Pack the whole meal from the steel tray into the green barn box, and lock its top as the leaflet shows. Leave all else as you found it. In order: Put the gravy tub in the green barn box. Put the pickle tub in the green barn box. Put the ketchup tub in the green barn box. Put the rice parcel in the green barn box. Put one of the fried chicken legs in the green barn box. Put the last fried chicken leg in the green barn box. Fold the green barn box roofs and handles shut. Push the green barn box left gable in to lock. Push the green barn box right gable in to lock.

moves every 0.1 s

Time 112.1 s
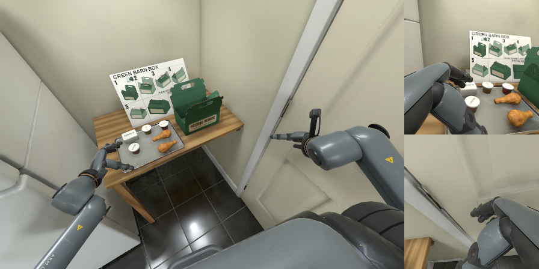C548 R577606343458563565591532527096t517487622i529606624m506607625r482607621e610587226 L423629337546567558560524424096t517513622i529394624m506393625r482393621e403606202 E480549

hold
R500497500 L500497500
R500490500e500491500 L500490500e500491500
R500482500e500482500 L500482500e500482500
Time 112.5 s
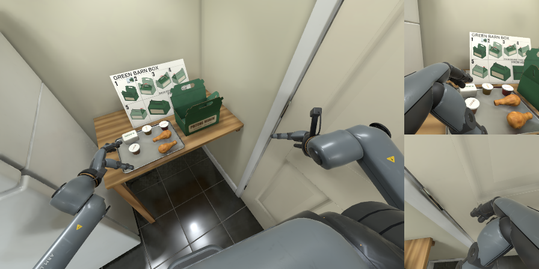C548 R577606343458563565591532527096t517487622i529606624m506607625r482607621e610588226 L423628337546567558560524424096t517513622i529394624m506393625r482393621e402607201 E480549

R500477500e500478500 L500476500e499477500
R500475499e501478501 L500475499e498477500
R500477500e501479501 L500477500e499479500
R500482500e500480500 L500482500e501481500
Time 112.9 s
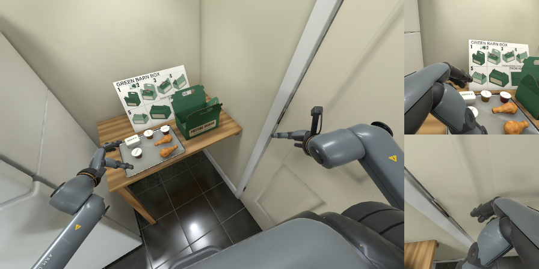C548 R577605343458563565591532527096t517487622i529606624m506607625r482607621e610588227 L423627337546567558560524424096t517513622i529394624m506393625r482393621e402607202 E480549

R500489500e498483498 L500489500e503485500
L500497500
hold
hold
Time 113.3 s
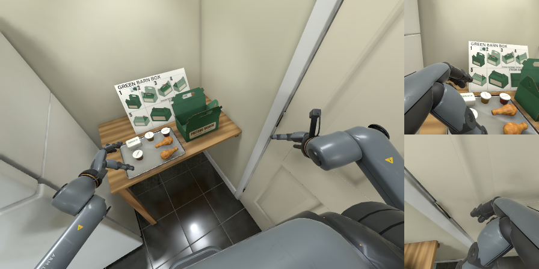C548 R577606343458563565591532527096t517487622i529606624m506607625r482607621e610587226 L423629337546567558560524424096t517513622i529394623m506393625r482393621e403606202 E480549

hold
hold
R499500500
R496501501500500503500
R489502502500499507500
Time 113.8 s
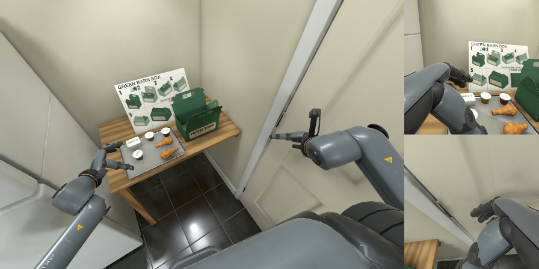C548 R576606343457563565590533527096t517487622i529606623m506607625r482607621e610587226 L423629337546567558560524424096t517513622i529394623m506393625r482393621e403606202 E480549

R481502502500498512500e498504502
R473502502501497517500e496506502
R465500503501497522500e496509504
R459497503500497528500e495512506
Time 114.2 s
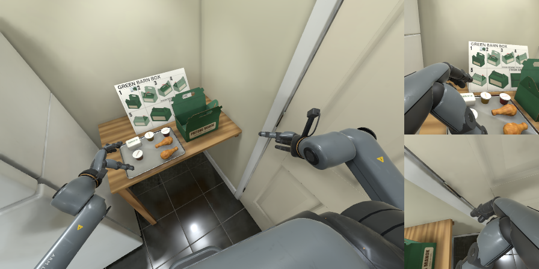C548 R562606344438547563575558531096t517487622i529606623m506607625r482607621e608590228 L423629337546567558560524424096t517513622i529394623m506393625r482393621e403606202 E480549

R454493504500497533500e493513507
R451488504499498537500e491514508
R450481504498498541500e490516509
R452474504496499546500e489517511
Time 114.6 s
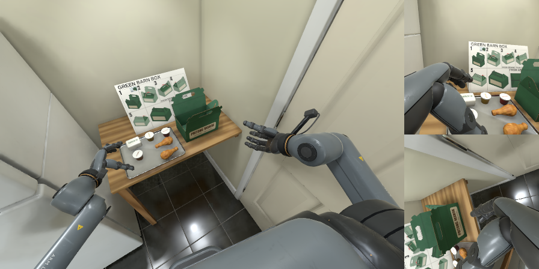C548 R543600346422513561538587531096t517487622i529606623m506607625r482607621e605597231 L423629337546567558560524424096t517513622i529394623m506393625r482393621e403606202 E480549

R455468505493500550500e488518512
R461463507490500552500e486518513
R469461510487500554500e485518515
R478462514483501556500e483519515
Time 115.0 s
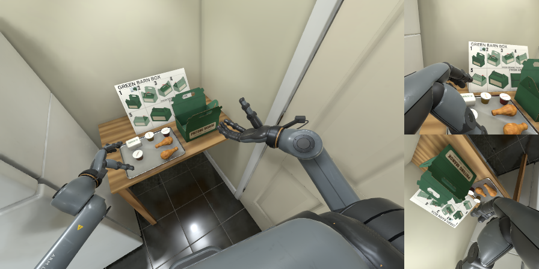C548 R525581350436459565456589513096t517487622i529606623m506607625r482607621e599605238 L423629337546567558560524424096t517513622i529394623m506393625r482393621e403606202 E480549

R485467518479501557500e482519516
R491475522476501557500e480518517
R494486526472500555500e479518517
R494498529468498553500e478516518
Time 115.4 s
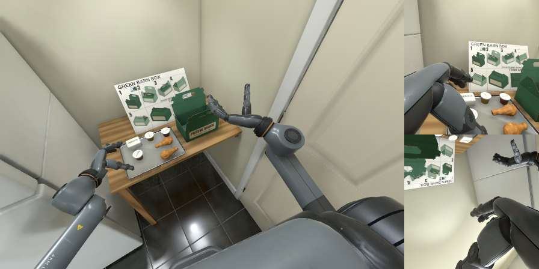C548 R523571359472449582407536491096t517487622i529606623m506607625r482607621e591612245 L423629337546567558560524424096t517513622i529394623m506393625r482393621e403606202 E480549

R490510530465496550500e478514518
R483522530463495547500e477513518
R475531527461493543500e478512518
R465538522460492539500e479510518
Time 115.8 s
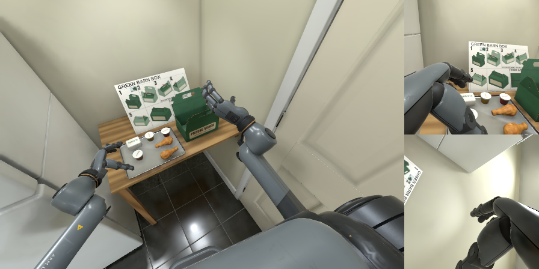C548 R515583373487495599413453486096t517487622i529606623m506607625r482607621e582618253 L423629337546567558561524424096t517513622i529394623m506393625r482393621e403606202 E480549

R457543515459490535500
R450545507460489531500
R446543500462489527500
R444540493463488523500
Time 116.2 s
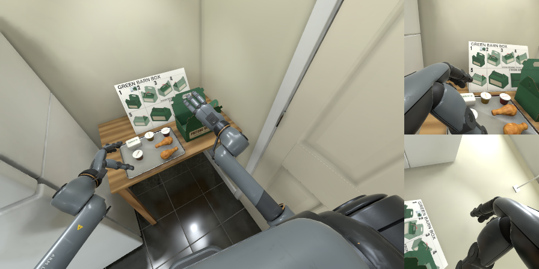C548 R492603375463540584443419513096t517487622i529606623m506607625r482607621e572621260 L423629337546567558561524424096t517513622i529394623m506393625r482393621e403606202 E480549

R445536486466487518500e487502513
R449531482470488515500e487502511
R453526479474489511500e488501510
R460521479477490509500e491501509
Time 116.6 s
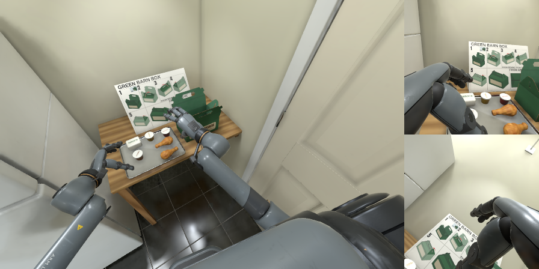C548 R469617366440560553455420540096t517487622i529606623m506607625r482607621e566622265 L423629337546567558560524424096t517513622i529394623m506393625r482393621e403607202 E480549

R467516480481491507500
R476512484486493504500
R483507489490496503500
R491504493494498502500
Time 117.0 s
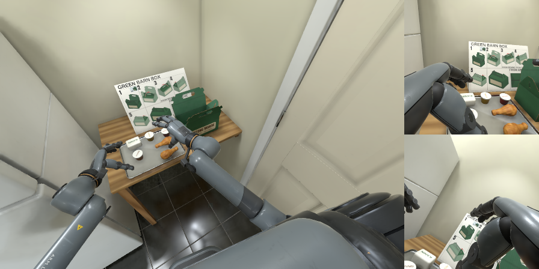C548 R459621360432564536456426550096t517487622i529606623m506607625r482607621e564622268 L423629337546567558560524424096t517513622i529394623m506393625r482393621e403606201 E480549

hold
hold
hold
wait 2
R500500500 L497500498
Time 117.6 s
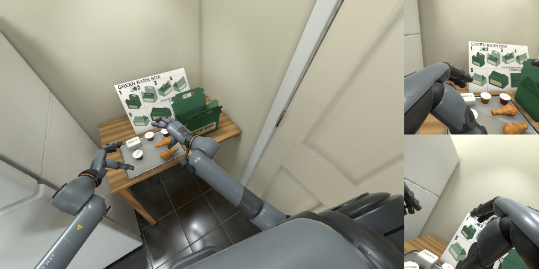C548 R459622359432564534456426551096t517487622i529606623m506607625r482607621e564622268 L423629337546567558560524424096t517513622i529394623m506393625r482393621e403606202 E480549

L492499495500500501500
L486499492499499503500
L479498488499498505500
L473497483499499506500e488482483
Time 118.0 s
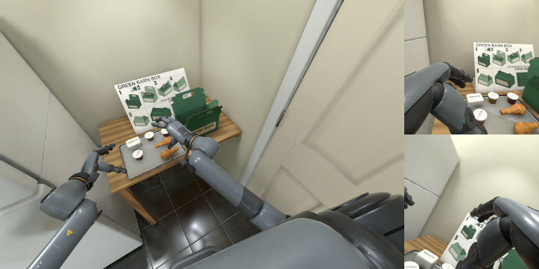C548 R459622359432564534456426551096t517487622i529606623m506607625r482607621e564622268 L416628333542570558560526425096t517513622i529394623m506393625r482393621e401604198 E480549

L468495480499499507500e484475480
L466492477498499509500e483471479
L465488476498499511500e483467479
L464483476497500513500
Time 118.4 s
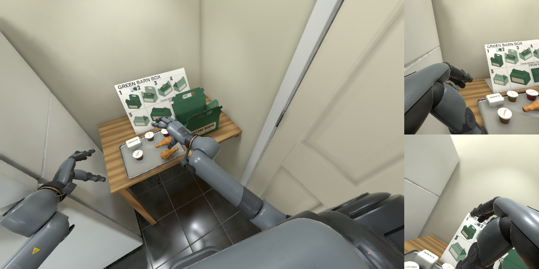C548 R459622359432564534456426551096t517487622i529606623m506607625r482607621e564622268 L400624322530577556557533425096t517513622i529394623m506393625r482393621e394591189 E480549

L466479478496501515500
L467475480496502517500e482451486
R497499497 L464466480495505517500e476432490
R491498494501499499500 L465466480493509516500e474418497
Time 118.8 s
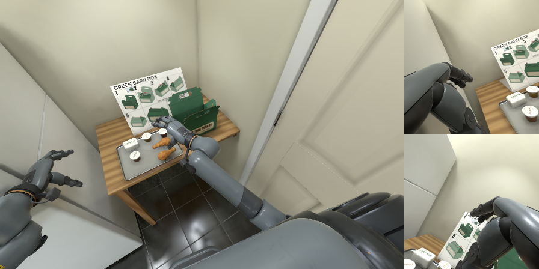C549 R457622358431564534457426552096t517487622i529606623m506607625r482607621e560622265 L390615315508585552550542424096t517513622i529394623m506393625r482393621e385577180 E480549

R488498493 L470467482493513514500e479415501
R493497493501501499500 L491505493501499496500e503508500 B500500500
Le511535499
hold
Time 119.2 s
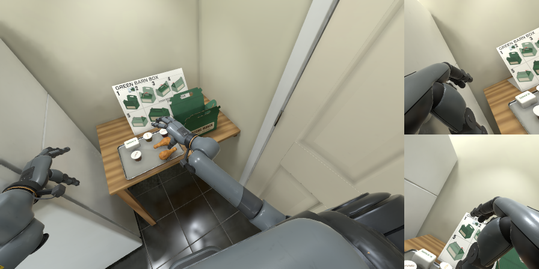C548 R458622359432564535457426551096t517487622i529606623m506607625r482607621e563622268 L391612315498586551550544426096t517513622i529394623m506393625r482393621e386575184 E480549

hold
hold
L505504507503505495500t500496501i500504501m500504500r500504500
L515501515t500491502i499509501m500510500r501510500
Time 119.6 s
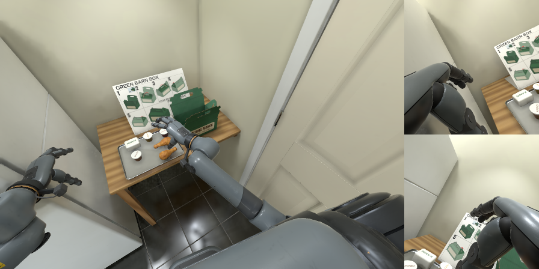C548 R458622359432564535457426551096t517487622i529606623m506607625r482607621e563622267 L394613317501586550549543424096t517510623i529397624m506396625r482396621e386574185 E480549

L520490524498506498500t500490501i499512501m500512500r501512500
R502500502 L518477527492507503500t500488500i499512500m500512500r501512500e476469540
L510467527488508506500t500496500i500501500m500501500r500505500
R503500501 L500461523485507507500t500482501i499509501m500505500r500505500
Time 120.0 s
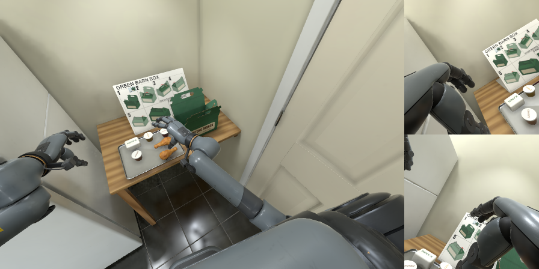C549 R459622359432564535457426551096t517487622i529606623m506607625r482607621e563622267 L399603327500592538539535415075t517499624i528408625m506406625r483408621e378565200 E480549

L493460520485507508500t500496500i500504500m500505500
L491463517486507508500t500488500i500506500m500504500r500503500
R498500499 L493470513488505506500t500504499i500498499m500501500
R499500500 L497478509491503504500i500499500m500501500
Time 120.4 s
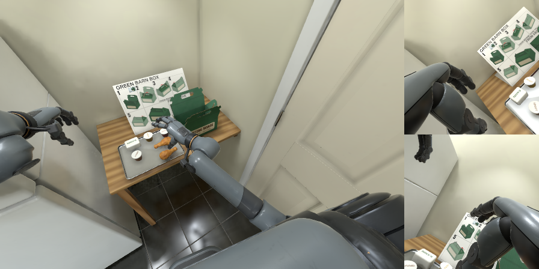C548 R459622359432564535457426551096t517487622i529606623m506607625r482607621e564622267 L396589334493598520529521406062t517490624i527413625m506411625r484412621e375554214 E480549

L499488505496502502500
hold
L500500499500500500500
hold
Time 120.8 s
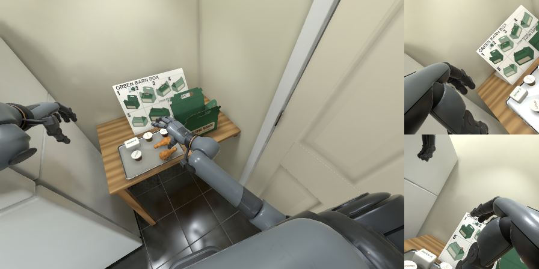C548 R459622359432564535457426551096t517487622i529606623m506607625r482607621e563622268 L396587334492598517527519406066t517494623i527413625m506412625r484412621e374553217 E480549

hold
R500500500
Le501514502
Le503530504
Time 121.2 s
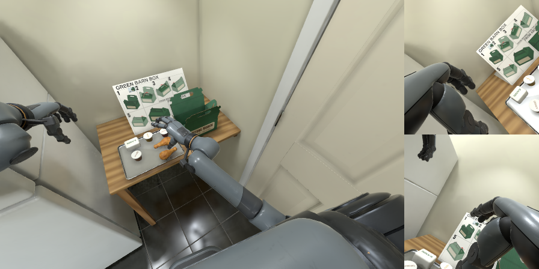C548 R458622359432564535457426551096t517487622i529606623m506607625r482607621e563622267 L396587334492598518527519406066t517494623i527413625m506412625r484412621e374555217 E480549

L500500500e505539505
Le508542508
Le512544511
Le515543512
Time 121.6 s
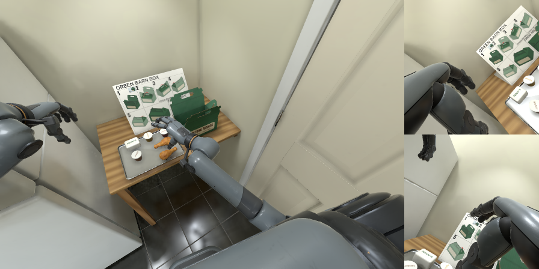C548 R459622359432564535456426551096t517487622i529606623m506607625r482607621e563622267 L396587334493598518527519406066t517494623i527413625m506412625r484412621e378573221 E480549

Le518542514
Le521541515
Le525539517
Le528536519
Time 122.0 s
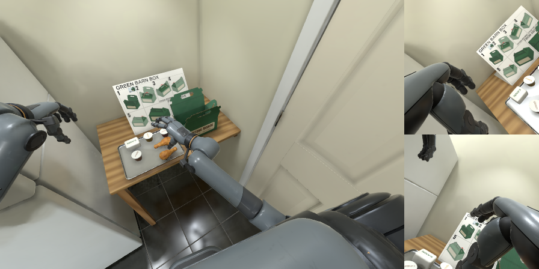C548 R459622359432564535457426551096t517487622i529606623m506607625r482607621e563622267 L396587334493598518527519406066t517494623i527413625m506412625r484412621e387591227 E480549

Le530533520
Le532530521
Le534526522
Le536523522
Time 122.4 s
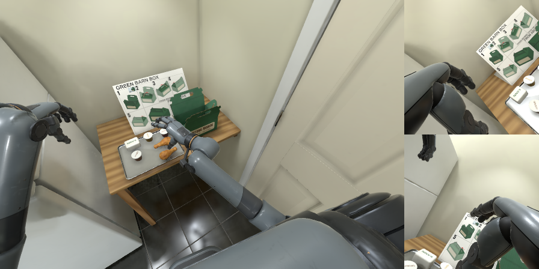C548 R459622359432564535457426551096t517487622i529606623m506607625r482607621e563622267 L395587334492598518528519406066t517494623i527413625m506412625r484412621e401604236 E480549

Le537519523
L501500500e535514521
Le521507512
hold
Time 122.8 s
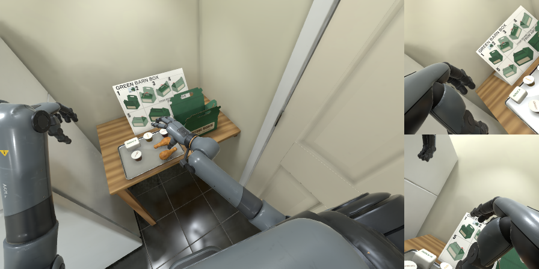C548 R458622359432564535457426551096t517487622i529606623m506607625r482607621e563622267 L396587334492598518527519406066t517494623i527413625m506412625r484412621e414610244 E480549

hold
hold
L500500500 B503500494
B510500483
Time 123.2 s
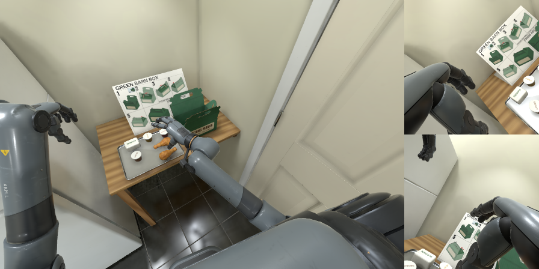C548 R459622359432564535457426551096t517487622i529606623m506607625r482607621e563622268 L396587335492598518528519406066t517494623i527413625m506412625r484412621e414610244 E480549

B519499467
R501502504 L501502505499501500500 B527499453
B533498442
R502502503 L501501504 B538498434
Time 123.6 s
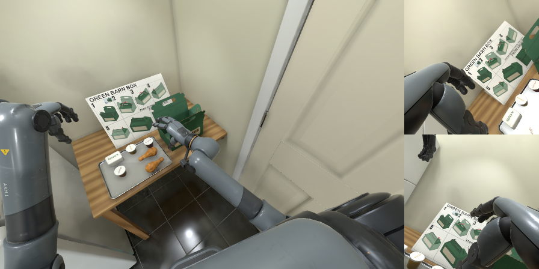C548 R459622359432564535456426551096t517487622i529606623m506607625r482607621e564622268 L396587335492598518527519406066t517494623i527413625m506412625r484412621e414610244 E480549

R502500501 B541497428
L502499500 B543497426
B543497427
B540497432
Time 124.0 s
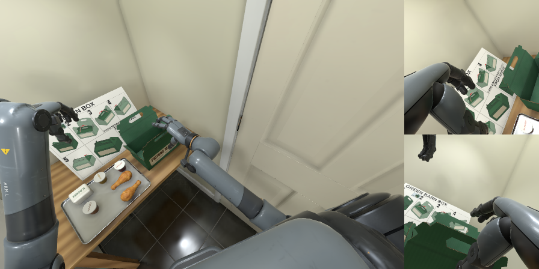C548 R459622359432564535456426551096t517487622i529606623m506607625r482607621e563622267 L396587335492598517527519405066t517494623i527413625m506412625r484412621e414610239 E480549

B537498437
B531498447
B525499459
R500499497 L500498496 B517499472
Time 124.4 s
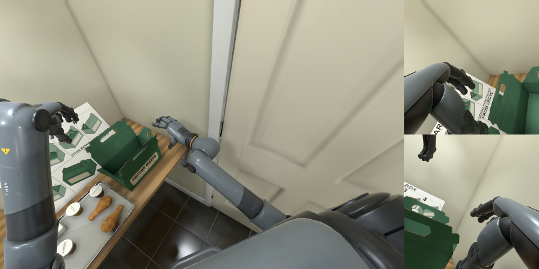C549 R459622359432564535457426551096t517487622i529606623m506607625r482607621e564622266 L396587335492598517527518405066t517494623i527413625m506412625r484412621e414610242 E480549

B508499487
R498498497 L498499496
hold
hold
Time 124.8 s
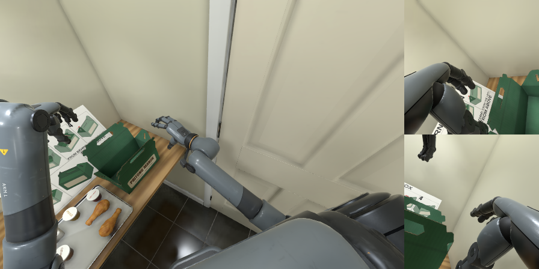C548 R459622359432564535456426551096t517487622i529606623m506607625r482607621e563622268 L396587335492598517527519406066t517494623i527413625m506412625r484412621e414610245 E480549

hold
hold
B500500500 E504500
E522498
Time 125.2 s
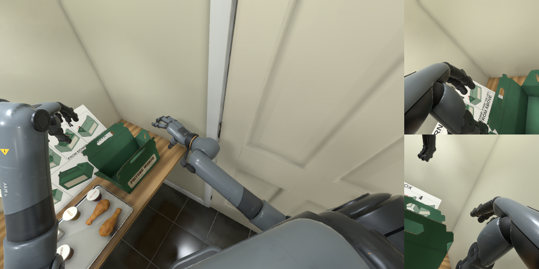C548 R460622359432564535457426552096t517487622i529606623m506607625r482607621e563622266 L397587335492598517526519405066t517494623i527413625m506412625r484412621e414610244 E481549

E553495
E588492
E616489
E630488
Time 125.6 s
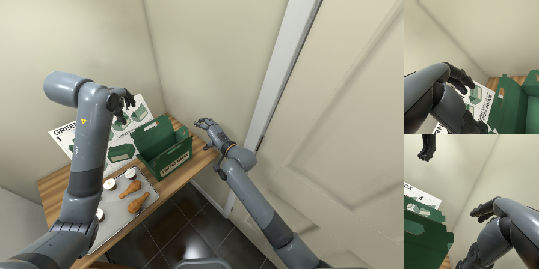C547 R500622365446564554474426562096t517487622i529606623m506607625r482607621e571623246 L432587362498598519496519402066t517494623i527413625m506412625r484412621e422611270 E498547

E628488
E610490
E579493
hold
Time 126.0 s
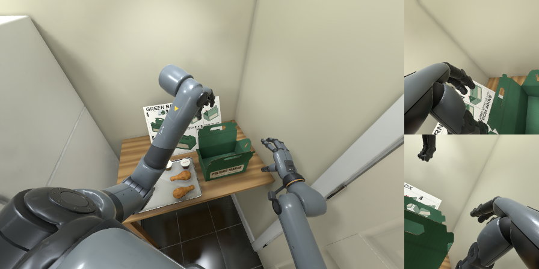C544 R567623348480564574509426567096t517487622i529606623m506607625r482607621e570624209 L507588378508598517448519417066t517494623i527413625m506412625r484412621e453612304 E528544

hold
hold
hold
hold
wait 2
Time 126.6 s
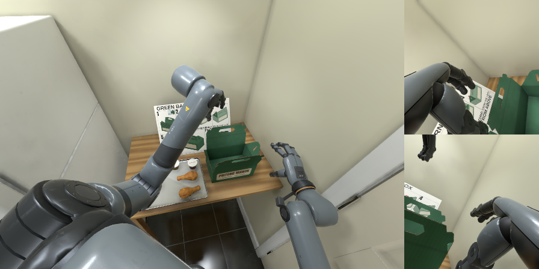C544 R572623345483564575511426566096t517487622i529606623m506607625r482607621e569624206 L513588378508598517445519419066t517494623i527413625m506412625r484412621e455612306 E530544

L490507496498504499500
L478515491496509497500
L468521487494513495500
L463525485493516494500
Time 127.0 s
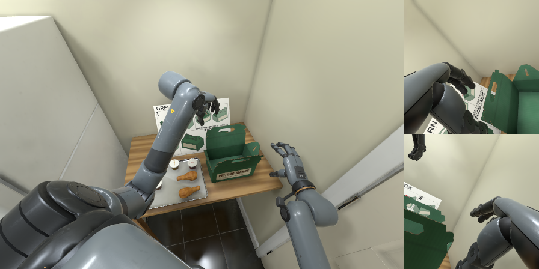C544 R572623345483564575512426566096t517487622i529606623m506607625r482607621e569624206 L507593375512598512438517423066t517494623i527413625m506412625r484412621e450615299 E530544

L462528484493517494500
L463529484493517495500
L463530484492517495500
L464531485492517495500e478502483
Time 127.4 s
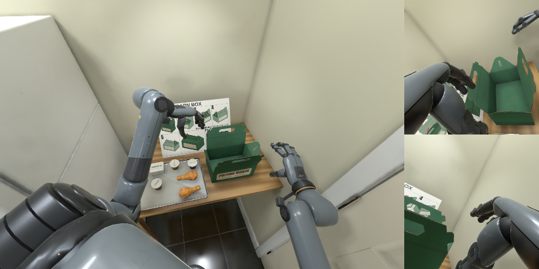C544 R572623345483564575511426566096t517487622i529606623m506607625r482607621e569624206 L489607367523597496420516442066t517494623i527413625m506412625r484412621e442619289 E530544

L464533485493516495500e472499483
L464534484496516496500e466496481
L465535482503515499500e466495475
L465537480509514502500
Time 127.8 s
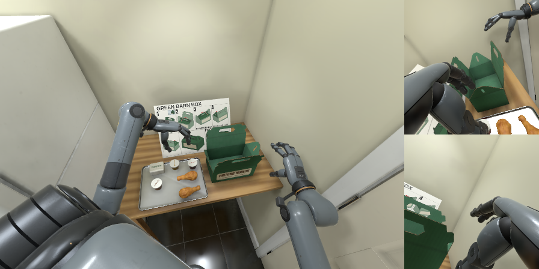C544 R572623345483564575511426566096t517487622i529606623m506607625r482607621e569624206 L476619360526596486411518459066t517494623i527413625m506412625r484412621e429618279 E530544

L466539480512513503500
L467540480512513502500
L467541481512513502500
L468542481513513503500
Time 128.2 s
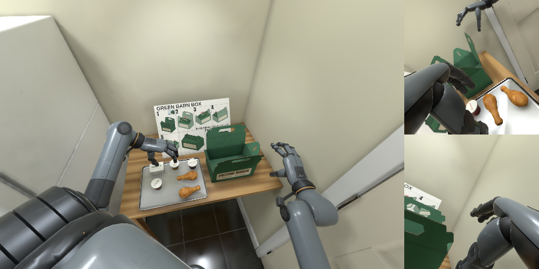C544 R572623345483564575511426566096t517487622i529606623m506607625r482607621e569624206 L460639351521598501404521484066t517494623i527413625m506412625r484412621e422617265 E530544

L469542481513513503500
L472540482511512503500
L478532486509510502500
L485522490507507501500
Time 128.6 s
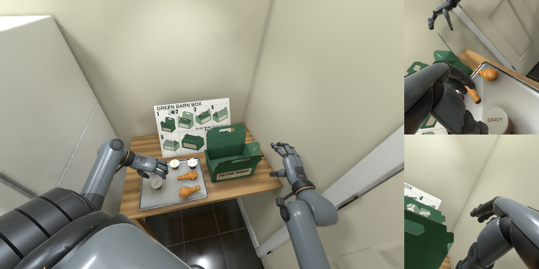C544 R572623345483564575511426566096t517487622i529606623m506607625r482607621e569624206 L448655344519597514402518504066t517494623i527413625m506412625r484412621e420616255 E530544

L492512495
L498504499501501501500
hold
hold
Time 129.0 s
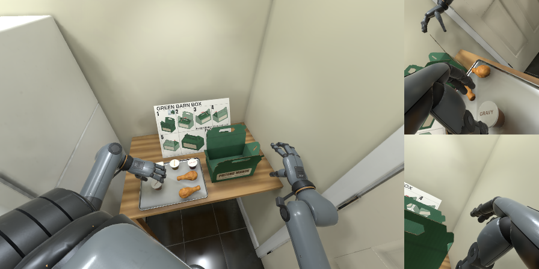C544 R572623345483564575511426566096t517487622i529606623m506607625r482607621e569624206 L446658343518597517402517508066t517494623i527413625m506412625r484412621e419615253 E530544

hold
hold
L499510502
L498520504
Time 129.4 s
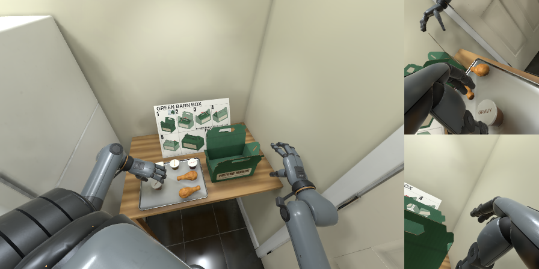C544 R572623345483564575512426566096t517487622i529606623m506607625r482607621e569624206 L445661344518597517402517508066t517494623i527413625m506412625r484412621e420616254 E530544

L498524504e506504507
L498523503e507504505
L500520501
L500517500
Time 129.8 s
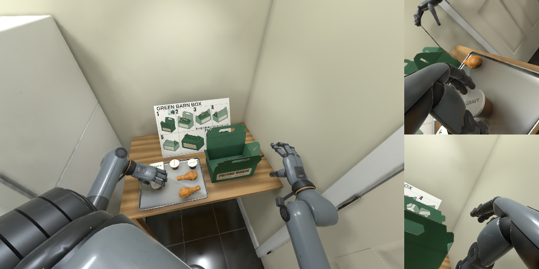C544 R572623345483564575511426566096t517487622i529606623m506607625r482607621e569624206 L445671345518597516402517508066t517494623i527413625m506412625r484412621e422617256 E530544

L500510499
hold
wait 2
Lt500494500i500504500m500506500r500505500
Lt500488500i499509500m500511500r501511500
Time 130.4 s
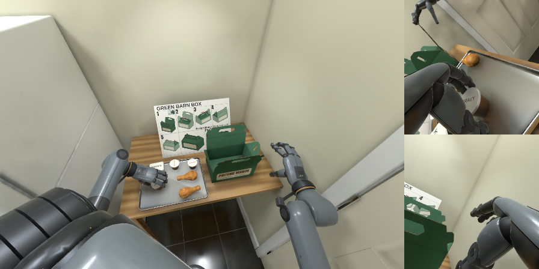C544 R572623345483564575512426566096t517487622i529606623m506607625r482607621e569624206 L445672345518597517402517508063t517493623i527414625m506413625r484413621e422617256 E530544

Lt500487500i499510500m500512500r501512500
Lt500489500i499511500m500512500r501512500
Lt500499500i500504500m500501500r500506500
Lt500498499i500501499m500499499
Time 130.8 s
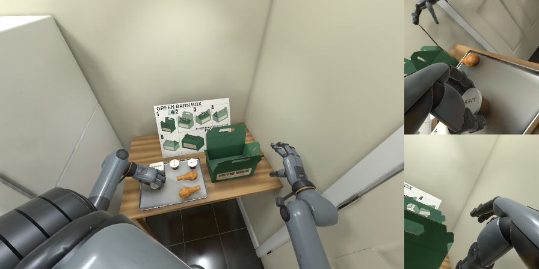C544 R572623345483564575511426566096t517487622i529606623m506607625r482607621e569624206 L445672345518597517402517508041t517482624i526425625m506425625r485427621e422617256 E530544

Lt500493499i500502499m500500499
Lt501489498i500504499m500502499
L500493500t501491499
L500480500t501489498i499508499m500506499r500503500
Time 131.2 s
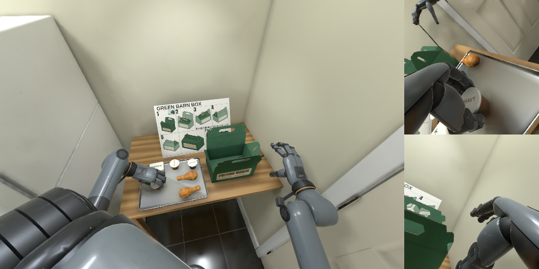C544 R572623345483564575511426566096t517487622i529606623m506607625r482607621e569624206 L445672345518597517402517507039t517480623i526424625m506424624r485427621e422617256 E530544

L504467502500499500500i499509499
L512459505r500503500
L522459510500498500500
L533465514500496500500
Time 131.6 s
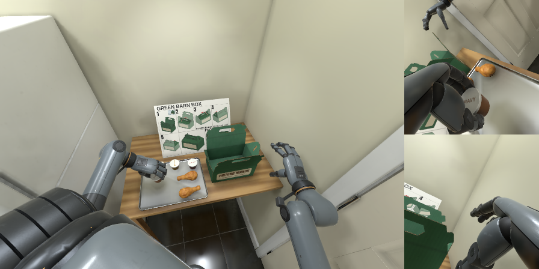C544 R572623345483564575511426566096t517487622i529606623m506607625r482607621e569624206 L450655347517597517402517506038t517480623i526425625m506426624r485431621e421617256 E530544

L540472517499495500500
L542474518500496500500e514507519
L543474518500496499500
L543474518500496499500
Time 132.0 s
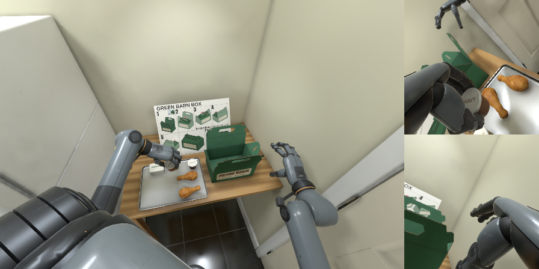C544 R572623345483564575512426566096t517487622i529606623m506607625r482607621e569624206 L467644354516597518401517499038t517480623i526425625m506426624r485431621e426619264 E530544

L542474518500495500500
L542474518501495500500
L543476517501496500500
L544477517500496500500e522502528
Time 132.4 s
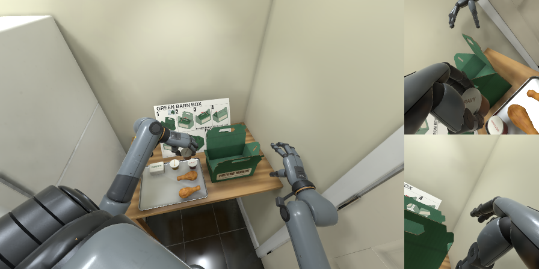C544 R572623345483564575511426566096t517487622i529606623m506607625r482607621e569624206 L486633362515597519402517492038t517480623i526425625m506426624r485431621e432620275 E530544

L546481517
L548486516
L549491515501501499500
L550496513501503499500
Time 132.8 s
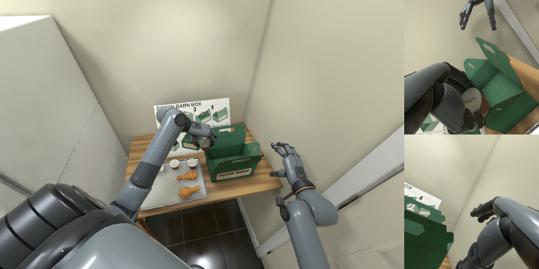C544 R572623345483564575512426566096t517487622i529606623m506607625r482607621e569624206 L504626369514597518402516490038t517480623i526425625m506426624r485431621e442619288 E530544

L550499512501504500500
L550500512501503500500e530493521
L550500512501503499500
L549500511500503499500
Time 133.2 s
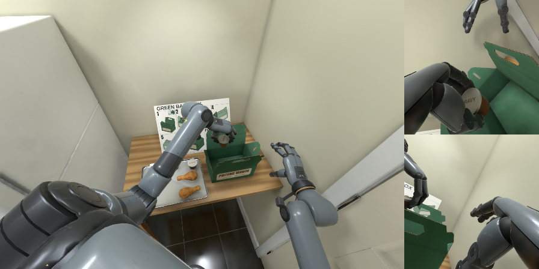C544 R572623345483564575512426566096t517487622i529606623m506607625r482607621e569624206 L528626375516597518402517496038t517480623i526425625m506426624r485431621e454616298 E530544

L541501510500503500500
L531501507
L518500504501501499500
L507500501
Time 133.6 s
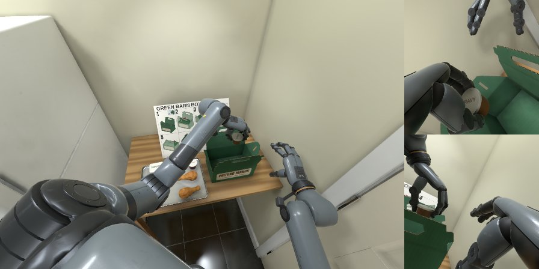C544 R572624345483564575512426566096t517487622i529606623m506607625r482607621e569624206 L542626379516597517401517499038t517480623i526425625m506426624r485431621e462612304 E530544

hold
hold
hold
L502512502
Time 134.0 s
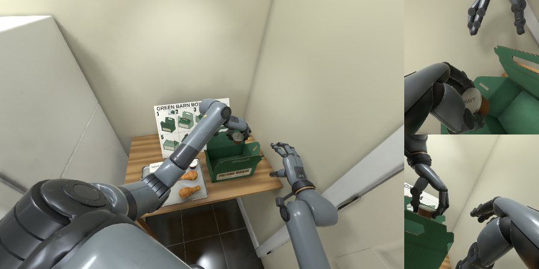C544 R572623345483564575512426566096t517487622i529606623m506607625r482607621e569624206 L543626379517597518401517499038t517480623i526425625m506426624r485431621e463612304 E530544

L504526503
L505538504t502488498
L507544505
L508548506
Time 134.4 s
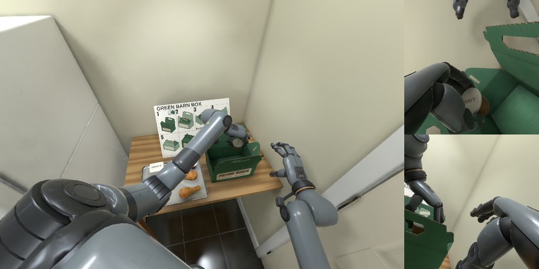C544 R572623345483564575511426566096t517487622i529606623m506607625r482607621e569624206 L545641381517597518401517499038t517480623i526425625m506426624r485431621e464613303 E530544

L507549506
L506549504e503497504
L505546502e503497505
L501538502
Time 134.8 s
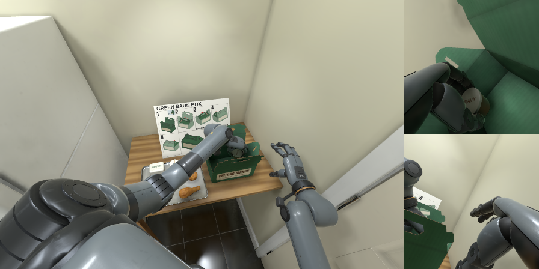C544 R572623345483564575512426566096t517487622i529606623m506607625r482607621e569624206 L548662383516597518401517499038t517480623i526425625m506426624r485431621e466612304 E530544

L500530500
L500521500
L500513500
L500507500
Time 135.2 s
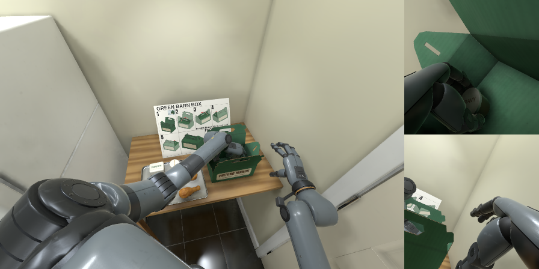C544 R572623345483564575512426566096t517487622i529606623m506607625r482607621e569624206 L548672383517597518401517499038t517480623i526425625m506426624r485431621e468611305 E530544

hold
hold
Lt501491499i500505500m500503500
Lt500497500i500502500m500501500
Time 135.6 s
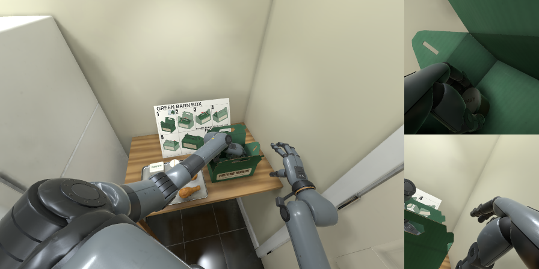C544 R572623345483564575512426566096t517487622i529606623m506607625r482607621e569624206 L548673383517597518401517499038t517480623i526425625m506426624r485431621e469611305 E530544

Lt500501500i500499500m500499500r500499500
Lt500501500r500498500
Lt500502500i500498500m500498500r500497500
Lt500502500i500498500m500498500r500497500
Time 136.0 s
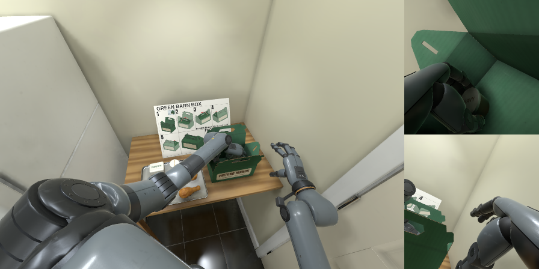C544 R572623345483564575512426566096t517487622i529606623m506607625r482607621e569624206 L548673383517597518401517499042t517482623i526423625m506424625r485429621e468611305 E530544

Lt500506500i501495500m500494500r499493500
Lt500509500i501492500m500491500r499487500
Lm500493500r499488500
hold
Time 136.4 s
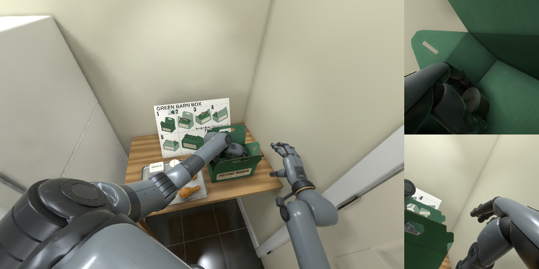C544 R572623345483564575511426566096t517487622i529606623m506607625r482607621e569624206 L548673383517597518401517499058t517490623i527416625m506415625r484417621e469611305 E530544

hold
hold
L500497500
L500486500500501500500
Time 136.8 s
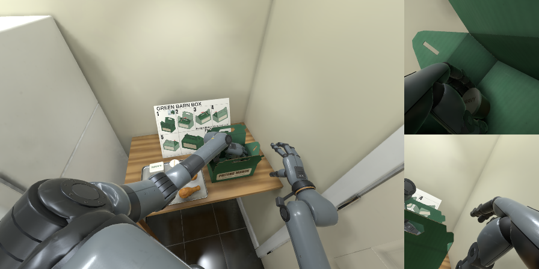C544 R572623345483564575512426566096t517487622i529606623m506607625r482607621e569624206 L548672383517597518401517499060t516492623i527415625m506415625r484414621e468611305 E530544

L500474499
L499461498
L498453497
L497448497
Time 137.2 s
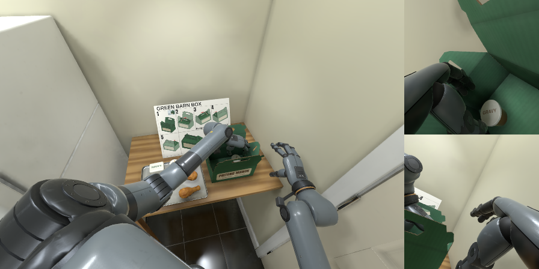C544 R572623345483564575512426566096t517487622i529606623m506607625r482607621e569624206 L547654382517597518401517500060t516492623i527415625m506415625r484414621e464612304 E530544

L497448496
L492450495
L484453493499499500500
L472464491498493499500e484507490
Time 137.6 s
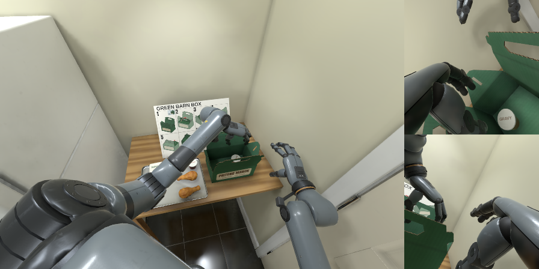C544 R572623345483564575512426566096t517487622i529606623m506607625r482607621e569624206 L542633379517597518402517498060t516492623i527415625m506415625r484414621e459612305 E530544

L461476489496487498500
L454488488496485498500
L450495488496485498500
L449499488495485498500
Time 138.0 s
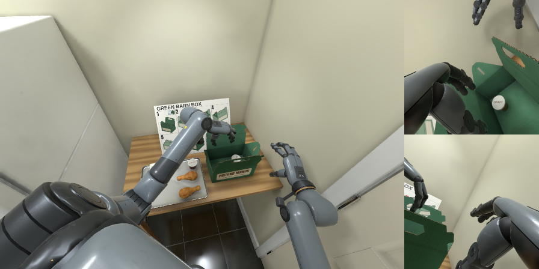C544 R572623345483564575511426566096t517487622i529606623m506607625r482607621e569624206 L522628374517597516405520475060t516492623i527415625m506415625r484414621e449618294 E530544

L448500488495485499500
L448500489496485499500e480508467
L448502489496485498500e483507466
L449509492496484498500e485505467
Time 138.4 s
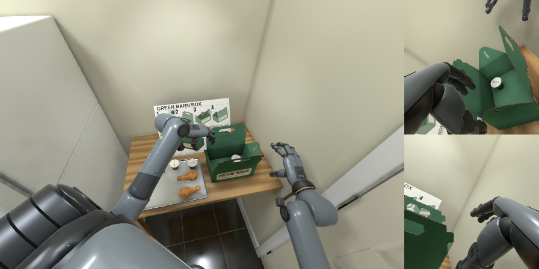C544 R572623345483564575511426566096t517487622i529606623m506607625r482607621e569624206 L500629369516598514414521454060t516492623i527415625m506415625r484414621e440621280 E530544

L451517496496484498500e488504469
L455525502495484498500e493502473
L460532506496485498500e497501478
L462536508496485499500e499501482
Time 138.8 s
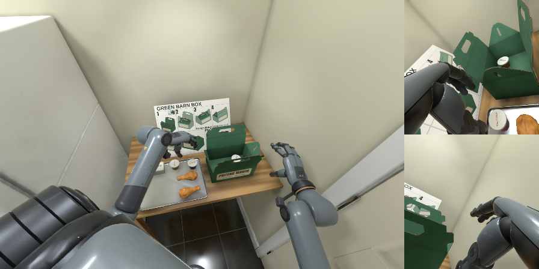C544 R572623345483564575511426566096t517487622i529606623m506607625r482607621e569624206 L481640370517598512428520434060t516492623i527415625m506415625r484414621e437623268 E530544

L463537508496485499500e501502485
L464535508497486499500e493499489
L467533507497487499500e487496492
L474526506498489499500e491497495
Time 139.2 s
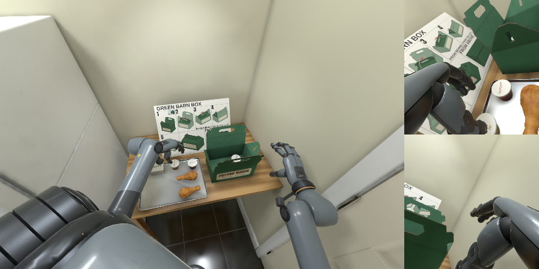C544 R572623345483564575512426566096t517487622i529606623m506607625r482607621e569624206 L468654373516598510442518421060t516492623i527415625m506415625r484414621e434622263 E530544

L482519504499492499500e498500497
L491509502e501501499
L497503501500499500500
hold
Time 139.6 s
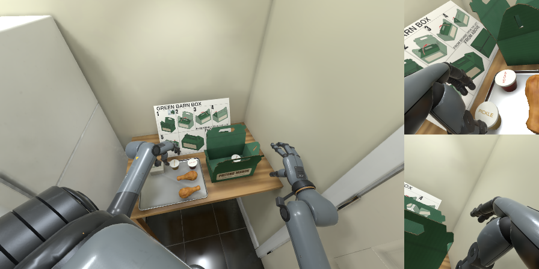C544 R572623345483564575512426566096t517487622i529606623m506607625r482607621e569624206 L463659374517598510448517417060t516492623i527415625m506415625r484414621e433622262 E530544

hold
L501509498t500502500i500498500m500498500r500498500
L501519496t500503500i500497500m500497500
L501524496r500498500
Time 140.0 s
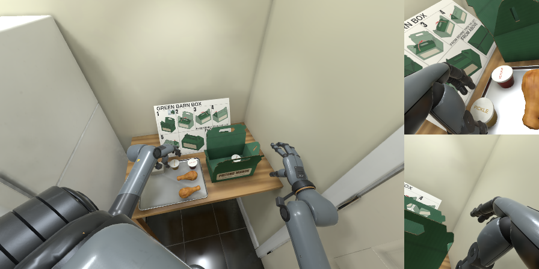C544 R572623345483564575511426566096t517487622i529606623m506607625r482607621e569624206 L463664373517598510448517417065t516494623i527413625m506412625r484413621e434622261 E530544

L500524498
L500521499
L500517500
L500510500
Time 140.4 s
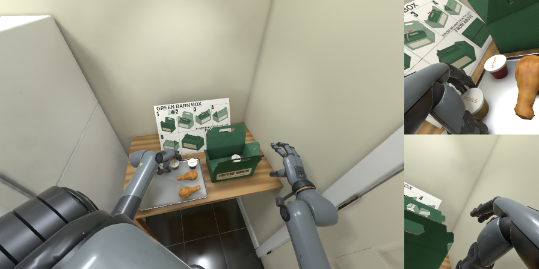C544 R572623345483564575511426566096t517487622i529606623m506607625r482607621e569624206 L463673373517598510448517417066t516494623i527412625m506412625r484412621e435622261 E530544

hold
hold
hold
Lt500493500i500505500m500506500r500505500
Lt500487500i499510500m500511500r501511500
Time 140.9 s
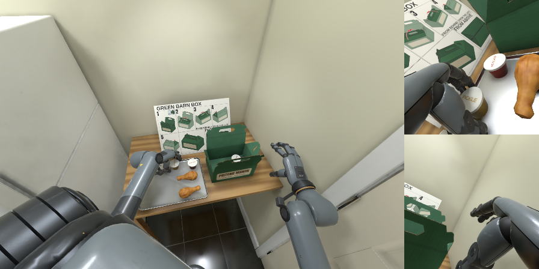C544 R572623345483564575512426566096t517487622i529606623m506607625r482607621e569624206 L463673373517598510448517417059t516491623i527415625m506415625r484415621e435622261 E530544

Lt500487500i499511500m500512500r501512500
Lt500489500i499511500m500512500r501512500
Lt501501500i500501500m500501500r500505500
Lt501497499i500502499m500499499r500502500
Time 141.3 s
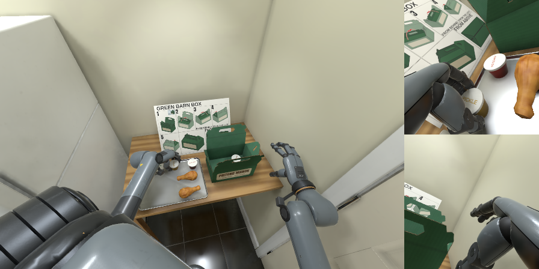C544 R572623345483564575512426566096t517487622i529606623m506607625r482607621e569624206 L463673373517598510448517417042t517483624i526423625m506425625r485427621e435622261 E530544

Lt501491498i500504499m500499499
Lt501488498i500506499m500502499
L500492500500501500500t500491499
L500478500500503500500t501489499i499508499m500505500r500503500
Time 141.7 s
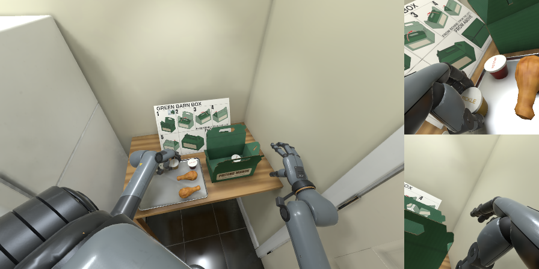C544 R572623345483564575512426566096t517487622i529606623m506607625r482607621e569624206 L463670373517598510447517417039t516479623i526424624m506425624r485427621e434622261 E530544

L504464499500507500500
L511455498500510500500i499508499m500505499r500503500e489496509
L520453497500512500500t501489498i499508499m500505499r500502500e492496513
L529455495499515500500e493496518
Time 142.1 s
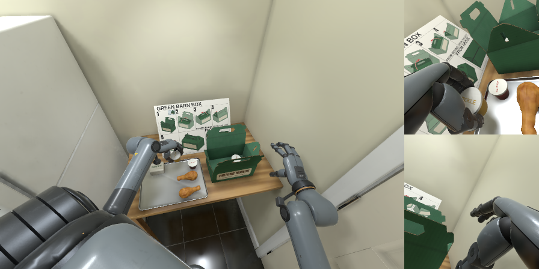C544 R572623345483564575511426566096t517487622i529606623m506607625r482607621e569624206 L468654372517598508437518425037t516479623i526425624m506426624r485431621e430621264 E530544

L536458493499517500500
L538460493500516500500
L539461494500516499500
L541463495499517499500
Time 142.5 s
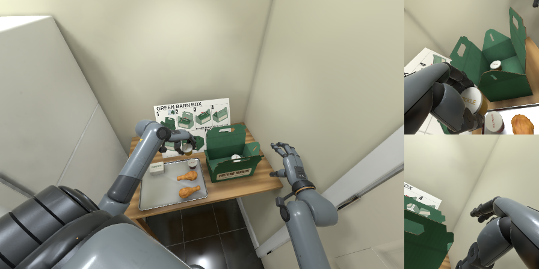C544 R572623345483564575511426566096t517487622i529606623m506607625r482607621e569624206 L486635369519598503419517445037t516479623i526426625m506426624r485432621e429619274 E530544

L545469496499517500500
L549478498500517500500
L552487501500517499500
L554494503500517499500e528494534
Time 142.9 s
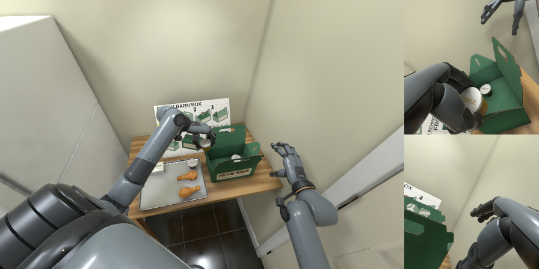C544 R572623345483564575512426566096t517487622i529606623m506607625r482607621e569624206 L507626368519598497407517467037t516479623i526426625m506426624r486432621e434616290 E530544

L555498504500516500500
L555500504500516500500
L554500504500515499500
L553500504500515499500
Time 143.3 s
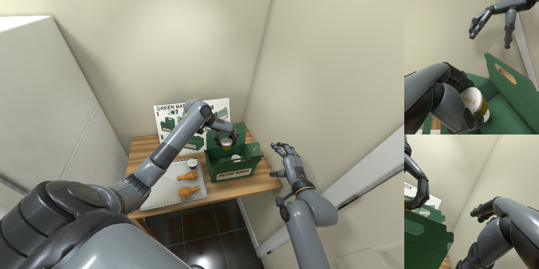C544 R572623345483564575512426566096t517487622i529606623m506607625r482607621e569624206 L531627370517598492402517491037t516479623i526426625m506426624r485432621e448612304 E530544

L546499503500513499500
L534499502501510499500
L521500501501506499500
L508500501
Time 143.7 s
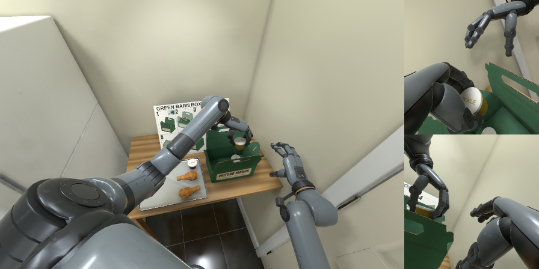C544 R572624345483564575512426566096t517487622i529606623m506607625r482607621e568624206 L544627371517598491402517504037t516479623i526426625m506426624r486432621e458607312 E530544

L501499500
hold
hold
L503512500
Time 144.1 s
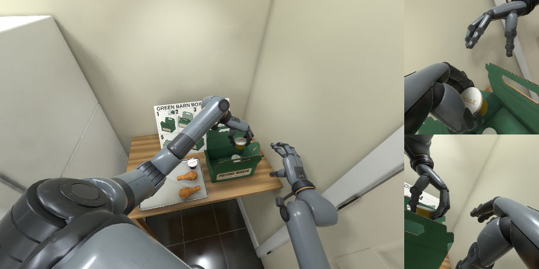C544 R572623345483564575512426566096t517487622i529606623m506607625r482607621e569624206 L544627371517598491402518503037t516479623i526426625m506426624r486432621e459607312 E530544

L506526499
L507538498
L508545498
L509549497
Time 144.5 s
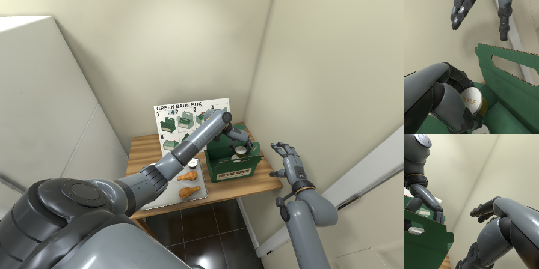C544 R572623345483564575511426566096t517487622i529606623m506607625r482607621e569624206 L547641371517598491402517503037t516479623i526426625m506426624r485432621e461609310 E530544

L510549497
L508548498
L506546498
L502538499
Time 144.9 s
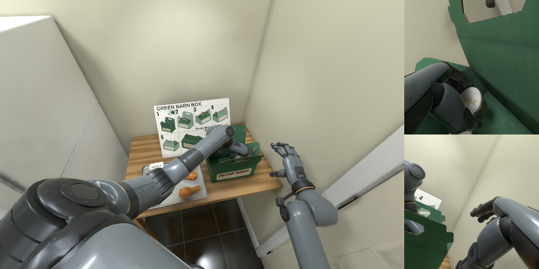C544 R572623345483564575512426566096t517487622i529606623m506607625r482607621e569624206 L551665370517598490402517503037t516479623i526426625m506426624r486432621e466609308 E530544

L501529499
L500520500
L500514499
L500507500
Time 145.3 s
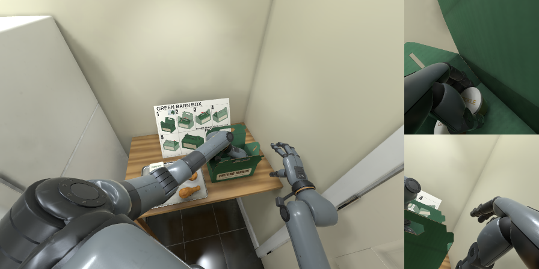C544 R572623345483564575512426566096t517487622i529606623m506607625r482607621e569624206 L551673369517598491402517503037t516479623i526426625m506426624r486432621e469609308 E530544

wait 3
Lt501494499i500504499m500503499
Lt500499500i500501500m500501500
Lt500501500i500499500m500499500r500499500
Lt500501500i500498500m500498500r500498500
Lt500502500i500497500m500497500r500497500
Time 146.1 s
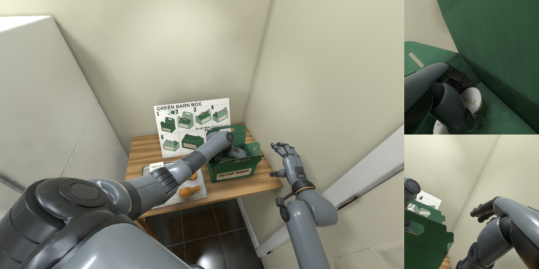C544 R572623345483564575512426566096t517487622i529606623m506607625r482607621e569624206 L551673370517598491402517503041t516481623i526424625m506425625r485431621e469609308 E530544

Lt500502500i500497500m500497500r500496500
Lt500509500i501492500m500492500r499488500
Lt501510500i501492500m500492500r499487500
Lr499489500
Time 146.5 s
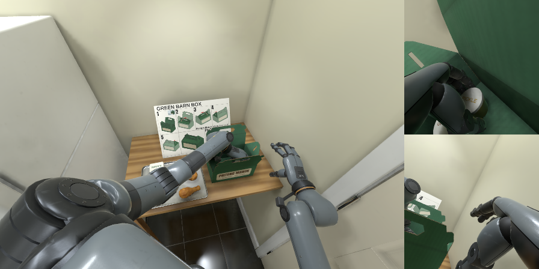C544 R572623345483564575512426566096t517487622i529606623m506607625r482607621e569624206 L551673370517598491402517503056t516489624i527416625m506417625r484419621e469609308 E530544

Li500498500
Lt500501500m500498500
hold
L500493500
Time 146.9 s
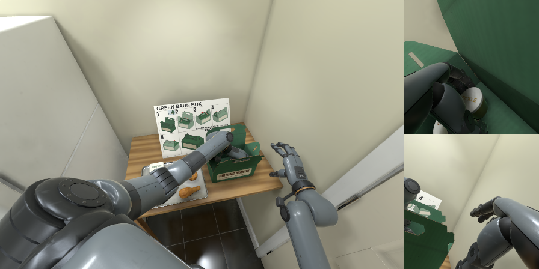C544 R572623345483564575511426566096t517487622i529606623m506607625r482607621e569624206 L551673370517598491402517503061t517492623i527414625m506414625r484414621e469609308 E530544

L500480500
L499465500
L498454501
L497448503
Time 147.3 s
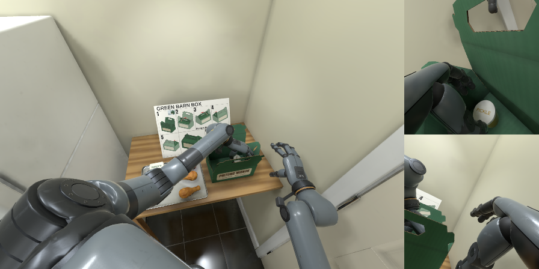C544 R572623345483564575512426566096t517487622i529606623m506607625r482607621e569624206 L550656370517598491402517503062t517492623i527414625m506414625r484414621e465610308 E530544

L496447504
L491448504m500501500e493496506
L484451502
L472460500499499502500
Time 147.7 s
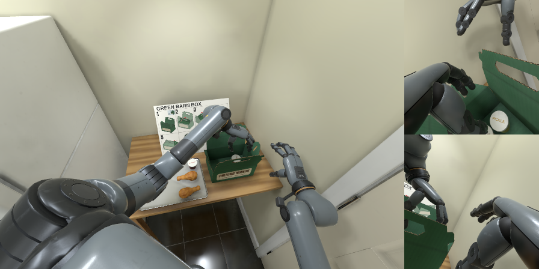C544 R572624345483564575512426566096t517487622i529606623m506607625r482607621e569624206 L544635371517598492402517503061t517492623i527414625m506415625r484414621e460608310 E530544

L460472498498497504500
L451484497498496504500
L448494496498496504500
L447499495498496505500
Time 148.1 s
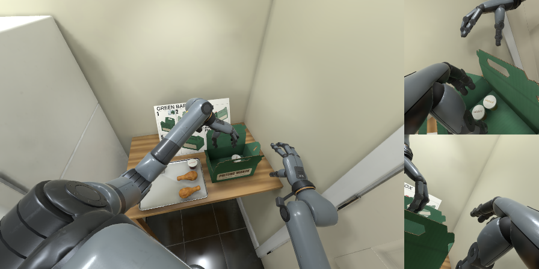C544 R572623345483564575511426566096t517487622i529606623m506607625r482607621e569624206 L524629370512599491401511497061t517492623i527414625m506415625r484414621e448610307 E530544

L446500495498497505500
L446500495498497505500
L446500495498496504500e473502485
L448504497498496505500
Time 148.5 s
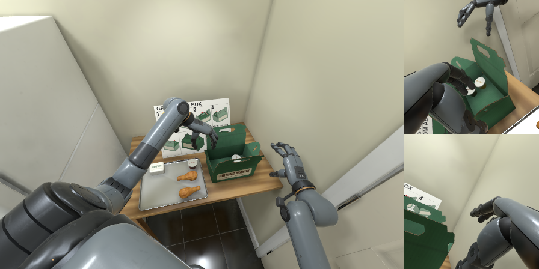C544 R572623345483564575511426566096t517487622i529606623m506607625r482607621e569624206 L500628367506599489401505491061t517492623i527414625m506415625r484414621e435611301 E530544

L451513500498496505500
L462526505498496505500
L479541510498496506500
L493549514498496506500
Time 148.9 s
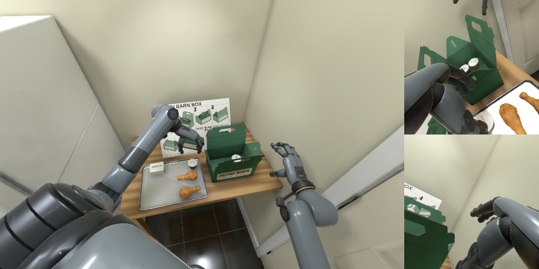C544 R572623345483564575511426566096t517487622i529606623m506607625r482607621e569624206 L487639369500599487401498486061t517492623i527414625m506415625r484414621e428611297 E530544

L501549515499496505500
L503543513499497504500
L502533509500497503500
L501520505
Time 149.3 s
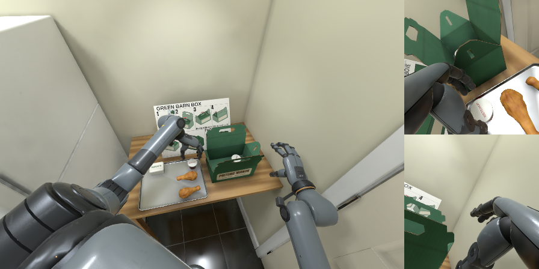C544 R572623345483564575512426566096t517487622i529606623m506607625r482607621e569624206 L487658375494599484402491480061t517492623i527414625m506415625r484414621e432611298 E530544

L501508502
hold
hold
hold
L501510501t500502500i500498500m500497500r500498500
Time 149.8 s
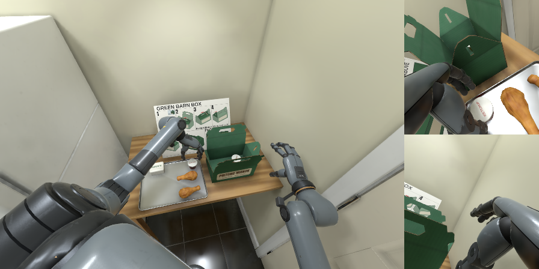C544 R572623345483564575512426566096t517487622i529606623m506607625r482607621e569624206 L487659375494599485402491480061t517492623i527414625m506415625r484414621e433611299 E530544

L501520501
L501524501t500502500
L501523501
L500520500
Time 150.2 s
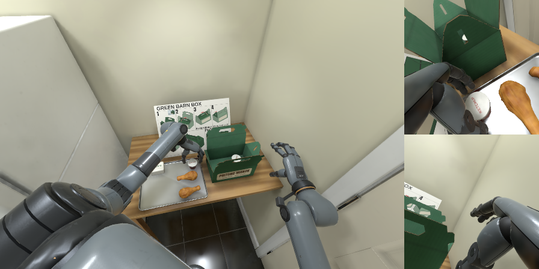C544 R572623345483564575511426566096t517487622i529606623m506607625r482607621e569624206 L488668376494599485402491480065t517494624i527413625m506412625r484412621e435612299 E530544

L500517499
L500510500
L500503500
hold
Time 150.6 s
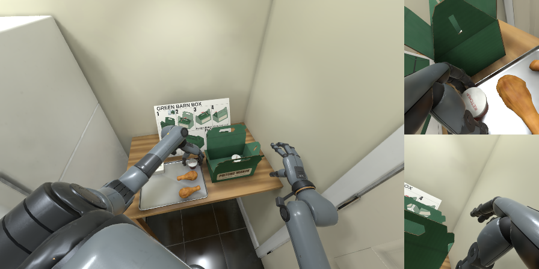C544 R572623345483564575511426566096t517487622i529606623m506607625r482607621e569624206 L488673376495599485402492480065t517494624i527413625m506413624r484413621e436613299 E530544

hold
Lt500494500i499506500m500505500r500505500
Lt500488500i499511500m500511500r501510500
Lt500488500i499512500m500512500r501512500
Lt500489500i499512500m500512500r501512500
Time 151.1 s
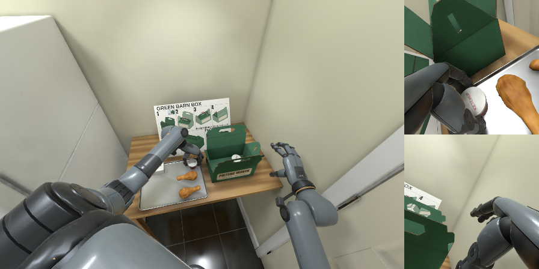C544 R572623345483564575512426566096t517487622i529606623m506607625r482607621e569624206 L488673376494599485402491480049t517486624i526421625m506421624r484420621e436613299 E530544

Lt500491500i500505500m500505500r500505500
Lt500503500i500499500m500505500r500505500
Lt501499499i500503499m500500499r500505500
Lt501493499i499507499m500501500
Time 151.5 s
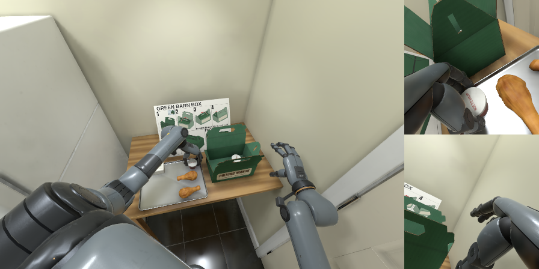C544 R572623345483564575511426566096t517487622i529606623m506607625r482607621e569624206 L488673376494599485402491480041t517484624i526425625m506428625r485430621e436613299 E530544

Lt501490499
Lt500490499i499506499m500502500
L500493500i499507499
L500481500500501500500t501490499i499509499m500505499r500502500
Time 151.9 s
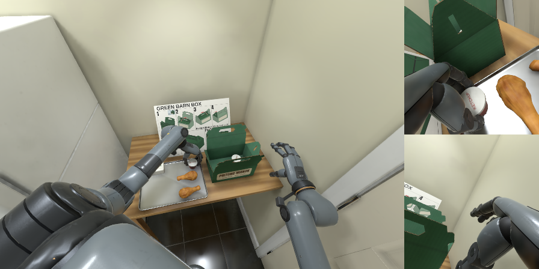C544 R572623345483564575511426566096t517487622i529606623m506607625r482607621e569624206 L488672376494599485402491480038t516481623i526425625m506427625r486432621e436612299 E530544

L500468499
L500458497500502500500
L499452493499503500500t502488498i499509498e492497500
L498451490499504500500t502487498i499510498
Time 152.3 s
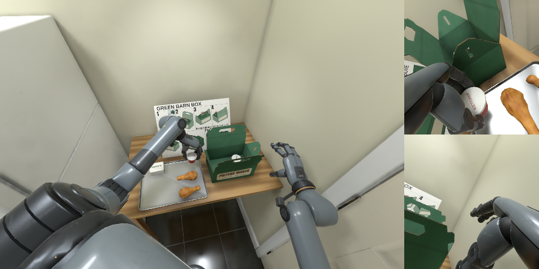C544 R572623345483564575511426566096t517487622i529606623m506607625r482607621e569624206 L488655374494599485402491483037t516481624i526426625m506429625r486434621e432611299 E530544

L498451487500505500500
L498451486500505500500
L505455486499505500500
L517459487499505500500
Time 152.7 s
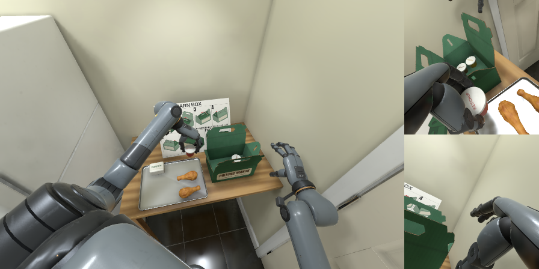C544 R572623345483564575511426566096t517487622i529606623m506607625r482607621e569624206 L488635369493599486401491490037t517481623i526426625m506428625r486434621e429609300 E530544

L531469491499506500500
L543484496499506500500
L549495499499505500500
L550499500500504500500
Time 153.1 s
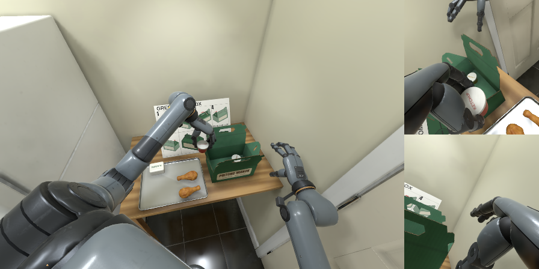C544 R572623345483564575511426566096t517487622i529606623m506607625r482607621e569624206 L502626366492599486400491498037t517481623i526426625m506428625r486434621e437607307 E530544

L549499500500504500500
L547499500500504499500
L540500500500504499500
L530500500501503500500
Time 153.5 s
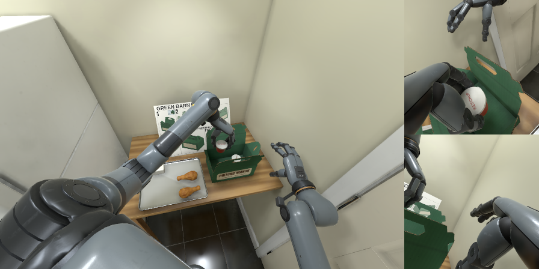C544 R572623345483564575512426566096t517487622i529606623m506607625r482607621e569624206 L524626366490599486401491505037t517481623i526426625m506428625r486434621e449604314 E530544

L518500500
L508499500
L501499500500500499500
hold
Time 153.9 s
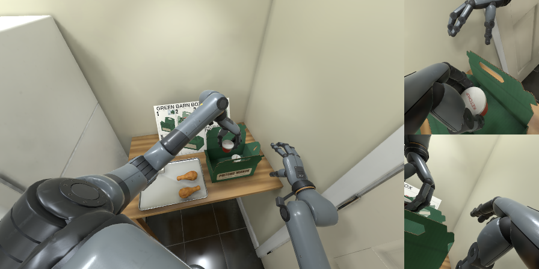C544 R572623345483564575512426566096t517487622i529606623m506607625r482607621e569624206 L529626367490599487401491506037t517481623i526426625m506428625r486434621e453604315 E530544

hold
L500512499e502505494
L501526497
L501538495
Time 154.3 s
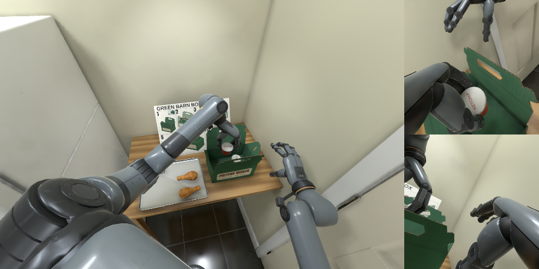C544 R572623345483564575512426566096t517487622i529606623m506607625r482607621e569624206 L529632366491599487401491506037t517481623i526426625m506428625r486434621e453606313 E530544

L501545494
L501549494
L501549494
L501548494
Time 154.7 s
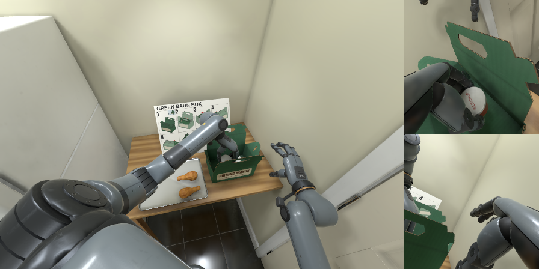C544 R572623345483564575511426566096t517487622i529606623m506607625r482607621e569624206 L530649364490599486401491506037t517481623i526426625m506428625r486434621e453610308 E530544

L501546496
L500538498
L500529499
L500520500
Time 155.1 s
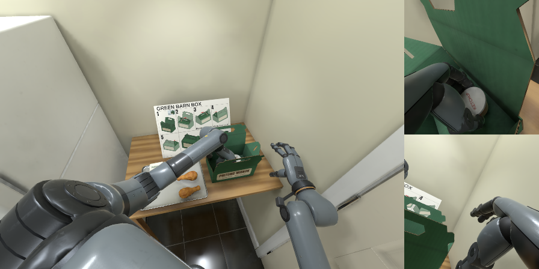C544 R572623345483564575512426566096t517487622i529606623m506607625r482607621e569624206 L530669363490599486401491506037t517481623i526426625m506428625r486434621e455612306 E530544

L500514500
L500507500
hold
hold
Lt501491499i499507499
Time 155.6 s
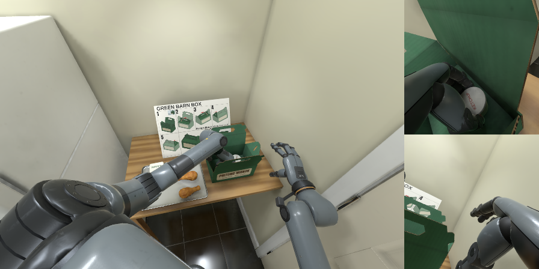C544 R572623345483564575512426566096t517487622i529606623m506607625r482607621e569624206 L530673363491599487401491506037t516481623i526426625m506428625r486434621e456612305 E530544

Lt500497500i500502500m500501500
Lt500501500i500499500m500499500r500499500
Lt500501500i500499500m500499500r500498500
Lt500502500i500499500m500498500r500497500
Lt500502500i500498500m500497500r500497500
Lt500505500i501495500m500493500r499493500
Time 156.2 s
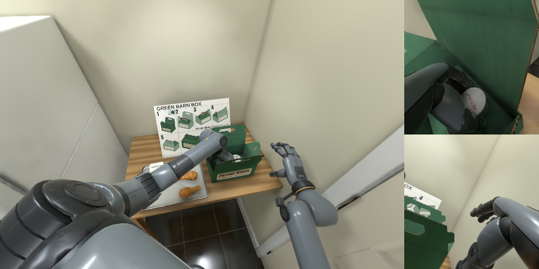C544 R572623345483564575512426566096t517487622i529606623m506607625r482607621e569624206 L530673363491599487401491506042t516484624i526424625m506426625r486432621e456612305 E530544

Lt501510500i501490500m500488500r499484500
Lt501508500i501492500r499485500
Lt500504500
hold
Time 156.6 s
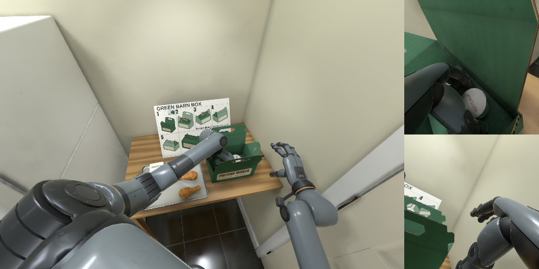C544 R572623345483564575512426566096t517487622i529606623m506607625r482607621e569624206 L530673363491599487401491506062t517492624i527414625m506414625r484416621e456612305 E530544

hold
L500498500
L500487500
L500473500i500501500m500501500
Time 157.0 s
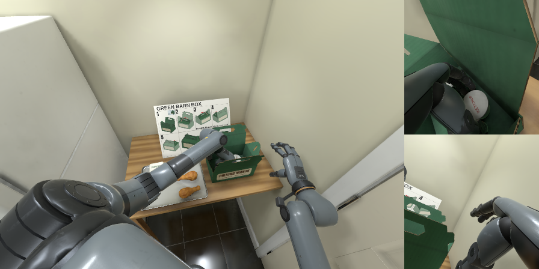C544 R572624345483564575512426566096t517487622i529606623m506607625r482607621e569624206 L530669363491599487401491506062t517492624i527414625m506414625r484415621e455612305 E530544

L501459502
L501451504
L501448505
L500448506
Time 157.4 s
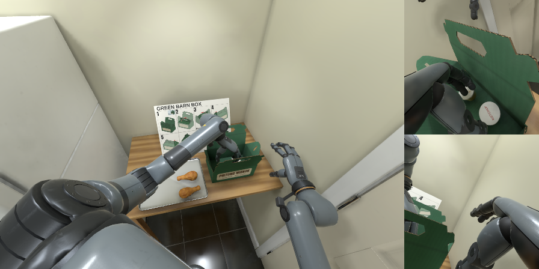C544 R572623345483564575512426566096t517487622i529606623m506607625r482607621e569624206 L530648365491599487401491506061t516492624i527415625m506415625r484415621e453610309 E530544

L494449507
L487453506500498499500
L481467505502492497500
L478481502504487495500e481510485
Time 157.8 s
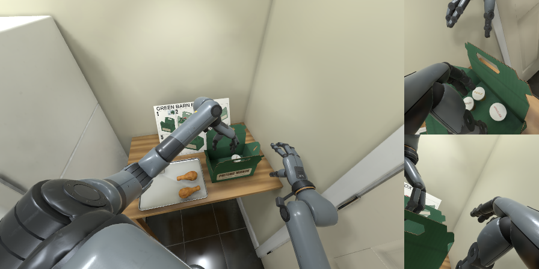C544 R572624345483564575512426566096t517487622i529606623m506607625r482607621e569624206 L524631367495599489400494498061t516492624i527415625m506415625r484415621e449607311 E530544

L473490501504485494500
L470494501505484494500
L467497500505483494500
L466499500505483494500
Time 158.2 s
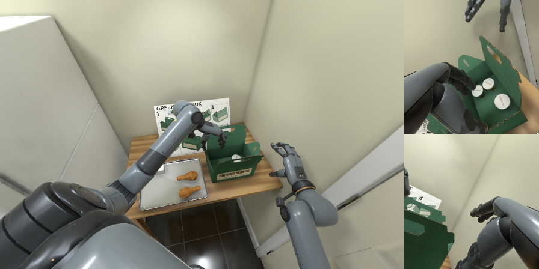C544 R572623345483564575511426566096t517487622i529606623m506607625r482607621e569624206 L511628367506600497404505473061t516492624i527415625m506415625r484415621e438613299 E530544

L466501500505484494500
L466502500505484494500
L467504500504484495500
L469506500503484497500e492508467
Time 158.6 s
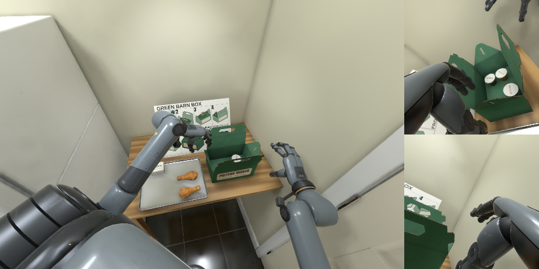C544 R572623345483564575511426566096t517487622i529606623m506607625r482607621e569624206 L497629368514599506414515451061t516492624i527415625m506415625r484415621e430617284 E530544

L471508500500483500500
L473510501498482502500
L475512501497482503500
L475513501497482503500
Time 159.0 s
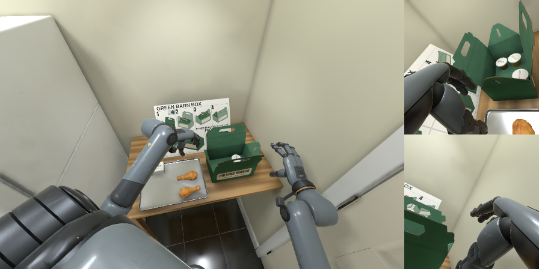C544 R572623345483564575511426566096t517487622i529606623m506607625r482607621e569624206 L485634368510599506430512430061t516492624i527415625m506415625r484415621e429619274 E530544

L475514501497483503500
L474514500497483504500
L474514500497482504500
L475515501497482504500
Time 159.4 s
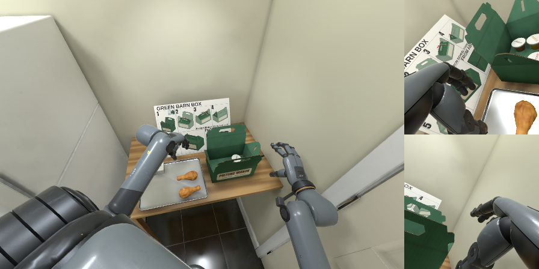C544 R572623345483564575511426566096t517487622i529606623m506607625r482607621e569624206 L474640368504600504451505413061t516492624i527415625m506415625r484415621e429620267 E530544

L476515501497482503500
L475515501497482503500
L474514501498483504500
L474514501498483504500
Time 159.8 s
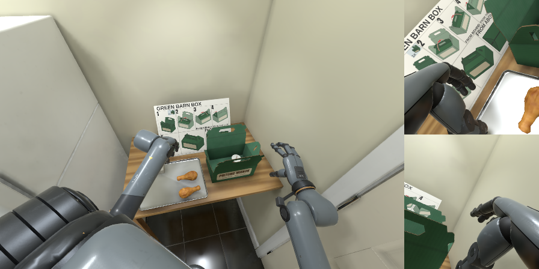C544 R572623345483564575512426566096t517487622i529606623m506607625r482607621e569624206 L462647368499600500475500403061t516492624i527415625m506415625r484415621e432622263 E530544

L475514501497482503500
L475514501497482503500
L475514501497482503500
L474514501497483504500e502501501
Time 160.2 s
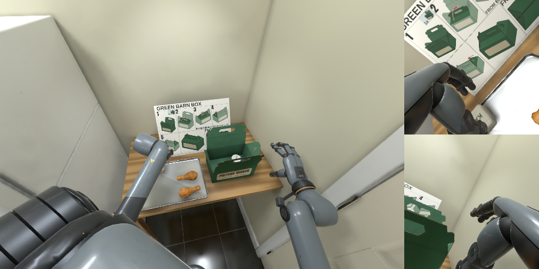C544 R572623345483564575512426566096t517487622i529606623m506607625r482607621e569624206 L451653369496600494502494400061t516492624i527415625m506415625r484415621e435623261 E530544

L475514501497483504500e495498503
L476513501498484503500e496498504
L481510501498487502500e500500503
L487507501499491502500
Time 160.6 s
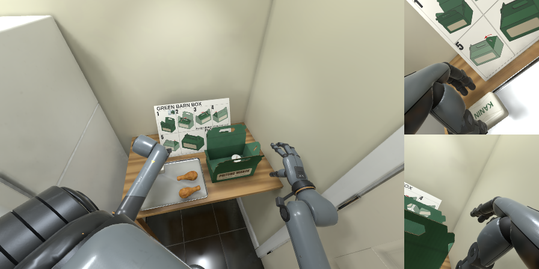C544 R572623345483564575511426566096t517487622i529606623m506607625r482607621e569624206 L442658369495599490524491403061t516492624i527415625m506415625r484415621e435622262 E530544

L494503501
L498501500500499501500
hold
hold
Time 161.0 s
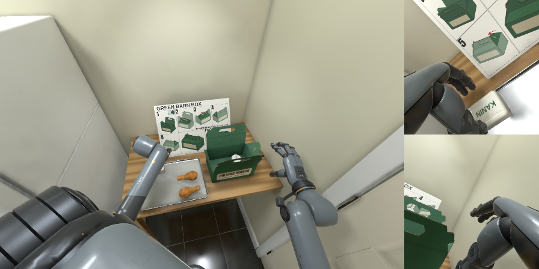C544 R572623345483564575512426566096t517487622i529606623m506607625r482607621e569624206 L441659369494599489526491404061t516492624i527415625m506415625r484415621e435622263 E530544

L500510498t500503500i500496500m500496500r500496500
L501520496t500507500i501493500m500493500r499493500
L501524496
L500522498
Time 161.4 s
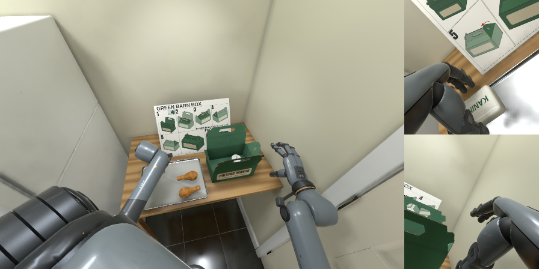C544 R572623345483564575511426566096t517487622i529606623m506607625r482607621e569624206 L441667368493599489526491404074t516499624i528408625m506408625r483408621e435623261 E530544

L500520499
L500517499
L500510500
L500503500
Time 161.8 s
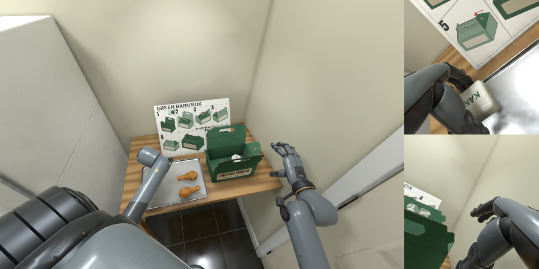C544 R572623345483564575511426566096t517487622i529606623m506607625r482607621e569624206 L441672368494599489526491404075t516499624i528408625m506408625r483408621e436623260 E530544

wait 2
Lt500495500i500503500m500505500r500504500
Lt500490500i499509500m500511500r501510500
Lt500489500i499509500m500511500r501511500
Lt500489500i499509499m500499499r501510500
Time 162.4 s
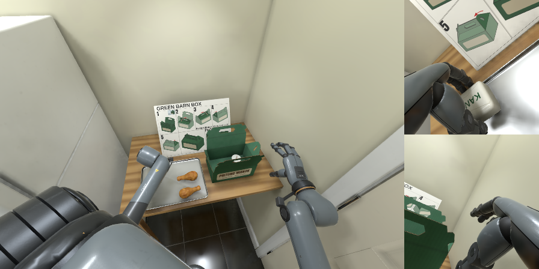C544 R572623345483564575511426566096t517487622i529606623m506607625r482607621e569624206 L441672368493599490526492404060t516491624i527415625m506414626r484417621e436623260 E530544

Lt500501500i500497500m500500499r500501500
Lt501496500i500501500m500502500r500501499
Lt501493500i500503500m500506500r500502499
Lt501491499i500505499r500501500
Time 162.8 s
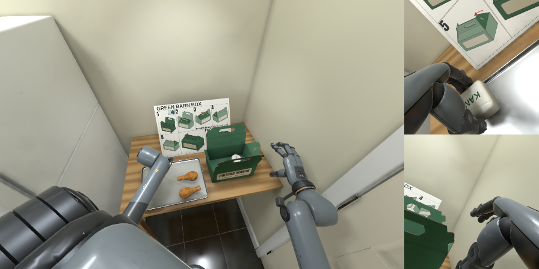C544 R572623345483564575512426566096t517487622i529606623m506607625r482607621e569624206 L441672368494599490526492404054t517487624i527416625m506417625r484419621e436623260 E530544

L500493500500502500500t500490499i500507499m500504499r500502500
L500480500500506500500t500490499i499508500m500505499
L504467500499509500500t500488499i499509500m500506499
L511459500499513500500
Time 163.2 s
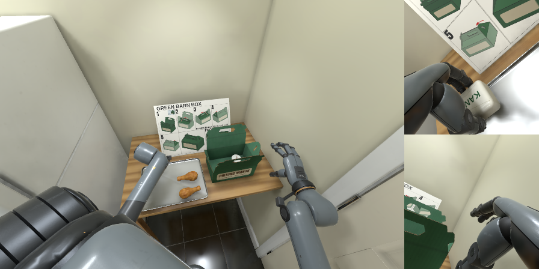C544 R572623345483564575511426566096t517487622i529606623m506607625r482607621e569624206 L442665367493599489518491402052t517486624i527418625m506418625r484419621e434622260 E530544

L520461500498516500500t500487498r500503500
L528469500496517501500
L534475501495517501500
L538477501495518501500
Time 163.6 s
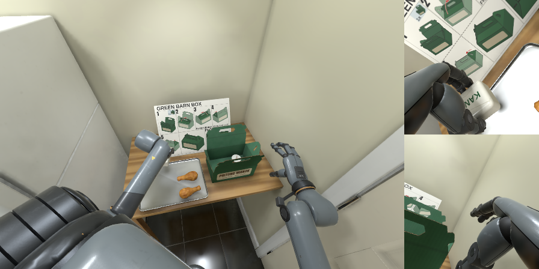C544 R572623345483564575511426566096t517487622i529606623m506607625r482607621e569624206 L453651367489599487494486401052t517486624i527418625m506418625r484419621e431621266 E530544

L538478501495518501500
L538478501495517502500
L538478500495517502500
L538478500495517501500
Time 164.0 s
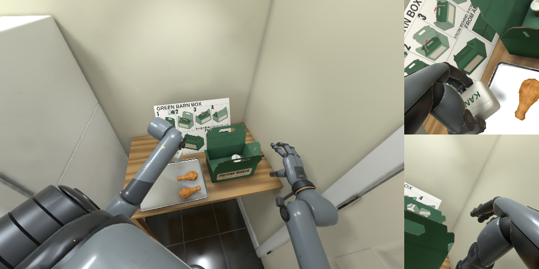C544 R572623345483564575511426566096t517487622i529606623m506607625r482607621e569624206 L469642368482597484469479407052t517486623i527418625m506418625r484419621e433620278 E530544

L538479500495517501500
L538478500495518501500
L538479500495518501500
L538480501495517501500
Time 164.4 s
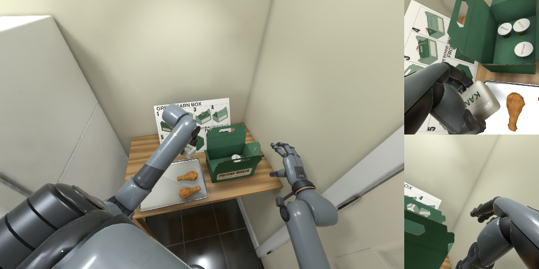C544 R572623345483564575512426566096t517487622i529606623m506607625r482607621e569624206 L483634368476596483449473419052t517486623i527418625m506418625r484419621e439617291 E530544

L537483503496517500500
L535487503498517498500
L532491503500517497500
L530494504502517495500
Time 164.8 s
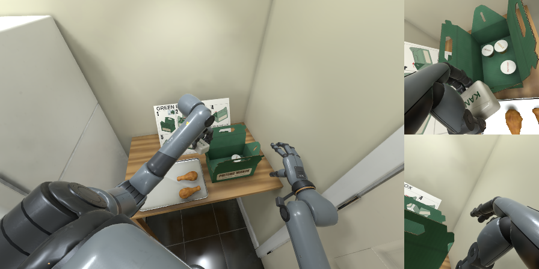C544 R572623345483564575512426566096t517487622i529606623m506607625r482607621e569624206 L500627369472595486427470438052t517486623i527418625m506418625r484419621e445614300 E530544

L528496505503517494500
L528498505503517493500
L528499506503516493500
L528499506503516493500
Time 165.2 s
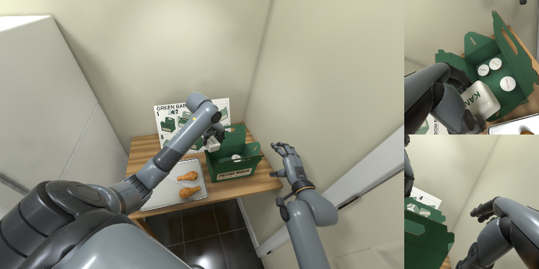C544 R572623345483564575512426566096t517487622i529606623m506607625r482607621e569624206 L511626372478597496413478456052t517486623i527418625m506418625r484419621e450612304 E530544

L528499506504517494500
L527499506504516494500
L523500505502513495500
L517499504502510496500
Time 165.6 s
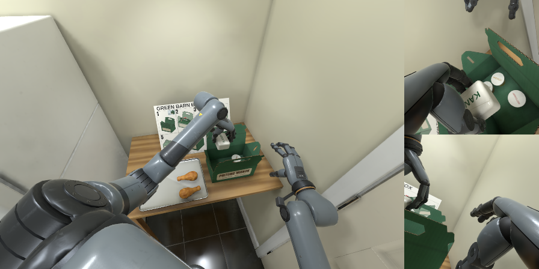C544 R572623345483564575512426566096t517487622i529606623m506607625r482607621e569624206 L525626375487599505403488479052t517486623i527418625m506418625r484419621e454610308 E530544

L510499502501507497500
L504499501
hold
hold
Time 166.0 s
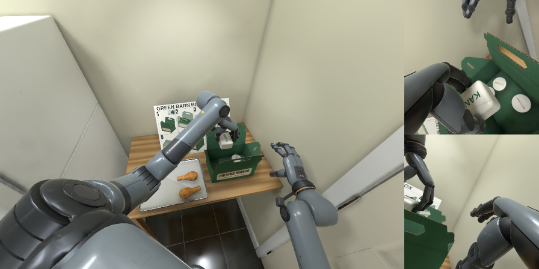C544 R572623345483564575512426566096t517487622i529606623m506607625r482607621e569624206 L527626376490599507402491485052t517486623i527418625m506418625r484419621e455609309 E530544

Lt502487498i500507499
L500506500
L499518500
L499531501
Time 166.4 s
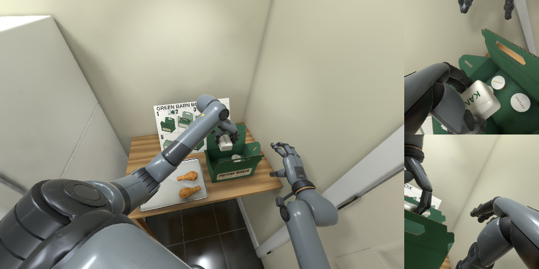C544 R572623345483564575512426566096t517487622i529606623m506607625r482607621e569624206 L527632376490599507402491485052t518486623i527418625m506419625r484420621e454610308 E530544

L498541503
L498546503
L498548503
L499548503
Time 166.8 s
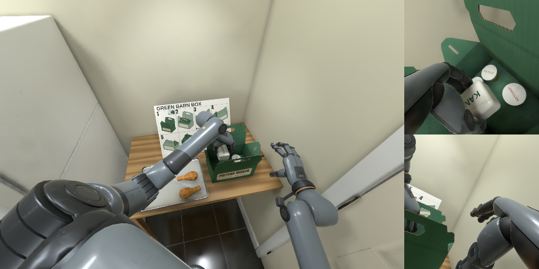C544 R572623345483564575511426566096t517487622i529606623m506607625r482607621e569624206 L527652378490599507402491485052t518486623i527418625m506419625r484420621e454612305 E530544

L499547502t500487499
L499542500
L499532500
L500523499
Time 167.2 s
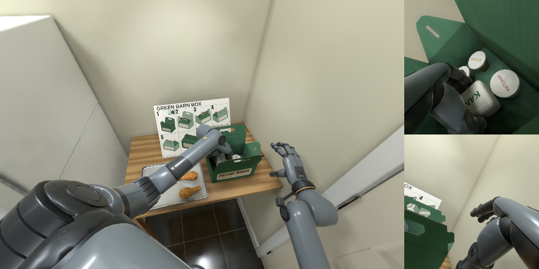C544 R572623345483564575512426566096t517487622i529606623m506607625r482607621e569624206 L526668378490599507402491485052t517487623i527418625m506419625r484420621e455614303 E530544

L500516499
L500510500
L500504500
hold
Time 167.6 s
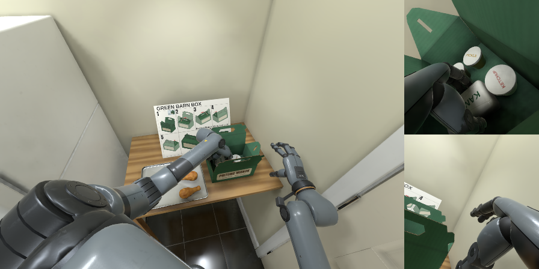C544 R572623345483564575512426566096t517487622i529606623m506607625r482607621e569624206 L527672378490599507402491485052t517487623i527418625m506419625r484420621e456614302 E530544

hold
Lt500490499i500505500m500503500
Lt500497500i500502500m500501500r500501500
Lt500501500i500499500m500499500r500499500
Lt500501500i500499500m500499500r500498500
Lt500501500i500498500m500498500r500498500
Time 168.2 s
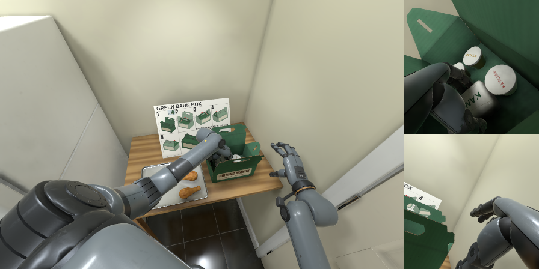C544 R572623345483564575512426566096t517487622i529606623m506607625r482607621e569624206 L527672378490599507402491485055t517489624i527417625m506417625r484418621e456614302 E530544

Lt500502500i500497500m500497500r500497500
Lt500506500i501495500m500494500r499494500
Lt500507500r499494500
Lt500505500
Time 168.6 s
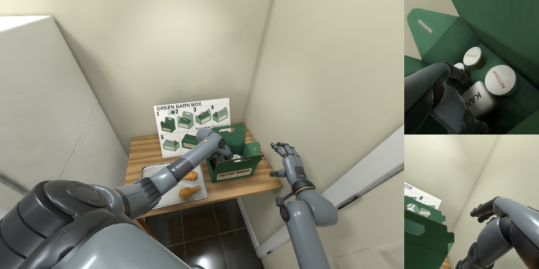C544 R572623345483564575512426566096t517487622i529606623m506607625r482607621e569624206 L527672378490599507402491485067t517495624i527412625m506412625r484412621e456614302 E530544

hold
L500498500
L500487500
L500473500
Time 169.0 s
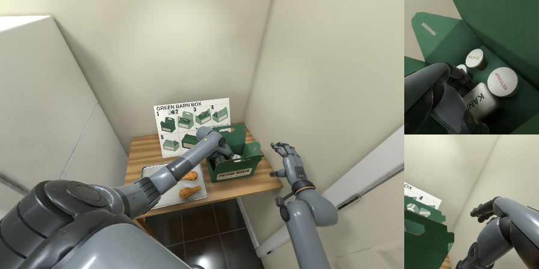C544 R572623345483564575512426566096t517487622i529606623m506607625r482607621e569624206 L527668378490599507402491485068t517496624i527412625m506411625r484411621e455614302 E530544

L501460499
L503451498
L503448497
L502448496500500500500e501496507
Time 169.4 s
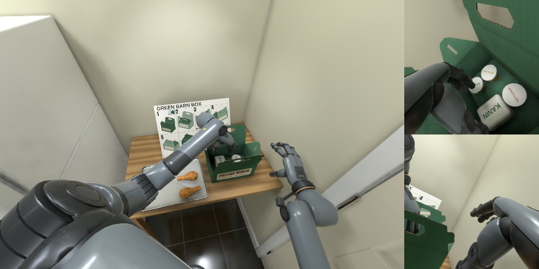C544 R572623345483564575512426566096t517487622i529606623m506607625r482607621e569624206 L527647377490599508402491485068t517496624i527412625m506411625r484411621e453612305 E530544

L496450495
L490455494500498500500
L486468495500491500500
L484482495500485501500
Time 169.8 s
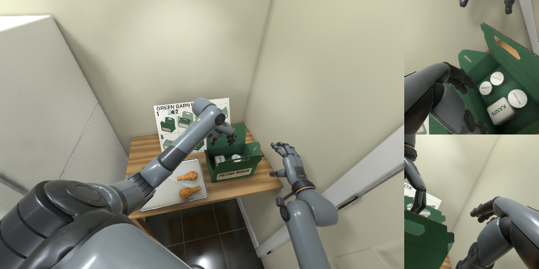C544 R572623345483564575512426566096t517487622i529606623m506607625r482607621e569624206 L524632375490599508403492479068t517496624i527412625m506411625r484411621e451612305 E530544

L483491495500482501500
L482494495500482501500
L479496494500482501500
L476498494500482501500
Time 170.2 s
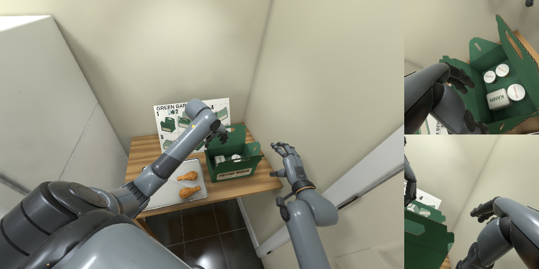C544 R572623345483564575512426566096t517487622i529606623m506607625r482607621e569624206 L515628373487599505412491454068t517496624i527412625m506411625r484411621e447615299 E530544

L474499494501482500500
L474499494501482501500
L475499493500482501500
L475500494500482501500
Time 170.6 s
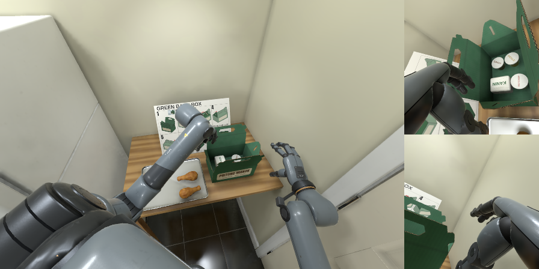C544 R572623345483564575511426566096t517487622i529606623m506607625r482607621e569624206 L504628370486599502428491431068t517496624i527412625m506411625r484411621e443618292 E530544

L477501493501482501500
L478502492501482501500
L480504490500483501500
L482507489501483501500
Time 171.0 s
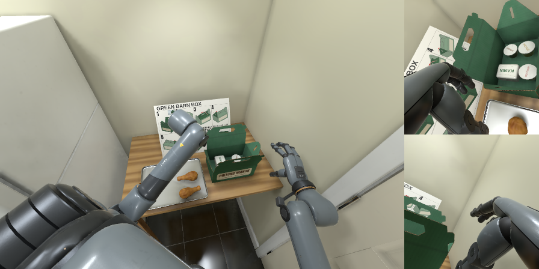C544 R572623345483564575511426566096t517487622i529606623m506607625r482607621e569624206 L494629366485599499449491414068t517496624i527412625m506411625r484411621e441620284 E530544

L484511486502482500500
L485514483504482500500
L488517481505483500500
L491519479505483500500
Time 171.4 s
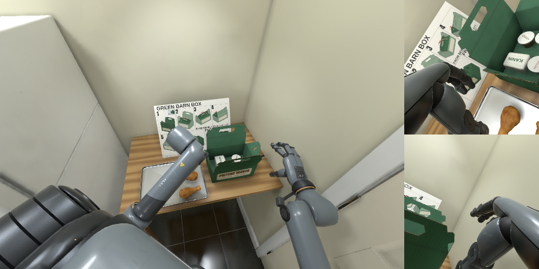C544 R572623345483564575511426566096t517487622i529606623m506607625r482607621e569624206 L488636358486599500477497403068t517496624i527412625m506411625r484411621e439623271 E530544

L493522477505483499500
L494523477505483499500e494499467
L495523477504483500500e489496473
L494523477504483500500e493496474
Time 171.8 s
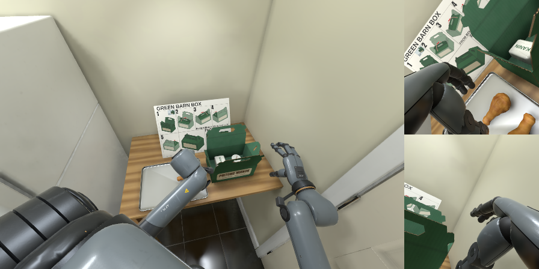C544 R572623345483564575512426566096t517487622i529606623m506607625r482607621e569624206 L485646348487599504503504400068t517496624i527411625m506411625r484411621e436623257 E530544

L494523477505483499500e495496474
L494523477505483499500e491495481
L494522478504483499500e494495484
L494521479504484499500e496496487
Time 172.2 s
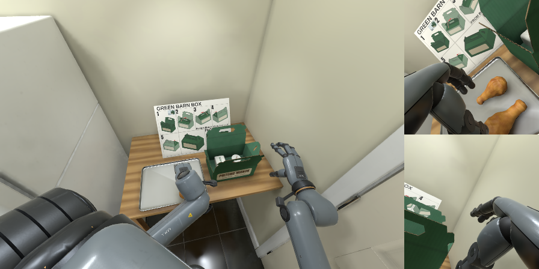C544 R572623345483564575511426566096t517487622i529606623m506607625r482607621e569624206 L483655339487599508528511405068t517496624i527411625m506411625r484411621e434621247 E530544

L496517484503487499500e497497491
L497512489502491500500e496498498
L499506494e496499501
L500502498500499500500
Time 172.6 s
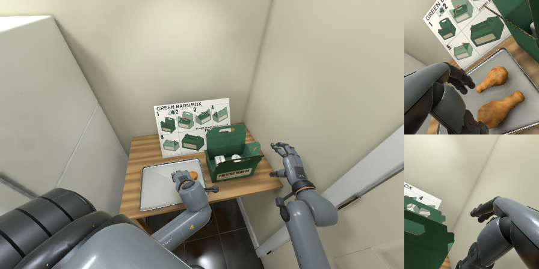C544 R572623345483564575512426566096t517487622i529606623m506607625r482607621e569624206 L482660335487599509539514409068t517496624i527411625m506411625r484411621e432620245 E530544

hold
hold
L500510498t500499500i500501500m500501500r500501500
L500520497
L501523498
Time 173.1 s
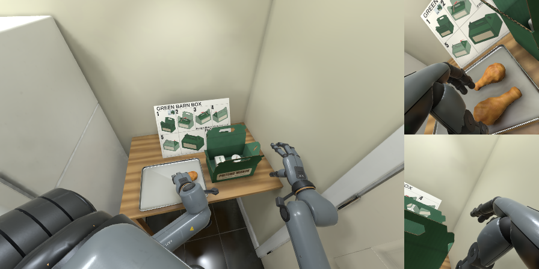C544 R572623345483564575512426566096t517487622i529606623m506607625r482607621e569624206 L482663334487599509539513409067t517495624i527412625m506411625r484412621e432620245 E530544

L501522499
L500520499
L500516499
L500509500
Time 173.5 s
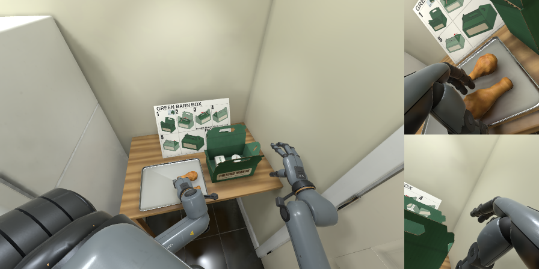C544 R572623345483564575512426566096t517487622i529606623m506607625r482607621e569624206 L482673334486599509539514409066t517495624i527412625m506412625r484412621e432620245 E530544

L500503500
hold
Lt500499500
Lt500499500i500503500m500503500r500503500
Lt501500500i499509500m500508500r501508500
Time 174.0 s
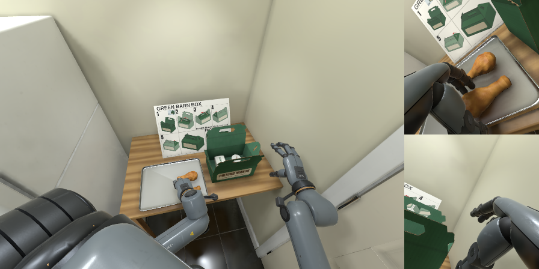C544 R572623345483564575512426566096t517487622i529606623m506607625r482607621e569624206 L482673334487599509539513409065t517495624i527414625m506414625r484414621e432620245 E530544

Lt501500500i499512500m500512500r501512500
Lt500499500i499512500m500512500r501512500
Lt500499500i499512500m500513500r501512500
Lt500496500i500501500m500500499r500505500
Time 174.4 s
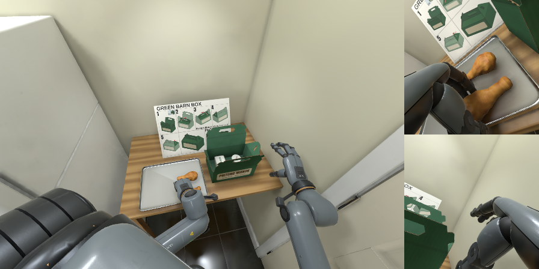C544 R572623345483564575512426566096t517487622i529606623m506607625r482607621e569624206 L482673334487599509539513409050t517496623i526429625m506429625r485429621e432620245 E530544

Lt500490500i500501499m500500499r500504500
Lt500488500i500501499m500500499r500503500
hold
Lt501492500i500503500m500503500r500502500
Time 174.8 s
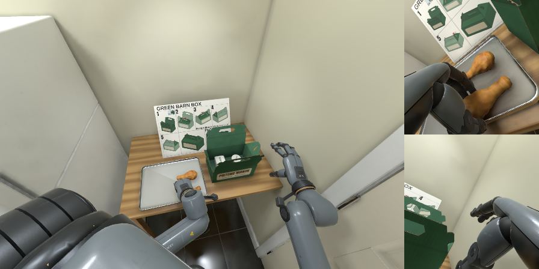C544 R572623345483564575512426566096t517487622i529606623m506607625r482607621e569624206 L482673334487599509539513409043t516489624i526429624m506429624r486433621e432620245 E530544

L500498501t501493500i500504500r500502500
L500486501500504500500t501492500m500502500r500502500
L500472502500508500500t501491500i500505500m500503500r500503500e487496502
L501461506499512500500t501490499i499506499m500504500e484496507
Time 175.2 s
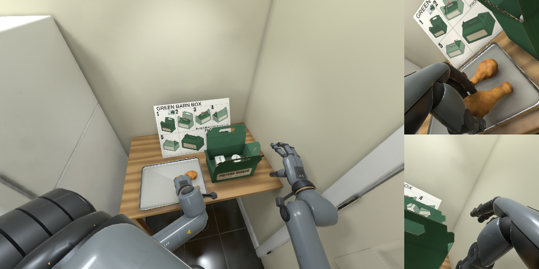C544 R572623345483564575512426566096t517487622i529606623m506607625r482607621e569624206 L482665334487599510531513406040t517486624i526430625m506430625r486435621e429619245 E530544

L504455513497515501500t501489499i499508499m500505500r500502500e488498515
L506457523494516501500t501487498i499509498m500506499r500502500e496502527
L508462531492516501500t501486498i499510498m500506498r500502500
L509464536491517501500t501485498i499510498m500507498r500502500
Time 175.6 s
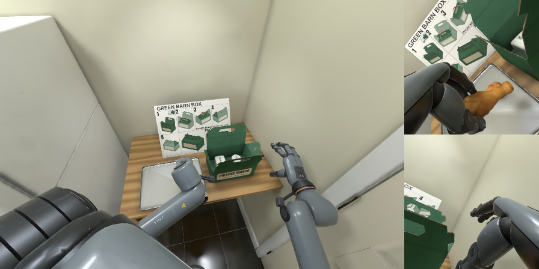C544 R572623345483564575511426566096t517487622i529606623m506607625r482607621e569624206 L485648345488599503507504400038t517485624i526431625m506431625r486438621e427620256 E530544

L509465536491517502500t501484498i499510498r500502500
L509465535491516502500
L510466534491516502500i499510498
L514470532491516501500r500501500
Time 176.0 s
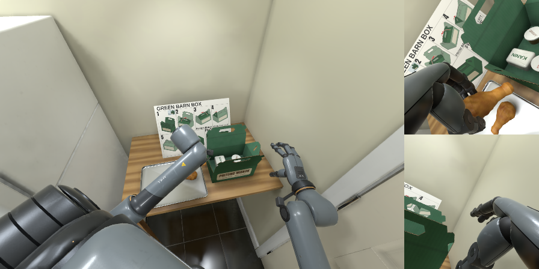C544 R572623345483564575511426566096t517487622i529606623m506607625r482607621e569624206 L489633359484599493483490402037t516485624i525432625m506432625r486439621e433620277 E530544

L518476528493517501500m500507498
L520483520497517499500t502483497i499510497
L521489513501518497500
L522494508502518495500
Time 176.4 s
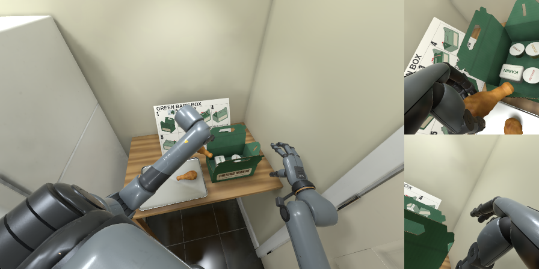C544 R572624345483564575512426566096t517487622i529606623m506607625r482607621e569624206 L496627367484598493460487409036t516485624i525432625m506432625r486440621e438617291 E530544

L524496507503518495500
L527498507503518495500
L528500506503518495500
L528501506502518495500
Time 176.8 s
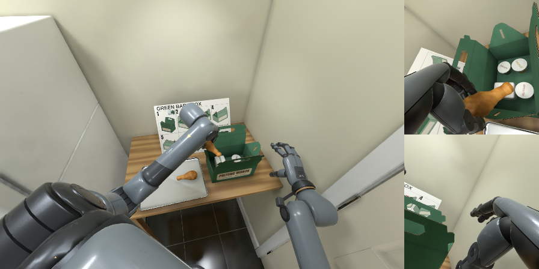C544 R572623345483564575512426566096t517487622i529606623m506607625r482607621e569624206 L509626371490599501434494425036t516485623i525432625m506432625r486440621e440616295 E530544

L528500505502518495500
L527499505503518495500
L528499506503518495500
L528500506502518495500
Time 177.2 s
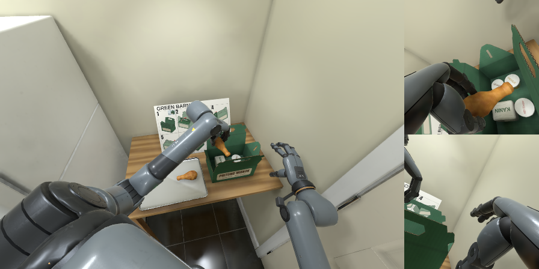C544 R572623345483564575511426566096t517487622i529606623m506607625r482607621e569624206 L522626374498600507416502446036t516485623i525432625m506432625r486440621e443614301 E530544

L528500506502518495500
L528500506503518495500
L527499506503518495500
L526499505502517496500
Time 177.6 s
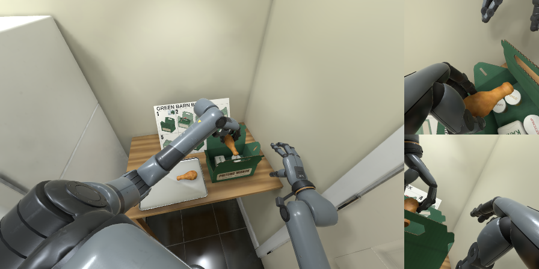C544 R572623345483564575512426566096t517487622i529606623m506607625r482607621e569624206 L533626376505599510406508468036t516485623i525432625m506432625r486440621e448610307 E530544

L525499505502516496500
L521500505502513496500
L514500503501509497500
L507499501
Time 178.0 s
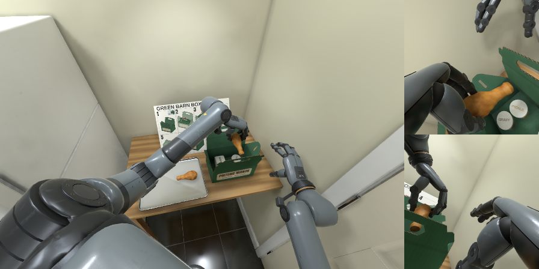C544 R572624345483564575512426566096t517487622i529606623m506607625r482607621e569624206 L542626378512599510402513488036t516485623i525432625m506432625r486440621e453607312 E530544

L501499500500501499500
hold
hold
L503512502
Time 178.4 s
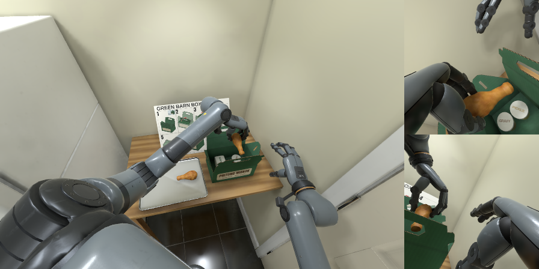C544 R572623345483564575512426566096t517487622i529606623m506607625r482607621e569624206 L542626378513599510402514488036t516485623i525432625m506432625r486440621e453607312 E530544

L506527504
L509540505
L510546505
L509549505
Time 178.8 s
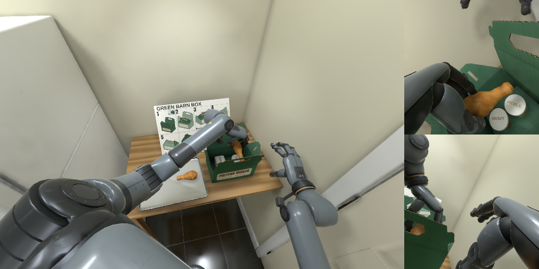C544 R572623345483564575512426566096t517487622i529606623m506607625r482607621e569624206 L546645381513599510402514488036t516485623i525432625m506432625r486440621e456608310 E530544

L507548504501501500500
L504540502
L502532500
L500522499
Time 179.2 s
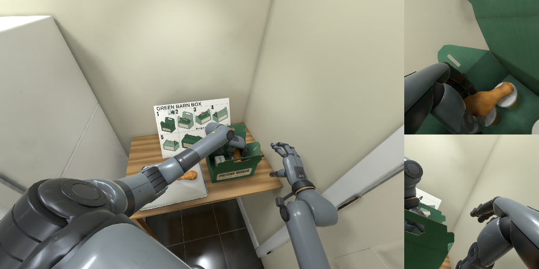C544 R572623345483564575512426566096t517487622i529606623m506607625r482607621e569624206 L548660382513599510402514489036t516485623i525432625m506432625r486440621e461609309 E530544

L499515499
L500508499i499510498
L500503500m500507498
hold
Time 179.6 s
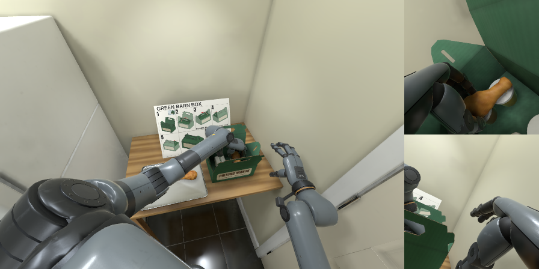C544 R572623345483564575512426566096t517487622i529606623m506607625r482607621e569624206 L548664382513599510402514489036t516485623i525433625m506432625r486440621e462609309 E530544

Lt502484498r500501500
hold
Lt501489499i500504499m500501499r499494501
Lt501499500i501492500m500491500r498482501
Lt501506500i502484499m500484499r498479500
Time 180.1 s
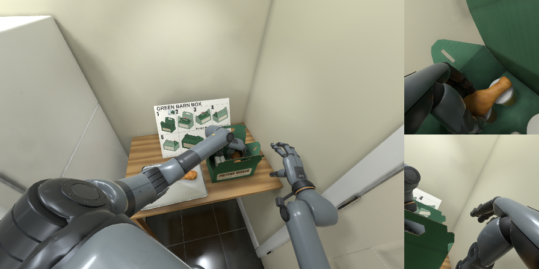C544 R572623345483564575511426566096t517487622i529606623m506607625r482607621e569624206 L548664382513599510402514489042t516485623i526427625m506426625r485429622e462609309 E530544

Lt501507500i501485499m500486499
Lr499490499
Li500497500m500497500
hold
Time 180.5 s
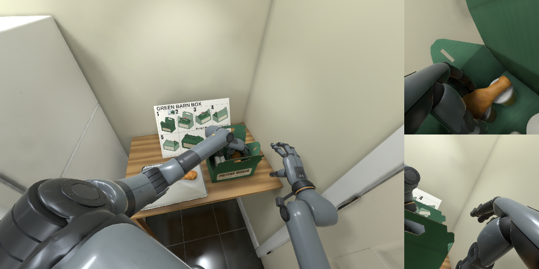C544 R572623345483564575512426566096t517487622i529606623m506607625r482607621e569624206 L548664382513599510402514489060t517492623i527415624m506414625r484415621e462609309 E530544

L500497500
L500486500
L500473500
L499459498
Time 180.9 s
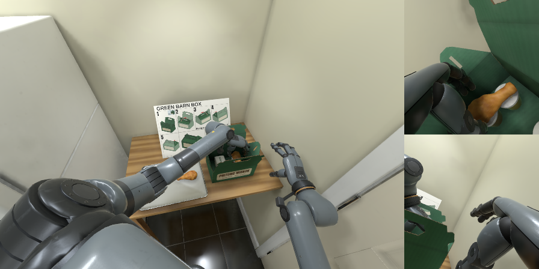C544 R572623345483564575512426566096t517487622i529606623m506607625r482607621e569624206 L548656381513599511402514489061t517492623i527415625m506414625r484415621e460609309 E530544

L497451496
L494448495
L490451494499499500500
L483462493498494500500
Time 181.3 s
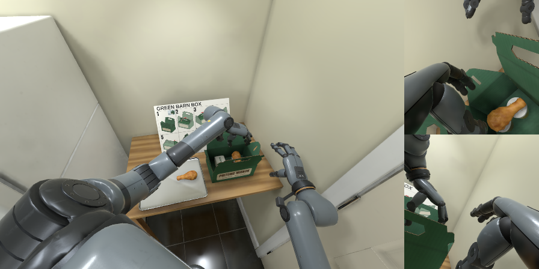C544 R572623345483564575512426566096t517487622i529606623m506607625r482607621e569624206 L545637379513599511402514489061t517492623i527415625m506414625r484415621e455608311 E530544

L477475493498488500500
L473486493498485500500
L470492493497483499500
L468497492497482499500
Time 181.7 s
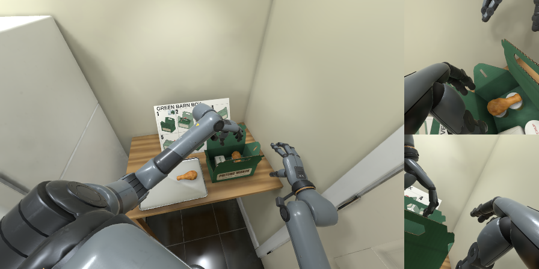C544 R572623345483564575511426566096t517487622i529606623m506607625r482607621e569624206 L532629376512599510408514464061t517492623i527415625m506414625r484415621e446612305 E530544

L466499492497482500500e484513474
L466500492497482500500
L466500492497482500500
L465500493497482500500
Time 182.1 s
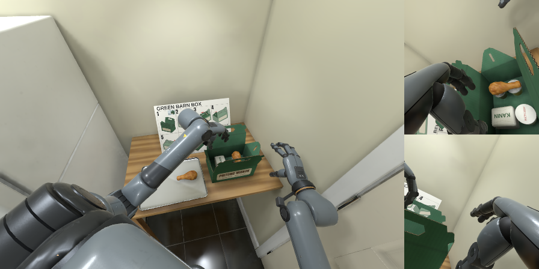C544 R572623345483564575511426566096t517487622i529606623m506607625r482607621e569624206 L519629373510599509419513443061t517492623i527415625m506414625r484415621e439617293 E530544

L466499493497482500500
L466499492497482500500
L466500492498482500500
L466500492498482500500
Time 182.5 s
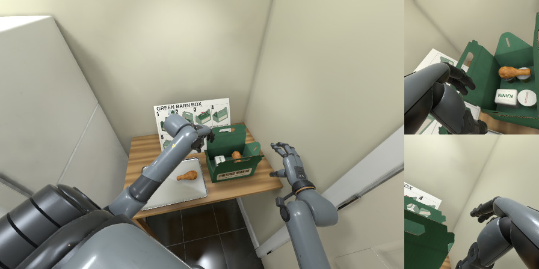C544 R572623345483564575511426566096t517487622i529606623m506607625r482607621e569624206 L502628369509599508441511420061t517492623i527415625m506414625r484415621e434619282 E530544

L467501492497482499500
L471504492497482499500
L475509492497482500500
L481515492497482500500
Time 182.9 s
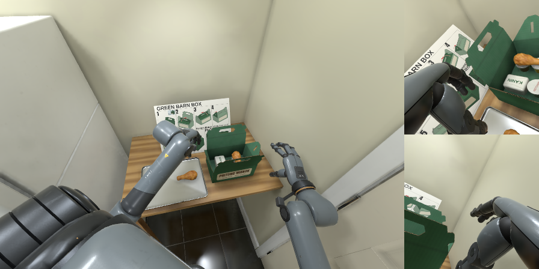C544 R572623345483564575511426566096t517487622i529606623m506607625r482607621e569624206 L491630366509599506462509408061t517492623i527415625m506414625r484415621e433621272 E530544

L487520492497482500500
L493525491498483500500
L497529491498482500500
L500532490497482500500e505502485
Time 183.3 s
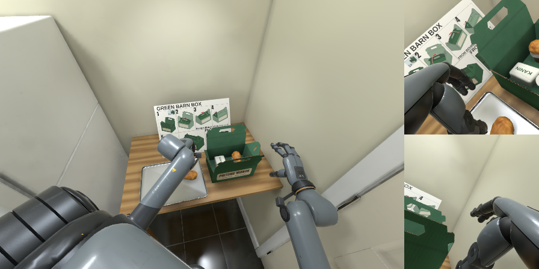C544 R572623345483564575511426566096t517487622i529606623m506607625r482607621e569624206 L487642362509600504491505400061t517492623i527415625m506414625r484415621e438623262 E530544

L502534490497482500500e500500490
L502534491498483500500e498499494
L502531492498484500500e500500495
L501525494498487500500e499500499
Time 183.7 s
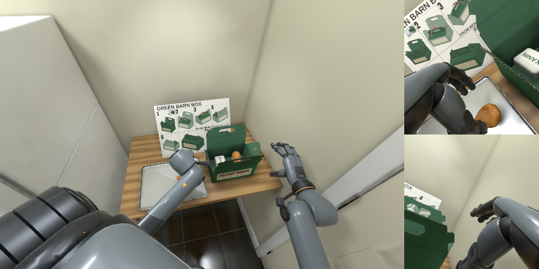C544 R572623345483564575511426566096t517487622i529606623m506607625r482607621e569624206 L488656358508600502516501401061t517492623i527415625m506414625r484415621e437623258 E530544

L501517495499491499500e495499502
L500509497e495499503
L499503499500499500500e498499502
hold
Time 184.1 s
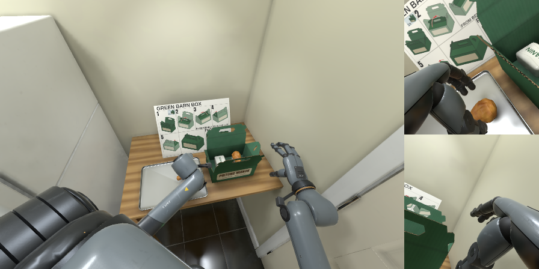C544 R572623345483564575512426566096t517487622i529606623m506607625r482607621e569624206 L488659357509600502522500402061t517492623i527415625m506414625r484415621e436623259 E530544

hold
L499510501t500502500i500498500m500498500r500498500
L498519503t500503500i500497500r500497500
L498523502m500498500
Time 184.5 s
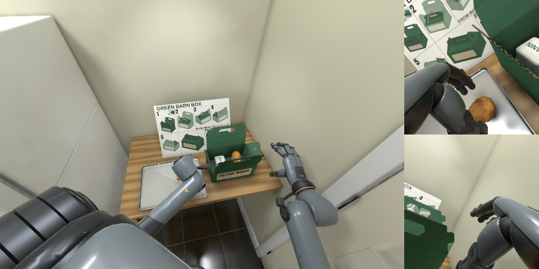C544 R572623345483564575512426566096t517487622i529606623m506607625r482607621e569624206 L487665358508600502522500402065t517494623i527413625m506413625r484413621e436623259 E530544

L499522501t500501500
L500520500
L500516500
L500510500
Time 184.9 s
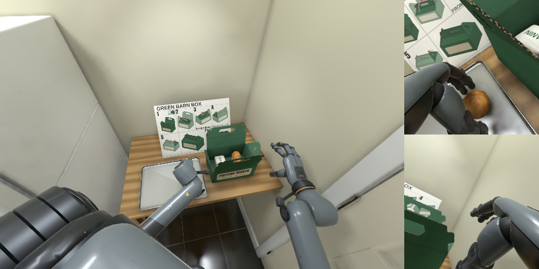C544 R572623345483564575511426566096t517487622i529606623m506607625r482607621e569624206 L487672358509600502522500402066t517494623i527412625m506412625r484412621e436623258 E530544

hold
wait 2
Lt500494500i499506500m500506500r500505500
Lt500488500i499512500m500511500r501511500
Lt500488500i499512500m500512500r501512500
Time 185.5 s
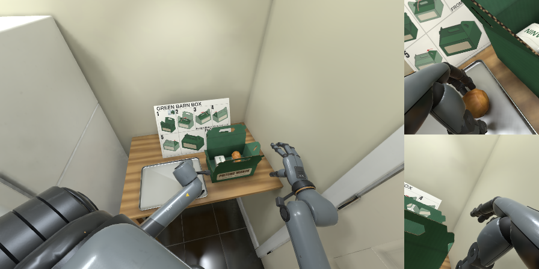C544 R572623345483564575512426566096t517487622i529606623m506607625r482607621e569624206 L487673358509600502522500402054t517489624i527418625m506418625r484418621e437623258 E530544

Lt500489500i499512500m500512500r501512500
Lt500490500i499511500m500512500r501512500
Lt500499500i500501500m500501499r500505500
Lt501491499i500504499m500503499r500503500
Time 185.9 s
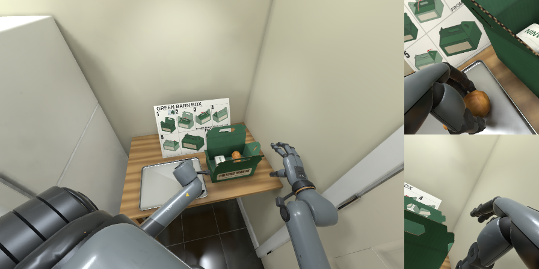C544 R572623345483564575511426566096t517487622i529606623m506607625r482607621e569624206 L487673358509600502522500402042t516485624i526427625m506426626r485431621e437623258 E530544

Lt501485498i499508498m500505498r500502500
L500492500499502500500t501483497i499509498m500507498
L500478500499505500500
L499465502500509500500e485496507
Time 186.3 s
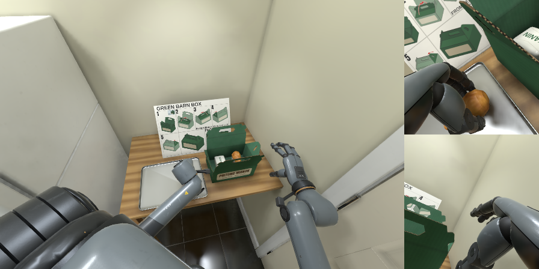C544 R572623345483564575512426566096t517487622i529606623m506607625r482607621e569624206 L487669358509600501519500402040t517483624i526427625m506426625r486432622e435623259 E530544

L500458503500513500500e481494512
L500457504500517500500
L500462506500518500500
L499467507500519500500
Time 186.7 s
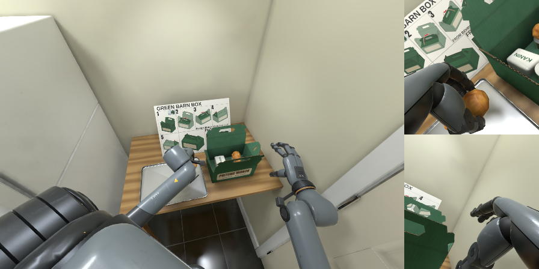C544 R572623345483564575511426566096t517487622i529606623m506607625r482607621e569624206 L487653359509600500499500400040t517483624i526427625m506426625r486432622e427620264 E530544

L499468508500519500500
L499469508499519500500
L499469507499519500500
L502471507500519499500
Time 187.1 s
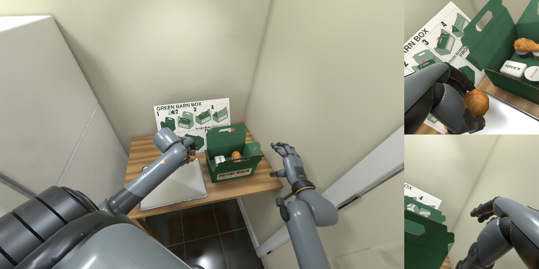C544 R572623345483564575511426566096t517487622i529606623m506607625r482607621e569624206 L487638362508600497467500406040t517483623i526427625m506426625r486432622e420615274 E530544

L505474507500519499500
L509478507500519500500
L514482506500519500500
L519487505499519500500
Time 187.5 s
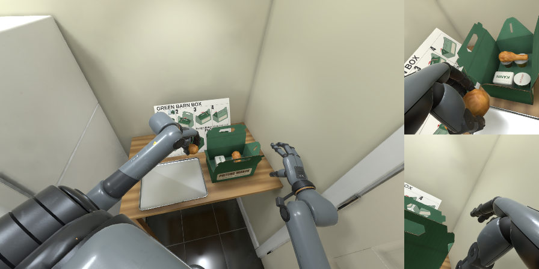C544 R572623345483564575511426566096t517487622i529606623m506607625r482607621e569624206 L491629365507600495441500419040t517483623i526427625m506426625r486432622e417610284 E530544

L523491504500518500500
L527495503500518500500
L531498502500519499500
L532499502500519499500
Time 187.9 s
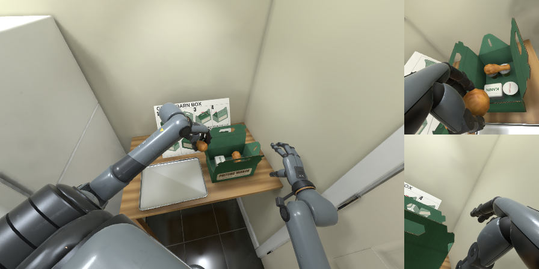C544 R572623345483564575512426566096t517487622i529606623m506607625r482607621e569624206 L502626367505600493421500439040t517483623i526427625m506426625r486432622e421607295 E530544

L532499502500519500500
L532499502500519500500
L532500503500519499500
L532500502500518499500
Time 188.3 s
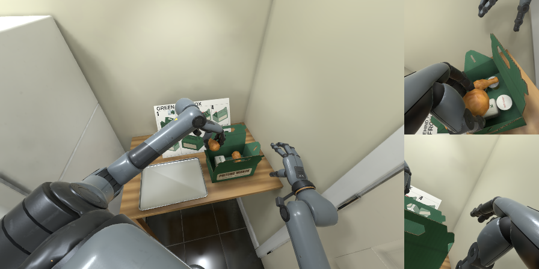C544 R572623345483564575512426566096t517487622i529606623m506607625r482607621e569624206 L514626367503600492408499461039t517483623i526427625m506426625r486432621e429604306 E530544

L531499502500518500500i499508499
L527499502500516500500
L520499501500512499500
L512499500500507499500m500506499
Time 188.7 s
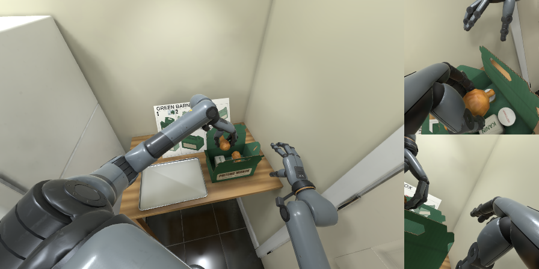C544 R572623345483564575512426566096t517487622i529606623m506607625r482607621e569624206 L526626368501600491401499485039t517483623i526427625m506426625r486433621e439601314 E530544

hold
Lt501485498i499509498
Lr500502499
L500500500
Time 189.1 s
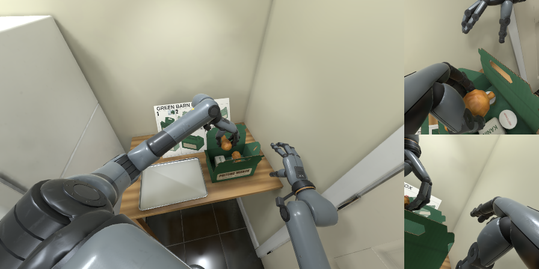C544 R572623345483564575511426566096t517487622i529606623m506607625r482607621e569624206 L528626369501600491401500489039t517483624i526428625m506427625r486433621e440601315 E530544

L500503500
L500514499
L500526497
L500538496
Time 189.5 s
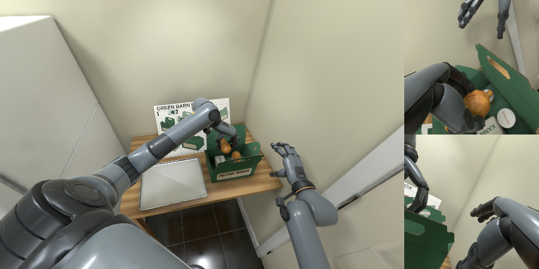C544 R572623345483564575512426566096t517487622i529606623m506607625r482607621e569624206 L528630368501600491401500489039t517483624i526428625m506427625r486433621e440603313 E530544

L500546496
L500550496
L500546497
L500538498
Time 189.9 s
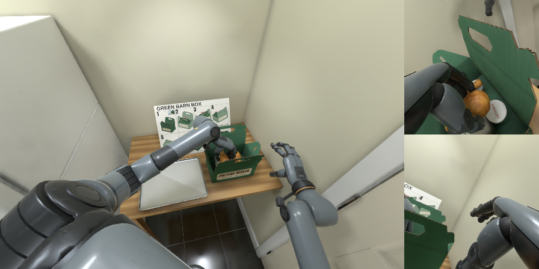C544 R572623345483564575511426566096t517487622i529606623m506607625r482607621e569624206 L529650367501600491401500489039t517483624i526428625m506427625r486433621e441607309 E530544

L500529498
L500520499
L500514500
L500507500
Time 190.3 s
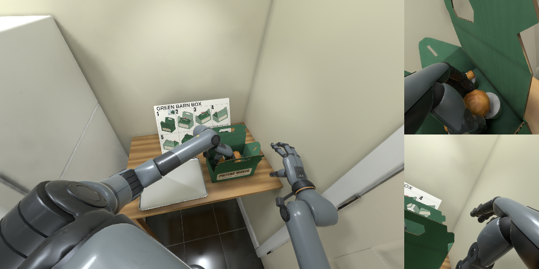C544 R572623345483564575512426566096t517487622i529606623m506607625r482607621e569624206 L529663367501600491401500489039t517483624i526428625m506427625r486433621e442609307 E530544

hold
Lr500501500
hold
hold
Lt501491499i500503500m500501499r500496500
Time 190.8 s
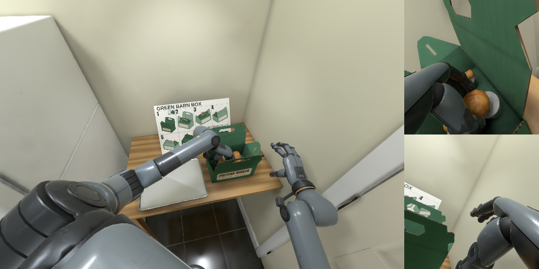C544 R572623345483564575512426566096t517487622i529606623m506607625r482607621e569624206 L529663366501600491401500489039t517483624i526428625m506427625r486433621e442609307 E530544

Lt500502500i501493500m500493500r499487500
Lt500508500i501488500m500489500r499484500
Lt500509500i501489500m500490500r499487500
Li501494500m500494500
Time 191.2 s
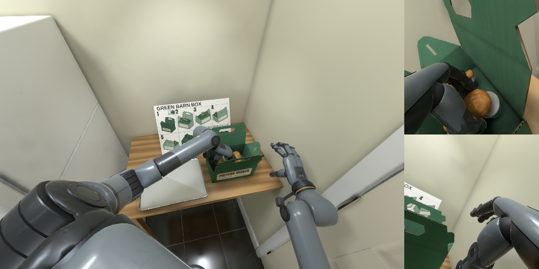C544 R572623345483564575511426566096t517487622i529606623m506607625r482607621e569624206 L529663367501600491401500489056t517489624i527416625m506417625r484418621e442609307 E530544

Lt500502500
hold
L500497500
L500484500
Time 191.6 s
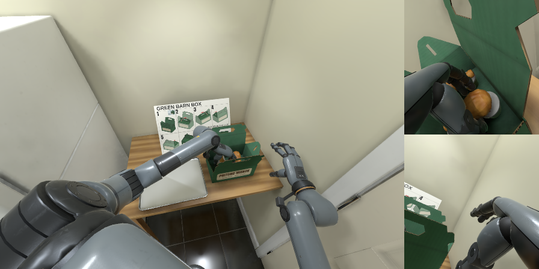C544 R572623345483564575512426566096t517487622i529606623m506607625r482607621e569624206 L529663366501600491401500489060t517491624i527415625m506414625r484415621e442609307 E530544

L500470501
L502456502
L501449504m500501500
L498446505
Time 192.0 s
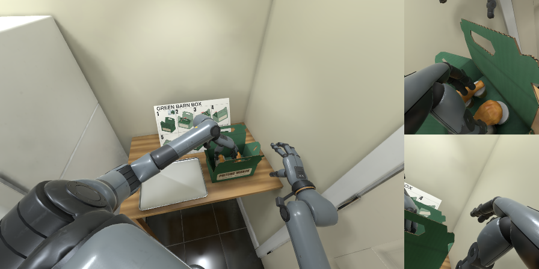C544 R572623345483564575512426566096t517487622i529606623m506607625r482607621e569624206 L529646367501600492401500489060t517491624i527415625m506415625r484415621e440606310 E530544

L492450504500499499500
L485466502503495495500
L480481500506490491500
L475492498507488489500
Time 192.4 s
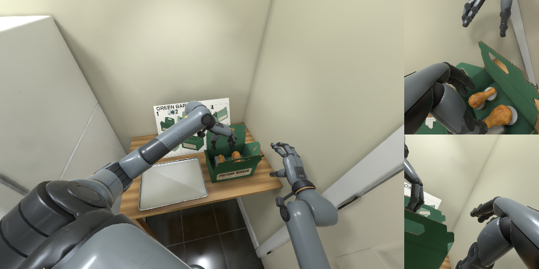C544 R572624345483564575512426566096t517487622i529606623m506607625r482607621e569624206 L523630369509600497402508482060t517491624i527415625m506415625r484415621e432604308 E530544

L471496497508488488500e471515460
L469499497508488488500
L469501497508487488500
L469502497508487488500
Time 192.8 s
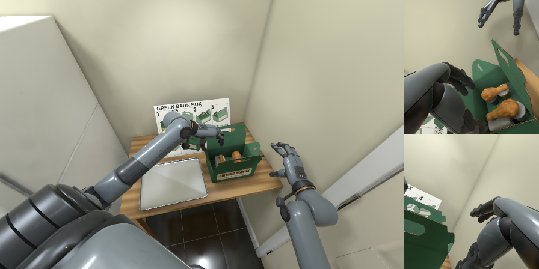C544 R572623345483564575511426566096t517487622i529606623m506607625r482607621e569624206 L513628368524597510409526468060t517491624i527415625m506415625r484415621e421610290 E530544

L470503496508488488500
L472506495508488489500
L476510495508487489500
L480515494508487488500
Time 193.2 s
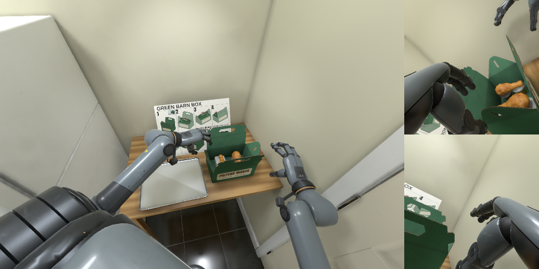C544 R572623345483564575511426566096t517487622i529606623m506607625r482607621e569624206 L500630367538588529424548455060t517491624i527415625m506415625r484415621e417614269 E530544

R498500501500500499500 L484519493508488488500
R491498506498498495500 L487523492508487488500
R483496512496495491500 L490526491508487488500
R475493519494493489500 L493528491508488489500
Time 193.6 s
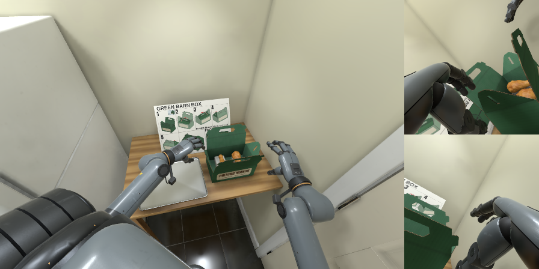C544 R568623348485567572504427568096t517487622i529606623m506607625r482607621e570623209 L494639364546575547444566449060t517491624i527415625m506415625r484415621e419615251 E530544

R472492524492493489500 L495527491508489490500
R476491522493494491500 L496522493506491492500
R482493517495496493500e508494523 L495517495504493494500
R491496508497498496500 L497509497
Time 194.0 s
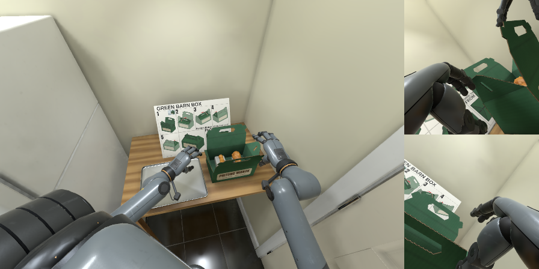C544 R558620356489576564488435575096t517487622i529606623m506607625r482607621e573621221 L492648361547565560460576449060t517491624i527415625m506415625r484415621e412610249 E530544

hold
hold
hold
hold
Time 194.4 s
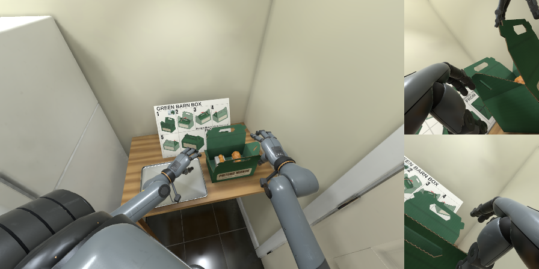C544 R557620356489577563487436575096t517487622i529606623m506607625r482607621e573621222 L492649361547564561461577449060t517491624i527415625m506415625r484415621e411609250 E530544

R499500503
R497499513e507496512
R495497524e510492524
R493498532500499500500e510488531 Le499500500
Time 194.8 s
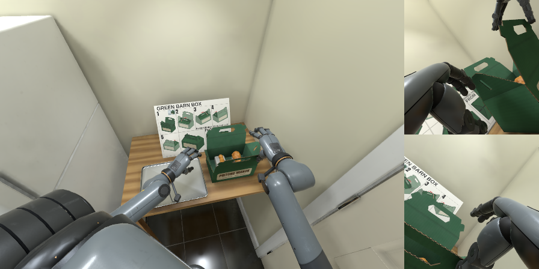C544 R556619362489577563487436575096t517487622i529606623m506607625r482607621e576619228 L492649361547564561461577449060t517491624i527415625m506415625r484415621e411610250 E530544

R492499536e510484534
R492502536499499500500e507482535
R493505535499499500500e499484533
R493510535500498500500
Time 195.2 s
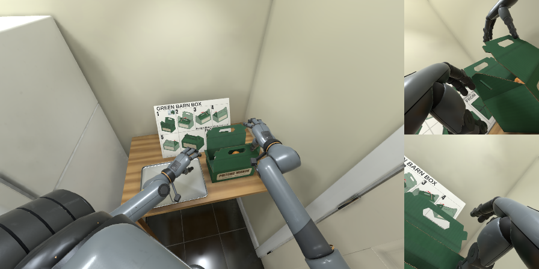C544 R552620377488578562485437576096t517486621i529606623m506607625r482607621e578612243 L492649361547564561461577449060t517491624i527415625m506415625r484415621e411609250 E530544

R493515533500498500500
R494518530498499500500t500502501
R495518526495499499500t500503501
R496513517491500498500
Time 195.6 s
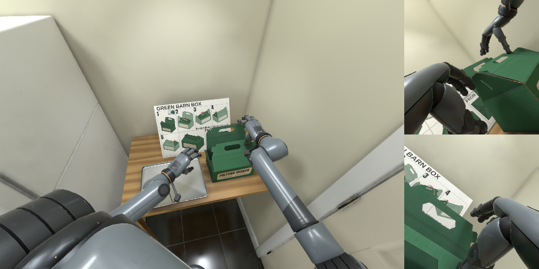C544 R549628390487580558483440578096t517486621i529606623m506607625r482607621e574604256 L492649361547564561461577449060t517491624i527415625m506415625r484415621e411609250 E530544

R499508509486501497500
R500505505484501497500t501503501
R500505504485500497500
R500504504488500497500
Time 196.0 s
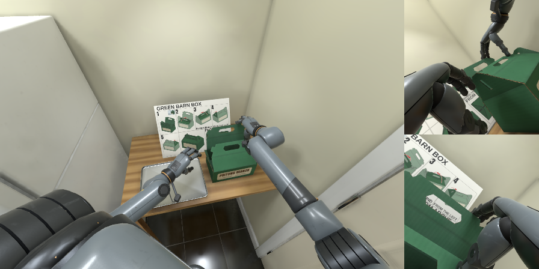C544 R549631393491590542481457588096t517487622i529606623m506607625r482607621e574595265 L492649361547564561461577449060t517491624i527415625m506415625r484415621e411609250 E530544

R500504503491500498500
R500504501495500499500
Ri500496502
Ri499495502
Rt500501500i499494502
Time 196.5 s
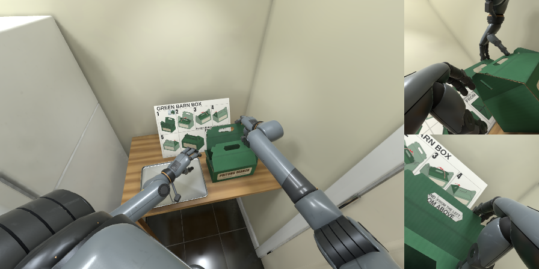C544 R548631393493594533480467592096t517488622i529610622m506607625r482607621e574592268 L492649361547564561461577449060t517491624i527415625m506415625r484415621e411609251 E530544

Rt500508502m500498500r500498500
R501504498498500499500t499513502i500496502m500493500r501493500
R502504495496500499500t500517501i500498501m500488500r501488500
R502505493495500499500t500513500m500488500r501488500
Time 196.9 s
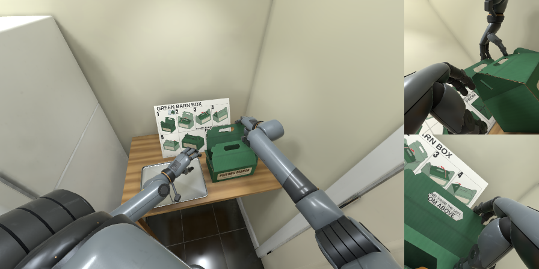C544 R549632392494595530480470593085t517502624i529610622m506598625r483597621e574592268 L492649361547564561461577449060t517491624i527415625m506415625r484415621e411609251 E530544

R502506493495500499500t500503500i499494502m500499500r501494500
R502502494496500499500t500502501i499493502m500502500r500502500
R502501493496500499500
R502502493496500499500t500509500i499491502m500494500r500498500
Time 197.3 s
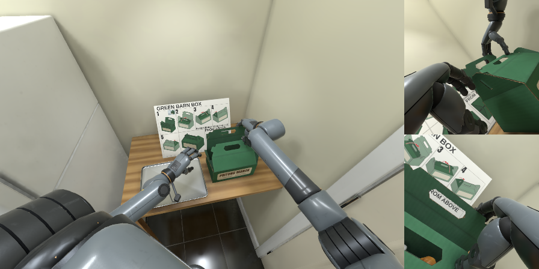C544 R550633389495597524479476595078t517506624i529603624m506597625r483596621e576592267 L492649361547564561461577449060t517491624i527415625m506415625r484415621e411609250 E530544

R502502493496500499500i499492502m500493500r500495500
R501501494496500499500t500508499i499493501
R501502494496500499500t500506500i500495501m500496500r500496500
R501502494496500500500t500503500i500496500r500496500
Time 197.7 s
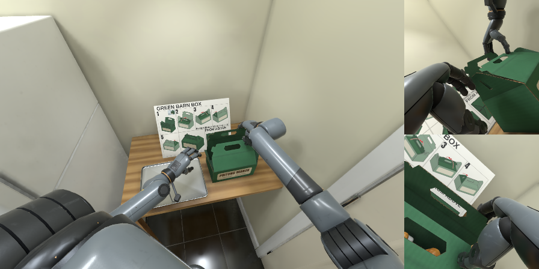C544 R550633386496598518479482596061t517515624i528594626m506590625r484590621e577592267 L492649361547564561461577449060t517491624i527415625m506415625r484415621e411609250 E530544

R501501494496500500500t500502500i500497500m500497500r500496500
R502501493496500499500t500502500i500497500m500497500r500497500
R502501493496500499500t500502500i500498500m500497500r500497500
R502502493496500499500t500503500i500497500m500497500r500497500
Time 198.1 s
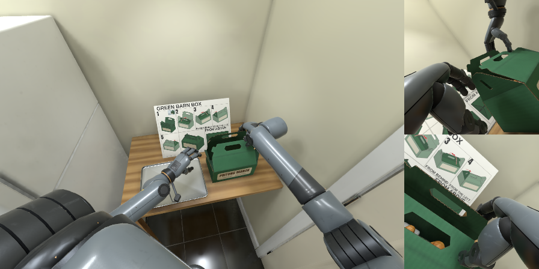C544 R551634383497599513479487597056t517517624i528591626m506588625r484586621e578591266 L492649361547564561461577449060t517491624i527415625m506415625r484415621e411609250 E530544

R501501494496500499500t500503500m500496500r500497500
R501501494496500499500t500505499i500497500m500496500
R501501494495500499500i500497499m500496499r500498500
R501502493496500499500t500501500m500496500r500497500
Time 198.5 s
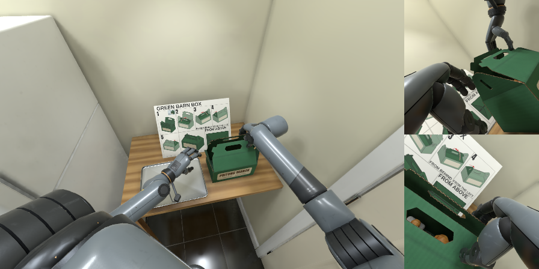C544 R551634380499600507479493597048t517521623i527587625m506585624r484584621e579591266 L492649361547564561461577449060t517491624i527415625m506415625r484415621e411609250 E530544

R501501493496500500500t500498500m500496500r500497500
R502501493496500500500m500495500r500496500
R501501494496500499500
R501501496m500497500
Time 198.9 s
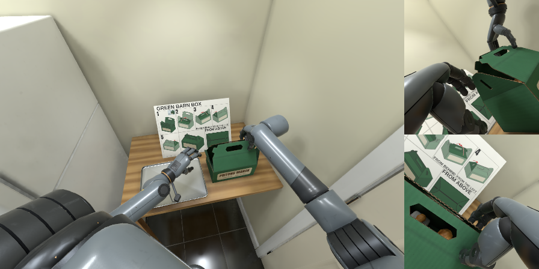C544 R552635377500600500479500598049t517519623i527586625m506583625r484580621e579591266 L492649361547564561461577449060t517491624i527415625m506415625r484415621e411609250 E530544

Rt500499500
hold
Ri500501500
hold
R499503500t500497501m500499500r500501500
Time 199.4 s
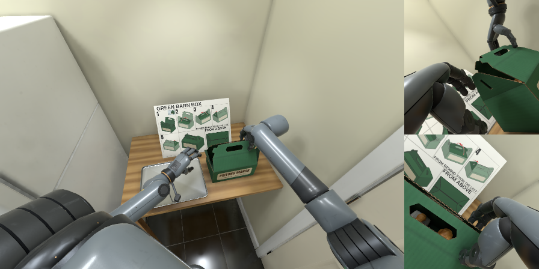C544 R552635377500600500479500598050t517519623i527587625m506583625r484580621e579591266 L492649361547564561461577449060t517491624i527415625m506415625r484415621e411609250 E530544

R498507501t500493501m500501500r500504500
R498511501t500490500i500499500m500503500r499507500
R498514501500499500500t500492500m500504500
R499517501t500494500
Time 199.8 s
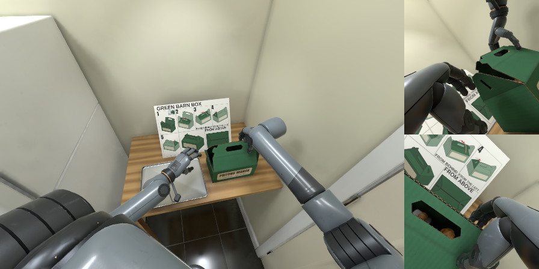C544 R551639377500600500478500598061t517509624i527587625m506586625r484586621e578591267 L492649361547564561461577449060t517491624i527415625m506415625r484415621e411609250 E530544

R500518500t500496500
R501518499
R501519498t501499500i500499500m500501500
R501517498t501508500i500496500m500498500
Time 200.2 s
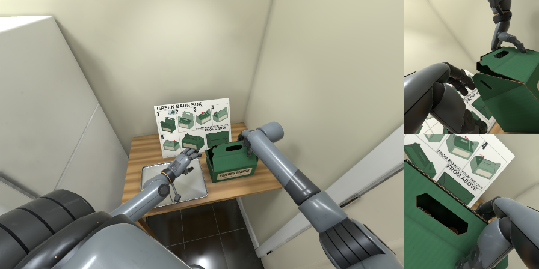C544 R551643378500600501478499597069t516502623i527588624m506589625r484587621e576592267 L492649361547564561461577449060t517491624i527415625m506415625r484415621e411609251 E530544

Rt501511501
hold
hold
Ri500495500m500497500r500499500
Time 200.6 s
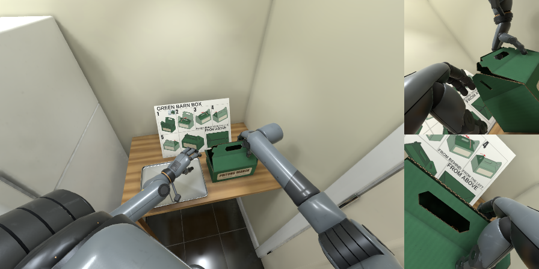C544 R551644378500600502478498597068t516504624i527588624m506589624r484587621e576592267 L492649361547564561461577449060t517491624i527415625m506415625r484415621e411609251 E530544

Ri500495501
R502511499497500500500
R501512498496501500500
R501513498495501499500r500499500
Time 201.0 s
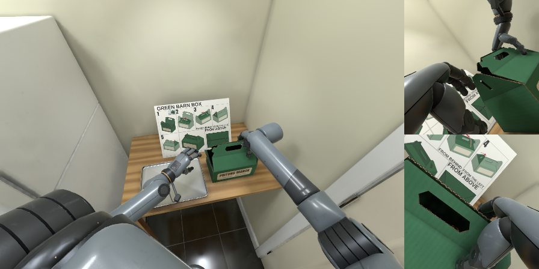C544 R551644378500600500478500598066t516505624i527587625m506588624r484586621e576592268 L492649361547564561461577449060t517491624i527415625m506415625r484415621e411609251 E530544

R501515498494500499500t502507500
R501516499494500499500
R501517499494501499500
R501517499495501499500
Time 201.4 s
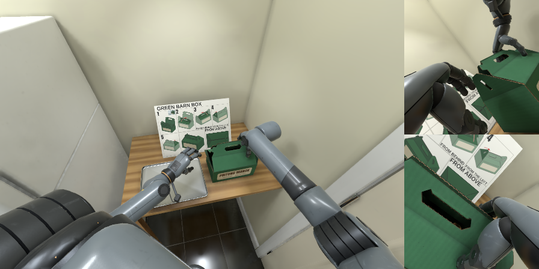C544 R551646378501600495478505597061t516508624i527585625m506587624r484586621e573589270 L492649361547564561461577449060t517491624i527415625m506415625r484415621e411609251 E530544

R502517499
R502517499
R502517498498500500500
R502517498
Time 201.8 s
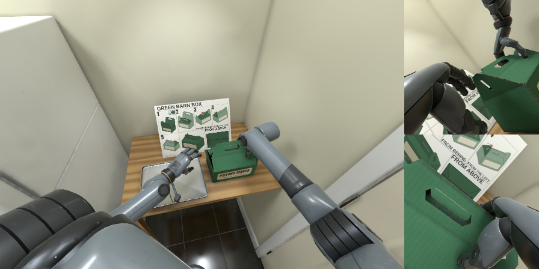C544 R551648378502600493478507597057t516511623i527584625m506586624r484586621e572589271 L492649361547564561461577449060t517491624i527415625m506415625r484415621e411609251 E530544

R501516498
R501514498
R501514498t501505500i500496500m500496500r500499500
hold
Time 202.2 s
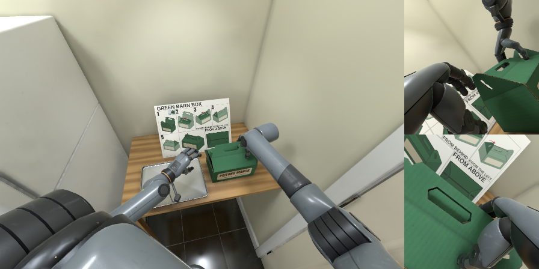C544 R551650378502600492478508597055t516512623i527583625m506585624r484585621e571589271 L492649361547564561461577449060t517491624i527415625m506415625r484415621e411609251 E530544

R502513498
R502510498t501505500i500495500m500497500r500499500
R502506498501500500500
R502503498502500501500
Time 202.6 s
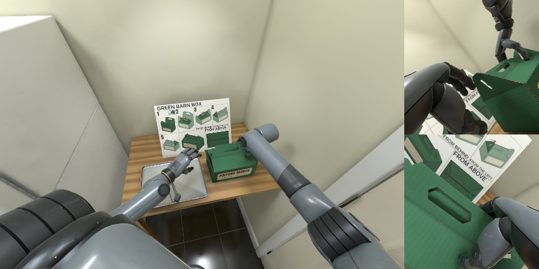C544 R551650378502600492478508597051t516513623i527580625m506581624r484584621e571589271 L492649361547564561461577449060t517491624i527415625m506415625r484415621e411609251 E530544

R502501498503500501500t501506500i500495500m500498500r500499500
R501501498503500500500
R501501499503500500500
R501502499503500501500t501507500i500496500m500498500r500499500
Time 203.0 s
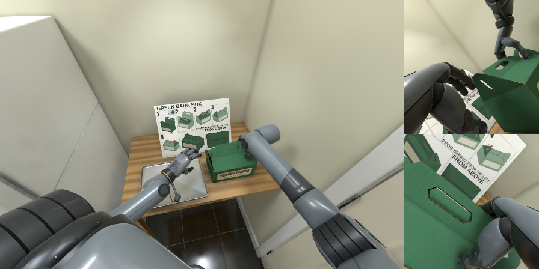C544 R551648377501600496478504597047t516514623i526578625m506579624r484584621e573591268 L492649361547564561461577449060t517491624i527415625m506415625r484415621e411609251 E530544

Rt501509499i500495499m500498500
R501503500502500501500
R501503500503500501500t501512499i500495500m500497500r500498500e506503495
R501503500
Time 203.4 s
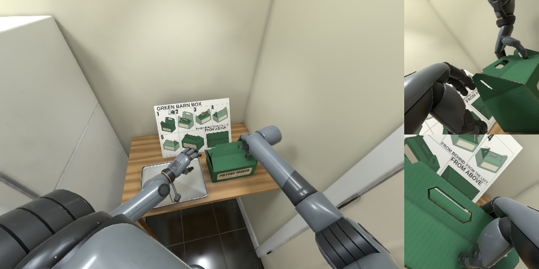C544 R551648377500600498478502598044t516515623i526574624m506577624r484583621e575592267 L492649361547564561461577449060t517491624i527415625m506415625r484415621e411609251 E530544

Rt501514498i500495499m500497499
Rt501516498i500494499m500497500r500498500
R501504501t501517497i500494499
Rt502517497i500495499m500497499r500498500
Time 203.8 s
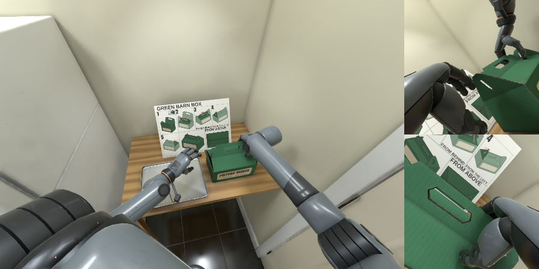C544 R551648377500600499478501598035t516519623i526569624m506573624r484580621e576592267 L492649361547564561461577449060t517491624i527415625m506415625r484415621e411609251 E530544

R501504501t502518497i500494499m500496499r500498500
Rt502518496r500497500
Rt502518496i500495499m500497500
Rt502518496i500495499m500497500r500497500
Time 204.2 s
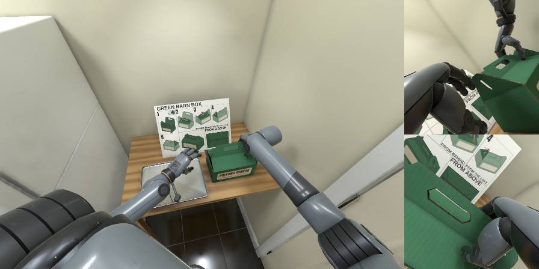C544 R551648377500600499478501597024t516526622i525565623m506569623r485577621e576592267 L492649361547564561461577449060t517491624i527415625m506415625r484415621e411609251 E530544

Rt502517496i499494499m500496500r500497499
Rt502517496i499493499r500497499
Rt502516495i499491498m500496499r500497500
Rt502514496i499491498m500496499
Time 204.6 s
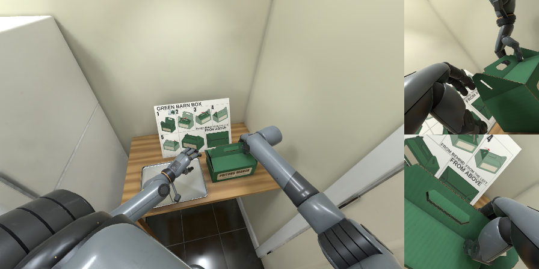C544 R551648377500600499478501597009t517538620i525562623m506564623r485574620e576592267 L492649361547564561461577449060t517491624i527415625m506415625r484415621e411609251 E530544

Rt502512496i499490497m500496499r500498500
Rt502512496i499490497m500496499r500497500
R500502500t502513495i499489497m500495499
Rt502514494i499488496m500495499r500497500
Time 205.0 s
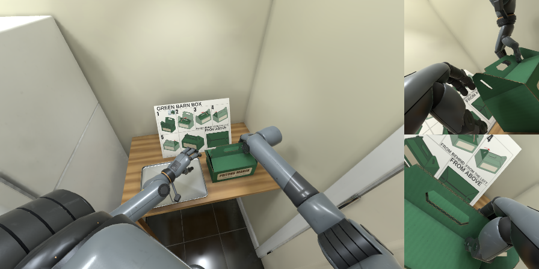C544 R551648377500600500478500598004t517541620i525561623m506562623r485571621e576592266 L492649361547564561461577449060t517491624i527415625m506415625r484415621e411609250 E530544

R500501500t502516494i499487496m500494499r500497499
Rt502517493i499486495m500494498r500497499
Rt503518492i499485495m500493498r500497500
R501500499t503519491i499484494m500492497
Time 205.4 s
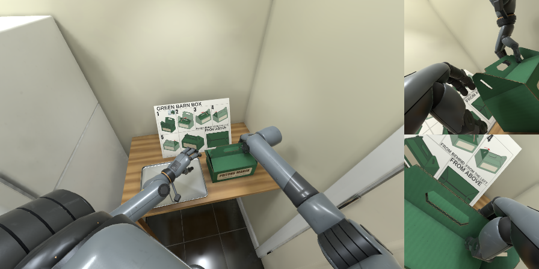C544 R551648377500600500478500598002t517542620i525560624m506561623r486568620e576593266 L492649361547564561461577449060t517491624i527415625m506415625r484415621e411609250 E530544

Rt503520490i499483493r500498500
Rt503522490i499483493m500492497r500497500
Rt504523489i499482493m500491497
Rr500497500
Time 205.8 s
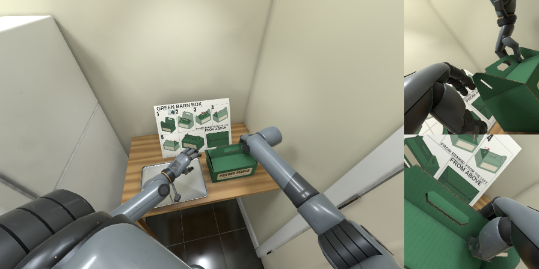C544 R551648377500600500478500598001t517542620i525560624m506560624r486564620e576593266 L492649361547564561461577449060t517491624i527415625m506415625r484415621e411609250 E530544

R500499500t503521490r500497500
Rt503520491i499483494m500492497
R500500500503500500500t503517492i499485494m500493497
R500503499506500501500t503515493i499487495m500494497r500498500
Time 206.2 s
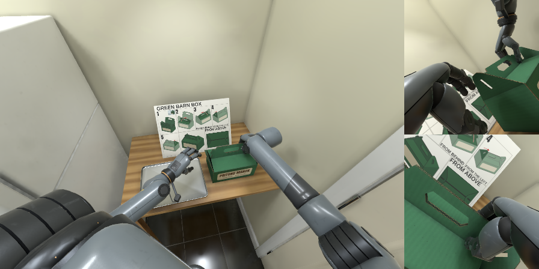C544 R551649377500600502478498598001t517541621i525558624m506559624r486562620e576593265 L492649361547564561461577449060t517491624i527415625m506415625r484415621e411609250 E530544

R501505498510500502500t502513495i499489496m500495498r500499500
R501507498512500503500t502511496i499491497m500496499
R501509497513500503500m500497499r500499500
R500511498513500503500t502509497
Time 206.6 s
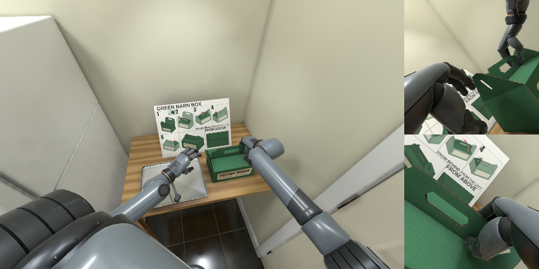C544 R551650377496598520479480596000t517542621i524558624m506559624r486561621e579600259 L492649361547564561461577449060t517491624i527415625m506415625r484415621e411609251 E530544

R500511498512500502500t502509497m500496499r500499500
R500509499510499502500m500497499r500499500
R500508500506499501500
R500506500503500501500t501507498i499493498r500499500
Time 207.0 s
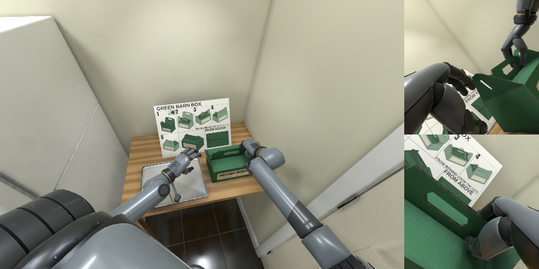C544 R551652377493595531479468593000t517542621i524557624m506558624r486560621e578605253 L492649361547564561461577449060t517491624i527415625m506415625r484415621e411609251 E530544

R499505501
Rt501506498
Rt501505499i500494498m500498499
Rt501504499 L502500502
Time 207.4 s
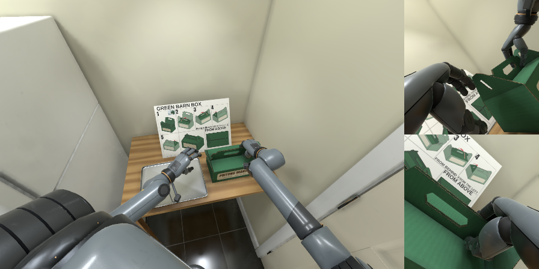C544 R551652377493595531480468592000t517542621i524557624m506558624r486560621e578606253 L492649361547564561461577449060t517491624i527415625m506415625r484415621e411609251 E530544

Ri500495498 L510496504
Rt501503499 L519493506
R500504501 L523493506
L524494506
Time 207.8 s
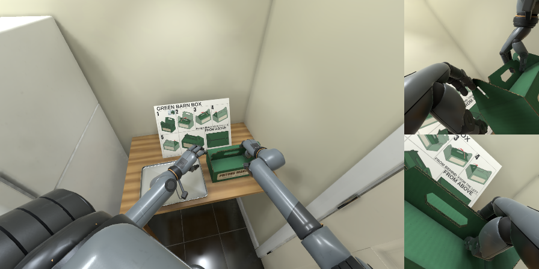C544 R551652377493595532480468592000t517542621i524557624m506558624r486560621e578606253 L500646363547564561461577449060t517491624i527415625m506415625r484415621e424616246 E530544

L521497506
Rt501505499 L518499505
L515502504
Ri500494498r500499500 L514503504
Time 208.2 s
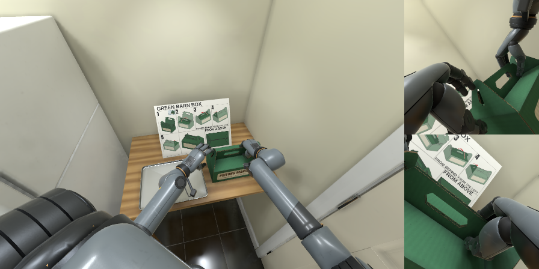C544 R551652377493595532480468592000t517542621i524557624m506558624r486560621e578605253 L507646365547564561461577449059t517491624i527415625m506415625r484415621e436621245 E530544

Ri500495498 L513504503
Rt501504499 L511504503
Rt501503499 L507503502
Ri500495499
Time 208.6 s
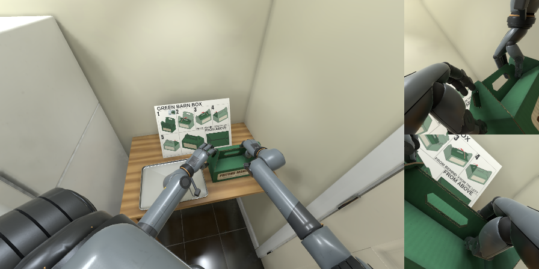C544 R552652377493595532480468592000t517542621i524557624m506558624r486560621e579605253 L511646366547564561461577449059t517491624i527417625m506415625r484415621e440622246 E530544

Li500498500
Rt502503499
Rt501502499i500497498m500499499 L504503501i500497500
Rt500501500i500499500m500499500
Rt500499500i500501500m500501500r500501500 Li500496500
Ri500501500m500502500r500502500
Rt500497501i500502500m500502500r500503500
Ri500503500m500503500r500503500 Li500496500
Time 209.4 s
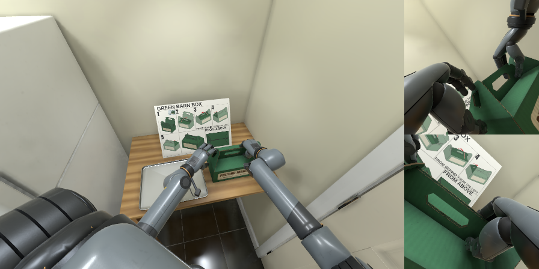C544 R552652377493595532480467592002t515541621i525560624m506560624r486562621e579606253 L511646366547564561461577449059t517491624i527416624m506415625r484415621e440622246 E530544

Rt501494501i500504500m500504500r500504500
Rt501493501
Rt502492501 Li500496500
hold
R500502500t502493502
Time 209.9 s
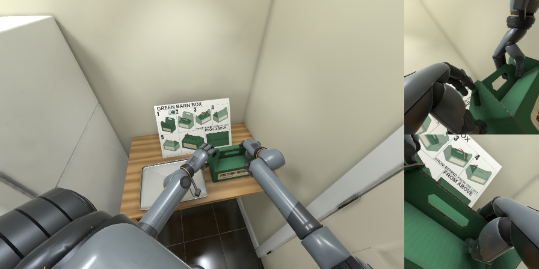C544 R552652377493594532479467592009t516538620i525563624m506564624r486565621e579605253 L511647366547564561461577449059t517491624i527415624m506415625r484415621e440622246 E530544

R501491499501500500500t501493502
R503476499504500501500t501493502
R506461500507500502500t500497501i500501500
R511456501508500502500t499499501m500501500
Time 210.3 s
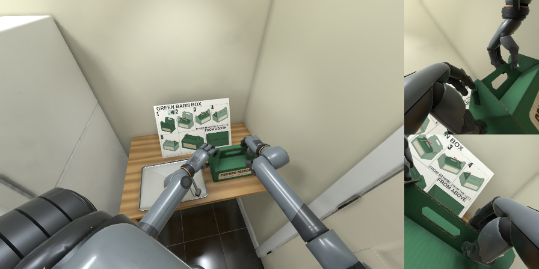C544 R552645376492593536480463591015t517532622i525563624m506564624r486565621e581606250 L511647366547564561461577449061t517491624i527413624m506415625r484415621e440622245 E530544

R526465505507503501500t499499501i500501500
R541479508506506501500t500498501i500501500 Li500501501
R550491509505507501500 Li500503501
R549500507505507500500 Li500503500
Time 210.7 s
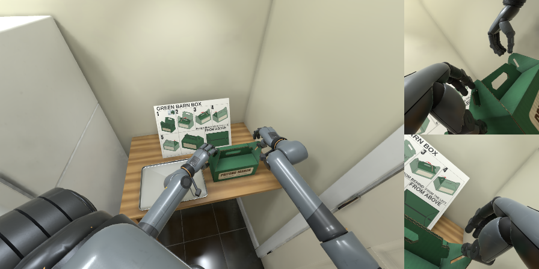C544 R568632380493588546487453587019t517530623i525565624m506565624r486565621e587604248 L511647366547564561461577449061t517491624i527413625m506415625r484415621e441622246 E530544

R532520498505507500500
R512537489505507501500 Li500502500
R489527486504505500500 Li500502500
R475507489
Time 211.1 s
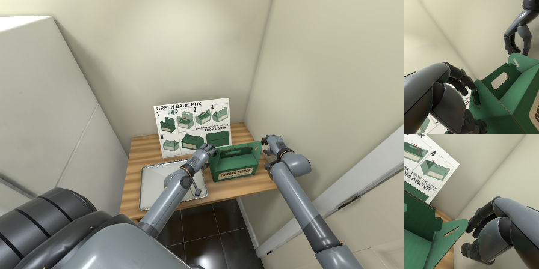C544 R575642377497585552495448585019t517529623i525565624m506565624r486565621e580611243 L511647366547564561461577449060t517491624i527414625m506415625r484415621e440622246 E530544

R472496492501501500500
R475497494
R479499496 Li500499500
R482501496
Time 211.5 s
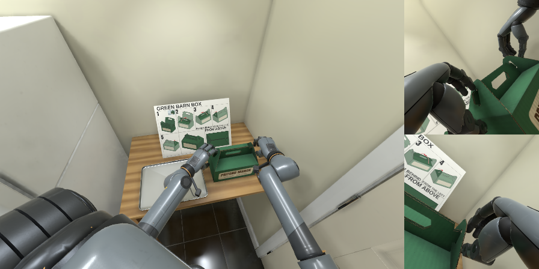C544 R565640374498585553496447585019t517529623i525565624m506565624r486565621e572615240 L511647366547564561461577449059t517491624i527416625m506415625r484415621e441622246 E530544

R484502497t500499500e493503498
R486503497e497502498
R490502498
Rt505498501 Li500498500
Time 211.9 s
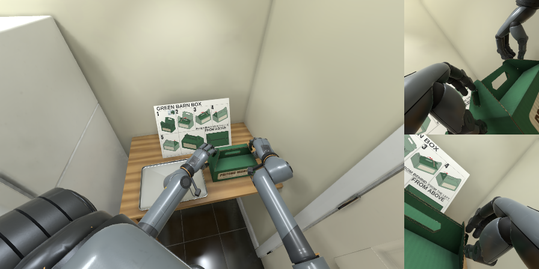C544 R560641373498585553496447585019t512530623i525565624m506565624r486565621e570616239 L511647366547564561461577449059t517491624i527417625m506415625r484415621e440622246 E530544

Rt507498501 Li500497500
Rt508498501
R497500500t509494501i500503500m500503500r500503500 L501500499t500503500i501494500m500497500r500497500
R502494498t510487501i501509500m500509500r499509500e511498499 L495493495t500508500i501487500m500492500r499492500
R509487495t511480501i501514501m500514501r499512500e523495496 L487485491t500513500i502481499m500487500r499487500
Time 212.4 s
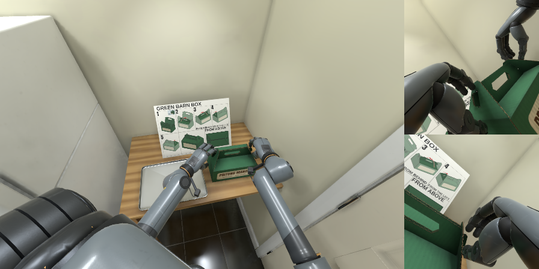C544 R560640373498585553496447585023t514527623i525567624m506567624r486567621e572616239 L510646365547564561461577449062t517493624i527415625m506414625r484413621e440622244 E530544

R518480486t508475499i502516500m500516500r499516500e528495488 L477480485t500516499i502480498m500484500r499488500e483491481
R521477477t499481499i502517500m500517500r499515500e528497480 L471478479t500514498i501489498m500486499r499489500e473485478
R518478473t494486500i502517500m500517500r498518500e526497477 L469478477r499492500e469482478
R515481474t494489500i502516500m500517500r498517500 L470480479r499494500
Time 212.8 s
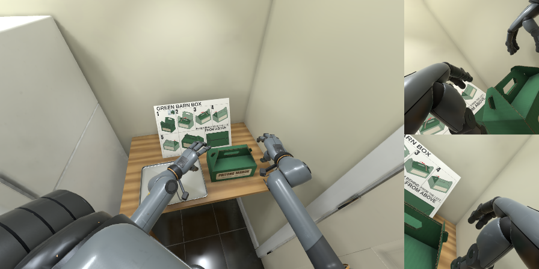C544 R568631365497585553496447585075t521499623i528591625m506590625r484590621e584614231 L498637357547564561461577449096t516512622i529393623m506394625r482396622e431616235 E530544

R513485480t496488498i501513499m500517500r499515500 L477485484i500501501
R510490487i501508499 L484490489
R505495494i501505499r499506500 L492496495
R502499498t500498500
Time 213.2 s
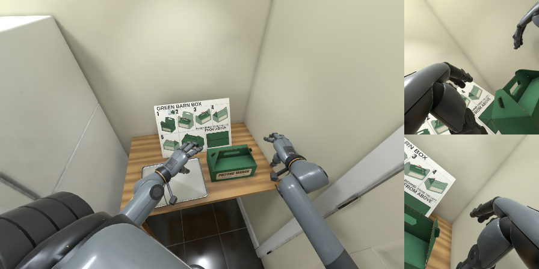C544 R572626358497585553496447584096t517488622i529604624m506607625r482604621e589613225 L491632352547564561461577449096t516513622i529394623m506393624r482393621e422610230 E530544

hold
hold
hold
hold
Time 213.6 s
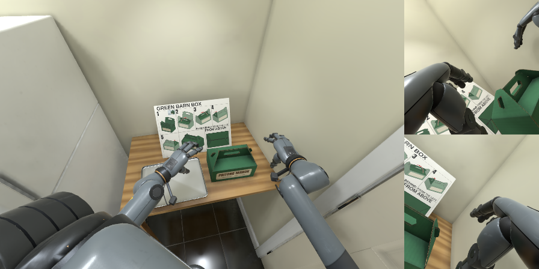C544 R573626358497585553496447585096t517487622i529605624m506607625r482607621e590613225 L491632352547564561461577449096t516513622i529394624m506393624r482393621e422610230 E530544

hold
hold
hold
hold
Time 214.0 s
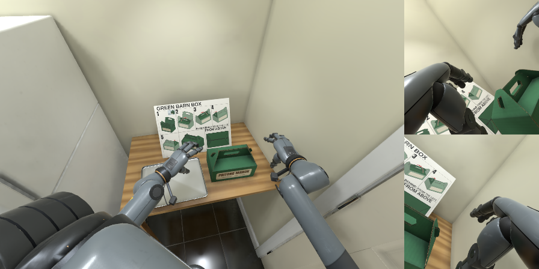C544 R573626358497585553496447585096t517487622i529605624m506607625r482607621e590613225 L491632352547564561461577449096t516513622i529394624m506393624r482393621e422610230 E530544

hold
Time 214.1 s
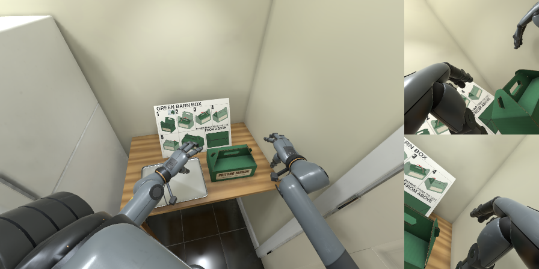C544 R573626358497585553496447585096t517487622i529605624m506607625r482607621e590613225 L491632352547564561461577449096t516513622i529394624m506393624r482393621e422610230 E530544

hold
hold
hold
hold
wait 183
done
